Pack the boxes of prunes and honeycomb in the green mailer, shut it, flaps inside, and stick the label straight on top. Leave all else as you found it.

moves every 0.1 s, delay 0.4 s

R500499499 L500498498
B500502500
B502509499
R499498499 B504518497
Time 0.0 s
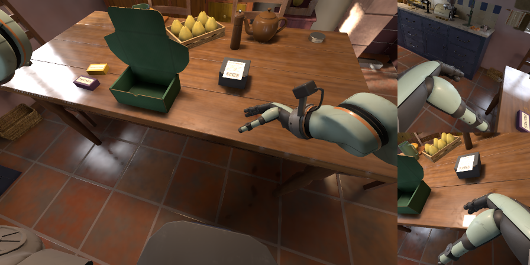C557 R524577312415552510535540585081t513490603i518589604m503590605e618564257 L397543320465558574587492548080t513510603i518411604m503411605e383496251

L495501501 B505527496
B507536495
B509543494
B510550493
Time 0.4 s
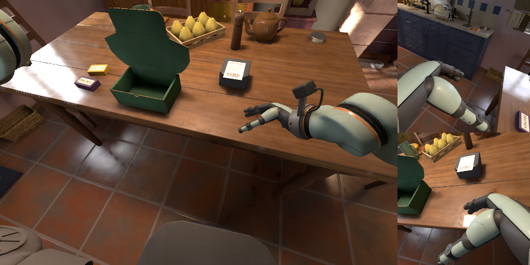C557 R524577313415552510535540585081t513490603i518589604m503590605e616564258 L397542320465558574587492548080t513510603i518411604m503411605e382496252

B510555492
B511560492
B513563491
B513565491
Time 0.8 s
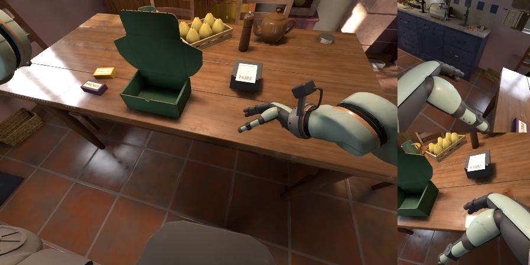C557 R524577313415552510535540585081t513490603i518589604m503590605e620564257 L397543320465558573587492548080t513510603i518411604m503411605e386496250

B513566491
B513567491
B513565491
B512562491
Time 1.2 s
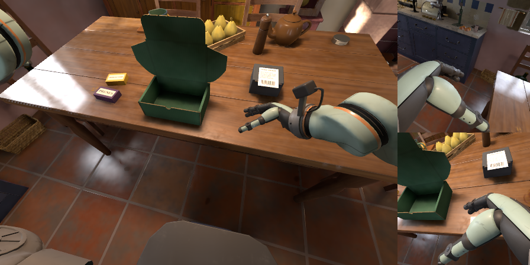C557 R524577313415552510535540585081t513490603i518589604m503590605e618564257 L397543320465558573587492548080t513510603i518411604m503411605e383496251

B512558492
B511553493
B509546493
B507539494
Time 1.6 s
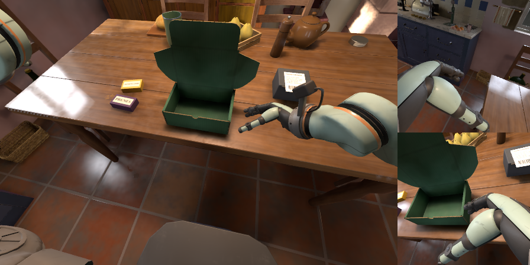C557 R524577312416553510535540585081t513490603i518589604m503590605e618564257 L397543320465558573587492548080t513510603i518411604m503411605e384496251

B506532496
B505524497
B503514498
B501505499
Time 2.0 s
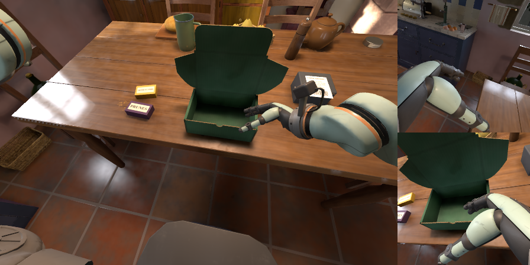C557 R525577312416553510535540585081t513490603i518589604m503590605e619564256 L397543320465558573587492548080t513510603i518411604m503411605e385496250

hold
L503497497
hold
hold
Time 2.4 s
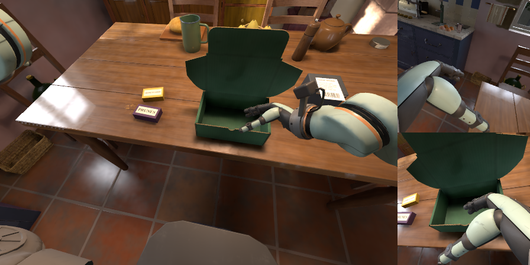C557 R525577312416553510535540585081t513490603i518589604m503590605e619564256 L397543320465558573587492548080t513510603i518411604m503411605e385496250

hold
hold
hold
hold
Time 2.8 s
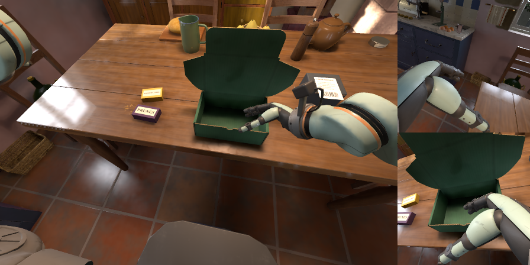C557 R524577312415552510535540585081t513490603i518589604m503590605e618564257 L397543320465558573587492548080t513510603i518411604m503411605e383496251

hold
R499499498498500502500
R498498496496501504500e501500499
R497497494493501507500e502498498
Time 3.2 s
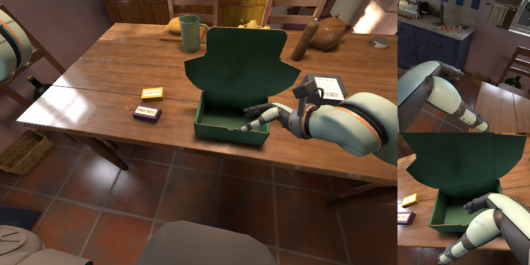C557 R524577312415552510535540585081t513490603i518589604m503590605e618564257 L397543320465558573587492548080t513510603i518411604m503411605e383496251

R496496492490501510500e502498497
R495494491487502513500e502499497
R494492490484503517500e503499496
R493489489481504520500e504499494
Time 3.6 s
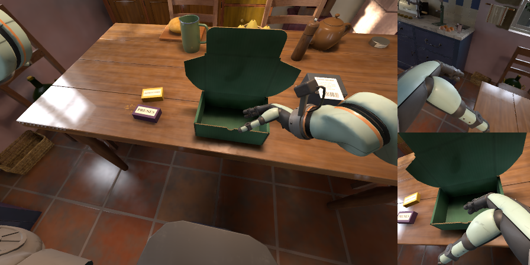C557 R523577311411546507532550580081t513490603i518589604m503590605e618563257 L397543320465558573587492548080t513510603i518411604m503411605e383496251

R493485489477505522500e504497494
R494481490474507524500e504496494
R495477491471508527500e505496493
R497472494468509529500e505496493
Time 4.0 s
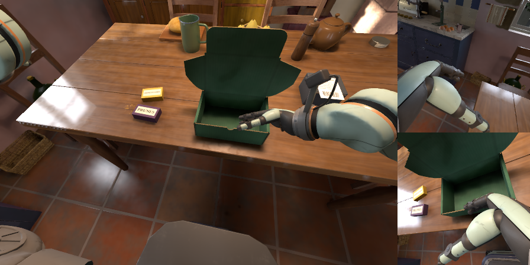C557 R520573307403526503521573565081t513490603i518589604m503590605e620563255 L397543320465558573587492548080t513510603i518411604m503411605e383496251

R501468499464511531500e505496492
R504465503461512533500e506496491
R509463508459513535500e505496491
R514463514457514536500e506496490
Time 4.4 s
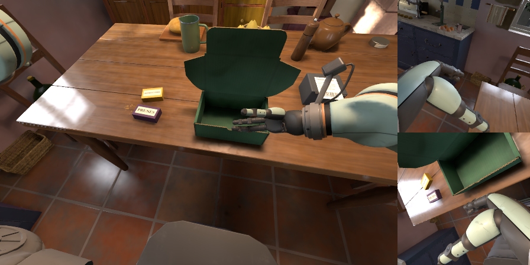C557 R518560304403484516487597519081t513490603i518589604m503590605e622560252 L397543320465558573587492548080t513510603i518411604m503411605e383496251

R520465519455515537500e505496490
R525468523453515538500e505496490
R530473526452515539500e505496490
R535479528451515540500e504496490
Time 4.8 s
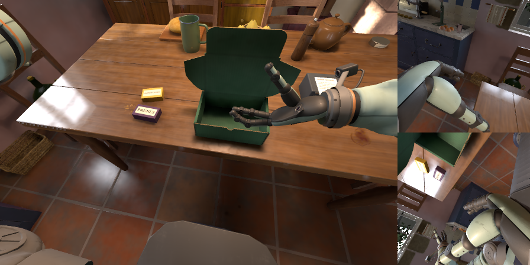C557 R522546309423460549443578474081t513490603i518589604m503590605e625557248 L397543320465558573587492548080t513510603i518411604m503411605e383496251

R538486529451515541500e504496490
R539493527452515541500
R538501523453515541500
R537506519454514540500e503495491
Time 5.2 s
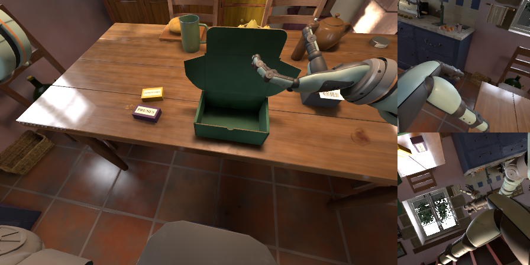C557 R536535323460479589409504460081t513490603i518589604m503590605e627554243 L397543320465558573587492548080t513510603i518411604m503411605e383496251

R534511515456514539500e503496492
R530515509458514537500e502495493
R527517504460513536500e503495491
R522517499463512533500e502495493
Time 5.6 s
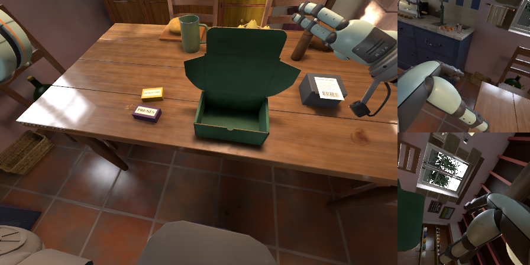C557 R554536334478530593425433504081t513490603i518589604m503590605e629551238 L397543320465558573587492548080t513510603i518411604m503411605e383496251

R517517496465512531500e502495494
R513515493467511528500e502494494
R510512490471510525500e501494495
R506510489474509522500e501496496
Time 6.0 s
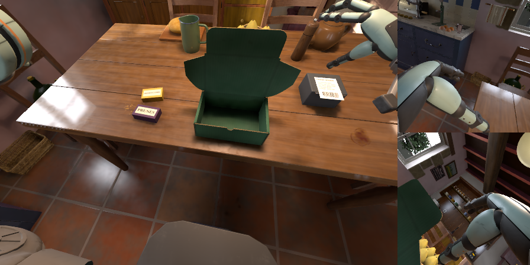C557 R566545336467567567473426561081t513490603i518589604m503590605e630548234 L397543320465558573587492548080t513510603i518411604m503411605e383496251

R504508489477507519500e500496498
R503506489480506516500e500496498
R501505489484505513500e500498498
R500503491488504510500e500499499
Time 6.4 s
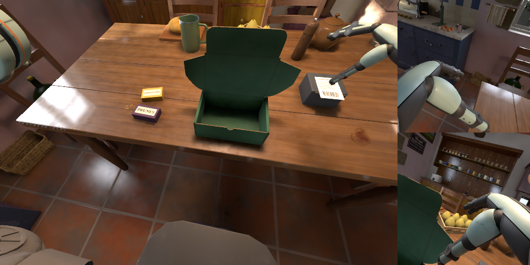C557 R570553331444574538512462592081t513490603i518589604m503590605e630545232 L397543320465558573587492548080t513510603i518411604m503411605e383496251

R500501494491503507500e500499500
R500499496495501504500e500501501
R500498498498500501500
hold
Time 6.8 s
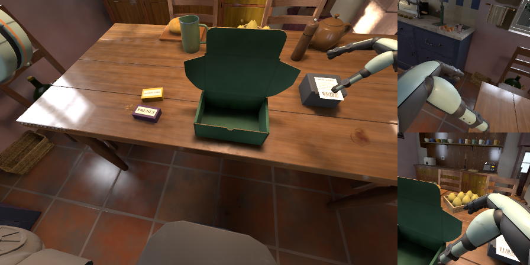C557 R570555327433569526524488596081t513490603i518589604m503590605e631543230 L397543320465558573587492548080t513510603i518411604m503411605e383496251

hold
hold
hold
hold
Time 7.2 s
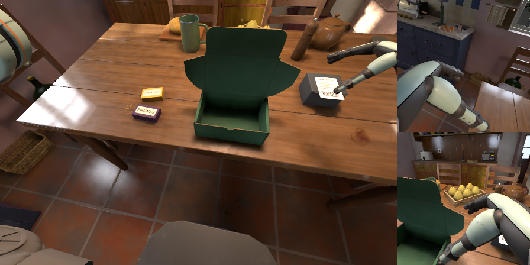C557 R570555326432569524525491597081t513490603i518589604m503590605e631543230 L397543320465558573587492548080t513510603i518411604m503411605e383496251

R499498498
R499497498
hold
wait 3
L499500501503498497500
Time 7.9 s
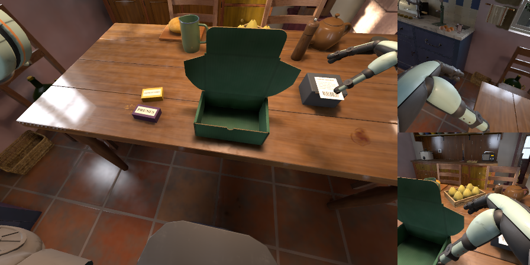C557 R570555326432569524525491597081t513490603i518589604m503590605e631543230 L397543320465558573587492548080t513510603i518411604m503411605e383496251

L499501506509495492500
L499503512516492485500e490514509
L499505518523487478500e485522512
L499508522528482471500e484528516
L499512526531476465500e483534518
L499515529533470460500e483540521
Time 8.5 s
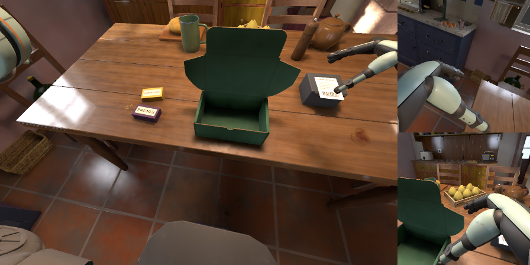C557 R570555326432569524525491597081t513490603i518589604m503590605e630543230 L397543322466554577583480551080t513510603i518411604m503411605e381499253

L501521531534464455500e485546523
L503526533532458449500e488551523
L508532535528453445500e493557526
L513536536523449443500e498560527
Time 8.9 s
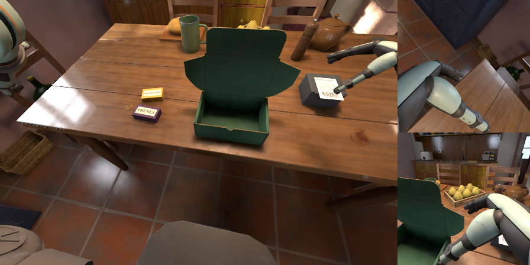C557 R570555326432569524525491597081t513490603i518589604m503590605e631543230 L397548334460535585542425551080t513510603i518411604m503411605e374513260

L520540537518447441500e505559526
L526542537512447441500e511559524
L532542536506448441500e517559523
L536540535501450443500e522556521
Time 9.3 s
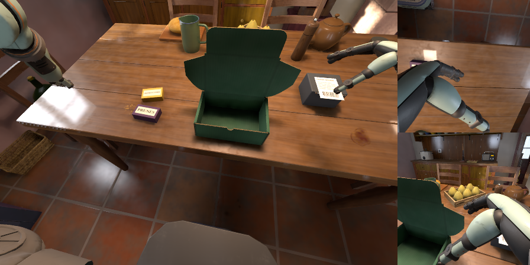C557 R570555326432569524525491597081t513490603i518589604m503590605e631543230 L398561348436542564450414506080t513510603i518411604m503411605e371537271

L538538533496453446500e526552518
L539535530493458450500e528547515
L538532526491463455500e529541513
L534528522490468462500e528534510
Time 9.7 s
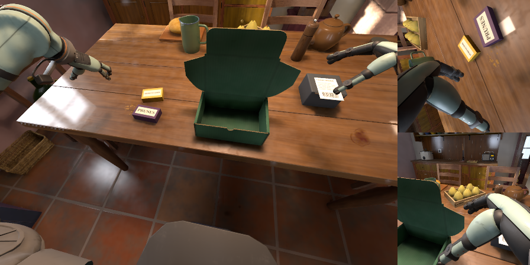C557 R570555326432569524525491597081t513490603i518589604m503590605e631543230 L411582364459588524424482438080t513510603i518411604m503410605e378562281

L530523517490473468500e526527508
R500499498 L525518513492479474500
L519512509494485482500
L512506504496491489500
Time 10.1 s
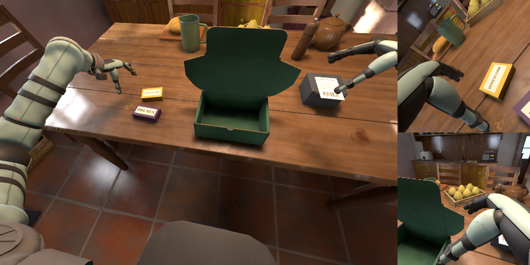C557 R570554326432569524525491597081t513490603i518589604m503590605e631543229 L430597376523597504475509404080t513510603i518411604m503410605e389579286

L505502501499496495500
hold
hold
hold
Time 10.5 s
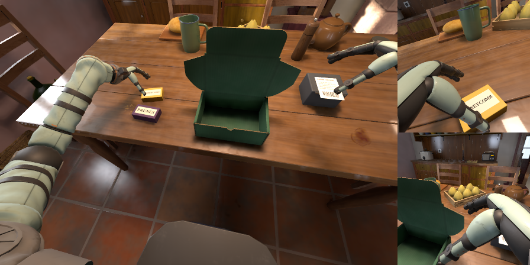C557 R570555326432569524525491597081t513490603i518589604m503590605e631543229 L441605382554584503506500400080t513510603i518411604m503410605e396585288

hold
hold
L499496498
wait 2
L500500499m500501500
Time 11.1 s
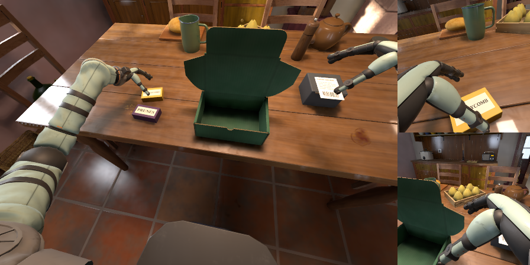C557 R570555326432569524525491597081t513490603i518589604m503590605e631543229 L442605382556583504508500400080t513510603i518411604m503410605e397586288

L499510498t500495501i500505501m500505500
L499520498
L499524498i500505501m500505500
L499523497500499500500t500496501m500501500
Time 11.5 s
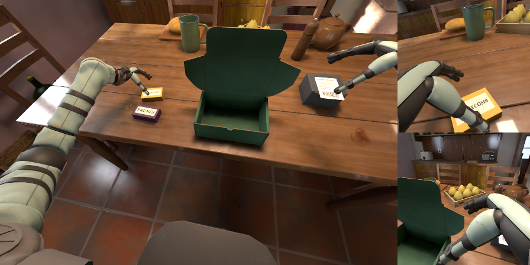C557 R570555326432569524525491597081t513490603i518589604m503590605e631543229 L441605382556583504508500400080t513510603i518411604m503410605e396586288

L499513498t500492501i500504501m500502500
Lt500498500i500501500m500501500
Lt500495500i500503500m500502500
Lt500501499i500500499m500502500
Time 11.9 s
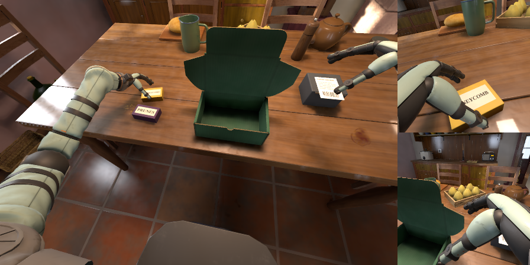C557 R570555326432569524525491597081t513490603i518589604m503590605e631543229 L441614381556583504508500400077t513505604i518416605m503416605e398590285

Lt500497500i500503500m500505500
Lt500497500i500504500m500505500
Lt500495500i500505500m500505500
Lm500505500
Lt500501500i500504500m500505500
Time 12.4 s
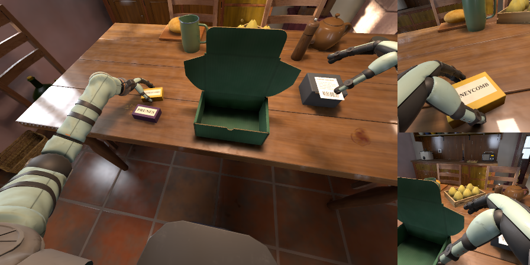C557 R570555326432569524525491597081t513490603i518589604m503590605e631543229 L441616381556583505508500400068t513500605i518420605m504419605e398590285

Li500504500m500505500
Li500504500m500505500
Li500504500m500505500
Lt500501500i500505500m500505500
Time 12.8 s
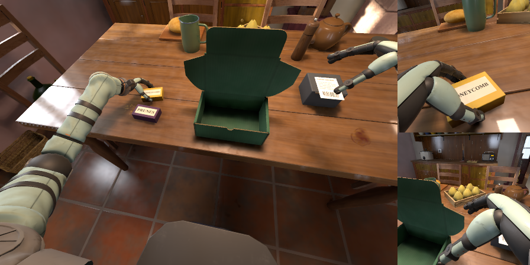C557 R570555326432569524525491597081t513490603i518589604m503590605e631543229 L441616381556583505508500400059t513496605i518425605m504425605e398590285

Lm499500500
Li500505500m500499500
Lt500496500i500501500m500501500
Lt500491501i500503500m500503500
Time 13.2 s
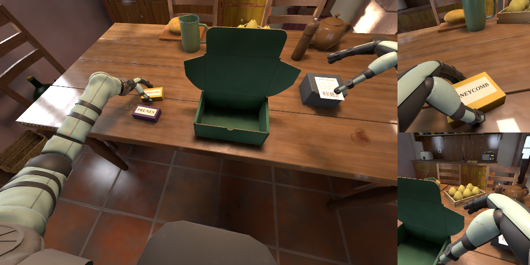C557 R570555326432569524525491597081t513490603i518589604m503590605e631543229 L441616381556583505508500400057t513499605i518429605m504429605e398590285

L500495499t500487500i500505499m500505499
L500476499
L500460499t501489500i500507499
L499469499
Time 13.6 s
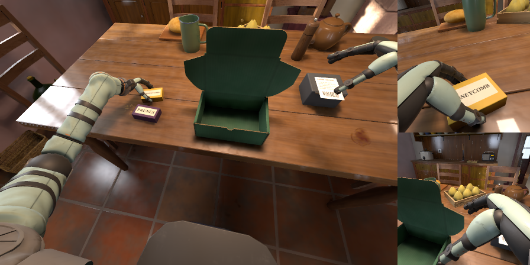C557 R570555326432569524525491597081t513490603i518589604m503590605e631543229 L441616381556583505508500400055t513498605i518431606m503430605e398590285

hold
L500497499
hold
hold
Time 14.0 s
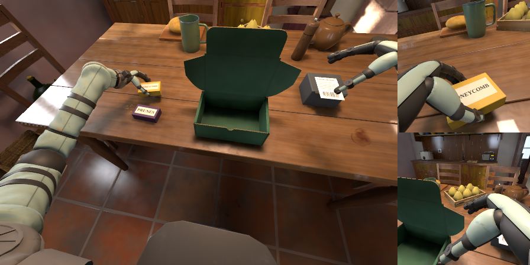C557 R570555326432569524525491597081t513490603i518589604m503590605e631543229 L441605381555583505508500400054t512497605i518431605m503430605e396586287

hold
R499498498t500505501i500495501m500494500 L515492484500502500500
R499497498t500511501i500489501m500489500 L531486469500504500500
Ri500488501m500488500 L536484464500505500500e498506493
Rt500513500i500488500m500488500 L535484465500505500500
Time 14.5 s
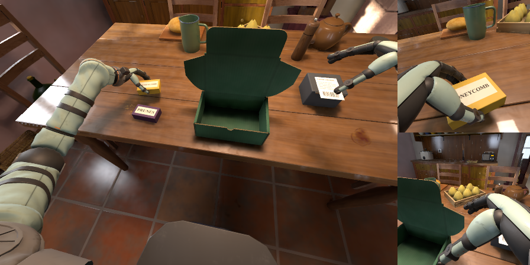C557 R570555326432569524525491597081t513490603i518589604m503590605e631543229 L441605381556583505508500400054t513497605i518431605m503431605e395586287

Rt500512500i500489500m500488500 L536484465500505500500
Rt500512500i500489500m500488500 L536485465500505500500
Rt500513500i500489500m500488500 L537486466499505499500
Rt500512500i500489500m500488500 L538486468499505499500
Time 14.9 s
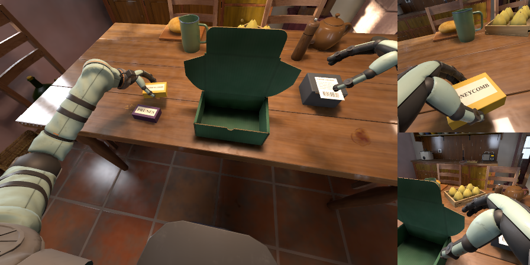C557 R570554326432569524525491597063t513501605i518576606m503577605e631542229 L455599367555583501502500400054t513497605i518431605m503431605e394588284

Rt500510500i500495500m500495500 L542489474500504500500e519505512
Rt500503500i500494500m500495500 L547493480500504500500
Rt500503500m500496500 L550496486500504500500
Rt500502499i500496499m500498499 L550497490500504500500
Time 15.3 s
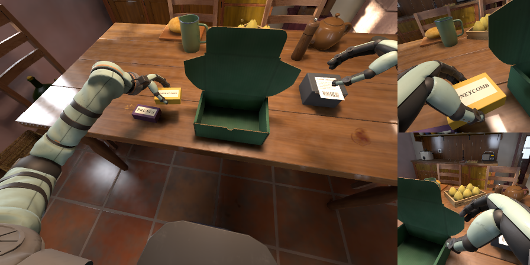C557 R570554326432569524525491597038t513514605i518565606m503565605e631542229 L470595354556583498496500400054t513497605i518431605m503431605e395588285

Rt501512497i500491498m500495499 L549497491500504499500
Rt500502500i500498500m500499500 L550498490500504499500
Rt501507499i500495499m500497500 L550498490500503499500
Rt499495502i500504501m500501501 L549497491500503500500
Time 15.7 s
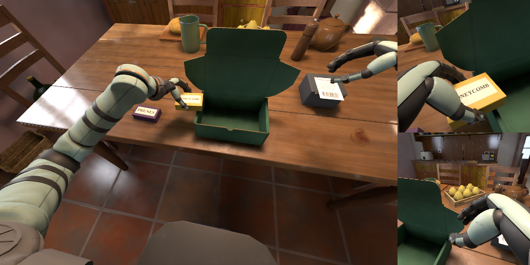C557 R570555326432569524525491597024t513521605i518557605m504557605e630543229 L493593346555584494490500401054t513497605i518431605m503431605e408590293

Rt500496501 L549497491500504500500
L548501491500504499500
Rt500498500m500501500 L540513492500503499500
L529527494
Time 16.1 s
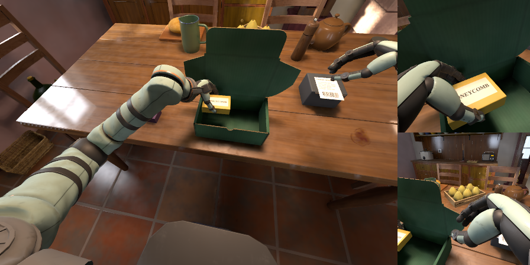C557 R570555326432569524525491597015t513526604i518552605m504555605e630543229 L513593343555583492485500401054t513497605i518431605m503431605e426591299

L514538497
L502544499
L498535499
L498522499t501492500i500505500m500503500
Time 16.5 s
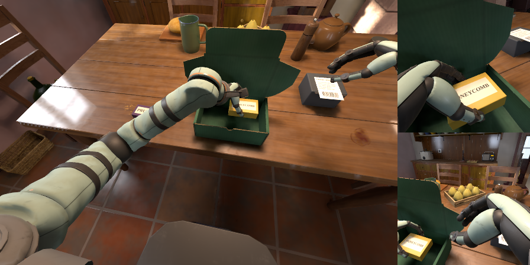C557 R570555326431569524525491597022t513522605i518556605m504557606e630543229 L532597339554583489480500402054t513497605i518431605m503431605e440593299

L498510500t500497500i500502500m500501500
Lt500501500i500499500m500499500
Lt500501500i500499500m500499500
Lt500502500i500498500m500498500
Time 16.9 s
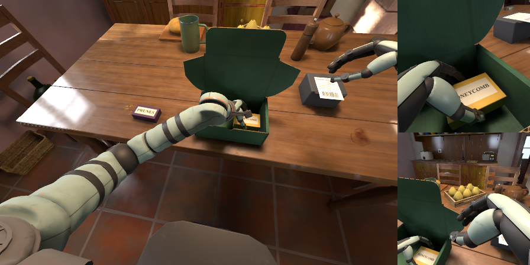C557 R570555326432569524525491597022t513522604i518556605m503557605e630543229 L535615339555583489480500402054t513498605i518431605m503431605e439599294

Lt500502500i500497500m500497500
Lt500504500i500496500m500496500
Lt500502500i500495500m500495500
Lt500500501i500494500m500495500
Lt500497500i500496500
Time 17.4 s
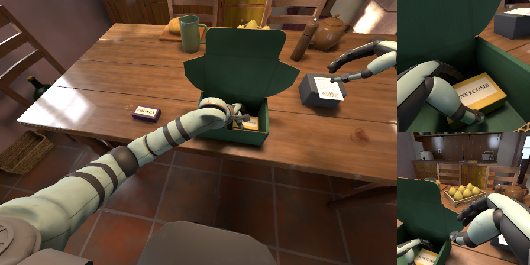C557 R570555326431569524525491597022t513522604i518556605m503557605e630543229 L535616339555583489480500402059t513500604i518429605m503428605e439599294

L499498499500501500500
hold
hold
hold
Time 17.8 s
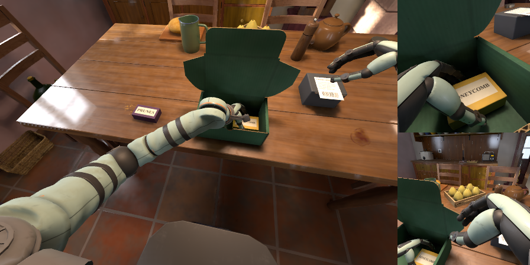C557 R570555326431569524525491597022t513522604i518556605m503557605e630543229 L535616339555583489480500402067t513502605i518422605m503423605e439599294

hold
hold
R498498499
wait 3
L499476499t500503500i500496500m500496500
L497455499
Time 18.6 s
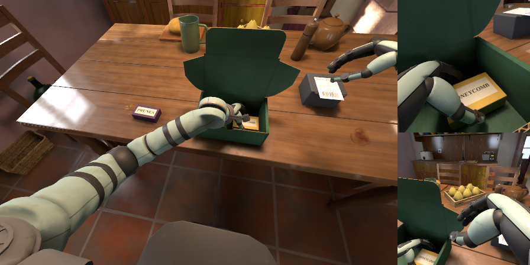C557 R570555326431569524525491597022t513522604i518556605m503557605e630543230 L535616339554583488479500402065t513500604i518422605m503422605e439599294

L489451501t500503500
L478458502
L464474504
L453489506500501500500
L447496506
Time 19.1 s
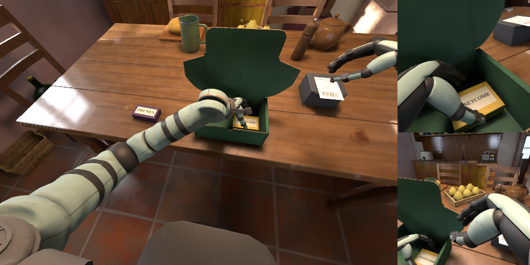C557 R570555326431569524525491597022t513522604i518556605m503557605e630543229 L533601339554583488480500402071t513503604i518418605m503419605e439594298

L447498506500501501500
L448498506
L448498507
L448499507500501500500
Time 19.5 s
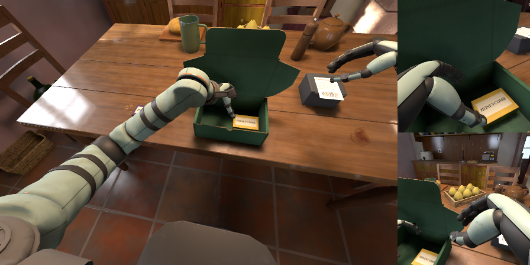C557 R570555326431569524525491597022t513522604i518556605m503557605e630543229 L517594342554583488479500402072t513503604i518418605m503418605e424592298

L448500507
L448501507500501501500
L449503507500501501500
L450507508e475496479
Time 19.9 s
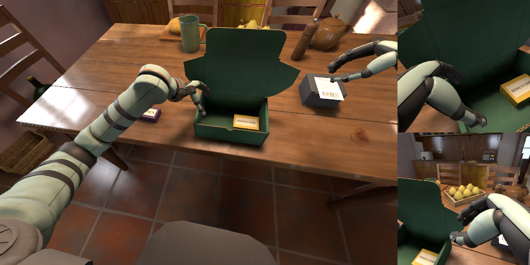C557 R570555326431569524525491597022t513522604i518556605m503557605e630543229 L494594345554584488478500402072t513503604i518418605m503418605e405589292

L450510509500501500500e480499479
L450511510e483498482
L451511510500501501500e486498484
L452512509e490498487
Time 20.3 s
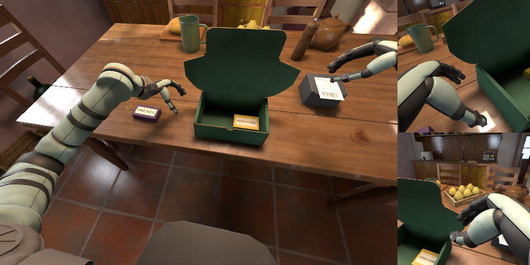C557 R570555326431569524525491597022t513522604i518556605m503557605e631543230 L472596348553584487477500403072t513503604i518418605m503418605e391586282

L455511508501501501500e493498489
L472506504e497499495
L491502501
L500499500500500501500
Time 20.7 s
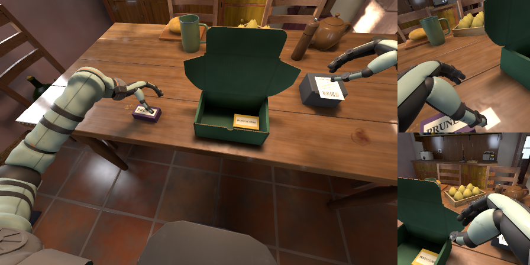C557 R570554326432569524525491597022t513522604i518556605m503557605e631543229 L447602353553584486475500403072t513503604i518418605m503418605e384585274

hold
L501500499
L501510498
L501520497
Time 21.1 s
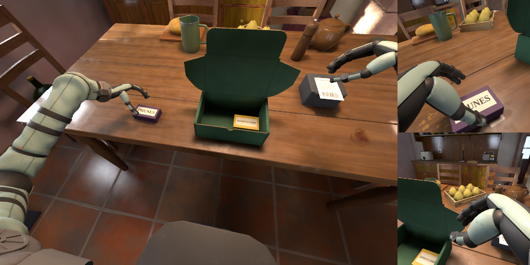C557 R570555326432569524525491597022t513522604i518556605m503557605e631543230 L440604355552584486474500403072t513503604i518418605m503418605e383585273

L501524497
L501524498
L501514498
hold
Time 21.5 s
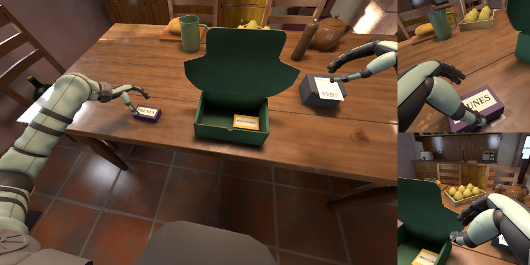C557 R570555326432569524525491597022t513522604i518556605m503557605e631543230 L440609355552584486474500403072t513503604i518418605m503418605e384587271

hold
Lt500497500i500503500m500503500
Lt500495500i500505500m500505500
Lt500495500i500505500
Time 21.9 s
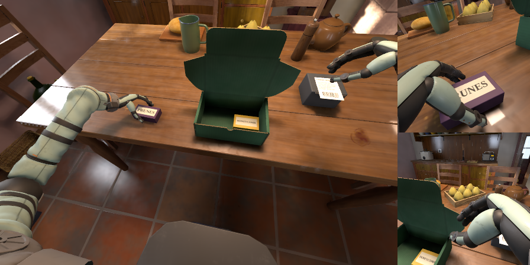C557 R570555326432569524525491597022t513522604i518556605m503557605e631543230 L441616354552584486474500403072t513503604i518418605m503418605e386591270

Lt500495500i500505500m500505500
Lt500495500i500505500m500505500
Lt500495500i500505500m500505500
Lt500495500i500505500m500505500
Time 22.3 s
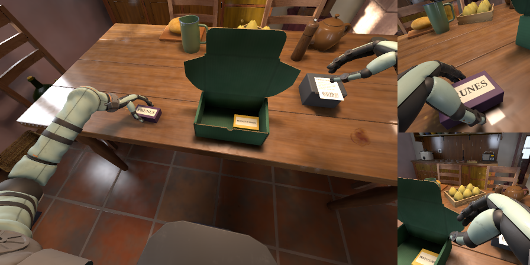C557 R570555326432569524525491597022t513522604i518556605m503557605e631543230 L441616354552585486474500403064t513499604i518422605m503422605e386591270

Lt500495500i500505500m500505500
Lt500499500i500501500m501500500
Lt500495500i500503500m500501500
Lt500490500i500505500m500502500
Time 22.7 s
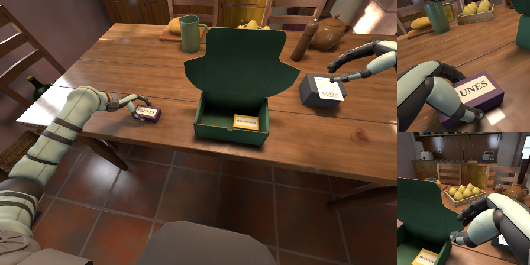C557 R570555326432569524525491597022t513522604i518556605m503557605e631543230 L441616354552585486474500403054t513494604i518428605m503428605e386591270

Lt500488500i500507500m500503500
L500495500
L500477500t501489499i500508499m500505499
L500460499
L500469498i500508500
R500499498 Le501498504
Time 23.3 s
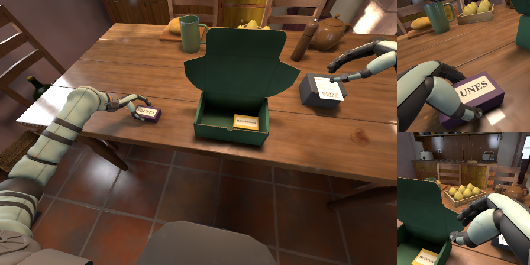C557 R570555326432569524525491597022t513522604i518556605m503557605e631543230 L441614354552584486474500403051t512492605i518429605m503428605e386590270

hold
hold
hold
hold
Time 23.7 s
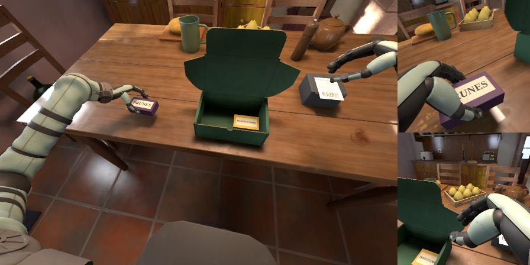C557 R570555326432569524525491597022t513522604i518556605m503557605e631543230 L441605354551585486474500403051t513493604i518429605m503429605e383585272

R491492505502500500500 L520490496
R482486512503499501500 L540483492500499500500
R480484514503498501500 L547481491500498500500
R480484514503498501500 L547481491e515501521
R480483514504498501500 L547481491500499500500e519502523
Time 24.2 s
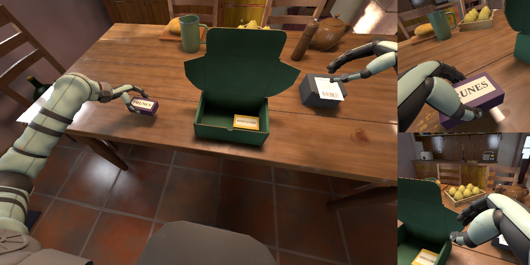C557 R569554326432569524525491596022t513522604i518556605m503557605e630544232 L442604354552585486474500403051t512493604i518430606m503429605e384585273

R479483514504499501500 L547483491500498500500e522501524
R479484513504499501500 L547486491e525502524
R479486514504498501500 L549490491500499499500
R479487515503498501500 L549494492500498499500
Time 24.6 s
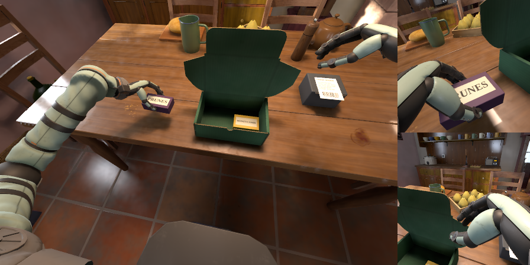C557 R560548333430567525522487597022t513522604i518556605m503557605e627546244 L462596350552585487476500403051t513493604i518429606m503429605e389584282

R478488516503499501500 L549497492
R478491515503499501500 L549498492500499500500
R477493516 L548501492500499500500
R477495517 L539513493500499499500
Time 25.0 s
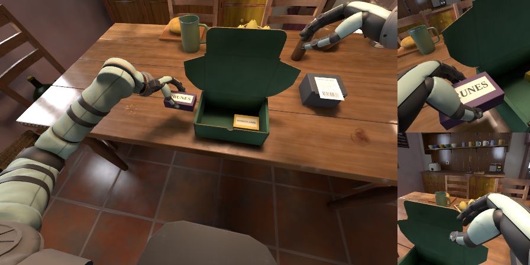C557 R550541341428565526519482596022t513522604i518556605m503557605e622548255 L487592347552585489479500402051t513493604i518429606m503429605e401585292

R477497517 L528528495
R477499517 L514539497
R476500517 L503543498t502488500m500504500
R476500517 L498535499
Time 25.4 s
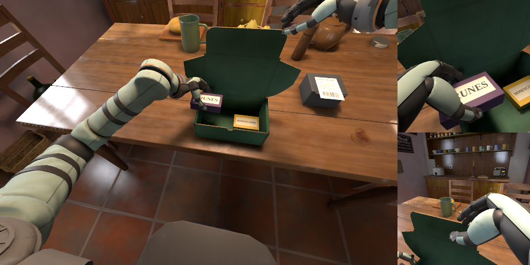C557 R539538349427563527518480596022t513522604i518556605m503557605e614548266 L507595344552585489481500402051t513493604i518429606m503429605e417589298

R478500516 L497522499501499500500t502491500i499505500m500503500
R487500509 L498510499t500497500i500502500m500501500
R496499502 Lt499501500i500499500m500499500
Lt499501500m500498500
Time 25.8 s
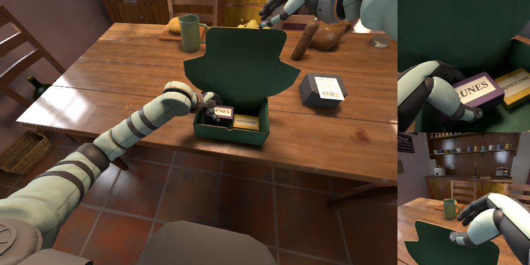C557 R531539356427563527518480596022t513522604i518556605m503557605e605549275 L511610343553584489481499402051t513493605i518429606m503429605e420597292

Lt499502500i500498500m500498500
L500499499t500502500i500498500m500497500
Lt500505500i500495500m500495500
hold
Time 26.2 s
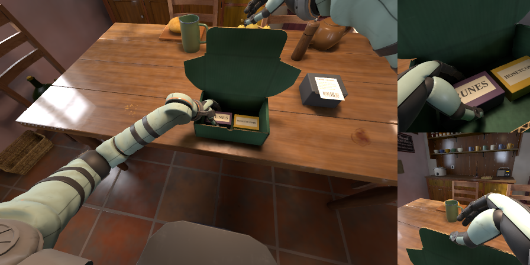C557 R526539360428563527519480596022t513522604i518556605m503557605e602549278 L511615343553584490482500402053t513494605i518428606m503428605e420598291

hold
hold
hold
hold
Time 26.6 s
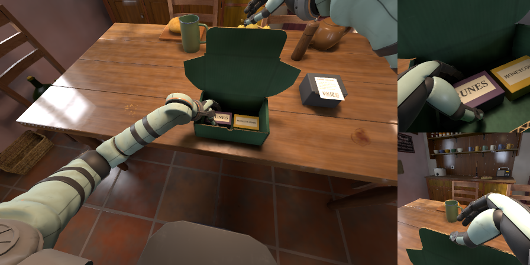C557 R526539360428563527519480596022t513522604i518556605m503557605e602549278 L511615343553584490482500402060t513497605i518425606m503424605e420598290

hold
hold
Lt500499500
R501498498
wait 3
R499511499 L500485498
R498523498 L501474495
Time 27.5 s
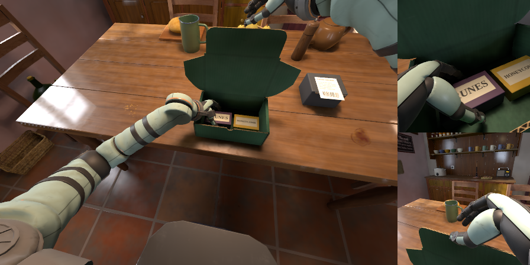C557 R526539360428563527519480596022t513522604i518556605m503557605e602549278 L511615343553584490482500402064t513499605i518423606m503422605e420598291

R498525498 L504481485
R500521499 L507492477499501499500
R500511498 L505497483
hold
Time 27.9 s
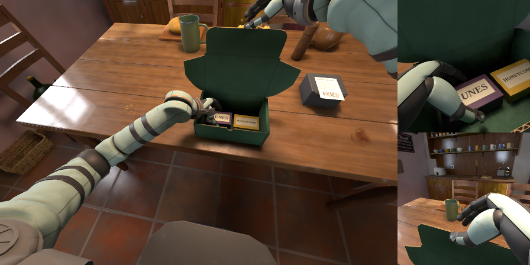C557 R526545359428563527519480596022t513522604i518556605m503557605e603552277 L511609343553584490482500402064t513499605i518423606m503422605e420597292

hold
Rt500503500i500497500m500497500
Rt500505500i500495500m500495500
Rt500505500i500494500m500495500
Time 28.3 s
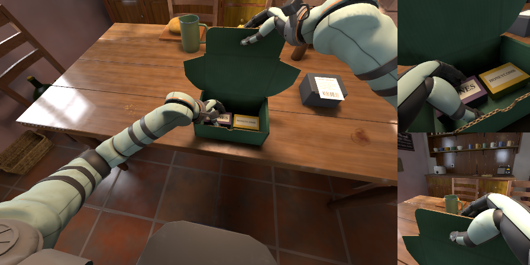C557 R526551359427563527519480596022t513522604i518556605m503557605e603556276 L513608336553584489481500402064t513499605i518423606m503422605e420598291

Rt500505500i500494500m500494500
Rt500504500i500494500m500494500
Rt500504500i500494500m500494500
Rt500504500i500494500m500494500
Rt500505500i500494500m500494500
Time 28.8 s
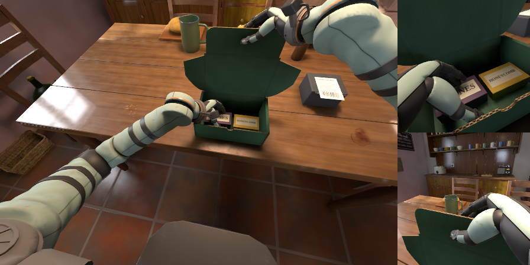C557 R526551359427563527519480596013t513526605i518552606m504552605e603556276 L513608336553584489481500402064t513499605i518423606m503422605e420598291

R499499498501500500500t500505500
R498500490508500499500t500506498i499494498m500498499
R496501482515500497500t502520491i498485493m500494496
R496502482518500496500t504532482i498478488m501491494
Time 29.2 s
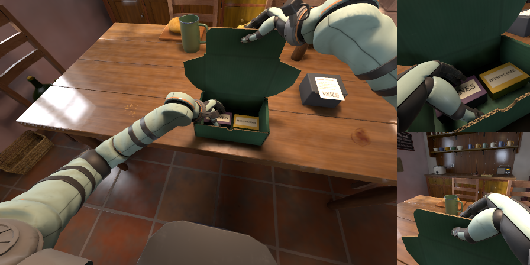C557 R526551359428563527519480596002t513531605i518546606m504545606e603556276 L513608336553584489481500402064t513499605i518423606m503422605e420598291

R497503484518500497500t505535478i497477486m501490493
R497505486518500497500t504538478i495477487m501490495
R497507488518500496500t503535479i496474485
R497511489518499496500t503534480
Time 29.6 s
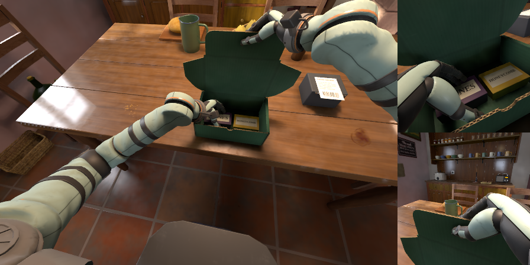C557 R525551355429561537518465592000t514531605i519542605m503541604e605563273 L513608336553584489481500402064t513499605i518423606m503422605e420598291

R497514491518500497500i496471483m502488493
R497518493518500497500
R497521495518500496500t502532480i496471484 Lt500502500
R498524497517501496500 Lt500502499
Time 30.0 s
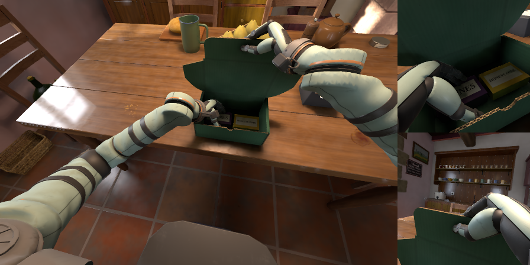C557 R524553350432552552515440579000t515535604i518545606m502542605e604576267 L513608337553584489481500402063t513498605i518423606m503422605e420598292

R498525499517501497500t500524487i497477489m500488494
R498523500517500497500t500509496i499492497m499493497 Lt500502499
R498522499516500496500t502501499i500501500m500497499
R499521497509500497500t504501499i500503500m502496498 L500498499t500502500
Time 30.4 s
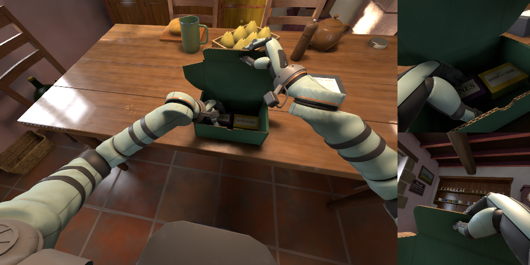C557 R524557347434538565511420559000t518537603i519546607m505545606e599592260 L513608337553584489481500402063t512498605i518423606m503422605e420598293

R499520495t503500499i500503500m501495498
R499518498494500501500t503500499i500502500m501494497
R499517501489500502500t502496499i500506499m500494496
R499515504485500503500t500490500i500510498m499495495
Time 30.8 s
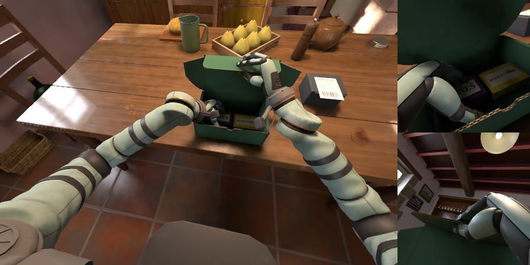C557 R524565346436524573507407537003t515534604i519546607m504552608e589605250 L513608337553584489481500402064t512499604i518423606m503422605e420598292

R498514505483500503500t499485500i500513497m498495495 Lt501502500
R499512505483500502500t498486500i499508499m497489494
R500508505484500502500t498495500i499502500m498490493e518480513
R501505505486500502500t498501500
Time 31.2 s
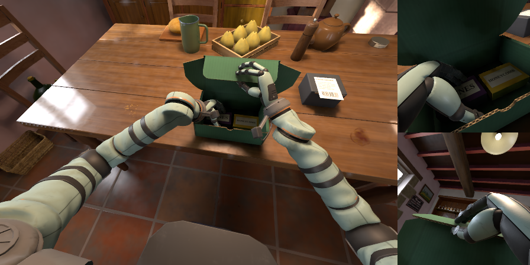C557 R524572345436528571509410544018t515529604i519552606m506567610e591605249 L513608337553584489481500402064t512499604i518423606m503422605e420598292

R502500502488500502500m499494497 L498495499t500499500
R504484487487500503500 L490481503
R507469471485500503500t500502500i500499500m499502502 L479467508t500497500i500502500m500503500
R513466465485500503500t500500501i500501500m500506504 L468466509500497498500t500492500i500507500m500508500
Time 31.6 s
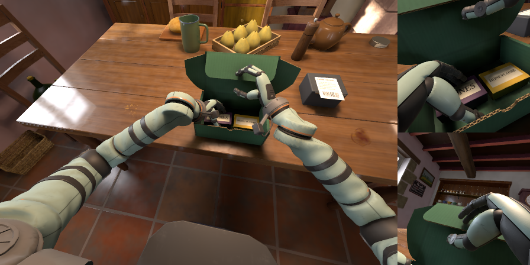C557 R524577347434542562513425565029t513517604i518560605m504557602e597598253 L513608337553584489481500402065t513500604i518423606m503422605e420598291

R520471467485501504500t501509498i500495499m500503503e532464493 L461472508500495495500t500488500i500511500m500512500
R532483477485505505500t502522494i499486497m501497501e532468483 L457478508499495494500t500488500i500511500m500512500
R544494487486507506500t503532486i499479493m501490497e530473473 L456479510499494494500t500489500i500511500m500512500
R550501494487508507500t502524490i499484495e527475468 L460477514500491493500t500490500i500511500m500510500
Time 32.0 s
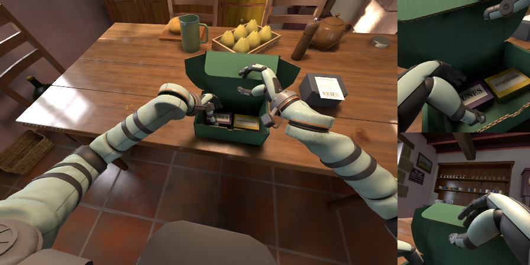C557 R528567337432551552516441579026t513519604i518559605m503557603e608587253 L504597340555583490483500402060t513497605i518425606m503425605e414592294

R551504499488509507500t498488504i501507502m500502501e523474470 L464475517500489492500t500491500i500506500m500506500
R549505507487510506500t499481507i501510503m499506503 L466473520500488491500t500497500i500505500m500504500
R546507514486511505500 L470473522500487490500t500497500e492496496
R542507519487512505500 L480476527500488492500t500496499i500505499m500503499e503497505
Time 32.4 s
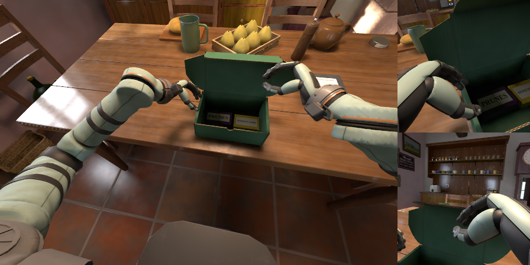C557 R546564330432556547529461588000t514541598i517547602m504551602e622574242 L486587345564577496493500400032t513484605i518439606m503439606e400588289

R537507524487512505500 L493480531501489494500t500498500i500501500m500501500
R526506534486512504500 L505483533501489496500
R514504540487511503500 L512487531501490498500m500499500
R505501526492507501500 L509493519
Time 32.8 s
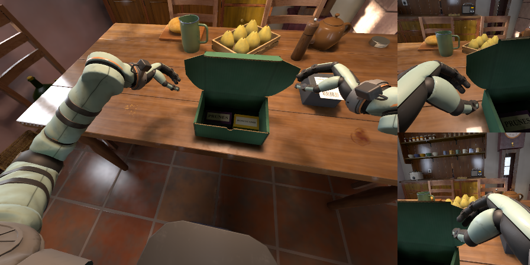C557 R566568336434559546546482587020t513524604i518556605m503556605e627563237 L474576356573568508511500401023t513479605i518444606m503443605e396585288

L503497505
R498497498
hold
hold
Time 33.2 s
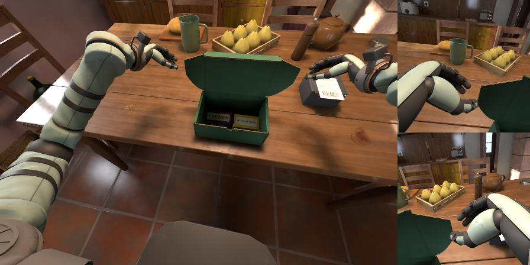C557 R574570350437564544558501581022t513522605i518557605m503557605e623561247 L477571368574565518524500403022t513478605i518444606m503444605e403583295

hold
R500500501 L500500501
L500500500
L500499499
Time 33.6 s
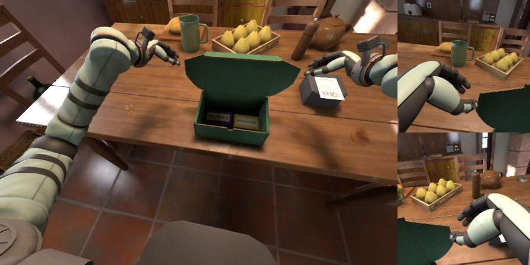C557 R574570350438564545559500581022t513522605i518557605m503557605e623561248 L477570369574565518524500403022t513478605i518444606m503443605e403583295

R499498499
hold
hold
R489504503 L512504500
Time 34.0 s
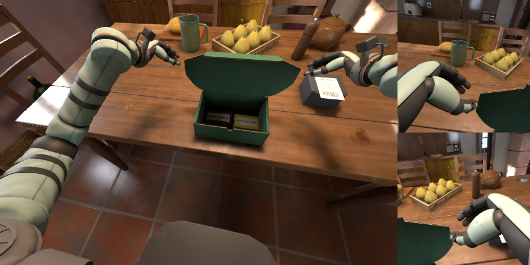C557 R574570350438564545559500581022t513522605i518557605m503557605e623561248 L477571369574565518524500403022t513478605i518444606m503443605e404583295

R479508507 L523508500
R478509507 L524509499
R480507504 L521507496
R488503500 L512503496
R495499498 L503499497
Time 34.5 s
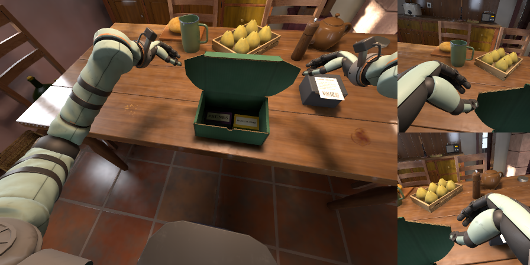C557 R571572352438564545559500581022t513522605i518557605m503557605e621564252 L481572369574565518524500403022t513478605i518444606m503443605e407584297

L500498498500500499500
Rt500503500i500498500m500498500 Lt500496500i500504500m500502500
R500499500t500506500i500496500m500496500 Lt500494500i500506500m500505500
Rm500495500 Li500506500
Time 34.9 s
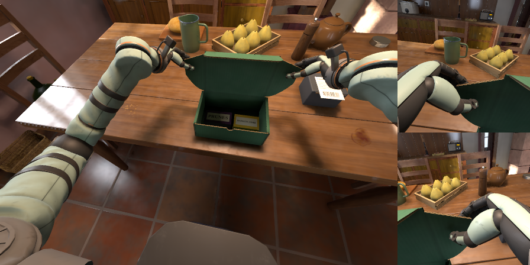C557 R564575353438564545559500581022t513522605i518557605m503557605e618567254 L488575368574565518524500403022t513478605i518444606m503443605e411586297

Rt500505500i500496500m500495500 Lt500495500i500507500m500505500
Rt500505500i500496500m500495500 Lt500495500i500507500m500505500
Rt500505500i500496500m500495500 Lt500495500i500507500m500505500
Rt500505500i500496500m500495500 Lt499495500i500506499m500505500
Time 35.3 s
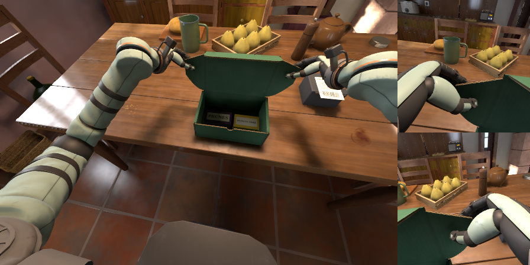C557 R564575353438564545559500581014t513527605i518554605m503553605e618567255 L488575368574564518524500403013t513474605i518449606m503447605e411586297

Rt500505500i500496500m500495500 Lt499495500m500505500
Rt500500499i500495500m501500500 Lt500499499m500503500
Ri500495500 Lt501489496i499507497m500503498
Rt500499499i500495500 Lt502481492i498512495m501505497
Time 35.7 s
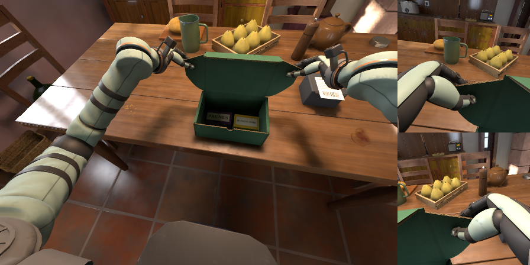C557 R564575353438564545559500581006t513531605i518550605m503549605e618567255 L488575368574564518524500403004t513469605i518455606m503451605e411586297

Rt500507499i500498499m500496499 Lt503474488i498516493m501507496
Rt501516495i499493496m500493497 L499498499m501507496
Rt503524490i499488493m500491496 Lm500507496
R500498498500502500500t503524489i499487493m500491496 L499498499500498500500i499516492
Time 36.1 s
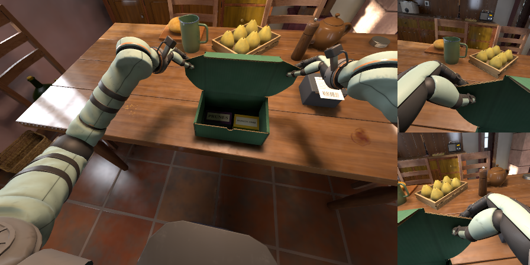C557 R564575353438564545559500581004t513531604i518545606m504549606e618567255 L488575368575564518524500403000t513469605i518458605m503453605e411586297

R499498493500508500500m500490495 L499499494500492500500
R497498488500515500500 L499499488500486501500
R495498486500518500500i494490495 L499499485500482501500
R493499487500518500500t504523489 L501499485501481500500t505476488i498514493
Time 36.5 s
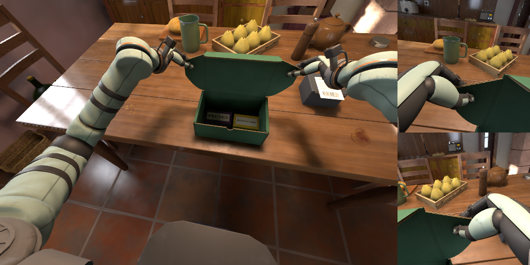C557 R564575353438564545559500581000t513534604i520543604m504547605e618567255 L488575368575564518524500403000t512467604i517458605m504454605e411586297

R489499486500518500500 L504498483500482500500
R485499484500518500500e477520518 L508498480500482500500
R480498486500517500500t507521490i498488494m501487494e466529522 L513498480500483500500t506478490m501510495
R477498489500516500500e455534523 L517498481500484500500e550517493
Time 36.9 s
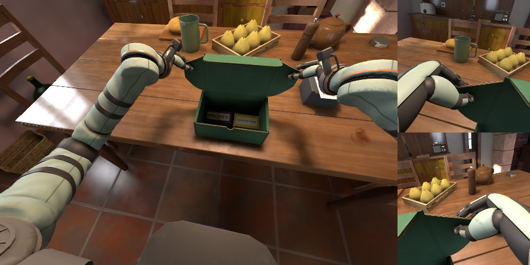C557 R563575349450564557575500566000t511534604i521542604m503548606e615570257 L488575364569564534545500410000t511467604i518459605m503453605e417591296

R476499493500514500500e449534520 L520498484500486500500t507481491i497518491e554516489
R477500496500511500500e448532515 L520499488500489500500e545510490
R481501497500507500500i503484493m502494497e459524508 L516501490501493500500e526504494
R485503495501503500500e475516501 L511502490502497500500t504479490i498520490m500505497
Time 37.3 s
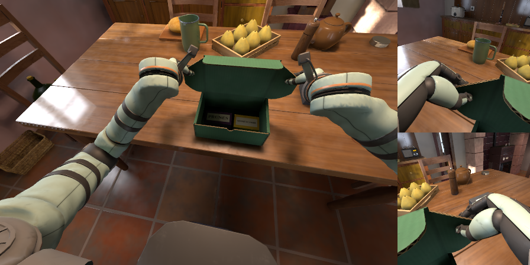C557 R557575343469564570591500541000t510536603i515546605m502546605e602582265 L491575356556564553569500428000t512465603i519456606m503454605e433598294

R489507490502501500500t502521490i503485493m502494496e488515493 L505505488502500500500i498520491m500503499
R491510486503499500500e495516487 L502509485503501499500
R492514483504498500500e500518481 L500513482504502499500e487513486
R493517482505498500500t500519491i501483493m501492496e503518478 L499517481505502499500e485516481
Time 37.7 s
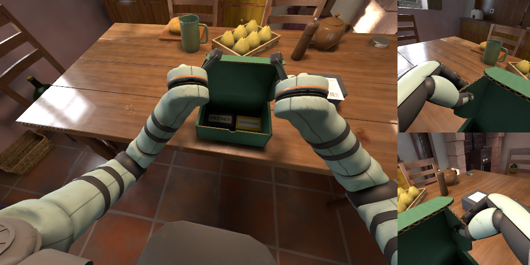C557 R550575342479563575596499528000t515535604i514547605m503545605e585593269 L496575352548563561578501438000t514466604i517454606m503457603e446602291

R493521482505498500500e507516476 L499521482506502499500e482516479
R494524484505498499500e509513475 L499523484506502499500e480514478
R495526486506498499500t499519491i501481492e510512474 L499525486505502499500e479512479
R496525489505498499500e510510476 L499525489505502500500t500484493i497516493m500502499e481510481
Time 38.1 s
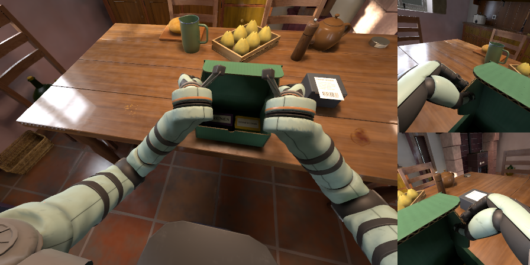C557 R549580335481557579596495527000t515536604i516548605m504546605e583601261 L495580345549557566579504438000t515466604i519454607m503456604e441607284

R496517495502498500500t498519491i501483493e507505486 L500517494503502500500t499494498i499506498m500501500
Re503501495 Lt499501500i501500500m500499500
L501502500t499502500i500499500m500498500
R497501500499498500500 Lt499502500m500498500
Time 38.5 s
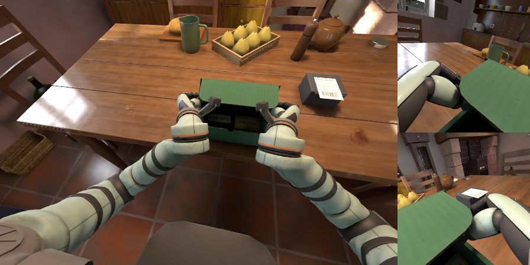C557 R548589329482550585596490526000t516536604i518547605m505546605e587607251 L494590340550550571579509439000t516466604i519453607m503457604e433613275

Rt497520490 Lt499502500i499499499m500497500
Lt499506500i500493499m500494500
R497501500 Lt499507500i500489498m500492500
Lt498506500i499493497m500493501
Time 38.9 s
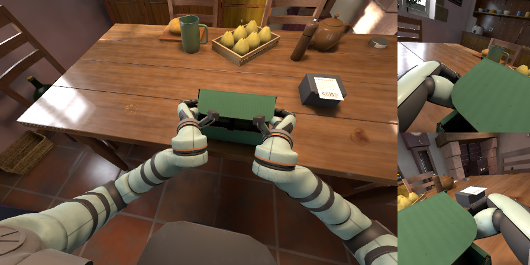C557 R547591328482549585596490526000t516536604i517547605m505546605e587607249 L494591339550549571578510438002t516468604i520450607m503455604e432613274

Lt498504500i498498498
R498501500t496520490i499482492 L498499497t498505501i499501500m500496501
L489497484500502501500t498511500i499496501m500492500e498509481
Ri499483493 L479493473499504502500t499514500i500490501m500487500e492514466
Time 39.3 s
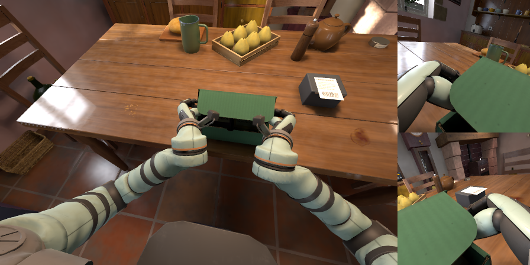C557 R547591328481549585596490527000t515535604i517547605m505546605e587607249 L494592339551549571578509438015t515473604i519443606m503449604e431613274

Rt495521490i499485494m499494497 L471487485499509503500t500517500i500485500m500483500e476504482
Ri498484492 L470480503499514505500t501517500i500483500m500482500e462490505
L482475510499517506500t501514500i500486500m500485500e471485521
Rt494523488i495488494m500498499 L497471511499517506500t500509500i500491500e486483528
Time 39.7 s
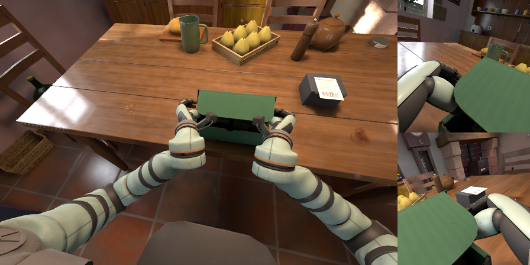C557 R547591328481549585596490527000t515535604i518547605m505545604e587607249 L491591334552550569576510436027t512481605i518440605m503442605e429616266

L507470509499517506500e496482531
Rt493524488i494487494 L512472506499517506500e499481532
Ri496485493 L519478504499517506500e502482530
L526485501499517506500e507483526
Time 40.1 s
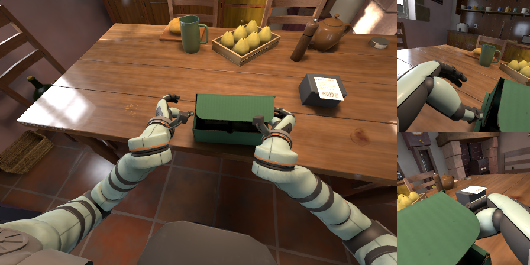C557 R547591328481549585596491527000t517533605i523545605m503541603e588607249 L482583334562556556559514421065t513499605i518422606m503422605e419611272

L534492496499517506500e511486521
Rt494522489i495486494 L541500492499517506500t506501500e515489518
L543503490499516506500t507501500e518490517
L544504490498517506500t508500500
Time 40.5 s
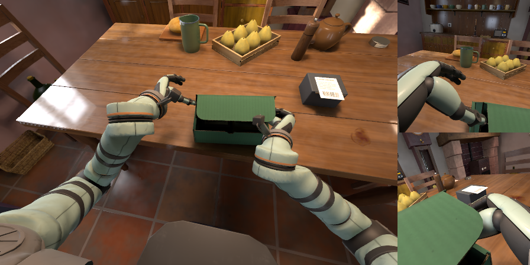C557 R547591328481549585596491527000t516535604i521546605m503543604e588607249 L489572337568563538535517408069t509501604i518420606m503419605e420603285

Rt493518490i497482492 L544505490498517506500
L542506490498515505500t505499501
Rt492515492m500496498 L528505494499509504500t503498501
Rt496515492i498473490m500498499 L513503498
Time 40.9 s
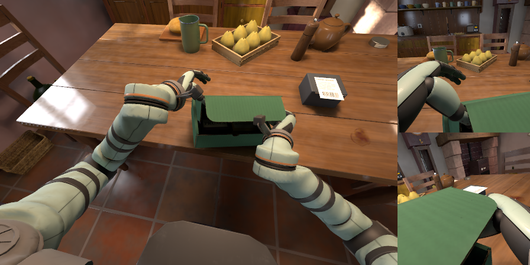C557 R547591328481549585596491527000t516538603i519551607m503543604e588607249 L509573333569571516505517402071t512503604i518420606m503419605e427598293

L506504500t503496501
Lt502495501
Lt502494501
hold
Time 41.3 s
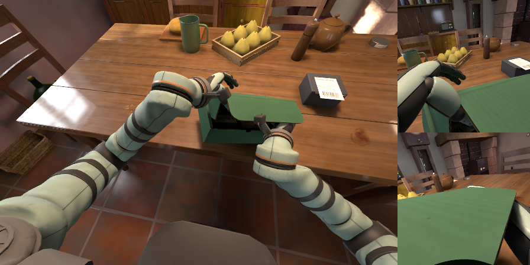C557 R548592329481550585596491526000t521543601i518559608m504540602e587607249 L519574329567574504488516402073t514505604i518420606m503419605e432595297

L501503501t502494501
L495503502t501495501
L491506504
L488508506
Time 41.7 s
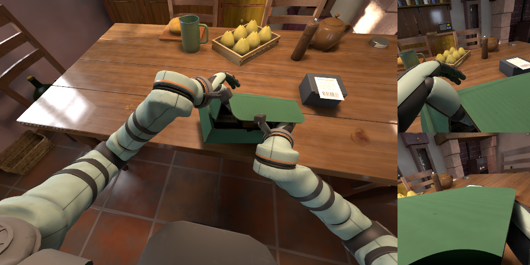C557 R548592329482550584596492526000t524544601i520559608m504539602e587607249 L519574329567574504488516402071t514503604i518420606m503419605e432596297

L486510509t501497501
L485512512
Rt493515492m500499500 L485512513t501498501
Ri494475491 L485512514t501499501
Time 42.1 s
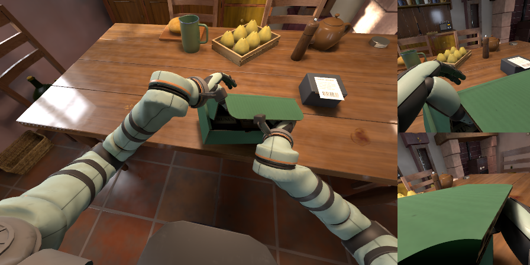C557 R548592328481550584596491526000t524543601i522557608m504539602e587607249 L516575330567574504488516402069t513501604i518420606m503419605e428596295

L486511515
L488509515t501500500
Rt495518490i493479492m501497498 L490508515t501500500
L493506515
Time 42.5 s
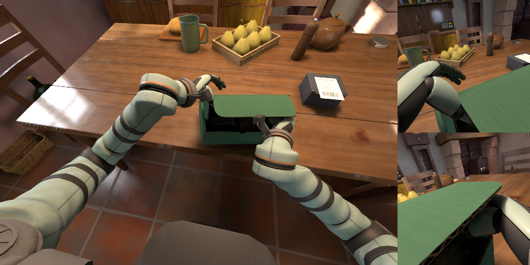C557 R547591328481550585596491527000t523541602i523555607m503540602e587607249 L509580335567575504488516402068t513500605i518420606m503419605e420598292

Ri493481493m501494497 L495504514t500501500
Ri496484494m500493496 L498502512500499500500t499501499
L500501507
Rt497520489i500487495m501492495 L500500502
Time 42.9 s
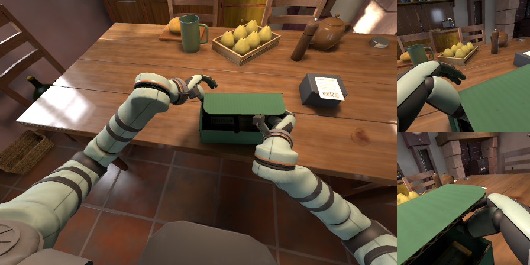C557 R547591328481550585596490527000t522538603i521551607m504544604e587607249 L504584343566575504489516402068t514501605i518420606m503419605e417597291

Lt499500500
Lt498500500
hold
hold
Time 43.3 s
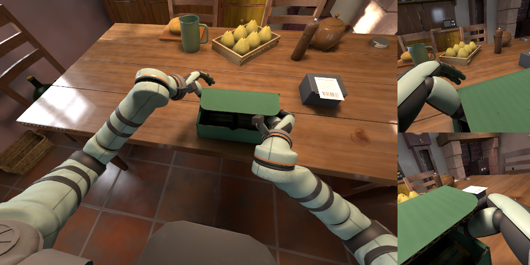C557 R547592328481550585596490527000t521538603i517549606m502544604e587607249 L503585346566575505489516402070t514502604i518420606m503419605e417597291

Ri499488495m499490495
hold
hold
Rt498521489i499488496m501492496 L489495492t499499500
L477489485
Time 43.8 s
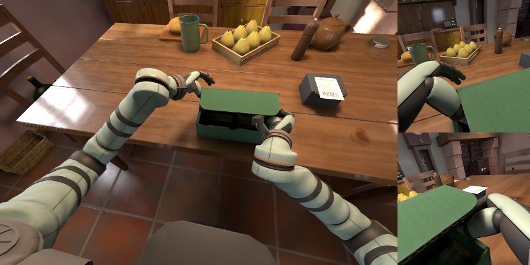C557 R547592328481550584596490527000t522538603i518549606m505545604e587607249 L503585346566575505489516402070t513502604i518420606m503419605e417597291

L469482485t500499500
L467476488t501500500
L478468489500499500500
L494462487500498500500
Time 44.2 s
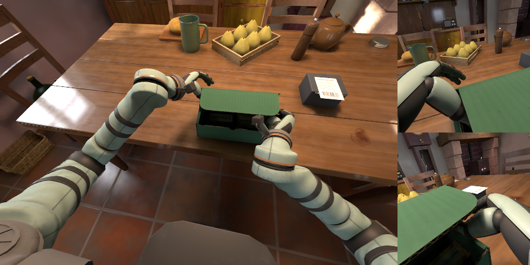C557 R547592328481550585596490527000t522538603i518550606m502543603e587607248 L500584344566575505490516402070t512502604i518420606m503419605e412596289

L514467486
L531476486500499500500
L541488487500499500500
Ri499489497 L544498488
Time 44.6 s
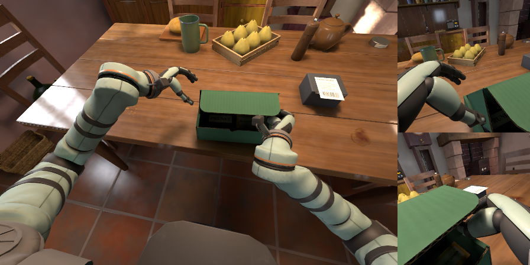C557 R547591328481550585596490528000t522539603i518550606m502543603e588607249 L489570338566575506491516402069t513502604i518420606m503419605e404588292

L544504489
Rt499522488 L542507490
L535511492
L526515494500500500500
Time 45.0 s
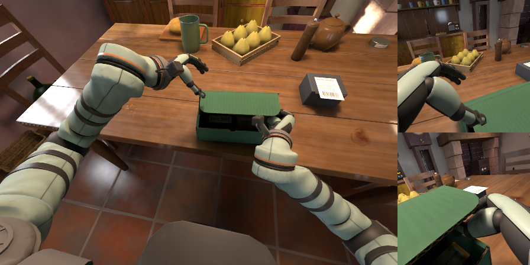C557 R547592328481550584596490528000t522538603i518549606m502543603e587607249 L503565334566575507493516402069t513502604i518420606m503419605e417583302

L514510496
hold
hold
hold
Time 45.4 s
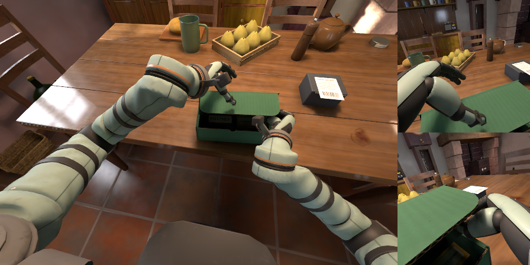C557 R547591328481550585596490528000t522538603i518550607m502544604e587607249 L521570330566575507493516402069t513502604i518420606m503419605e430586304

Rm502491495
hold
L500497498
hold
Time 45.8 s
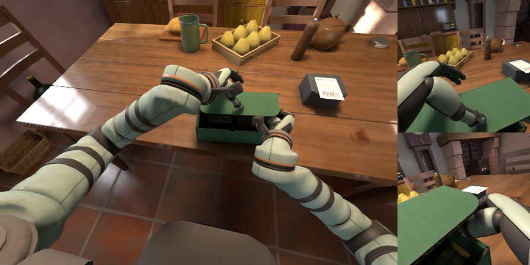C557 R547591328481550585596490528000t522539603i518550607m502544604e587607249 L522571330566575507493516402069t513502604i518420606m503419605e431587303

Ri499490496m500490494
hold
Rt498523487
Rt498520489m502493496 L500499498
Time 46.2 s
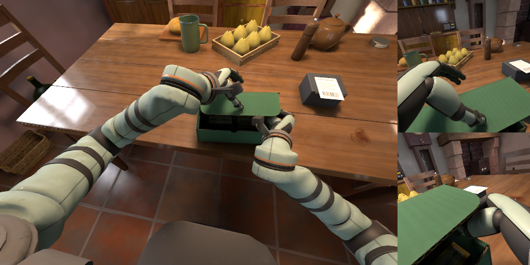C557 R547592328481550584596490528000t523539603i518549607m504544604e587607249 L522571329566575507493516402069t513502604i518420606m503419605e431586303

Rt497518491i499491497m502494497 L500502496500497500500
Rt498513494i500493498m502495498 L501506494500494500500
Rt499504498i500498499m500498499 L502508493500493500500
Rt500499500i500501500m499500500 L502507494500493500500
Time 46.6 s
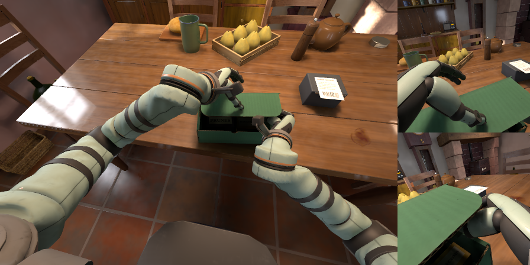C557 R547592328481550584596490528000t523539602i518550606m502543603e587607249 L522571329566575507493516402069t513502604i518420606m503419605e431587303

R501499499t500499500i500501500m499501500 L501506496
R502498499t500499500i500502500m499502500e499502497 L500505499
R503498499t499498500i500502500m500503500e497504495 L500505500
R503498499t498493500i500505499m499507500e497504496 L499506500t498500500
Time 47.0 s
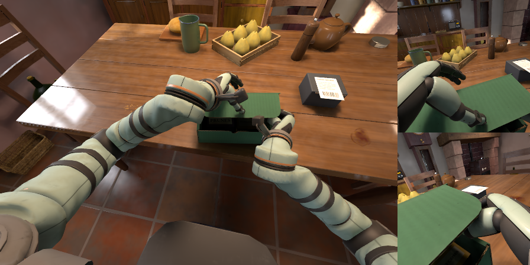C557 R547592328480550584596490528000t523538603i518551606m502543603e587607249 L522574327565575513503516401070t513502604i518420606m503419605e434590301

R504497499t494486501i500506499m501512501e498503497 L500506500t497500500
R504497497t491484501i500504499m501513501e498503494 L500506500t497499500i500499500
R505498485499499500500t490485501m502507502e497509482 L500504500501499500500i500501499m500504500
R507498474498497500500t491489500m502502501e498512471 L499502500502499500500t498495500i500502500m500502500
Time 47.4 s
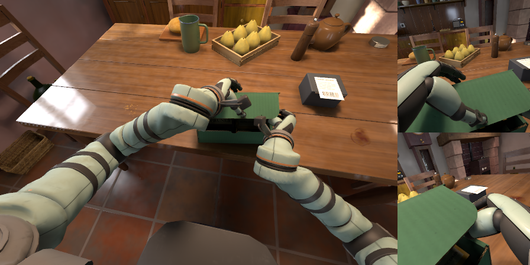C557 R548592328480550585595490528002t522535603i518553606m501547603e587608247 L522577328565575514503515401070t515502604i518420606m503418605e434591300

R513499480495492500500t497497500e508506472 L499501500504500500500t500490501i500505501m500503501
R517500493493488500500t501503500m501499500e520496481 L500501499506501500500t500486501i500507501m499504501
R516501503493487500500e528488491 L500503499507500500500t500488501
R513502511493486500500 L500504500509500500500t500489500i500506500m500506500
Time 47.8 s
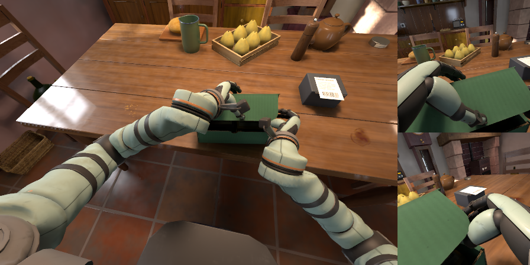C557 R550591324478550584595491530025t513520604i518557605m502558605e586612238 L523579328565574515504516401070t513502604i518420605m504418605e433592299

R505505525494486500500t501502500 L499504500510500499500t500491499i500505500m500506500
R497508535494486500500 L499504500510500499500t499495499
R495512530495486500500e517480518 L499504500511500499500t499498499m500505499
R497514518496487500500 L499504500512500499500t499498499i499504499m500506499
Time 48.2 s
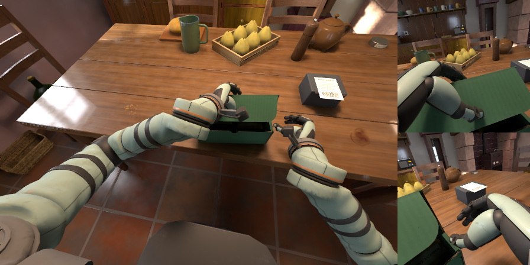C557 R557593323462559571587495550024t512521604i518557605m503557605e597607234 L522580329565572524504528404054t514491605i518426606m504421606e430593299

R499508507498492500500 L499505499514500500500t499497499
L499506498515500500500t498495499i500504499m500504500e490500498
L499508498516500499500t498495500i500504500m500504501e490500497
R499500500t498500501 L499510497517500499500t498495500i500504500m500504500e490502495
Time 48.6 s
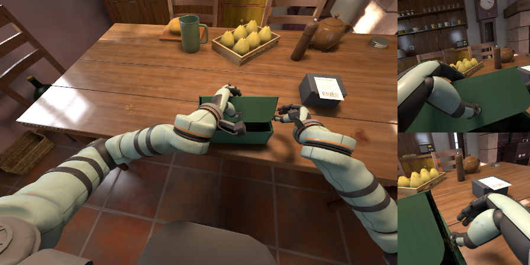C557 R556598334449564557574500567023t513522604i518557605m503557605e605599240 L522582329566566535504543410047t514488604i518430606m504426605e426594297

L499511495514500499500t498495500i500505500m500504500
L499512494509500499500t498495500
Rt497500500 L499512493502500500500t498493499i500506499m500504500
R499501500 L499510493497500500500t499492499i500507500m500505500
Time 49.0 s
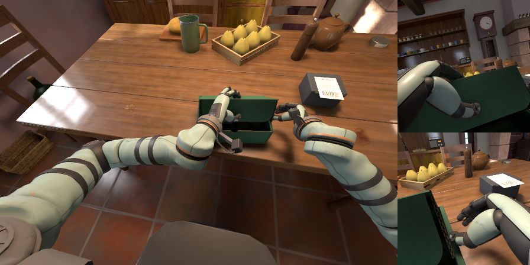C557 R556599335447564556573500569023t514522604i518557605m503557605e606598240 L522585329566555550505564423042t514485604i518432605m504429605e422595295

L499505496t500491498i500507499m500506499
Rt496500500 Lt500495499i500505499
Lt500499500i500502500m499504500
Rt495500500
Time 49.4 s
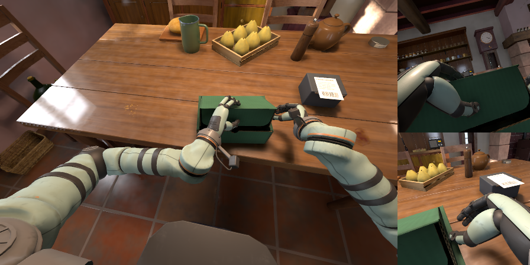C557 R556599335447564556573500569022t514522605i518557605m503557605e606598240 L522590326567552554505569427038t513483604i518434605m504430605e421598292

Lt500501500i499500500
L499496502502500500500t500501500m500502499
Rt495499499 L499491504504499500500m500502500
Rt494499499 L500487507500499500500i501500500m500499500
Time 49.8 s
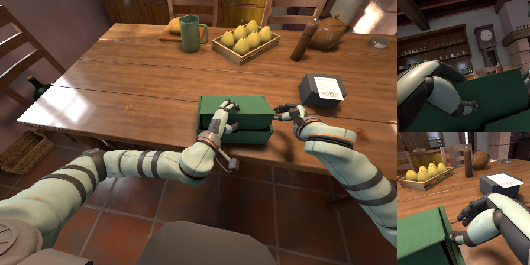C557 R556599335447564556573501569022t514522605i518557605m503557605e606598240 L522591326567552553505567426034t513481604i518436605m504432605e421598292

L501484509494500500500i501498500m500497500e504492510
L501483509489500500500t499501500i501497500m500496500e506491511
Rt494498500 L500484509486499501500t499500500i500499500m500498500e509492509
Rt493498500 L500485508484500501500t499501500i500499500m500499500e511493508
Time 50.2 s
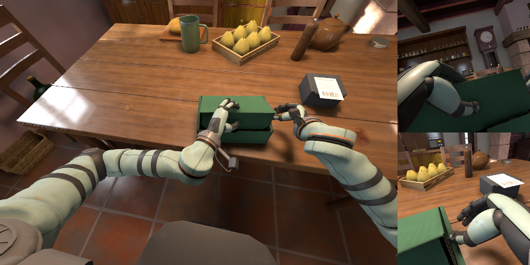C557 R556599335447564556573501569021t514523604i518557605m503557605e606598240 L522588327566552554506569427036t514483604i517437605m503433606e422597293

R500499498500501498500t493498500 L501485507483500500500t499502500i500497500m500497500e512494508
R501493491501503492500 L501487507482500501500t499512500i500491500m500492500e514494509
R502487484503504487500t493497500 L500488505483500501500t498507500i500497500m500498500e514494508
R501485479504505485500t499499500 L500490502486500501500t498512500i500494500m500495500e512495506
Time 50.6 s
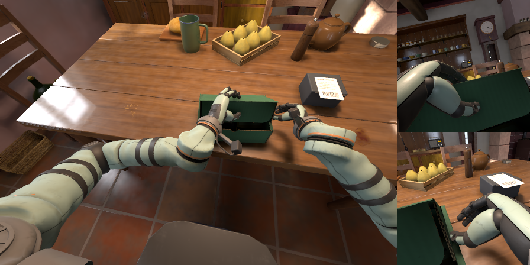C557 R556599335447564556573500569022t514523604i518557605m503557605e606598240 L522582331566562542505552415039t514484604i518435605m503430605e425594297

R499488477504505484500t504500501 L500493500488500500500t499511499i500495500m500496500e510495505
R496492476504505484500t505501500 L500494500490500500500t499511499m500497500
R493496476504506484500t504501500 L500494501490500501500m500500499
R487499479503506484500e482513502 L499494501486500501500t500503500i499497500m500499500
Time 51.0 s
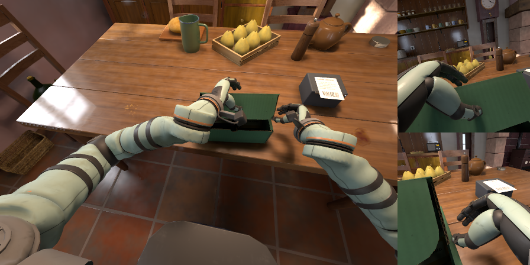C557 R557595329461569561575486564024t507521604i518557605m503557605e604599239 L522577333565572525504529405054t513494604i518429605m503425606e431591300

R480499484503505484500e477512508 L499493500484500501500t501499501i499496500m500497500
R476499488504505484500e473513511 L499492500483499500500i500496500
R476500490503505486500e473512512 L500492500483500500500i500497500
R484500494502503492500 L500495499489500501500
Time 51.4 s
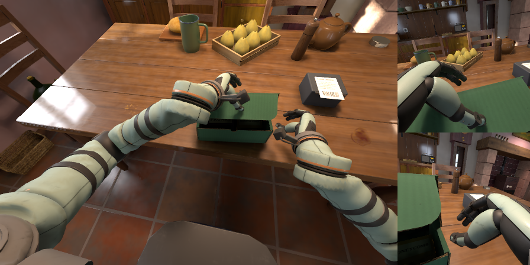C557 R555593319484573567574464557023t512522604i518557605m503557605e599604239 L522575333564576511504511401068t512504604i518424605m503423605e435589302

R494499498501501497500
hold
hold
hold
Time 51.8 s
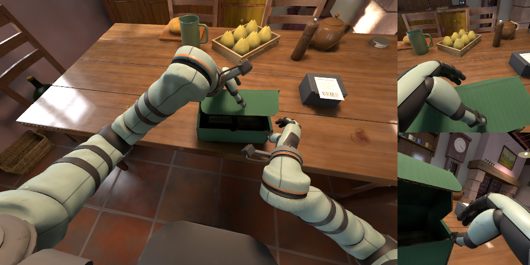C557 R547593315502571570570448550023t512522604i518557605m503557605e588609243 L523573333564577495504490401070t513502605i518420605m503420605e439585305

hold
R500498498
hold
hold
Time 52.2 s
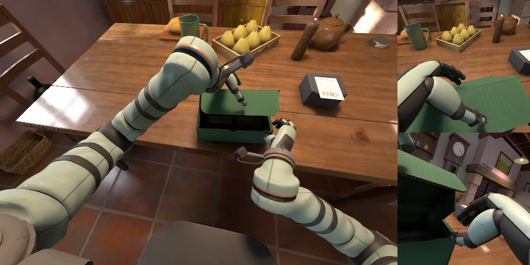C557 R546594315503571571569447550023t512522604i518557605m503557605e588609243 L523573332564577494505488401070t513502605i518419605m503420605e439584305

hold
R494499502505501504500
R488500505511502507500
R485501506513503508500
R485501507512503508500
R487503513509501506500 L499498499
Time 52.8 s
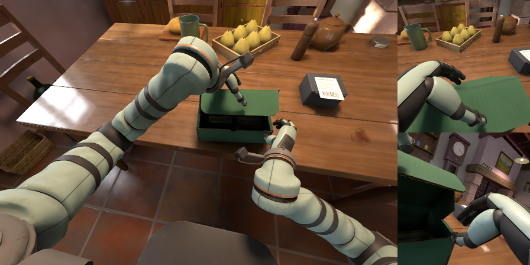C557 R545593316502569573571448548023t512522604i518557605m503557605e588610243 L523573332564577494505489401070t513502605i518419605m503420605e439584305

R489504519505500504500e495495514
R490504521503500503500e493494517
R490505522e492495516
R493504524494498498500e494493519
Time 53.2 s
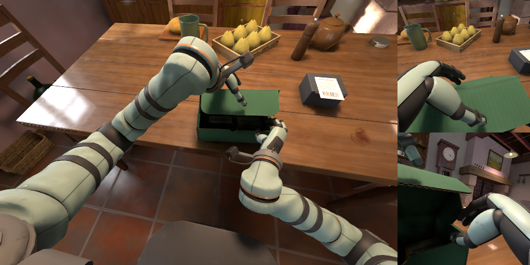C557 R540594319498556583578449537023t512522604i518557605m503557605e584611244 L523573332564577494505488401070t513502605i518419605m503420605e439584305

R497504525487495494500e498489521
R500511520484495493500e502489516
R502518513484495493500
R504516507486496494500
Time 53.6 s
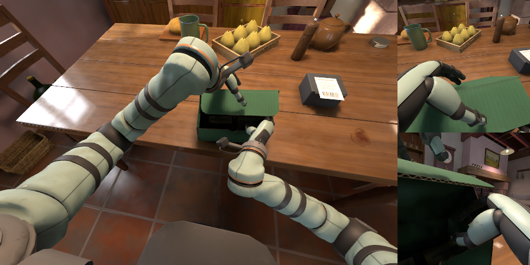C557 R535597331497556583578450537023t512522604i518557605m503557605e580608252 L522573332564577494505489401070t513502605i518419605m503420605e439584305

R503510504489497496500
R502508504491498497500
R502507503492498498500
R502506502495499498500
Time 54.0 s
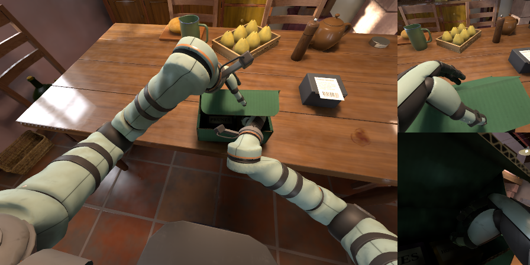C557 R536605338498574567570453554023t512522604i518557605m503557605e581605257 L522573332564577494505489401070t513502605i518419605m503420605e439584305

R501505501498500499500
hold
R498500499
R496500499
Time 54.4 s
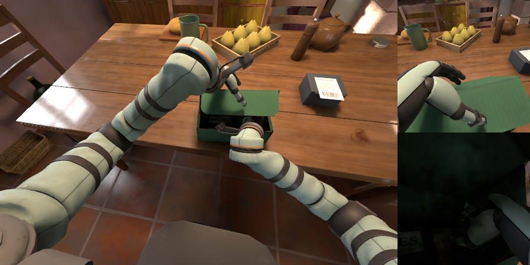C557 R537608339499581559567457560023t512522604i518557605m503557605e581604258 L522573332564577494505488401070t513502605i518419605m503420605e439585305

R494499500t500498501
R493499500e498498505
R494499500t500497501
Rt500496501
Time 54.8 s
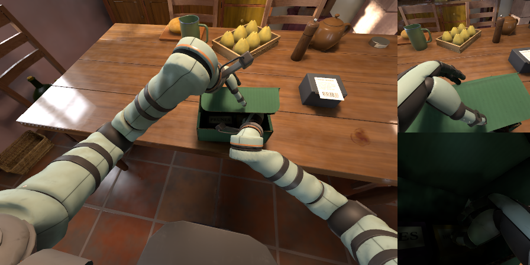C557 R536610339500581558567457561021t513524604i518557605m503557605e580604258 L522573333564577494505489401070t513502605i518419605m503419605e439585305

R499499499t500495501
hold
Rt500494501
hold
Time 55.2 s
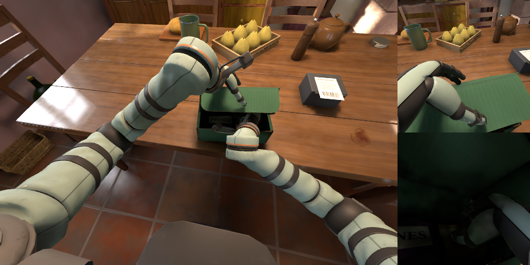C557 R534610339500581558567457561020t513524604i518557605m503557605e579604259 L522573333564577494505489401070t513502605i518419605m503419605e439584305

R499500499499500500500
R499502499498500500500t500493501
R498502499498500501500
R497501499t499491501
R496501500
R495501500t499490502
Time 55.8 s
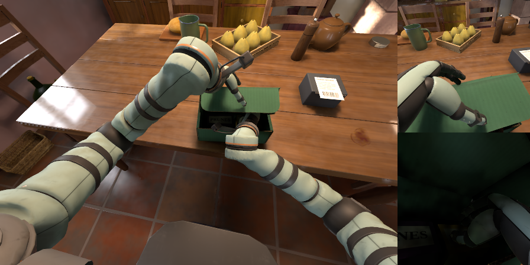C557 R534610339499582557567458562019t513525604i518557605m503557605e578604260 L522573333564577494505489401070t513502605i518419605m503419605e439585305

R494501500t499489502
R493501500t499488502
Rt500487502
Rt500486502
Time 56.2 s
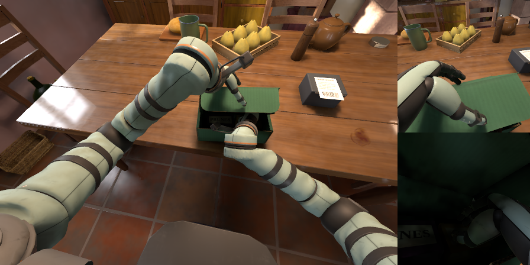C557 R533610339499583556567459562019t513526604i518557605m503557605e577605260 L522573333564577494505489401070t513502605i518419605m503419605e439585305

hold
Rt499486502
R500501499t499486502
R500497499t498486501
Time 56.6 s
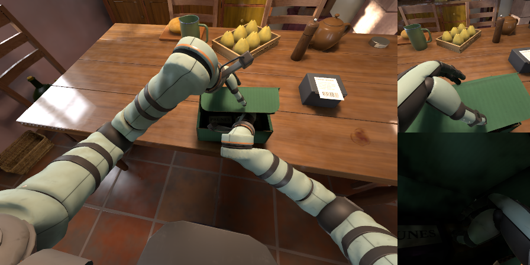C557 R531610340499583556567459562020t514524604i518557605m503557605e576605260 L522573333564577494505489401070t513502605i518419605m503419605e439585306

R503493500t498486501
R515495499
R526498498t498494500e524494495
R520503498t497499500
R509506498t496502500
R501506499500500499500t495504500
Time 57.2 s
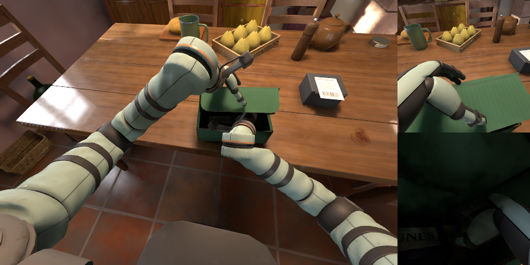C557 R533608339499583556567459562031t513514605i518557605m503557605e578604259 L522573332564577494505488401070t513502605i518419605m503419605e439584305

R498506501t492505499
R497505502t491505499
R496504503t491505499
R495503502
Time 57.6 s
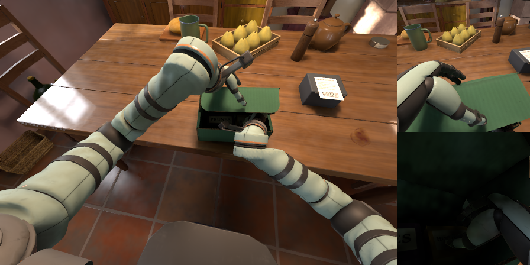C557 R539609339498583556567459562031t518513606i518557605m503557605e583604258 L523573333564577494505489401070t513502605i518419605m503419605e439585306

R494502501t494500500
R494502501
R494502501t498496501
R494501501t500494501
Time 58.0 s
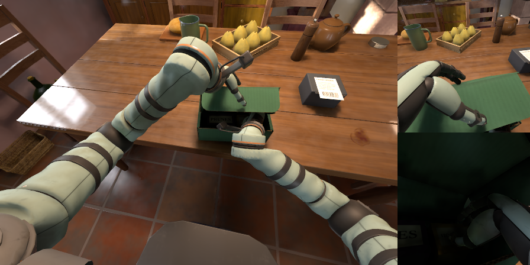C557 R537610339498583556567459562021t511524604i518557605m503557605e580604259 L523573333564577494505489401070t513502605i518419605m503419605e439585306

R494501501t502492502
R493501500t504491502
R493500500t505489503
R495500500t505488503
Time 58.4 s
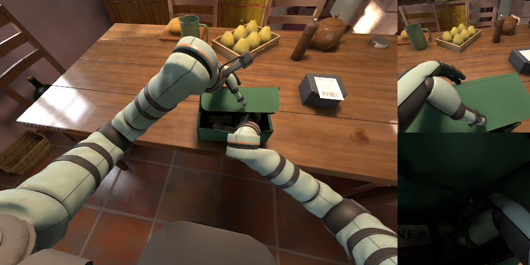C557 R534610340499583556567459562017t507528603i518557605m503557605e578605259 L522573333564577494505489401070t513502605i518419605m503419605e439585306

Rt504488502
Rt503488502
hold
Rt501489501
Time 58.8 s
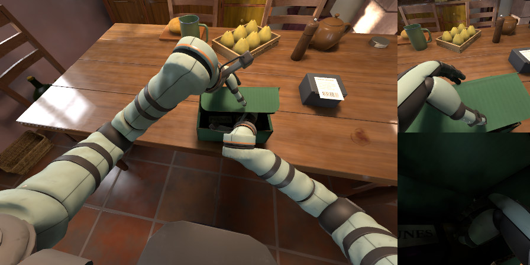C557 R532610340499583556567459562019t511526604i518557605m503557605e576605260 L522573333564577494505489401070t513502605i518419605m503419605e439584305

R498501500t500489501
R497501500t500489501
R496500500t499489501
R496500499t499489501
R496500499e499498504
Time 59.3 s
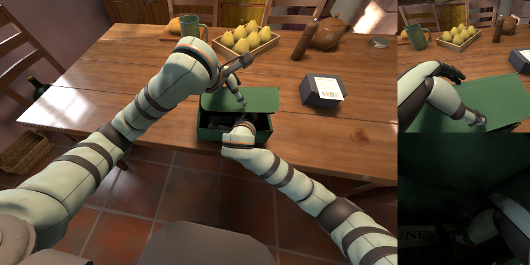C557 R532610340499583556567459562021t514523604i518557605m503557605e575605260 L522573333564577494505489401070t513502605i518419605m503419605e439584305

R496499499
R497496500t498490501
R497492499501500500500t498491501
R500490496505501501500t499497500
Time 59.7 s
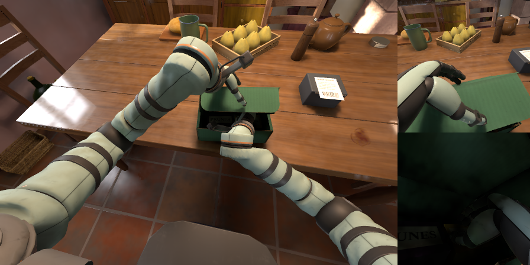C557 R531610340499583556567459562023t514522604i518557605m503557605e575605261 L522573333564577494505489401070t513502605i518419605m503419605e439584305

R503490494509502502500t500501500
R504490493511502503500t500507500
R504490493511502504500t500508499
R506484491513503505500e509501494
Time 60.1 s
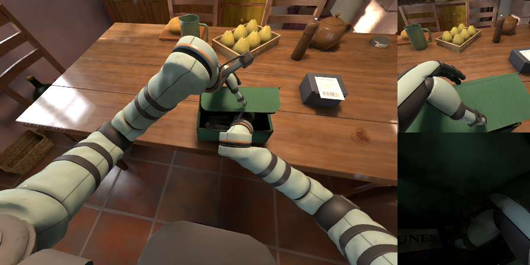C557 R530607339499581559567457560032t512513605i518557605m503557605e574605260 L522573332564577494505488401070t513502605i518419605m503419605e439584305

R507479486515504506500t500504499e509502492
R508483479516505507500e508506485
R510490472515505506500e509509478
R515491463508503502500e513509474
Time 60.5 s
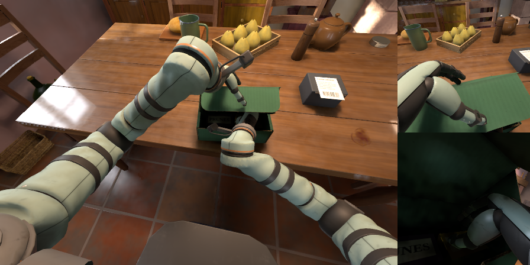C557 R532603337497571570571453552026t512519605i518557605m503557605e578606257 L522573332564577494505489401070t513502605i518419605m503419605e439584305

R521489460499501497500e518505474
R529490473492499493500e524498482
R532492488488498491500e526491490
R521495496491499494500
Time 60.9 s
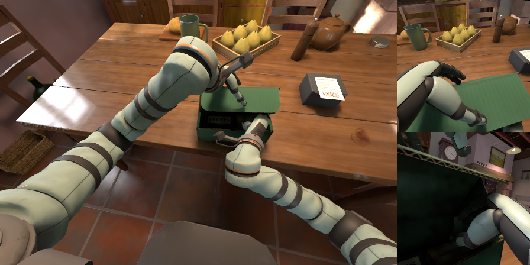C557 R536596327496554584579450536023t512521604i518557605m503557605e582610248 L522573332564577494505488401070t513502605i518419605m503419605e439584305

hold
hold
hold
R507499505498497506500 L500502499504502499500
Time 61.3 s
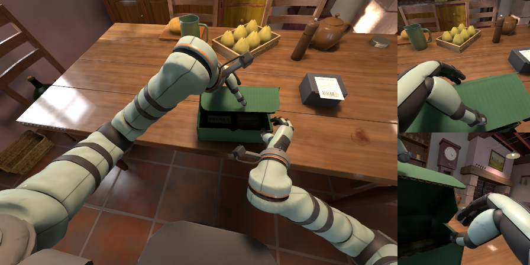C557 R548593317500565576573448544023t512521604i518557605m503557605e591608242 L522573333564577494505489401070t513502605i518419605m503419605e438584305

R515499510496495512500 L501506498508504499500
R518499511495495514500 L501508495511503500500
R517499511495494514500e524484496 L500509491513501499500i500501500
R513499513495494514500e522483499 L499509491514500499500t500495501i500504501m500502500
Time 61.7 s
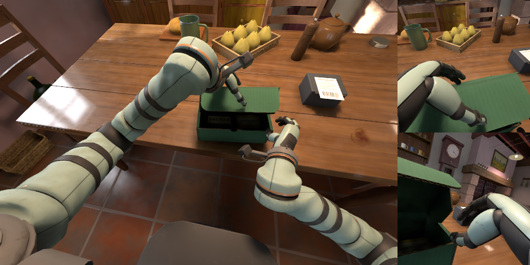C557 R550593318497566575574451546023t512521604i518557605m503557605e593607242 L523574333564577495503491400070t513502605i518419605m503419605e438586305

R507500515495495514500e515486502 L499508493514500499500t500491501i500506501m500503500
R502502517495495514500e511489504 L499506495511500499500t500490501i500506501m500503500
R500502519495494514500 L499504498508500499500m500503500
R500502519495494514500 L499503499508500499500t499494500i500503500m500504500
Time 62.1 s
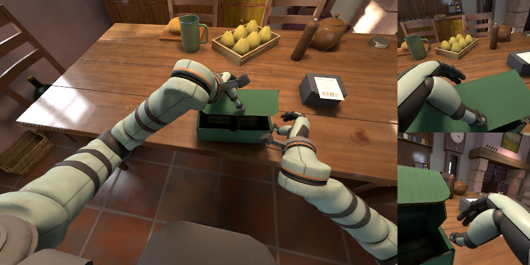C557 R556593323479569569578469555023t512521604i518557605m503557605e602601240 L523577331565576506501507400070t513502605i518420605m503419605e435592300

R499503517496495513500 L499504499509500499500t499495500i500503500
R499508510498497508500 L499504499510500499500t499494500i500504500m500504500
R499512503 L499503500510500499500t500494500m500504500
R499508499 L499503500510500499500t499498499i500500499m500502500
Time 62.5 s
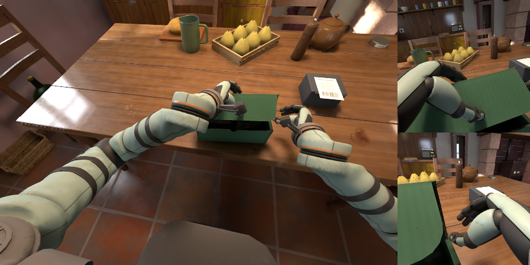C557 R556595332456566560577493564023t512521604i518557605m503557605e606596242 L523580330566573519501525403058t514495606i518426606m503421605e431595297

L499504500512500499500i500501499m500502500
L499505500513500499500t499499499m500503500
L499506500514500499500t499496500i500504500m500505500
Rt497499501 L499508499516500499500t499495500i500505500m500505500e488502495
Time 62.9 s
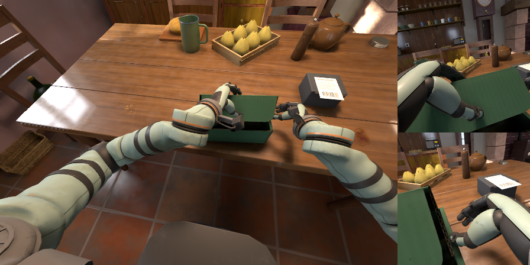C557 R556599335449564558575500566022t514522604i518557605m503557605e606597241 L522582330567568530501539408053t514492605i518428606m504424605e427596295

Rt496499501 L499511497517500498500t498494500m500505500e488503494
L498512496514500498500i500504500
Rt495499500 L499512494509500499500t498494499i500504499m500504499
L499512493502500500500t498493499i500505500m500504500
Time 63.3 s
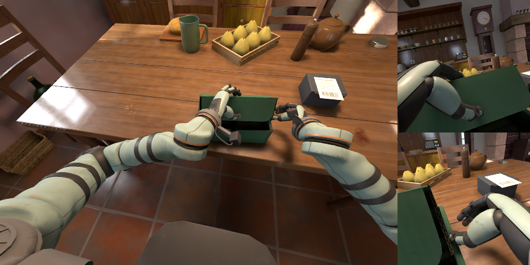C557 R556599335449564557575500566022t515522604i518557605m503557605e606597241 L522584331567560542502556417050t514491605i518430605m504427605e423598293

L499510494497500500500t499492499i499506500m500505500
Rt494499500 L499505496t500491499i499507500m500506500
L499501499t500491499i499508499m500508499
Lt500491499i500508499m500508499
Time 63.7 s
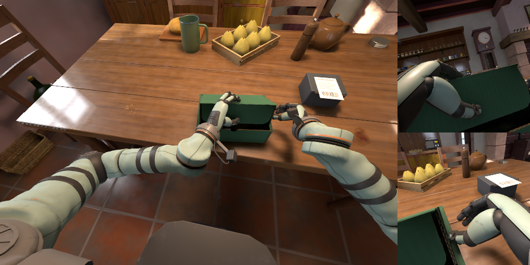C557 R556599335449564557575500566022t515523605i518557605m503557605e606597241 L522589329569551552503570428044t513488605i518433605m504429605e420600289

Rt493498500 Lt500494499i500506499
Lt500497499i500503499m500505499
Rt493498499 Lt499499500i500501500m500503500
L500499499t499500500
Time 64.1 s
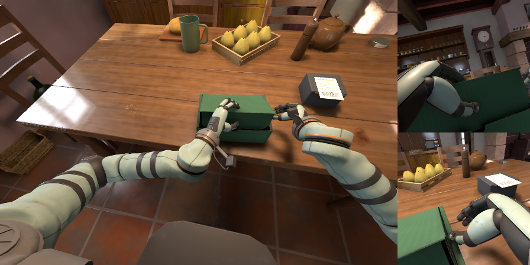C557 R556599335449564558575500566022t514523605i518557605m503557605e606597241 L522591327569552551503568426035t513483604i517437605m504433605e420601288

R504496498t493498499 L499501492496500501500t500499500i500501500m500501500
R510490497t492498500 L499503484492499501500t500499500i500501500m500500499
R513485495t496499500e513487497 L501505486489499501500t501500500i500499500m500499500e507507494
R514484494t503501500 L504507492488500501500t500502500i500498500m500499500
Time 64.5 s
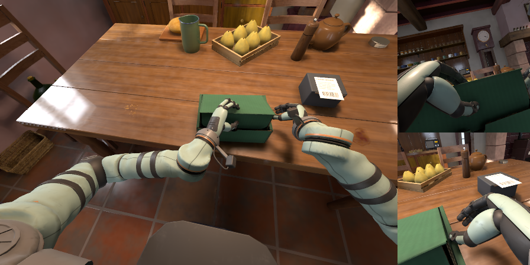C557 R556599335449564558575500566022t514522604i518557605m503557605e606597241 L522591327568552551503567426034t513483604i518438605m504434605e420601288

R509489496t505501500 L503508497492500500500t500503500i500497500m500498500
Rt505501500 L501509499496500500500t500506500i500494500m500497500
L500507500t499507500i500493500m499497499
Li500494500
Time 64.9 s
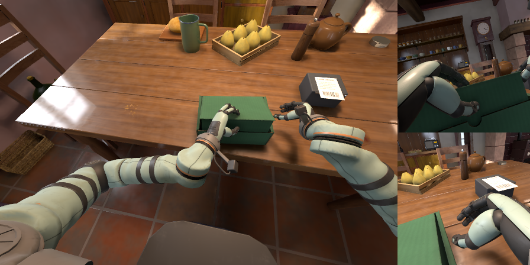C557 R561594333449564558575500566024t508521604i518557605m503557605e611592240 L523594322567561542502556417037t514483604i518438605m504430606e423604285

Li500496500m498502500
R500498500 Lt500502500i500497500m498504500
R499498500 Lt500497500i500501500m497501501
R490503500500499500500 L494496500t500494500i500505500m498501500
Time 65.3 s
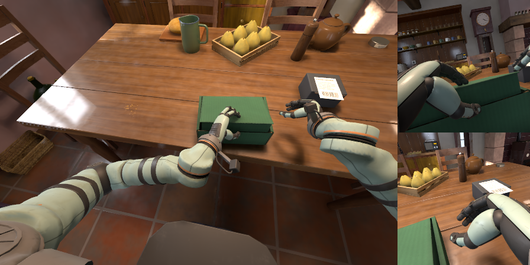C557 R562593333449564558575500566023t512521604i518557605m503557605e612592240 L523596322567562541502553415050t513490604i518430605m505423605e423605285

R481508500500498500500 L486490501t500495500
R484510500 L473487504498499500500t500496500i500505500m499500500e476490502
R492510499 L461489506497499500500t499500500i500501500m500501500e464485501
R498508498 L468493506498499500500t500496500i500503500m500503501e468486498
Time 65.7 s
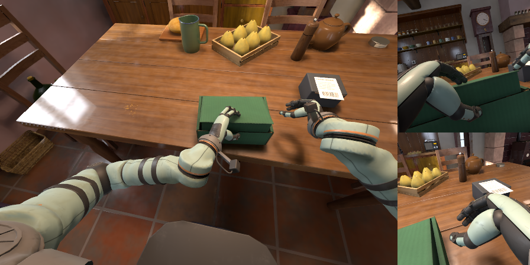C557 R561593333449564557575500566023t512521604i518557605m503557605e611593240 L523596322567562540502553415052t513490604i518429605m504422605e422605285

R500504499 L482497504t500499500m500504500e482491498
R500502499 L493497503502500500500m500509500
L499496502505500500500t500501500m500505500
Rt498500501 L500493504506500500500t500496500i500504500m500501500
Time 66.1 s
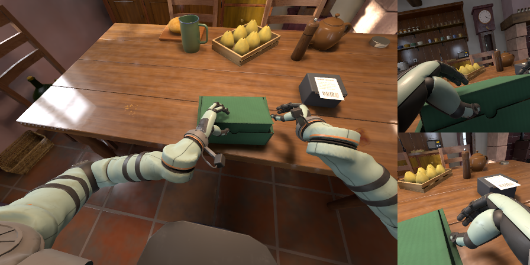C557 R556598333448564557574500567023t512521604i518557605m503557605e608596240 L510592324567563539503550414045t513486604i518434605m503423605e410600284

Rt497500501 L500491506504500499500t500493499i500505499
L500488507503500499500t500492499i500505499m500499500
Rt495499500 L501486507t500493499i500504499m500501500
L501486508502499500500t499504500i500496500m500505500
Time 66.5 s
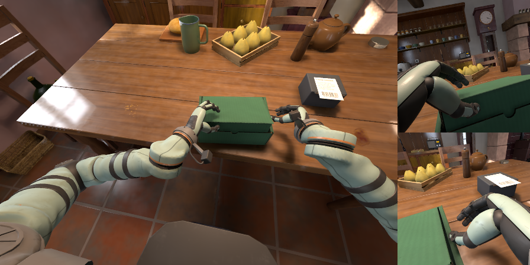C557 R556599334448564557574500567022t515522604i518557605m503557605e608596240 L508591326567562542503554416040t513485604i518436605m503430605e407598285

Rt494498500 L501485509t499507501i500495501m500507500e502492511
L501484510500500500500t499508501
Rt493498500 L501485511497500500500t499505501
L500487511495500500500
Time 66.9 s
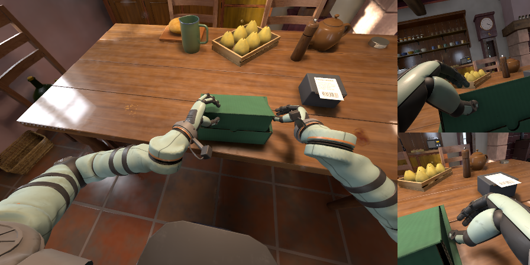C557 R556599334448564557574500567021t515523605i518557605m503557605e608596240 L508586329567559545504558418031t513479604i518441604m503430605e408597287

Rt493497500 L500488510494500500500
Rt492497500 L501490509493500501500t500499500
R500500499 L501493507492500501500t500498500
R503491489499498497500t492497500 L500496504495500500500t500497499
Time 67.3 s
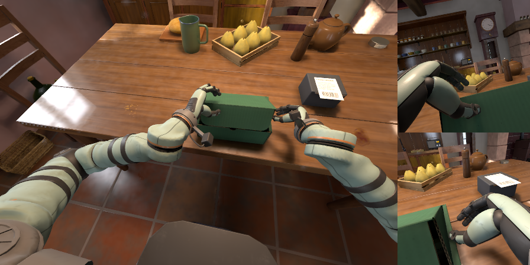C557 R556599334448564557574500567021t515523605i518557605m503557605e608596240 L508580333567561543503555417039t512488605i518436605m503436605e410592292

R506480476498496495500t491497499 L500497501t500496499
R501480467497495494500t499499500
R494488462497495493500t504501500e512489490 Lt500497500
R480494469497495493500t506501500e501498503
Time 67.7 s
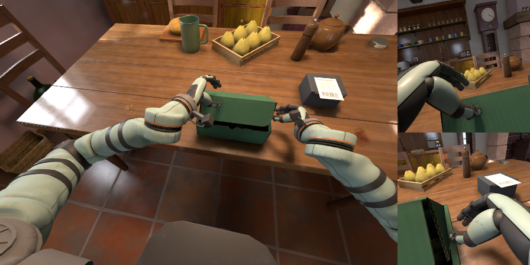C557 R557599333448564556574500568022t513523605i518557605m503557605e609595239 L508577337567565536503546411040t513489605i518436605m503436605e411589296

R468497482497495494500
R474498492498496496500t502501500
R488498497499498498500 Lt499499500
hold
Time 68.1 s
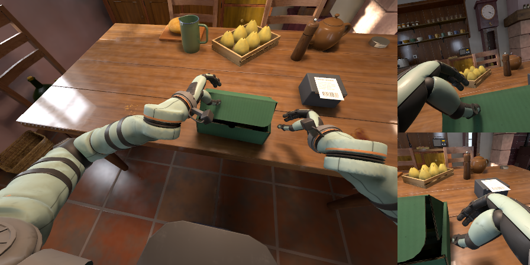C557 R556593319451571550569496573024t510521604i518557605m503557605e613591236 L508577337567565536503545411036t513485604i518436605m503436605e411589296

hold
L499490492
L498482485499501500500e503494506
L500484478495505500500t500501500e500492506
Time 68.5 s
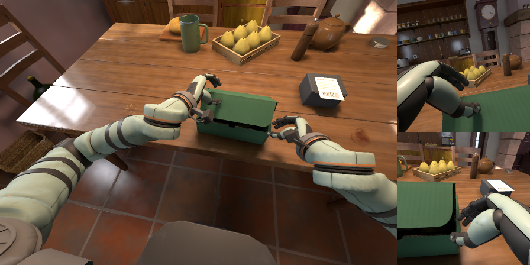C557 R547592315453575546565494576023t512522604i518557605m503557605e609594241 L508577337567565536503545411036t514485604i518436605m503436605e411589296

L503491473492510500500e497492504
L505496470490513499500e494492503
R499499499 L506501471489513499500e493493501
R491500501 L507506472488513499500e494496499
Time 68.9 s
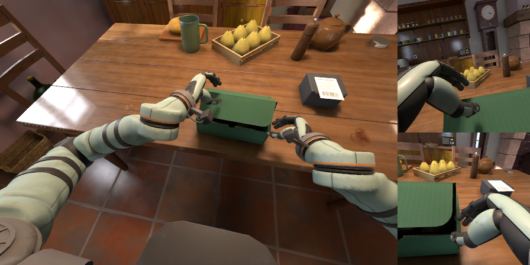C557 R547592315453575546565494576022t512522604i518557605m503557605e609594241 L508572331568567531500542409035t512484604i518436605m503436605e412587297

R484502503 L508510473488514499500
R481503505 L509514474489514499500
R481502505 L509514477490513499500
R488501502 L506508485493508499500
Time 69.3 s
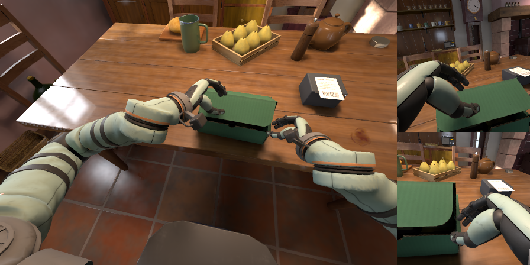C557 R547593315453575546565494576022t512522604i518557605m503557605e608595242 L511572319572569510485530406036t512485604i518436605m503436605e409585298

hold
hold
hold
R500498499
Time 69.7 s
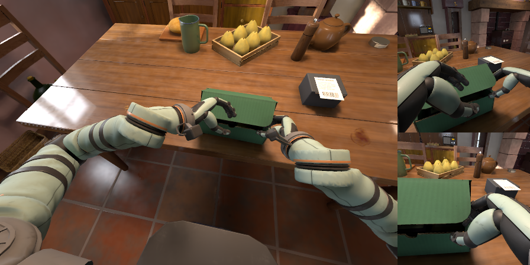C557 R539594317453575546565494576022t512522604i518557605m503557605e601599247 L514578308572567485467515407036t512485604i518436605m503436605e408586296

hold
R500495500 L499501497
R501489501e501495508 L499506493
R501485502e501493511 L499511491t500504500i500496500m500497500
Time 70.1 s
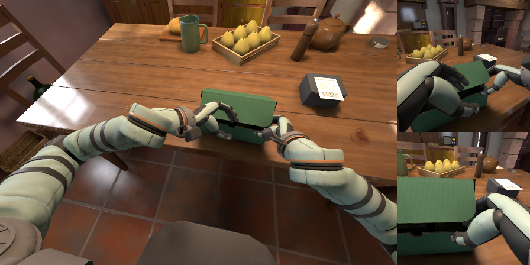C557 R539594318453575546565494576022t512522604i518557605m503557605e601599247 L515578308572567484466514407036t512485604i518436605m503436605e408586296

R501484503 L498515492499501498500
R501484504 L498517495499501497500t500505500i500495500m500495500
R501484504 L499519499t500509500i500491500m500491500
R501485504i499499500 L501516504t501513500i500488500m500487500
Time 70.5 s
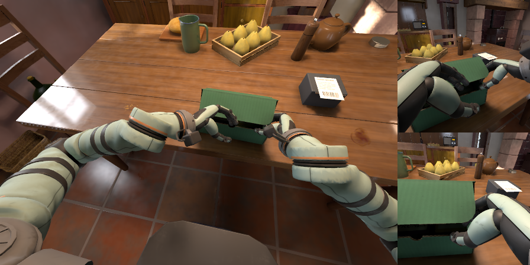C557 R539591318453575546565494576022t512522604i518557605m503557605e601597250 L514581306573567484466514407037t512485604i518436605m503435605e408589294

R502485505 L503511510
R502488504 L503506511
Lt500503500
R499497499 L500499500
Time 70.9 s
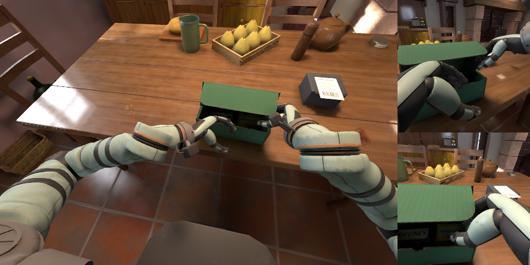C557 R540584321453575546565494576022t512522604i518557605m503557605e600595254 L514590306574565482466514407060t513496605i518424606m503424605e405594287

hold
Ri501500500
hold
Rt500503500i501497500m500497500 L501498501
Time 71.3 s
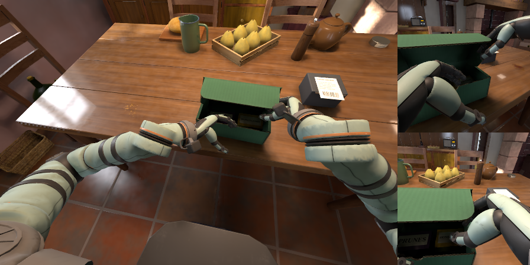C557 R540582322453575546565494576022t512522604i517556605m503557605e600593256 L515591308574565482466514407068t513501605i518421605m503420605e405594287

R500496500t500505500i500495500m500495500 L506498510501498500500
R500494500i500495500m500495500 L511499519503495501500
R500495501t500505500i500495500m500495500 L513499523504494501500
R501495501t500504500i500495500m500495500 L513499524503494501500
R501496501t500504500m500496500 L513499524503494501500
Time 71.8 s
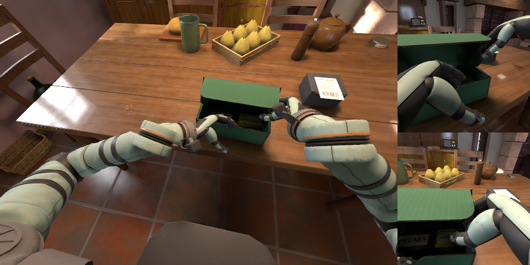C557 R540581322453575546565494576020t513523604i518555605m503556605e600593256 L516591310574565483466514407068t513501605i518421605m503420605e407594288

R501497501t500504499i500497499m500498499 L513499524504493501500
Rt501508498i499494498m500497499 L513498523504493501500
Rt501511496i499492497m500496498 L512498521503494501500e518499508
L507498513502496500500e510498506
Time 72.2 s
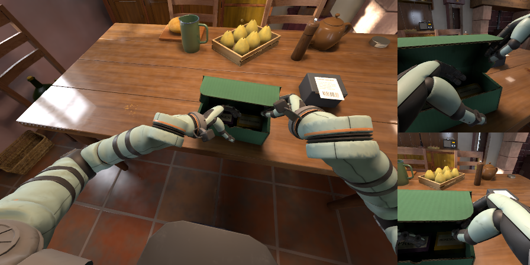C557 R541580323453575546565495576007t513529605i518549606m503549605e600592257 L522592322574567493475518405068t513501605i518421605m503420605e415596292

L502499504e504499501
R499498499t500495502i501503501m500502501
Rm500503502
Ri501504501
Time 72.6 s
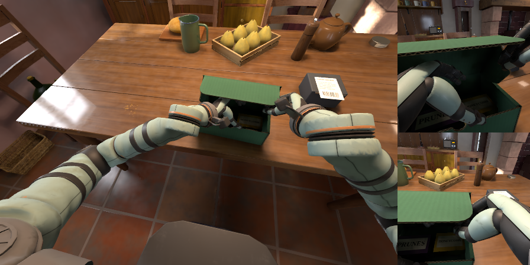C557 R541580323453575546565494576000t513536602i517544604m503545604e600592257 L527592331573568502483522404068t513501605i518421605m503420605e422596294

Ri500503501
L502501503501499500500
L505506510503498501500
Ri500499500 L507513514503497502500
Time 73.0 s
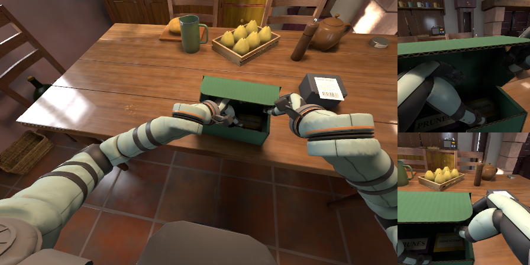C557 R541580323453575546565494576001t513533604i518546605m503547605e600592257 L527592331574568503483522404068t513501605i518421605m503420605e423596294

L508520514501498504500
L508523512499499507500t500502500i500498500m500498500
L508521510497500508500
L507520507496501509500i500498500
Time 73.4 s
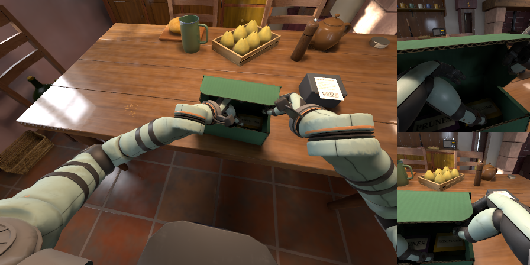C557 R541580323453575546565494576004t513532604i518549606m503547605e600592257 L529594335573568506485524404068t513501605i518421605m503420605e425597294

L506519501495502510500
L505519497495502511500e510491509
L504519497495502511500
L503514498496502509500
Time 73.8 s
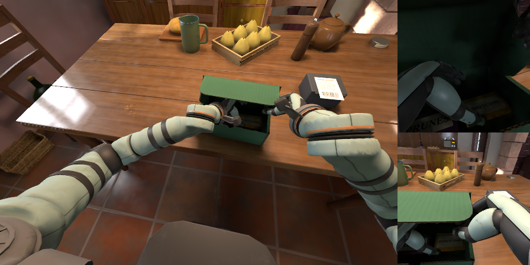C557 R541580323453575546565494576004t513531604i518548605m503547605e600592257 L532605340565576504483520404072t513503605i518419605m503419605e431596296

L501506499
hold
hold
Lt500495500i500505500m500505500
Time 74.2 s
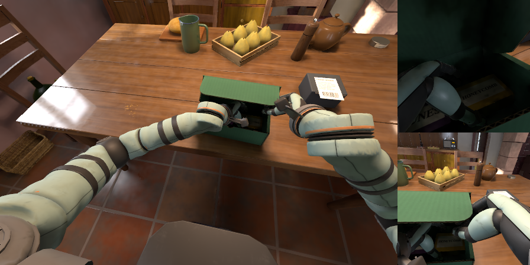C557 R541580323453575546565494576004t513531604i518548605m503547605e600592257 L534615339552585496478509403072t513503605i518418605m503418605e435593299

hold
Lm500505500
Lt500496500i500504500m500505500
Lt500496500i500505500m500505500
Lt500496500m500505500
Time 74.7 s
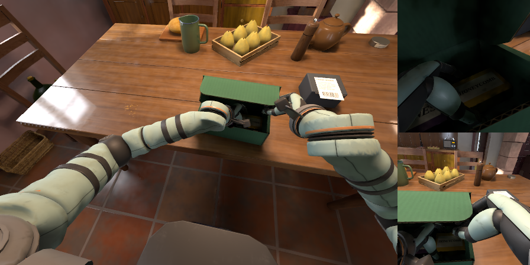C557 R541580323453575546565494576004t513531604i518548605m503547605e600592257 L534616339551586495477508403068t513501605i518421606m503420605e435593299

Lt500496500i500505500m500505500
Lt500499500i500501500m501500500
Lt500495500i500503500m500501500
Lt500490500i500505500m500502500
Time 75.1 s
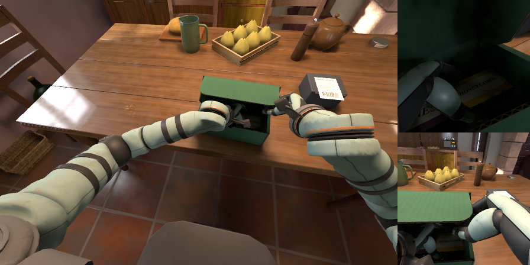C557 R541580323453575546565494576004t513531604i518548605m503547605e600592257 L534616339551586495477508403058t513496605i518426605m503426605e435593299

Lt500488500i500507500m500504500
Lt500489500
L499498499t500489500i499508500m500505500
L498497499m500505499
L497496500
R499498499 L495497501
L494498501
L494499500
L496499500
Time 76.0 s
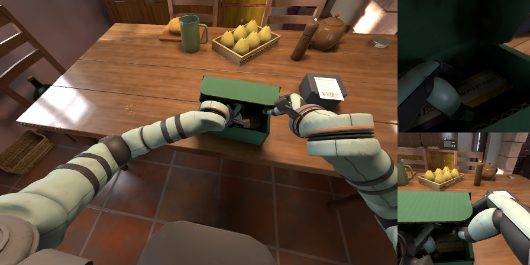C557 R541580323453575546565494576004t513531604i518548605m503547605e600592257 L534615339551586495477508403054t513495605i517428605m503428605e435592299

hold
hold
Lt501491500i500505500m500503500
Lt500497500i500502500m500501500
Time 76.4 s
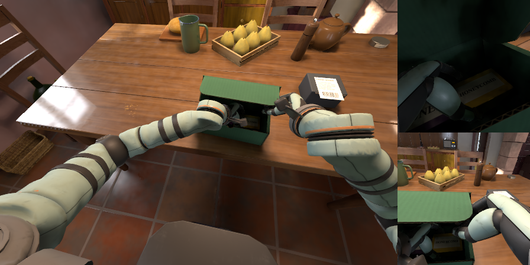C557 R541580323453575546565494576004t513531604i518548605m503547605e600592257 L532616340551586495477508403054t513495605i517428605m503428605e433592299

Lt500501500i500499500m500499500
Lt500501500i500499500m500499500
Lt500502500i500498500m500498500
Lt500502500i500497500m500497500
Lt500505500i500494500m500494500
hold
Lt500502500
hold
L499497499500499499500
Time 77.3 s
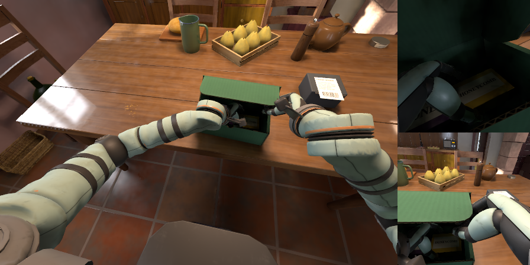C557 R541580323453575546565494576004t513531604i518548605m503547605e600592257 L532615340551586495477508403060t513498605i517425605m503425605e433592299

L499488499502499495500
L498479499505498491500m501499500
L497477499505498490500
L497478499505498489500
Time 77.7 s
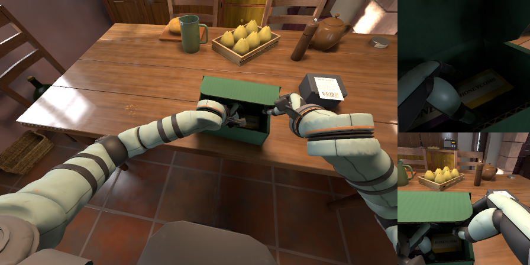C557 R541580323453575546565494576004t513531604i518548605m503547605e600592257 L532614340552585496478509403067t513501605i517421605m503421605e433593299

L496479495505498490500
L495478491505498491500
L494477488503500492500e490503496
L493475486501501493500e489498500
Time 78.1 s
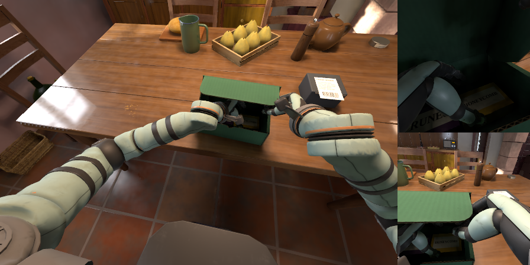C557 R541580323452575546565494576004t513531604i518548605m503547605e600592257 L531605340565576504483519403068t512501605i517421605m504420605e430595297

L491479484499503496500
L488485481497506498500
L483491472495509498500
L480496466494510498500
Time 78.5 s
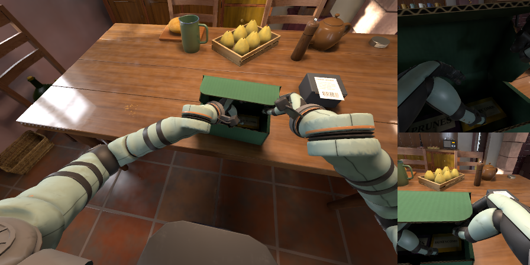C557 R541580323453575546565494576004t513531604i518548605m503547605e600592257 L529596336572569507485525404068t512501605i517421605m504420605e425597294

L487499476496507499500
L496499491
L500499498
hold
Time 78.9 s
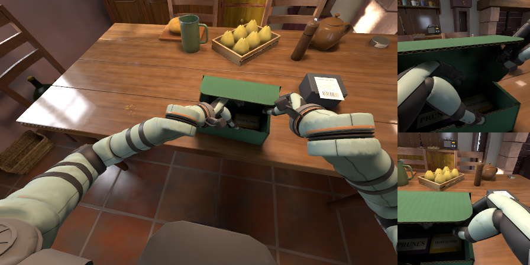C557 R541580323453575546565494576004t513531604i518548605m503547605e600592257 L522592323574567493474519405068t512501605i517421605m504420605e416595293

R499500498t500497500i500503500m500503500 L498498496500501500500
R496507493t500491500i500508500m500509500 L489496480499503499500
R493515488t500491500i500509500 L481491464498505499500
R493520486 L480480462
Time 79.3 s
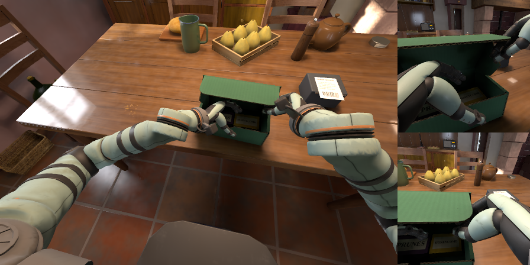C557 R541580323453575546565494576004t513531604i518548605m503547605e600592257 L521592322574567491473518405068t512501605i517421605m504420605e414594292

R496522487i500503500e504508483 L483469469499501500500e487485506
R499521490e507505484 L489460485
R503518493e508503484 L494454502499500501500e507476524
R519509492e520494478 L502457517497498504500e518473529
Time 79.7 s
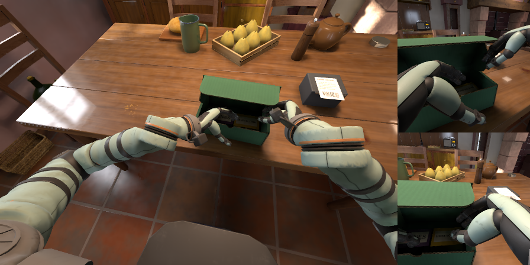C557 R539586319453575546565494576020t513523604i518556605m503556605e600596253 L515588310574565487469517406068t512501605i517421605m504420605e407594289

R534499492500501501500e531484472 L509466528495495507500
R537495500501506503500e524487477 L514480536495494508500
R531495510503512505500e508496488 L516494541495494508500
R519498519504515505500e494506501 L518510543495494508500
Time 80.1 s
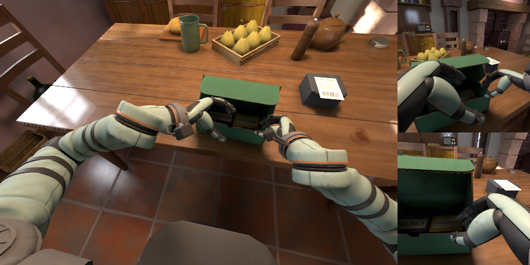C557 R542594316453575546565494576022t513522604i518557605m503556605e605597244 L512570310573567486470513406068t512501605i517421605m504420605e410583299

R509502524504515505500e484512511 L518521539496494507500
R503504527503514506500 L510517523498496504500
R501505526503513505500e474518515 L503507508m499496500
R500502516503509503500e480513509
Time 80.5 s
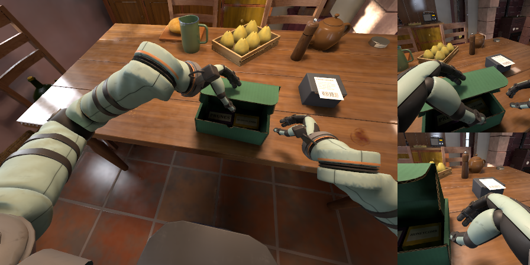C557 R555593320455570556576496565022t513522604i518557605m503556605e609595239 L519568328565575486477502403068t512501605i517421605m504420605e419572309

Lm498496500
hold
hold
R502499508500499500500 L501493504499499500500
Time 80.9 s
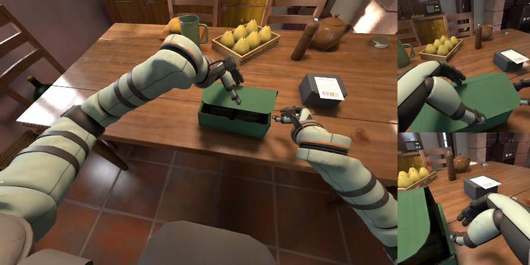C557 R557595331462564566586500550022t513522604i518557605m503556605e601601243 L522572334563577486480499402067t512501605i517421605m504422605e424573309

R504500516 L502485508498499501500m499497500
R503501516 L502479508497500501500m500499500
R501502513 L502477508497500500500m501501500
R499504507 L504487514497500501500m501502500
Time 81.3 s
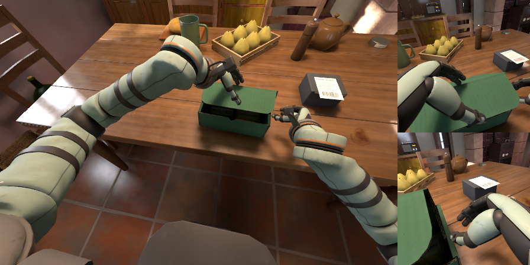C557 R557595332462564566587500550022t513522604i518557605m503556605e601600244 L522571335563577487481499402068t512501605i517421605m503420605e424572310

R499506503 L506501519497500501500
R499506501 L505513514496499501500
R499504500 L502520506497499501500
R499502499 L500514500
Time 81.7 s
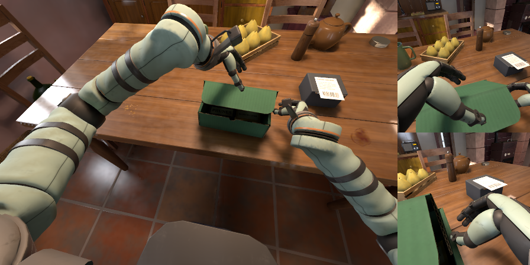C557 R558597338461564566586500550022t513522604i518557605m503556605e600599247 L524564340561577483481494402068t512501605i517421605m503419605e427565313

L499504499
Rt497499500
L500498500499500500500
Rt496499500
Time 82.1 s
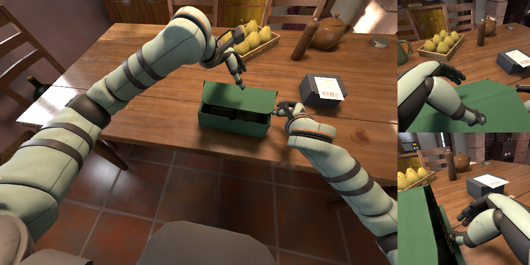C557 R558599339461564566586500551021t515523604i518557605m503556605e600600246 L525571344561577480482489402068t512501605i517421605m504420605e429568312

L499499499
Rt495499501 L499500498501500500500t500501500i500499500m500499500
L498505494504500499500
L496511490508500498500
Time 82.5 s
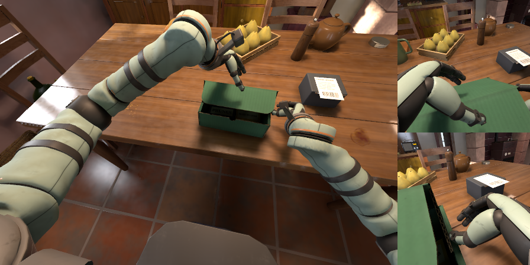C557 R558599339461564566586500551021t515522604i518557605m503556605e600600246 L525571344561577479482488402068t512501605i517421605m504420605e429568313

Rt494498500 L496515491511500496500
L498516494514500496500
L499512496514500496500t500496500i500502500m500502500
Rt493498500 L500506497512500496500t500498500
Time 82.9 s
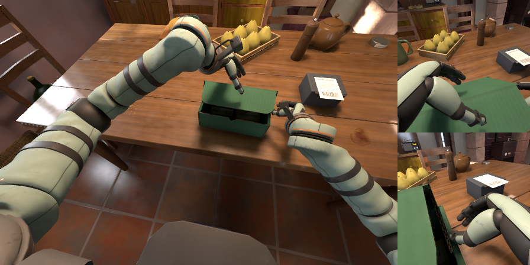C557 R558599339461564566586500551021t515523605i518557605m503556605e600600246 L524574341562577486482497402070t512502605i517420605m503420605e427572311

L500503499509500498500i500501500m500501500
Rt493498499 L500502500507500498500t500494500i500504500m500503500
L500503499507500498500t500489501i500507501m500504500
Rt492497499 L500504499509500497500t500491500i500506500
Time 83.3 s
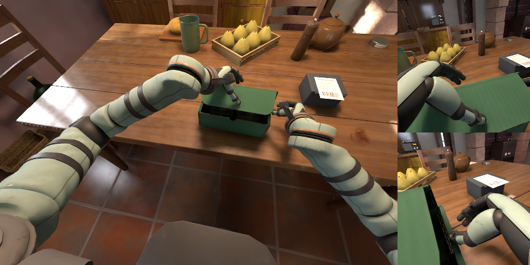C557 R558599339461564566586500550021t514523605i518557605m503556605e600600247 L524579340567574501482517403066t513500605i517421605m504421605e424582305

L499503500510500497500t500489500i500507500m500505500
L499503500510500497500t500490500i500506500m500505500
Rt492497500 L500504500511500497500
L500504500512500497500t499493499i500505500m500507500
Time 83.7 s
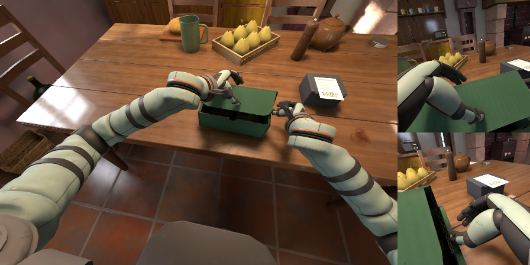C557 R558599339461564566586500550021t514523604i518557605m503556605e600600247 L524581341569571510483530406055t514493605i517427606m504424605e423586302

L500505500513500496500t499497499i500503499
L500507500514499496500t499496499i500504499m500506500
Rt491497501 L499508498515499496500t499494499i500504499m500506499
L499510497516500495500m500504500
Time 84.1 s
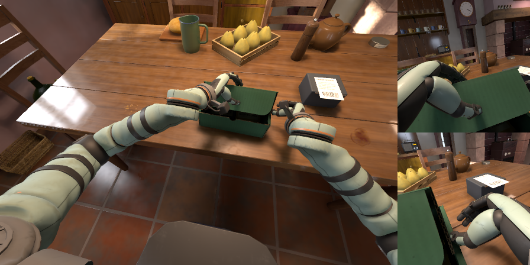C557 R558599339461564566586500550021t514523604i518557605m503556605e600600247 L524582341573565522484546413044t514487605i517433606m504429605e421592298

Rt491496500 L499512495513500496500t499493499i500503500m500504500
L498513494509500498500i500503500
L498512494503500499500t499493499i500504500m500505499
L498510494497500500500
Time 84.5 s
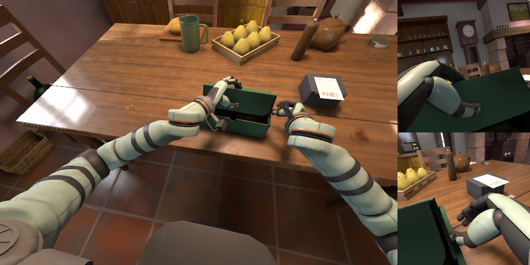C557 R558599339461564567586500550021t513523605i518557605m503556605e600600247 L524586341576554536488566426039t514486604i517436605m504433605e420600289

Rt491496500 L499506496t499496500
Lt499499500i500501500e498497503
Rt490496500 Li500499500m500503500
Rt490495500 Lt500501500
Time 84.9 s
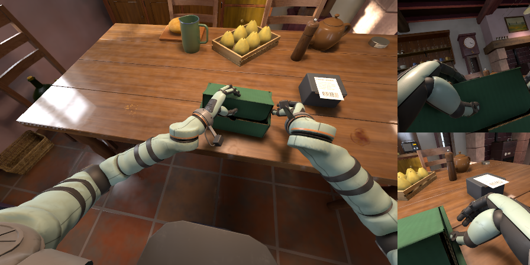C557 R558599339461564567586500550021t513523604i518557605m503556605e600600247 L523591338577552537489568427034t513483604i517438605m504434605e419605283

hold
Li500499500
hold
L500499499499500501500m500502500
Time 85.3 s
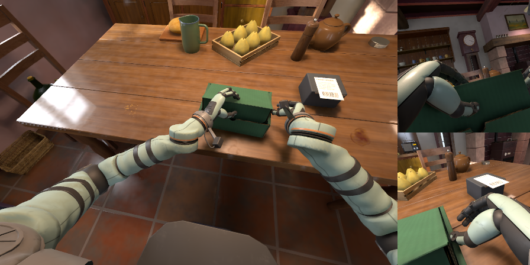C557 R558599339461564567586500550021t513523605i518557605m503556605e600600247 L523591338577552537489567427035t513484604i518438605m504435605e419605283

L498502491495500502500m500501500
L497507483490500502500t500501500m500499500
L499511486487500503500i500499500
L503514494487500504500t500503500i500498500m500499500
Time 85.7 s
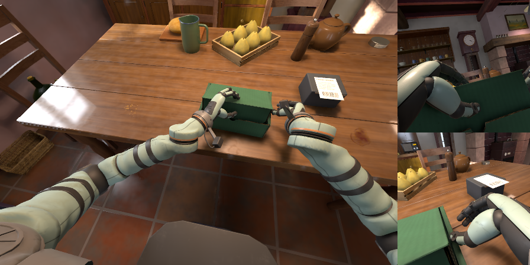C557 R558599339461564567586500550021t513523605i518557605m503556605e600600247 L523591338576553536488567427037t514485604i518437605m504435605e418604284

Rt490495499 L503510498491500503500t500503500i500497500m500499500
Lt500506500i500494500m500496500
hold
Li500496500m499496499
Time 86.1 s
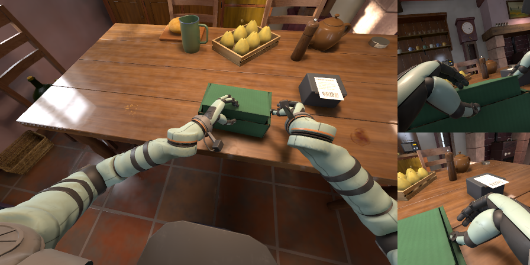C557 R558599339461564567586500550022t513522605i518557605m503556605e600600247 L523597332574563526486551415040t513486604i518436605m504432606e418604283

R500501498500499498500t490495500 L500499499i500498500m499500499
R508495495501498493500e512491497 L500503499
R518489492503497486500e521485494 L500508499t499500500m500502500
R523487492505496482500t494499500e524482490 L501511499
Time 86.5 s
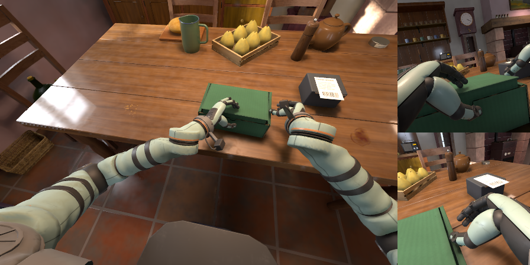C557 R558599339461564567586500550022t513522604i518557605m503556605e600600247 L523598332573564525485550415050t513491604i518430605m504428605e419604284

R524488493505496482500t505503500e524480488 L501510499
R526493495505496482500t508504500 L500506499m500502501
R527498497505496483500t508504500 L499501500
R527501499505496483500 L499489501
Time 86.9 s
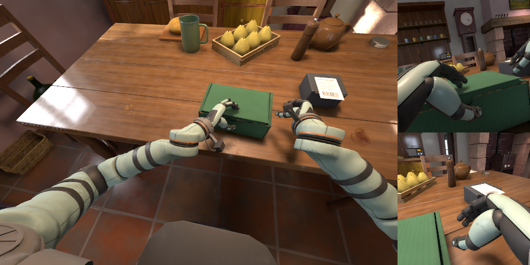C557 R566595336472567568582480554026t504518604i518557605m503556605e607594244 L523601332573563525485550415050t513492604i518430605m504428605e418605282

R527502500505496483500e519479486 L499477503499501500500t500497500i500503500
R528501499505496483500 L494475512496504501500t500495500i500505500m500506499
R528502498505496483500 L488480522492508502500t500495500i500505500
R526502498505496482500 L484486531490512503500t500495500i500505500m500505500e473444538
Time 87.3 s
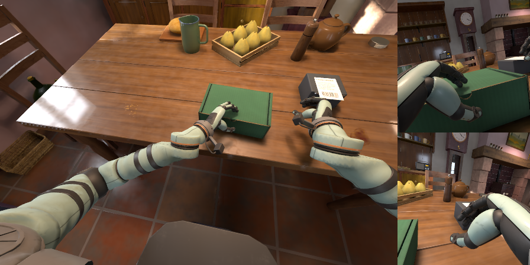C557 R578595336485568572569455556022t512521604i518557605m503556605e617586237 L523599333573564525485550415049t512492604i518430605m504430606e418605282

R526502499505496482500 L482490535489513503500t500496500i500505500m500505500e474433537
R527502499505496483500 L481492537488513503500t500496500m500504500
R527502499505496484500 L481492536487513503500t500499500i500501500m500501500
R524502500504497485500e504491495 L481491533489511502500t500496500i500502500m500501500e500429523
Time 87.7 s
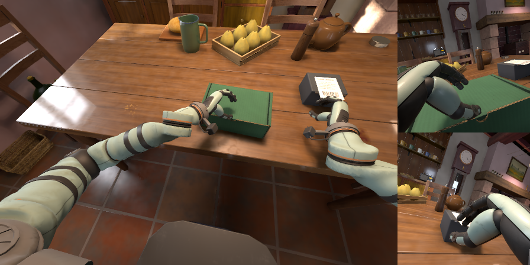C557 R591596336499564577551434556022t513522604i518557605m503556605e624577230 L518593343573568506471539412038t513486604i518436605m504435605e411589295

R519502502504498487500e502494499 L482491532492507502500t500499500i500501500m500501500e507462513
R516502504504498489500 L487492526493506502500t500498500e512495507
R513505511504497487500 L493494513495506501500e510508503
R509508518504496485500 Lt500497500i500502500e505506502
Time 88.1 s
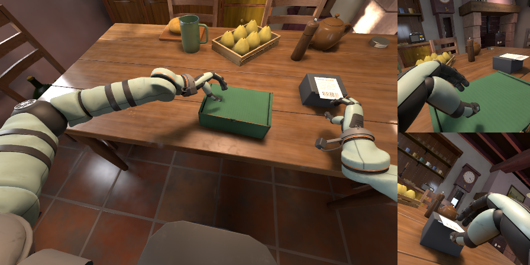C557 R603597336509558581530421553022t513522604i518557605m503556605e626572225 L510590358569570482455522414032t513483604i518439605m504438605e405557307

R504506514503497489500 Lt500499500i500500501
L500499498i501500500
Lt500501500i500499500
hold
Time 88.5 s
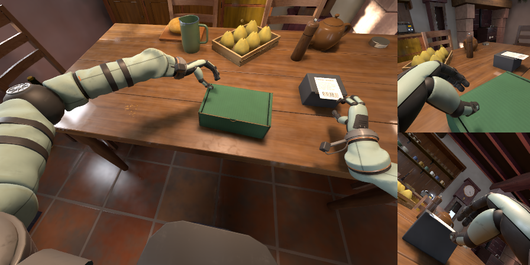C557 R608600341515552584513414550022t513522604i518557605m503556605e626573228 L507588363567570474449517415030t513482604i518440605m504439605e408556309

R499498499
hold
hold
L500499499
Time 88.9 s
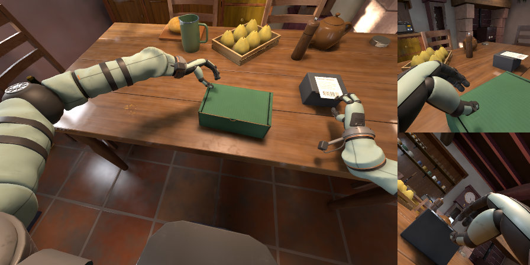C557 R609600342516550585509413549022t513522604i518557605m503556605e625573229 L507588363567570474449517415030t513482604i518439605m504439605e408556309

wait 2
R502500512
R504502523500501500500
R504501524 L499499499
R503499518
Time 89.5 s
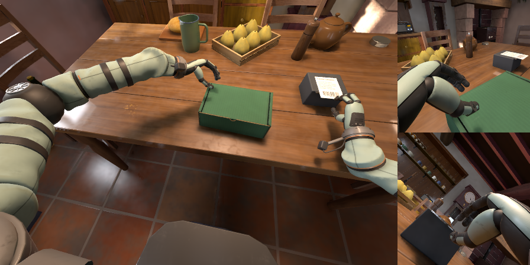C557 R608600342516550585509413549022t513522604i518557605m503556605e625573229 L507588363567570474449517415030t513482604i518439605m504439605e408556309

R501498509
hold
hold
Rt500502500i500497500m500497500
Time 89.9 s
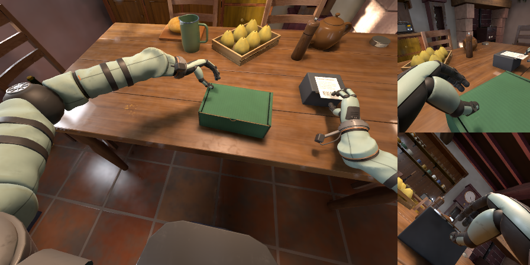C557 R611601352517550585510413549022t513522604i518557605m503556605e622577236 L507589362567570474449517415030t513482604i518439605m504439605e408556309

Rt500505500i500495500m500495500
Ri500495500m500495500
Rt500504500i500495500m500495500
Rt500504500i500495500m500495500
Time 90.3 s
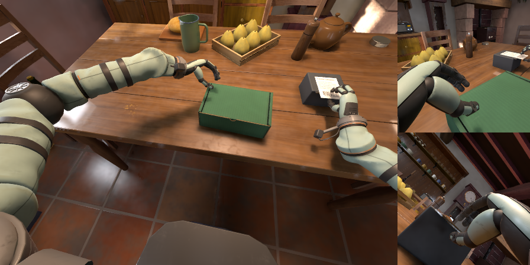C557 R611601353517550585510413549022t513522604i518557605m503556605e622577237 L507588362567570474449517415030t513482604i518439605m504439605e408556309

Rt500504500i500494500m500495500
Rt500504500i500494500m500495500
Rt500505500i500494500m500494500
Rt500505500i500495500m500495500
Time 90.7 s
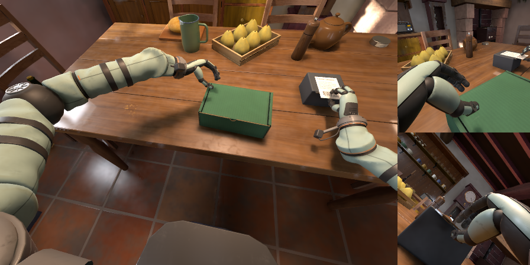C557 R611601353517550585510413549012t513527604i518551606m503551605e622577237 L507589362567570474449517415030t513482604i518439605m504439605e408556309

Rt500503500
Rt501510497i499492497m500497498
Rt502520491i498487494m501494496
Rt503527486i498483491m501491494
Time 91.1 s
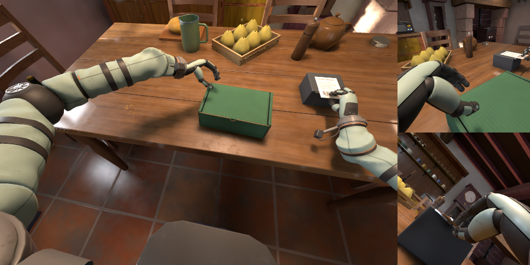C557 R610601353517550585510413549002t513530605i518545606m503545606e622577237 L507588362567570474449517415030t513482604i518439605m504439605e408556309

hold
Rt504524488
Rt504522489i499483491
hold
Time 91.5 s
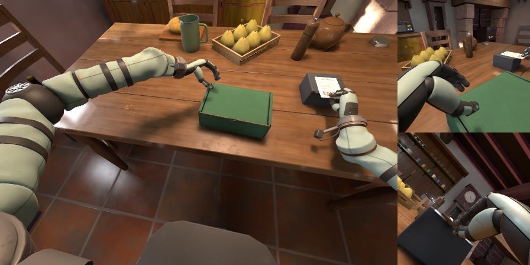C557 R611601353517550585510413549000t512533604i515542605m504544605e622577237 L507589363567570474449517415030t513482604i518439605m504439605e408556309

R500500499
R500495499
R500488499
R500482501e504488504
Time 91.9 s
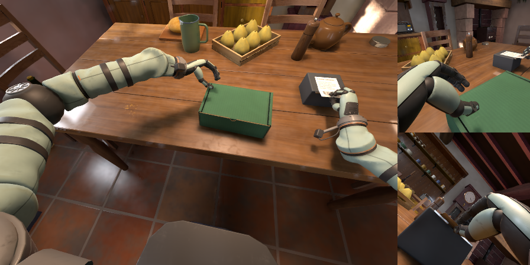C557 R611601353517549585510413549000t513535604i518543605m504544605e622577237 L507589363567570474449517415030t513482604i518439605m504439605e408556309

R500476503
R500471504
R500469505
R500468504
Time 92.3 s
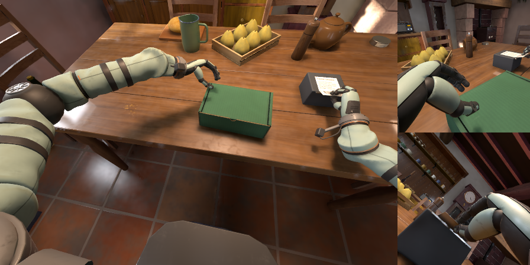C557 R611598353517550585510413549000t513535603i518542605m504543605e623574237 L507589362567570474449517415030t513482604i518439605m504439605e408556308

R498468499e505481502
R490470486e507479494
R479473476e507483489
R465484481500501500500e501498500
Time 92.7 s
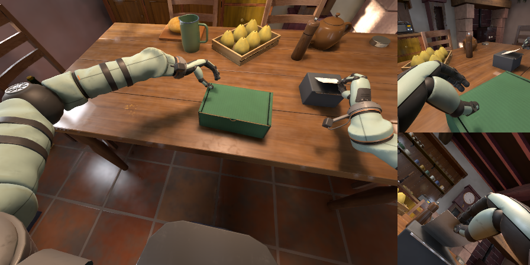C557 R611586356517550585510413549000t513536603i518542605m504543605e625567238 L507588362567570474449517415030t513482604i518439605m504439605e408556309

R453494491e492515515
R447499497500501500500e487523522
R447500498500502500500t502520490e483525526
R447500497e479527527
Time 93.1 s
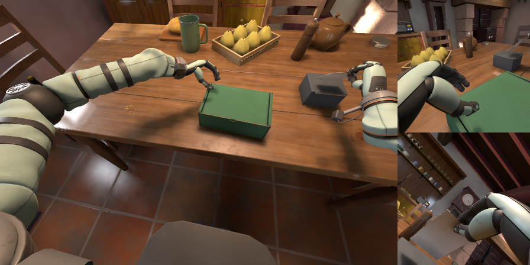C557 R605575350517550585510413549000t513536603i518542605m504543605e627561236 L507589363567570474449517415030t513482604i518439605m504439605e408556309

R447498496501501500500e475528528
R448498496501501500500e471528529
R449500496500501500500e467528529
R448499497500501500500e463526528
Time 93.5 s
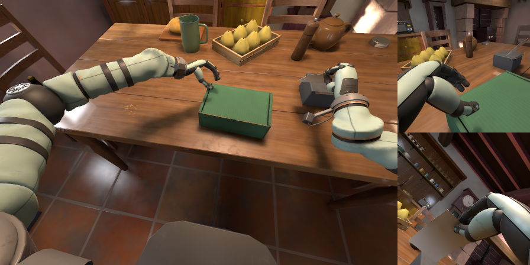C557 R582575348520550584511414549000t513536603i518542605m504543605e621572246 L507589363567570474449517415030t513482604i518439605m504439605e408556309

R448499497500501500500e459523527
R448499496500502500500e456521525
R448500496e454518522
R449499496500501500500e453514519
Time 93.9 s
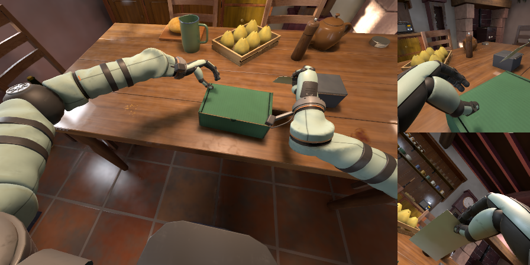C557 R556575347521550584513413549000t513536603i518542605m504543605e606584258 L507589362567570474449517415030t513482604i518439605m504439605e408556309

R453499496500502500500e455511516
R471499497
hold
hold
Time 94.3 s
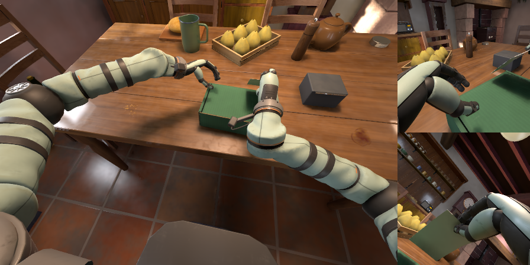C557 R533575346524550583514414548000t513536603i518542605m504543605e586593268 L507589363567570474449517415030t513482604i518439605m504439605e409556309

R502499499
R501501499
R499513497500500499500
R499525494
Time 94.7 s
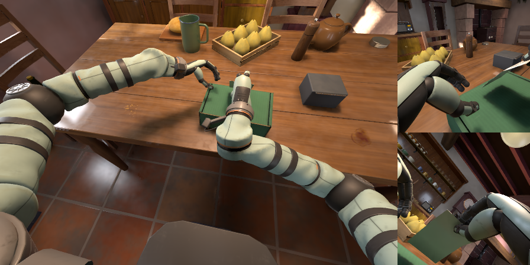C557 R526575345525550583514414548000t513536603i518542605m504543605e579594270 L508589363567569474449517415030t513482604i518439605m504439605e409556309

R498526491
R498524489e500509491 L504498497
R498522490e500507493 L521498491500501500500
R499519492e499506493 L539499484500502500500
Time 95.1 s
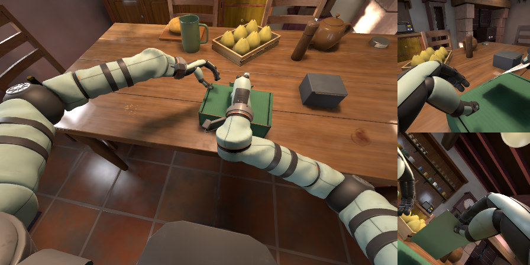C557 R526582344525550583514414548000t513536603i518542605m504543605e579597268 L507589363567570474449517415030t513482604i518439605m504439605e409556309

R500515494e499504495 L546502482
R500511496 L542506483
R500505498 L527511488
L512516494
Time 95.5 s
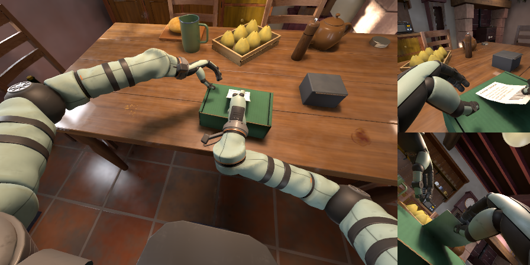C557 R525591341525550583514413548000t513536603i518542605m504543605e579601264 L514589360567569473448517416030t513482604i518439605m504439605e414554311

L503518497
L500517497
L500509497
hold
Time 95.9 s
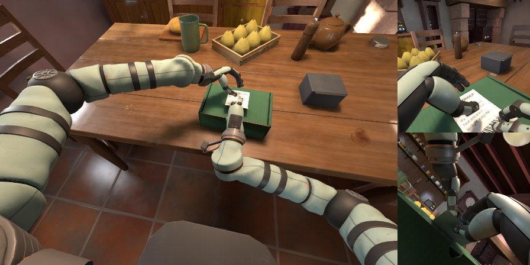C557 R524595340525550583514413548000t513536603i518542605m504543605e578601263 L528593355566570472448517416030t513482604i518439605m504439605e423554314

L500504498t496501500
Rt503519491i498482491m500491495 Lt496502500
Rt502515493i498487493m500493496 Lt495502501m499502501
Rt501505498i499495498m501498499 Lm498502501
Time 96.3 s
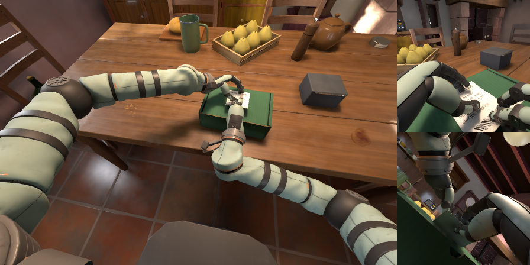C557 R524596340525550583514414548000t513536603i518542605m504543605e579601263 L529598355567569473448517416029t516481604i518439605m504438605e423557314

Rt500499500i500501500m502501500 Lt494503501
Rt500499500i499502500m501502500 Lt493503500m498502500
Rt500499500i500502500m500502500
Rt500498500i500503500m500503500 Lt493504500
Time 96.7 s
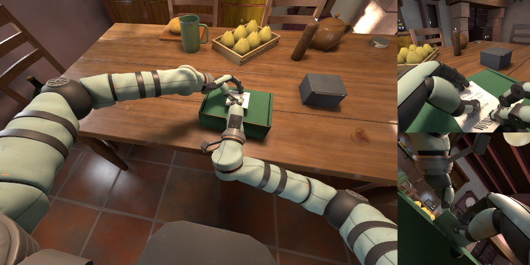C557 R524595340525550583514414548000t513535603i519542605m502543605e579601263 L529598355567569473448517416029t516481605i518439605m504438605e423557314

Rt500495500i500507500m500506500 Lm499503500
Rt500493500m500506500 Lt492504499
Rt500493500i500505500
Rt500493501
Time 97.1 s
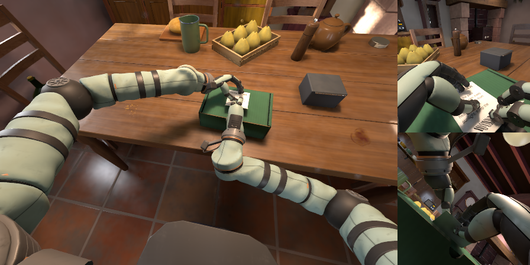C557 R524595340525550583514413548000t513532604i518545605m503545605e579602263 L529598355567569473448517416029t515481605i518439605m503439605e423557314

L500505498t492504500
R500499499t500496501 L500506498t492504500
R500499498 L500507498t491504500
R500499497 L500508498m499503500
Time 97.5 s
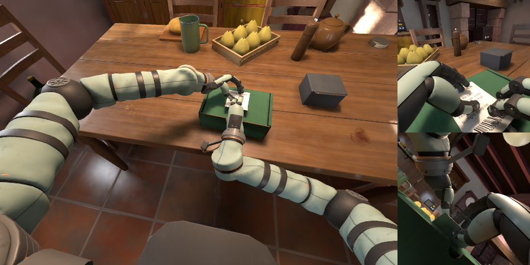C557 R524595340525550583514413548013t513526604i518551605m503551605e579602263 L529598355567569473448518416030t514482604i518439605m503439605e423557314

R500498497t499501500
R499498496t499502500
R499498496t499503500 Lt490504500
R499497495t499503500
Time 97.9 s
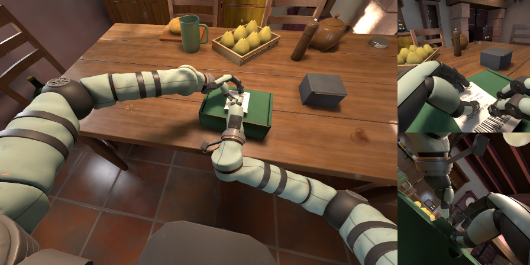C557 R524595340525550583514413548017t513522605i518551605m503551605e579602263 L529598355567569473448518416030t514482604i518439605m503439605e424558314

R499497495t499503499
R498497494t499503499 L500508498500500501500t489504500
R498496492t499503499
R498497491t500502500
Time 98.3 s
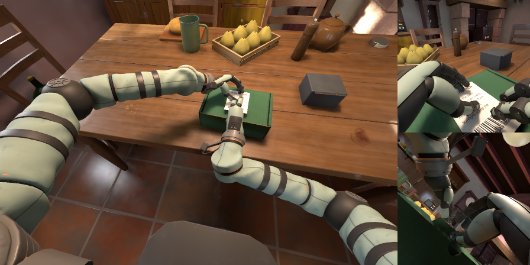C557 R524595339525550583514413548016t513523605i518551605m503551605e579602262 L529598355567569473448517416030t514482604i518439605m503439605e424558314

R498498490500501500500 Lt488505500
R499499493
hold
R500499500
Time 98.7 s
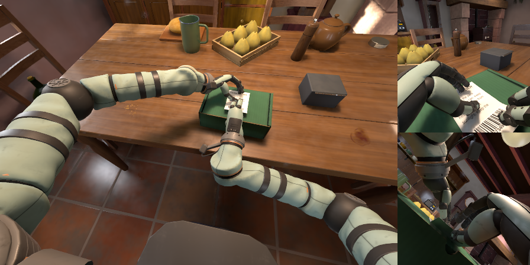C557 R523594336525550583514413548013t512526604i518551605m503551605e578604261 L529598355567569473448517416029t514481604i518439605m503439605e424558315

Lt488505499
L500508498
hold
R501499501
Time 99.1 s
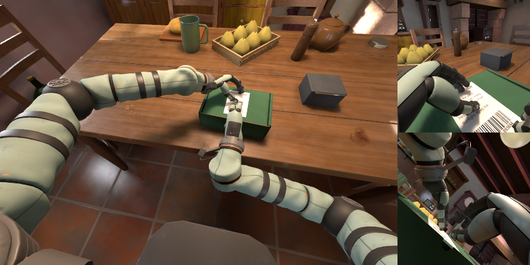C557 R522594334526550583514413548012t512527605i518551605m503551605e577605260 L529598355568569473448517416030t513482605i518439605m503439605e424558315

Lt488505498
hold
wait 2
Lm499502501
R500498490t500494500i500506500m500506500 L499502497t497499500i500503499m500501500
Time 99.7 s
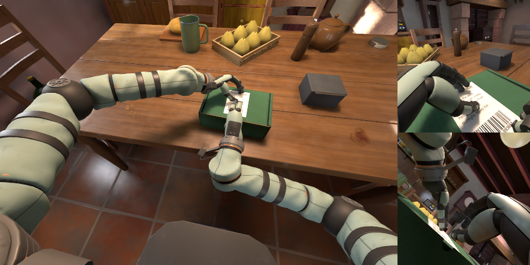C557 R523594334526550583514413548012t512527605i518551605m503551605e577605260 L529598355568569473449518416030t513482604i518439605m503440605e424558315

R500496472t500491500i500509500m500509500e504506489 L499492495t500494500i500505499m500502500e498489502
R508493464 L497488486t501490499i500507499m500504499e493479501
R521491468 L492491470t502501501i500498501m500499500e485484498
R532492476 L491500468t501504501i500496501e483503494
R540493485 L496512480
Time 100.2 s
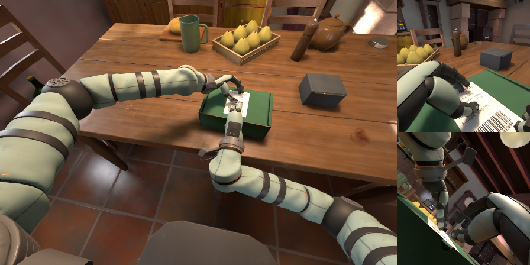C557 R522594330526550583514414548017t512525605i518554605m503554605e578606257 L529598355567569473448517416029t512482604i518441605m503439605e423555314

R544494491 L499514493
R545495493e543481480 L501508498
R544495492e542476480 L501500498
R544494492e540474477 L503490498t498502500
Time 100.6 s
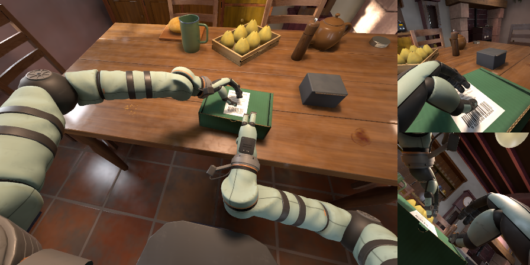C557 R535591318526550583514413548029t512518604i518560605m503560605e591605249 L526598345567569473448517416028t513481605i518440605m503440605e417556313

R544494492e538470474 L509486497
R543493491e535465473 L517491494t499501500
R532494493 L517501492
R515497497 L509512495
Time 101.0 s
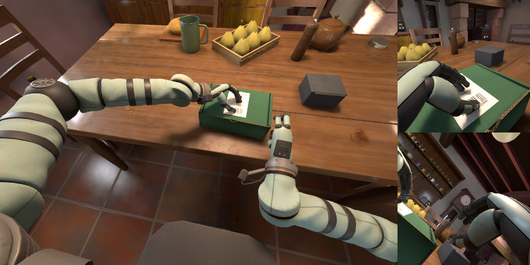C557 R555589314525550583514414548030t512518604i518560605m503560605e610595239 L526597344567569473448517416029t513482605i518440605m503439605e417555312

L502515499
hold
L499500500
L501490502t498500500
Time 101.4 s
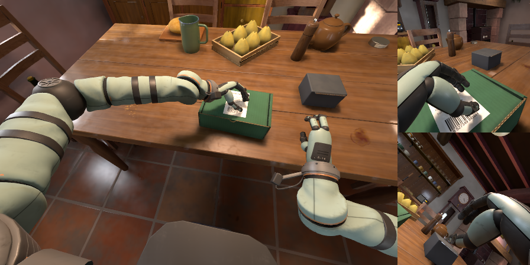C557 R568587312525550583514413548030t512518604i518560605m503560605e620583230 L532598343566569473448517416031t512483605i518440605m503439605e421559313

L504487511t498500500
L507491524
L507500525e521481507
L503509515e514502502
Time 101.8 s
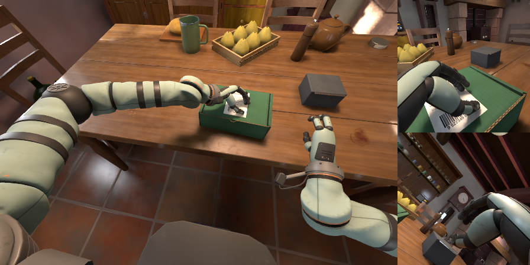C557 R568587312526550583514414548030t512518604i518560605m503560605e620584230 L532597343567569473448517416030t513482605i518440605m504439605e421559313

L500512504
L499506499
L497500499
L496491500
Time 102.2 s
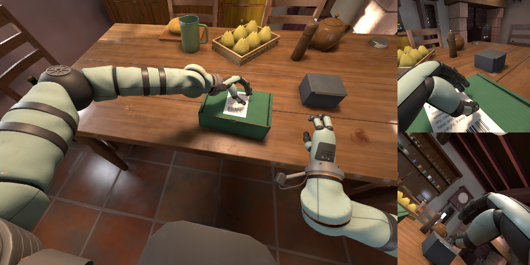C557 R568587312526550583514413548030t512518604i518560605m503560605e620584230 L535598352567569472448517416030t512482605i518440605m503439605e428552316

L485487503
L468491507
L466501506
R498498498 L480511502
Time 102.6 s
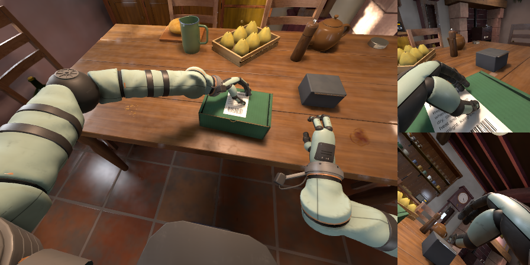C557 R568587312526550582514414548030t512518604i518560605m503560605e620584230 L534597353567569473448517416029t513481605i518440605m504439605e428552316

L493513500
hold
L500500498t499501500
L500491496t498501500
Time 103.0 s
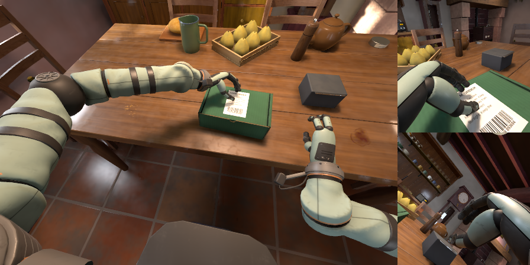C557 R568587312526550583514413548030t512518604i518560605m503560605e621584230 L523597356567569473448517416030t512482605i518440605m503439605e419557313

L497487488m499501500
L492491474
L492501470
L496511481e493510497
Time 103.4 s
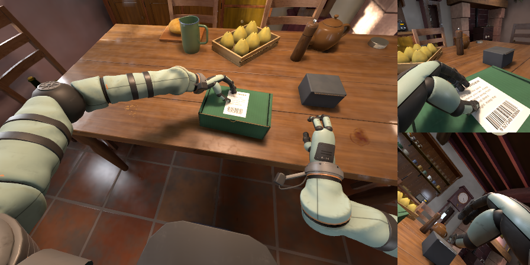C557 R568587312526550583514413548030t512518604i518560605m503560605e620584230 L522598356567569473448517416030t513481604i518440605m504438605e418556313

L499514492
L500508497
L498496498t499501500
L495478499
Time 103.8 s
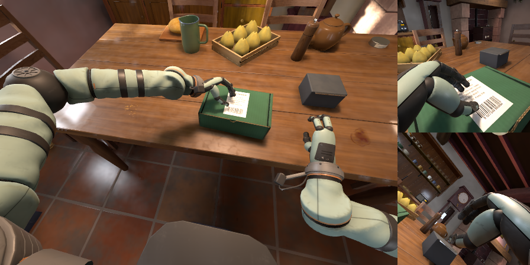C557 R568587312526550583514413548030t512518604i518560605m503560605e620584230 L520598347567569473448517416030t512482604i518440605m503439605e413552312

L484469503
L469476505
L460485506
L457489507
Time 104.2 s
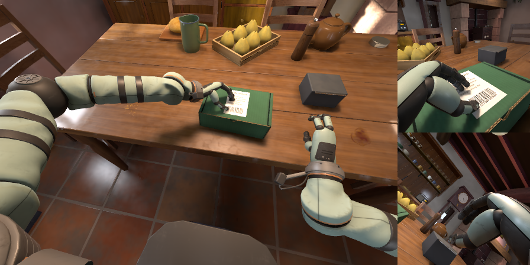C557 R568587312526550582514414548030t512518604i518560605m503560605e620583230 L519597346567569473448517416030t513482604i518440605m503439605e411550311

L456490508
L457490509
L458490509
L458490509
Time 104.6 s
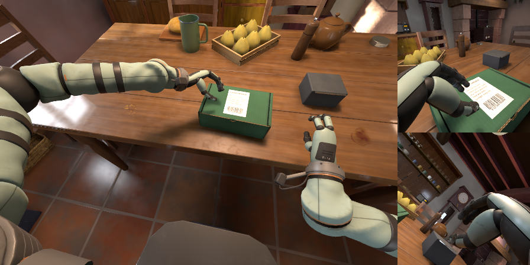C557 R568587312526550583514413548030t512518604i518560605m503560605e620583230 L505588349567569473448517416030t513482604i518440605m503439605e399548305

L467491506
L485495502
hold
hold
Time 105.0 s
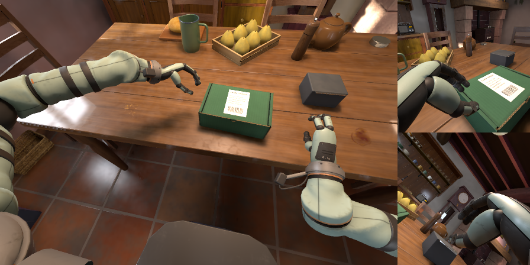C557 R568587312526550583514413548030t512518604i518560605m503560605e620583230 L486584354567569473448517416030t513482604i518440605m503439605e389551296

hold
hold
hold
R500498498
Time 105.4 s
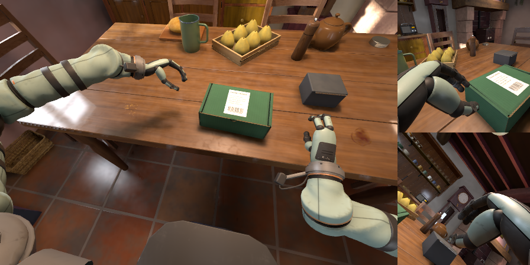C557 R568587312526550583514413548030t512518604i518560605m503560605e621583230 L479582355567569473448517416030t513482604i518440605m503439605e387551295

hold
R500499498
hold
hold
hold
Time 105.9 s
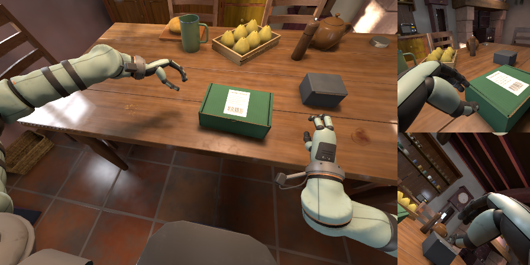C557 R568586311526550583514413548030t512518604i518560605m503560605e621583230 L480582355567569473448517416030t513482604i518440605m503439605e387551295

hold
hold
hold
hold
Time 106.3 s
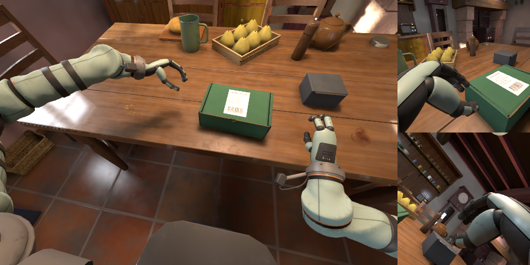C557 R568587311526550583514413548030t512518604i518560605m503560605e621584229 L480582355567569473448517416030t513482604i518440605m503439605e387551295

hold
hold
hold
hold
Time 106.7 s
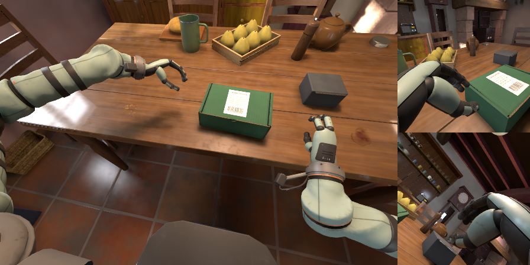C557 R568587311526550583514413548030t512518604i518560605m503560605e621584229 L480582355567569473448517416030t513482604i518440605m503439605e387551295

done
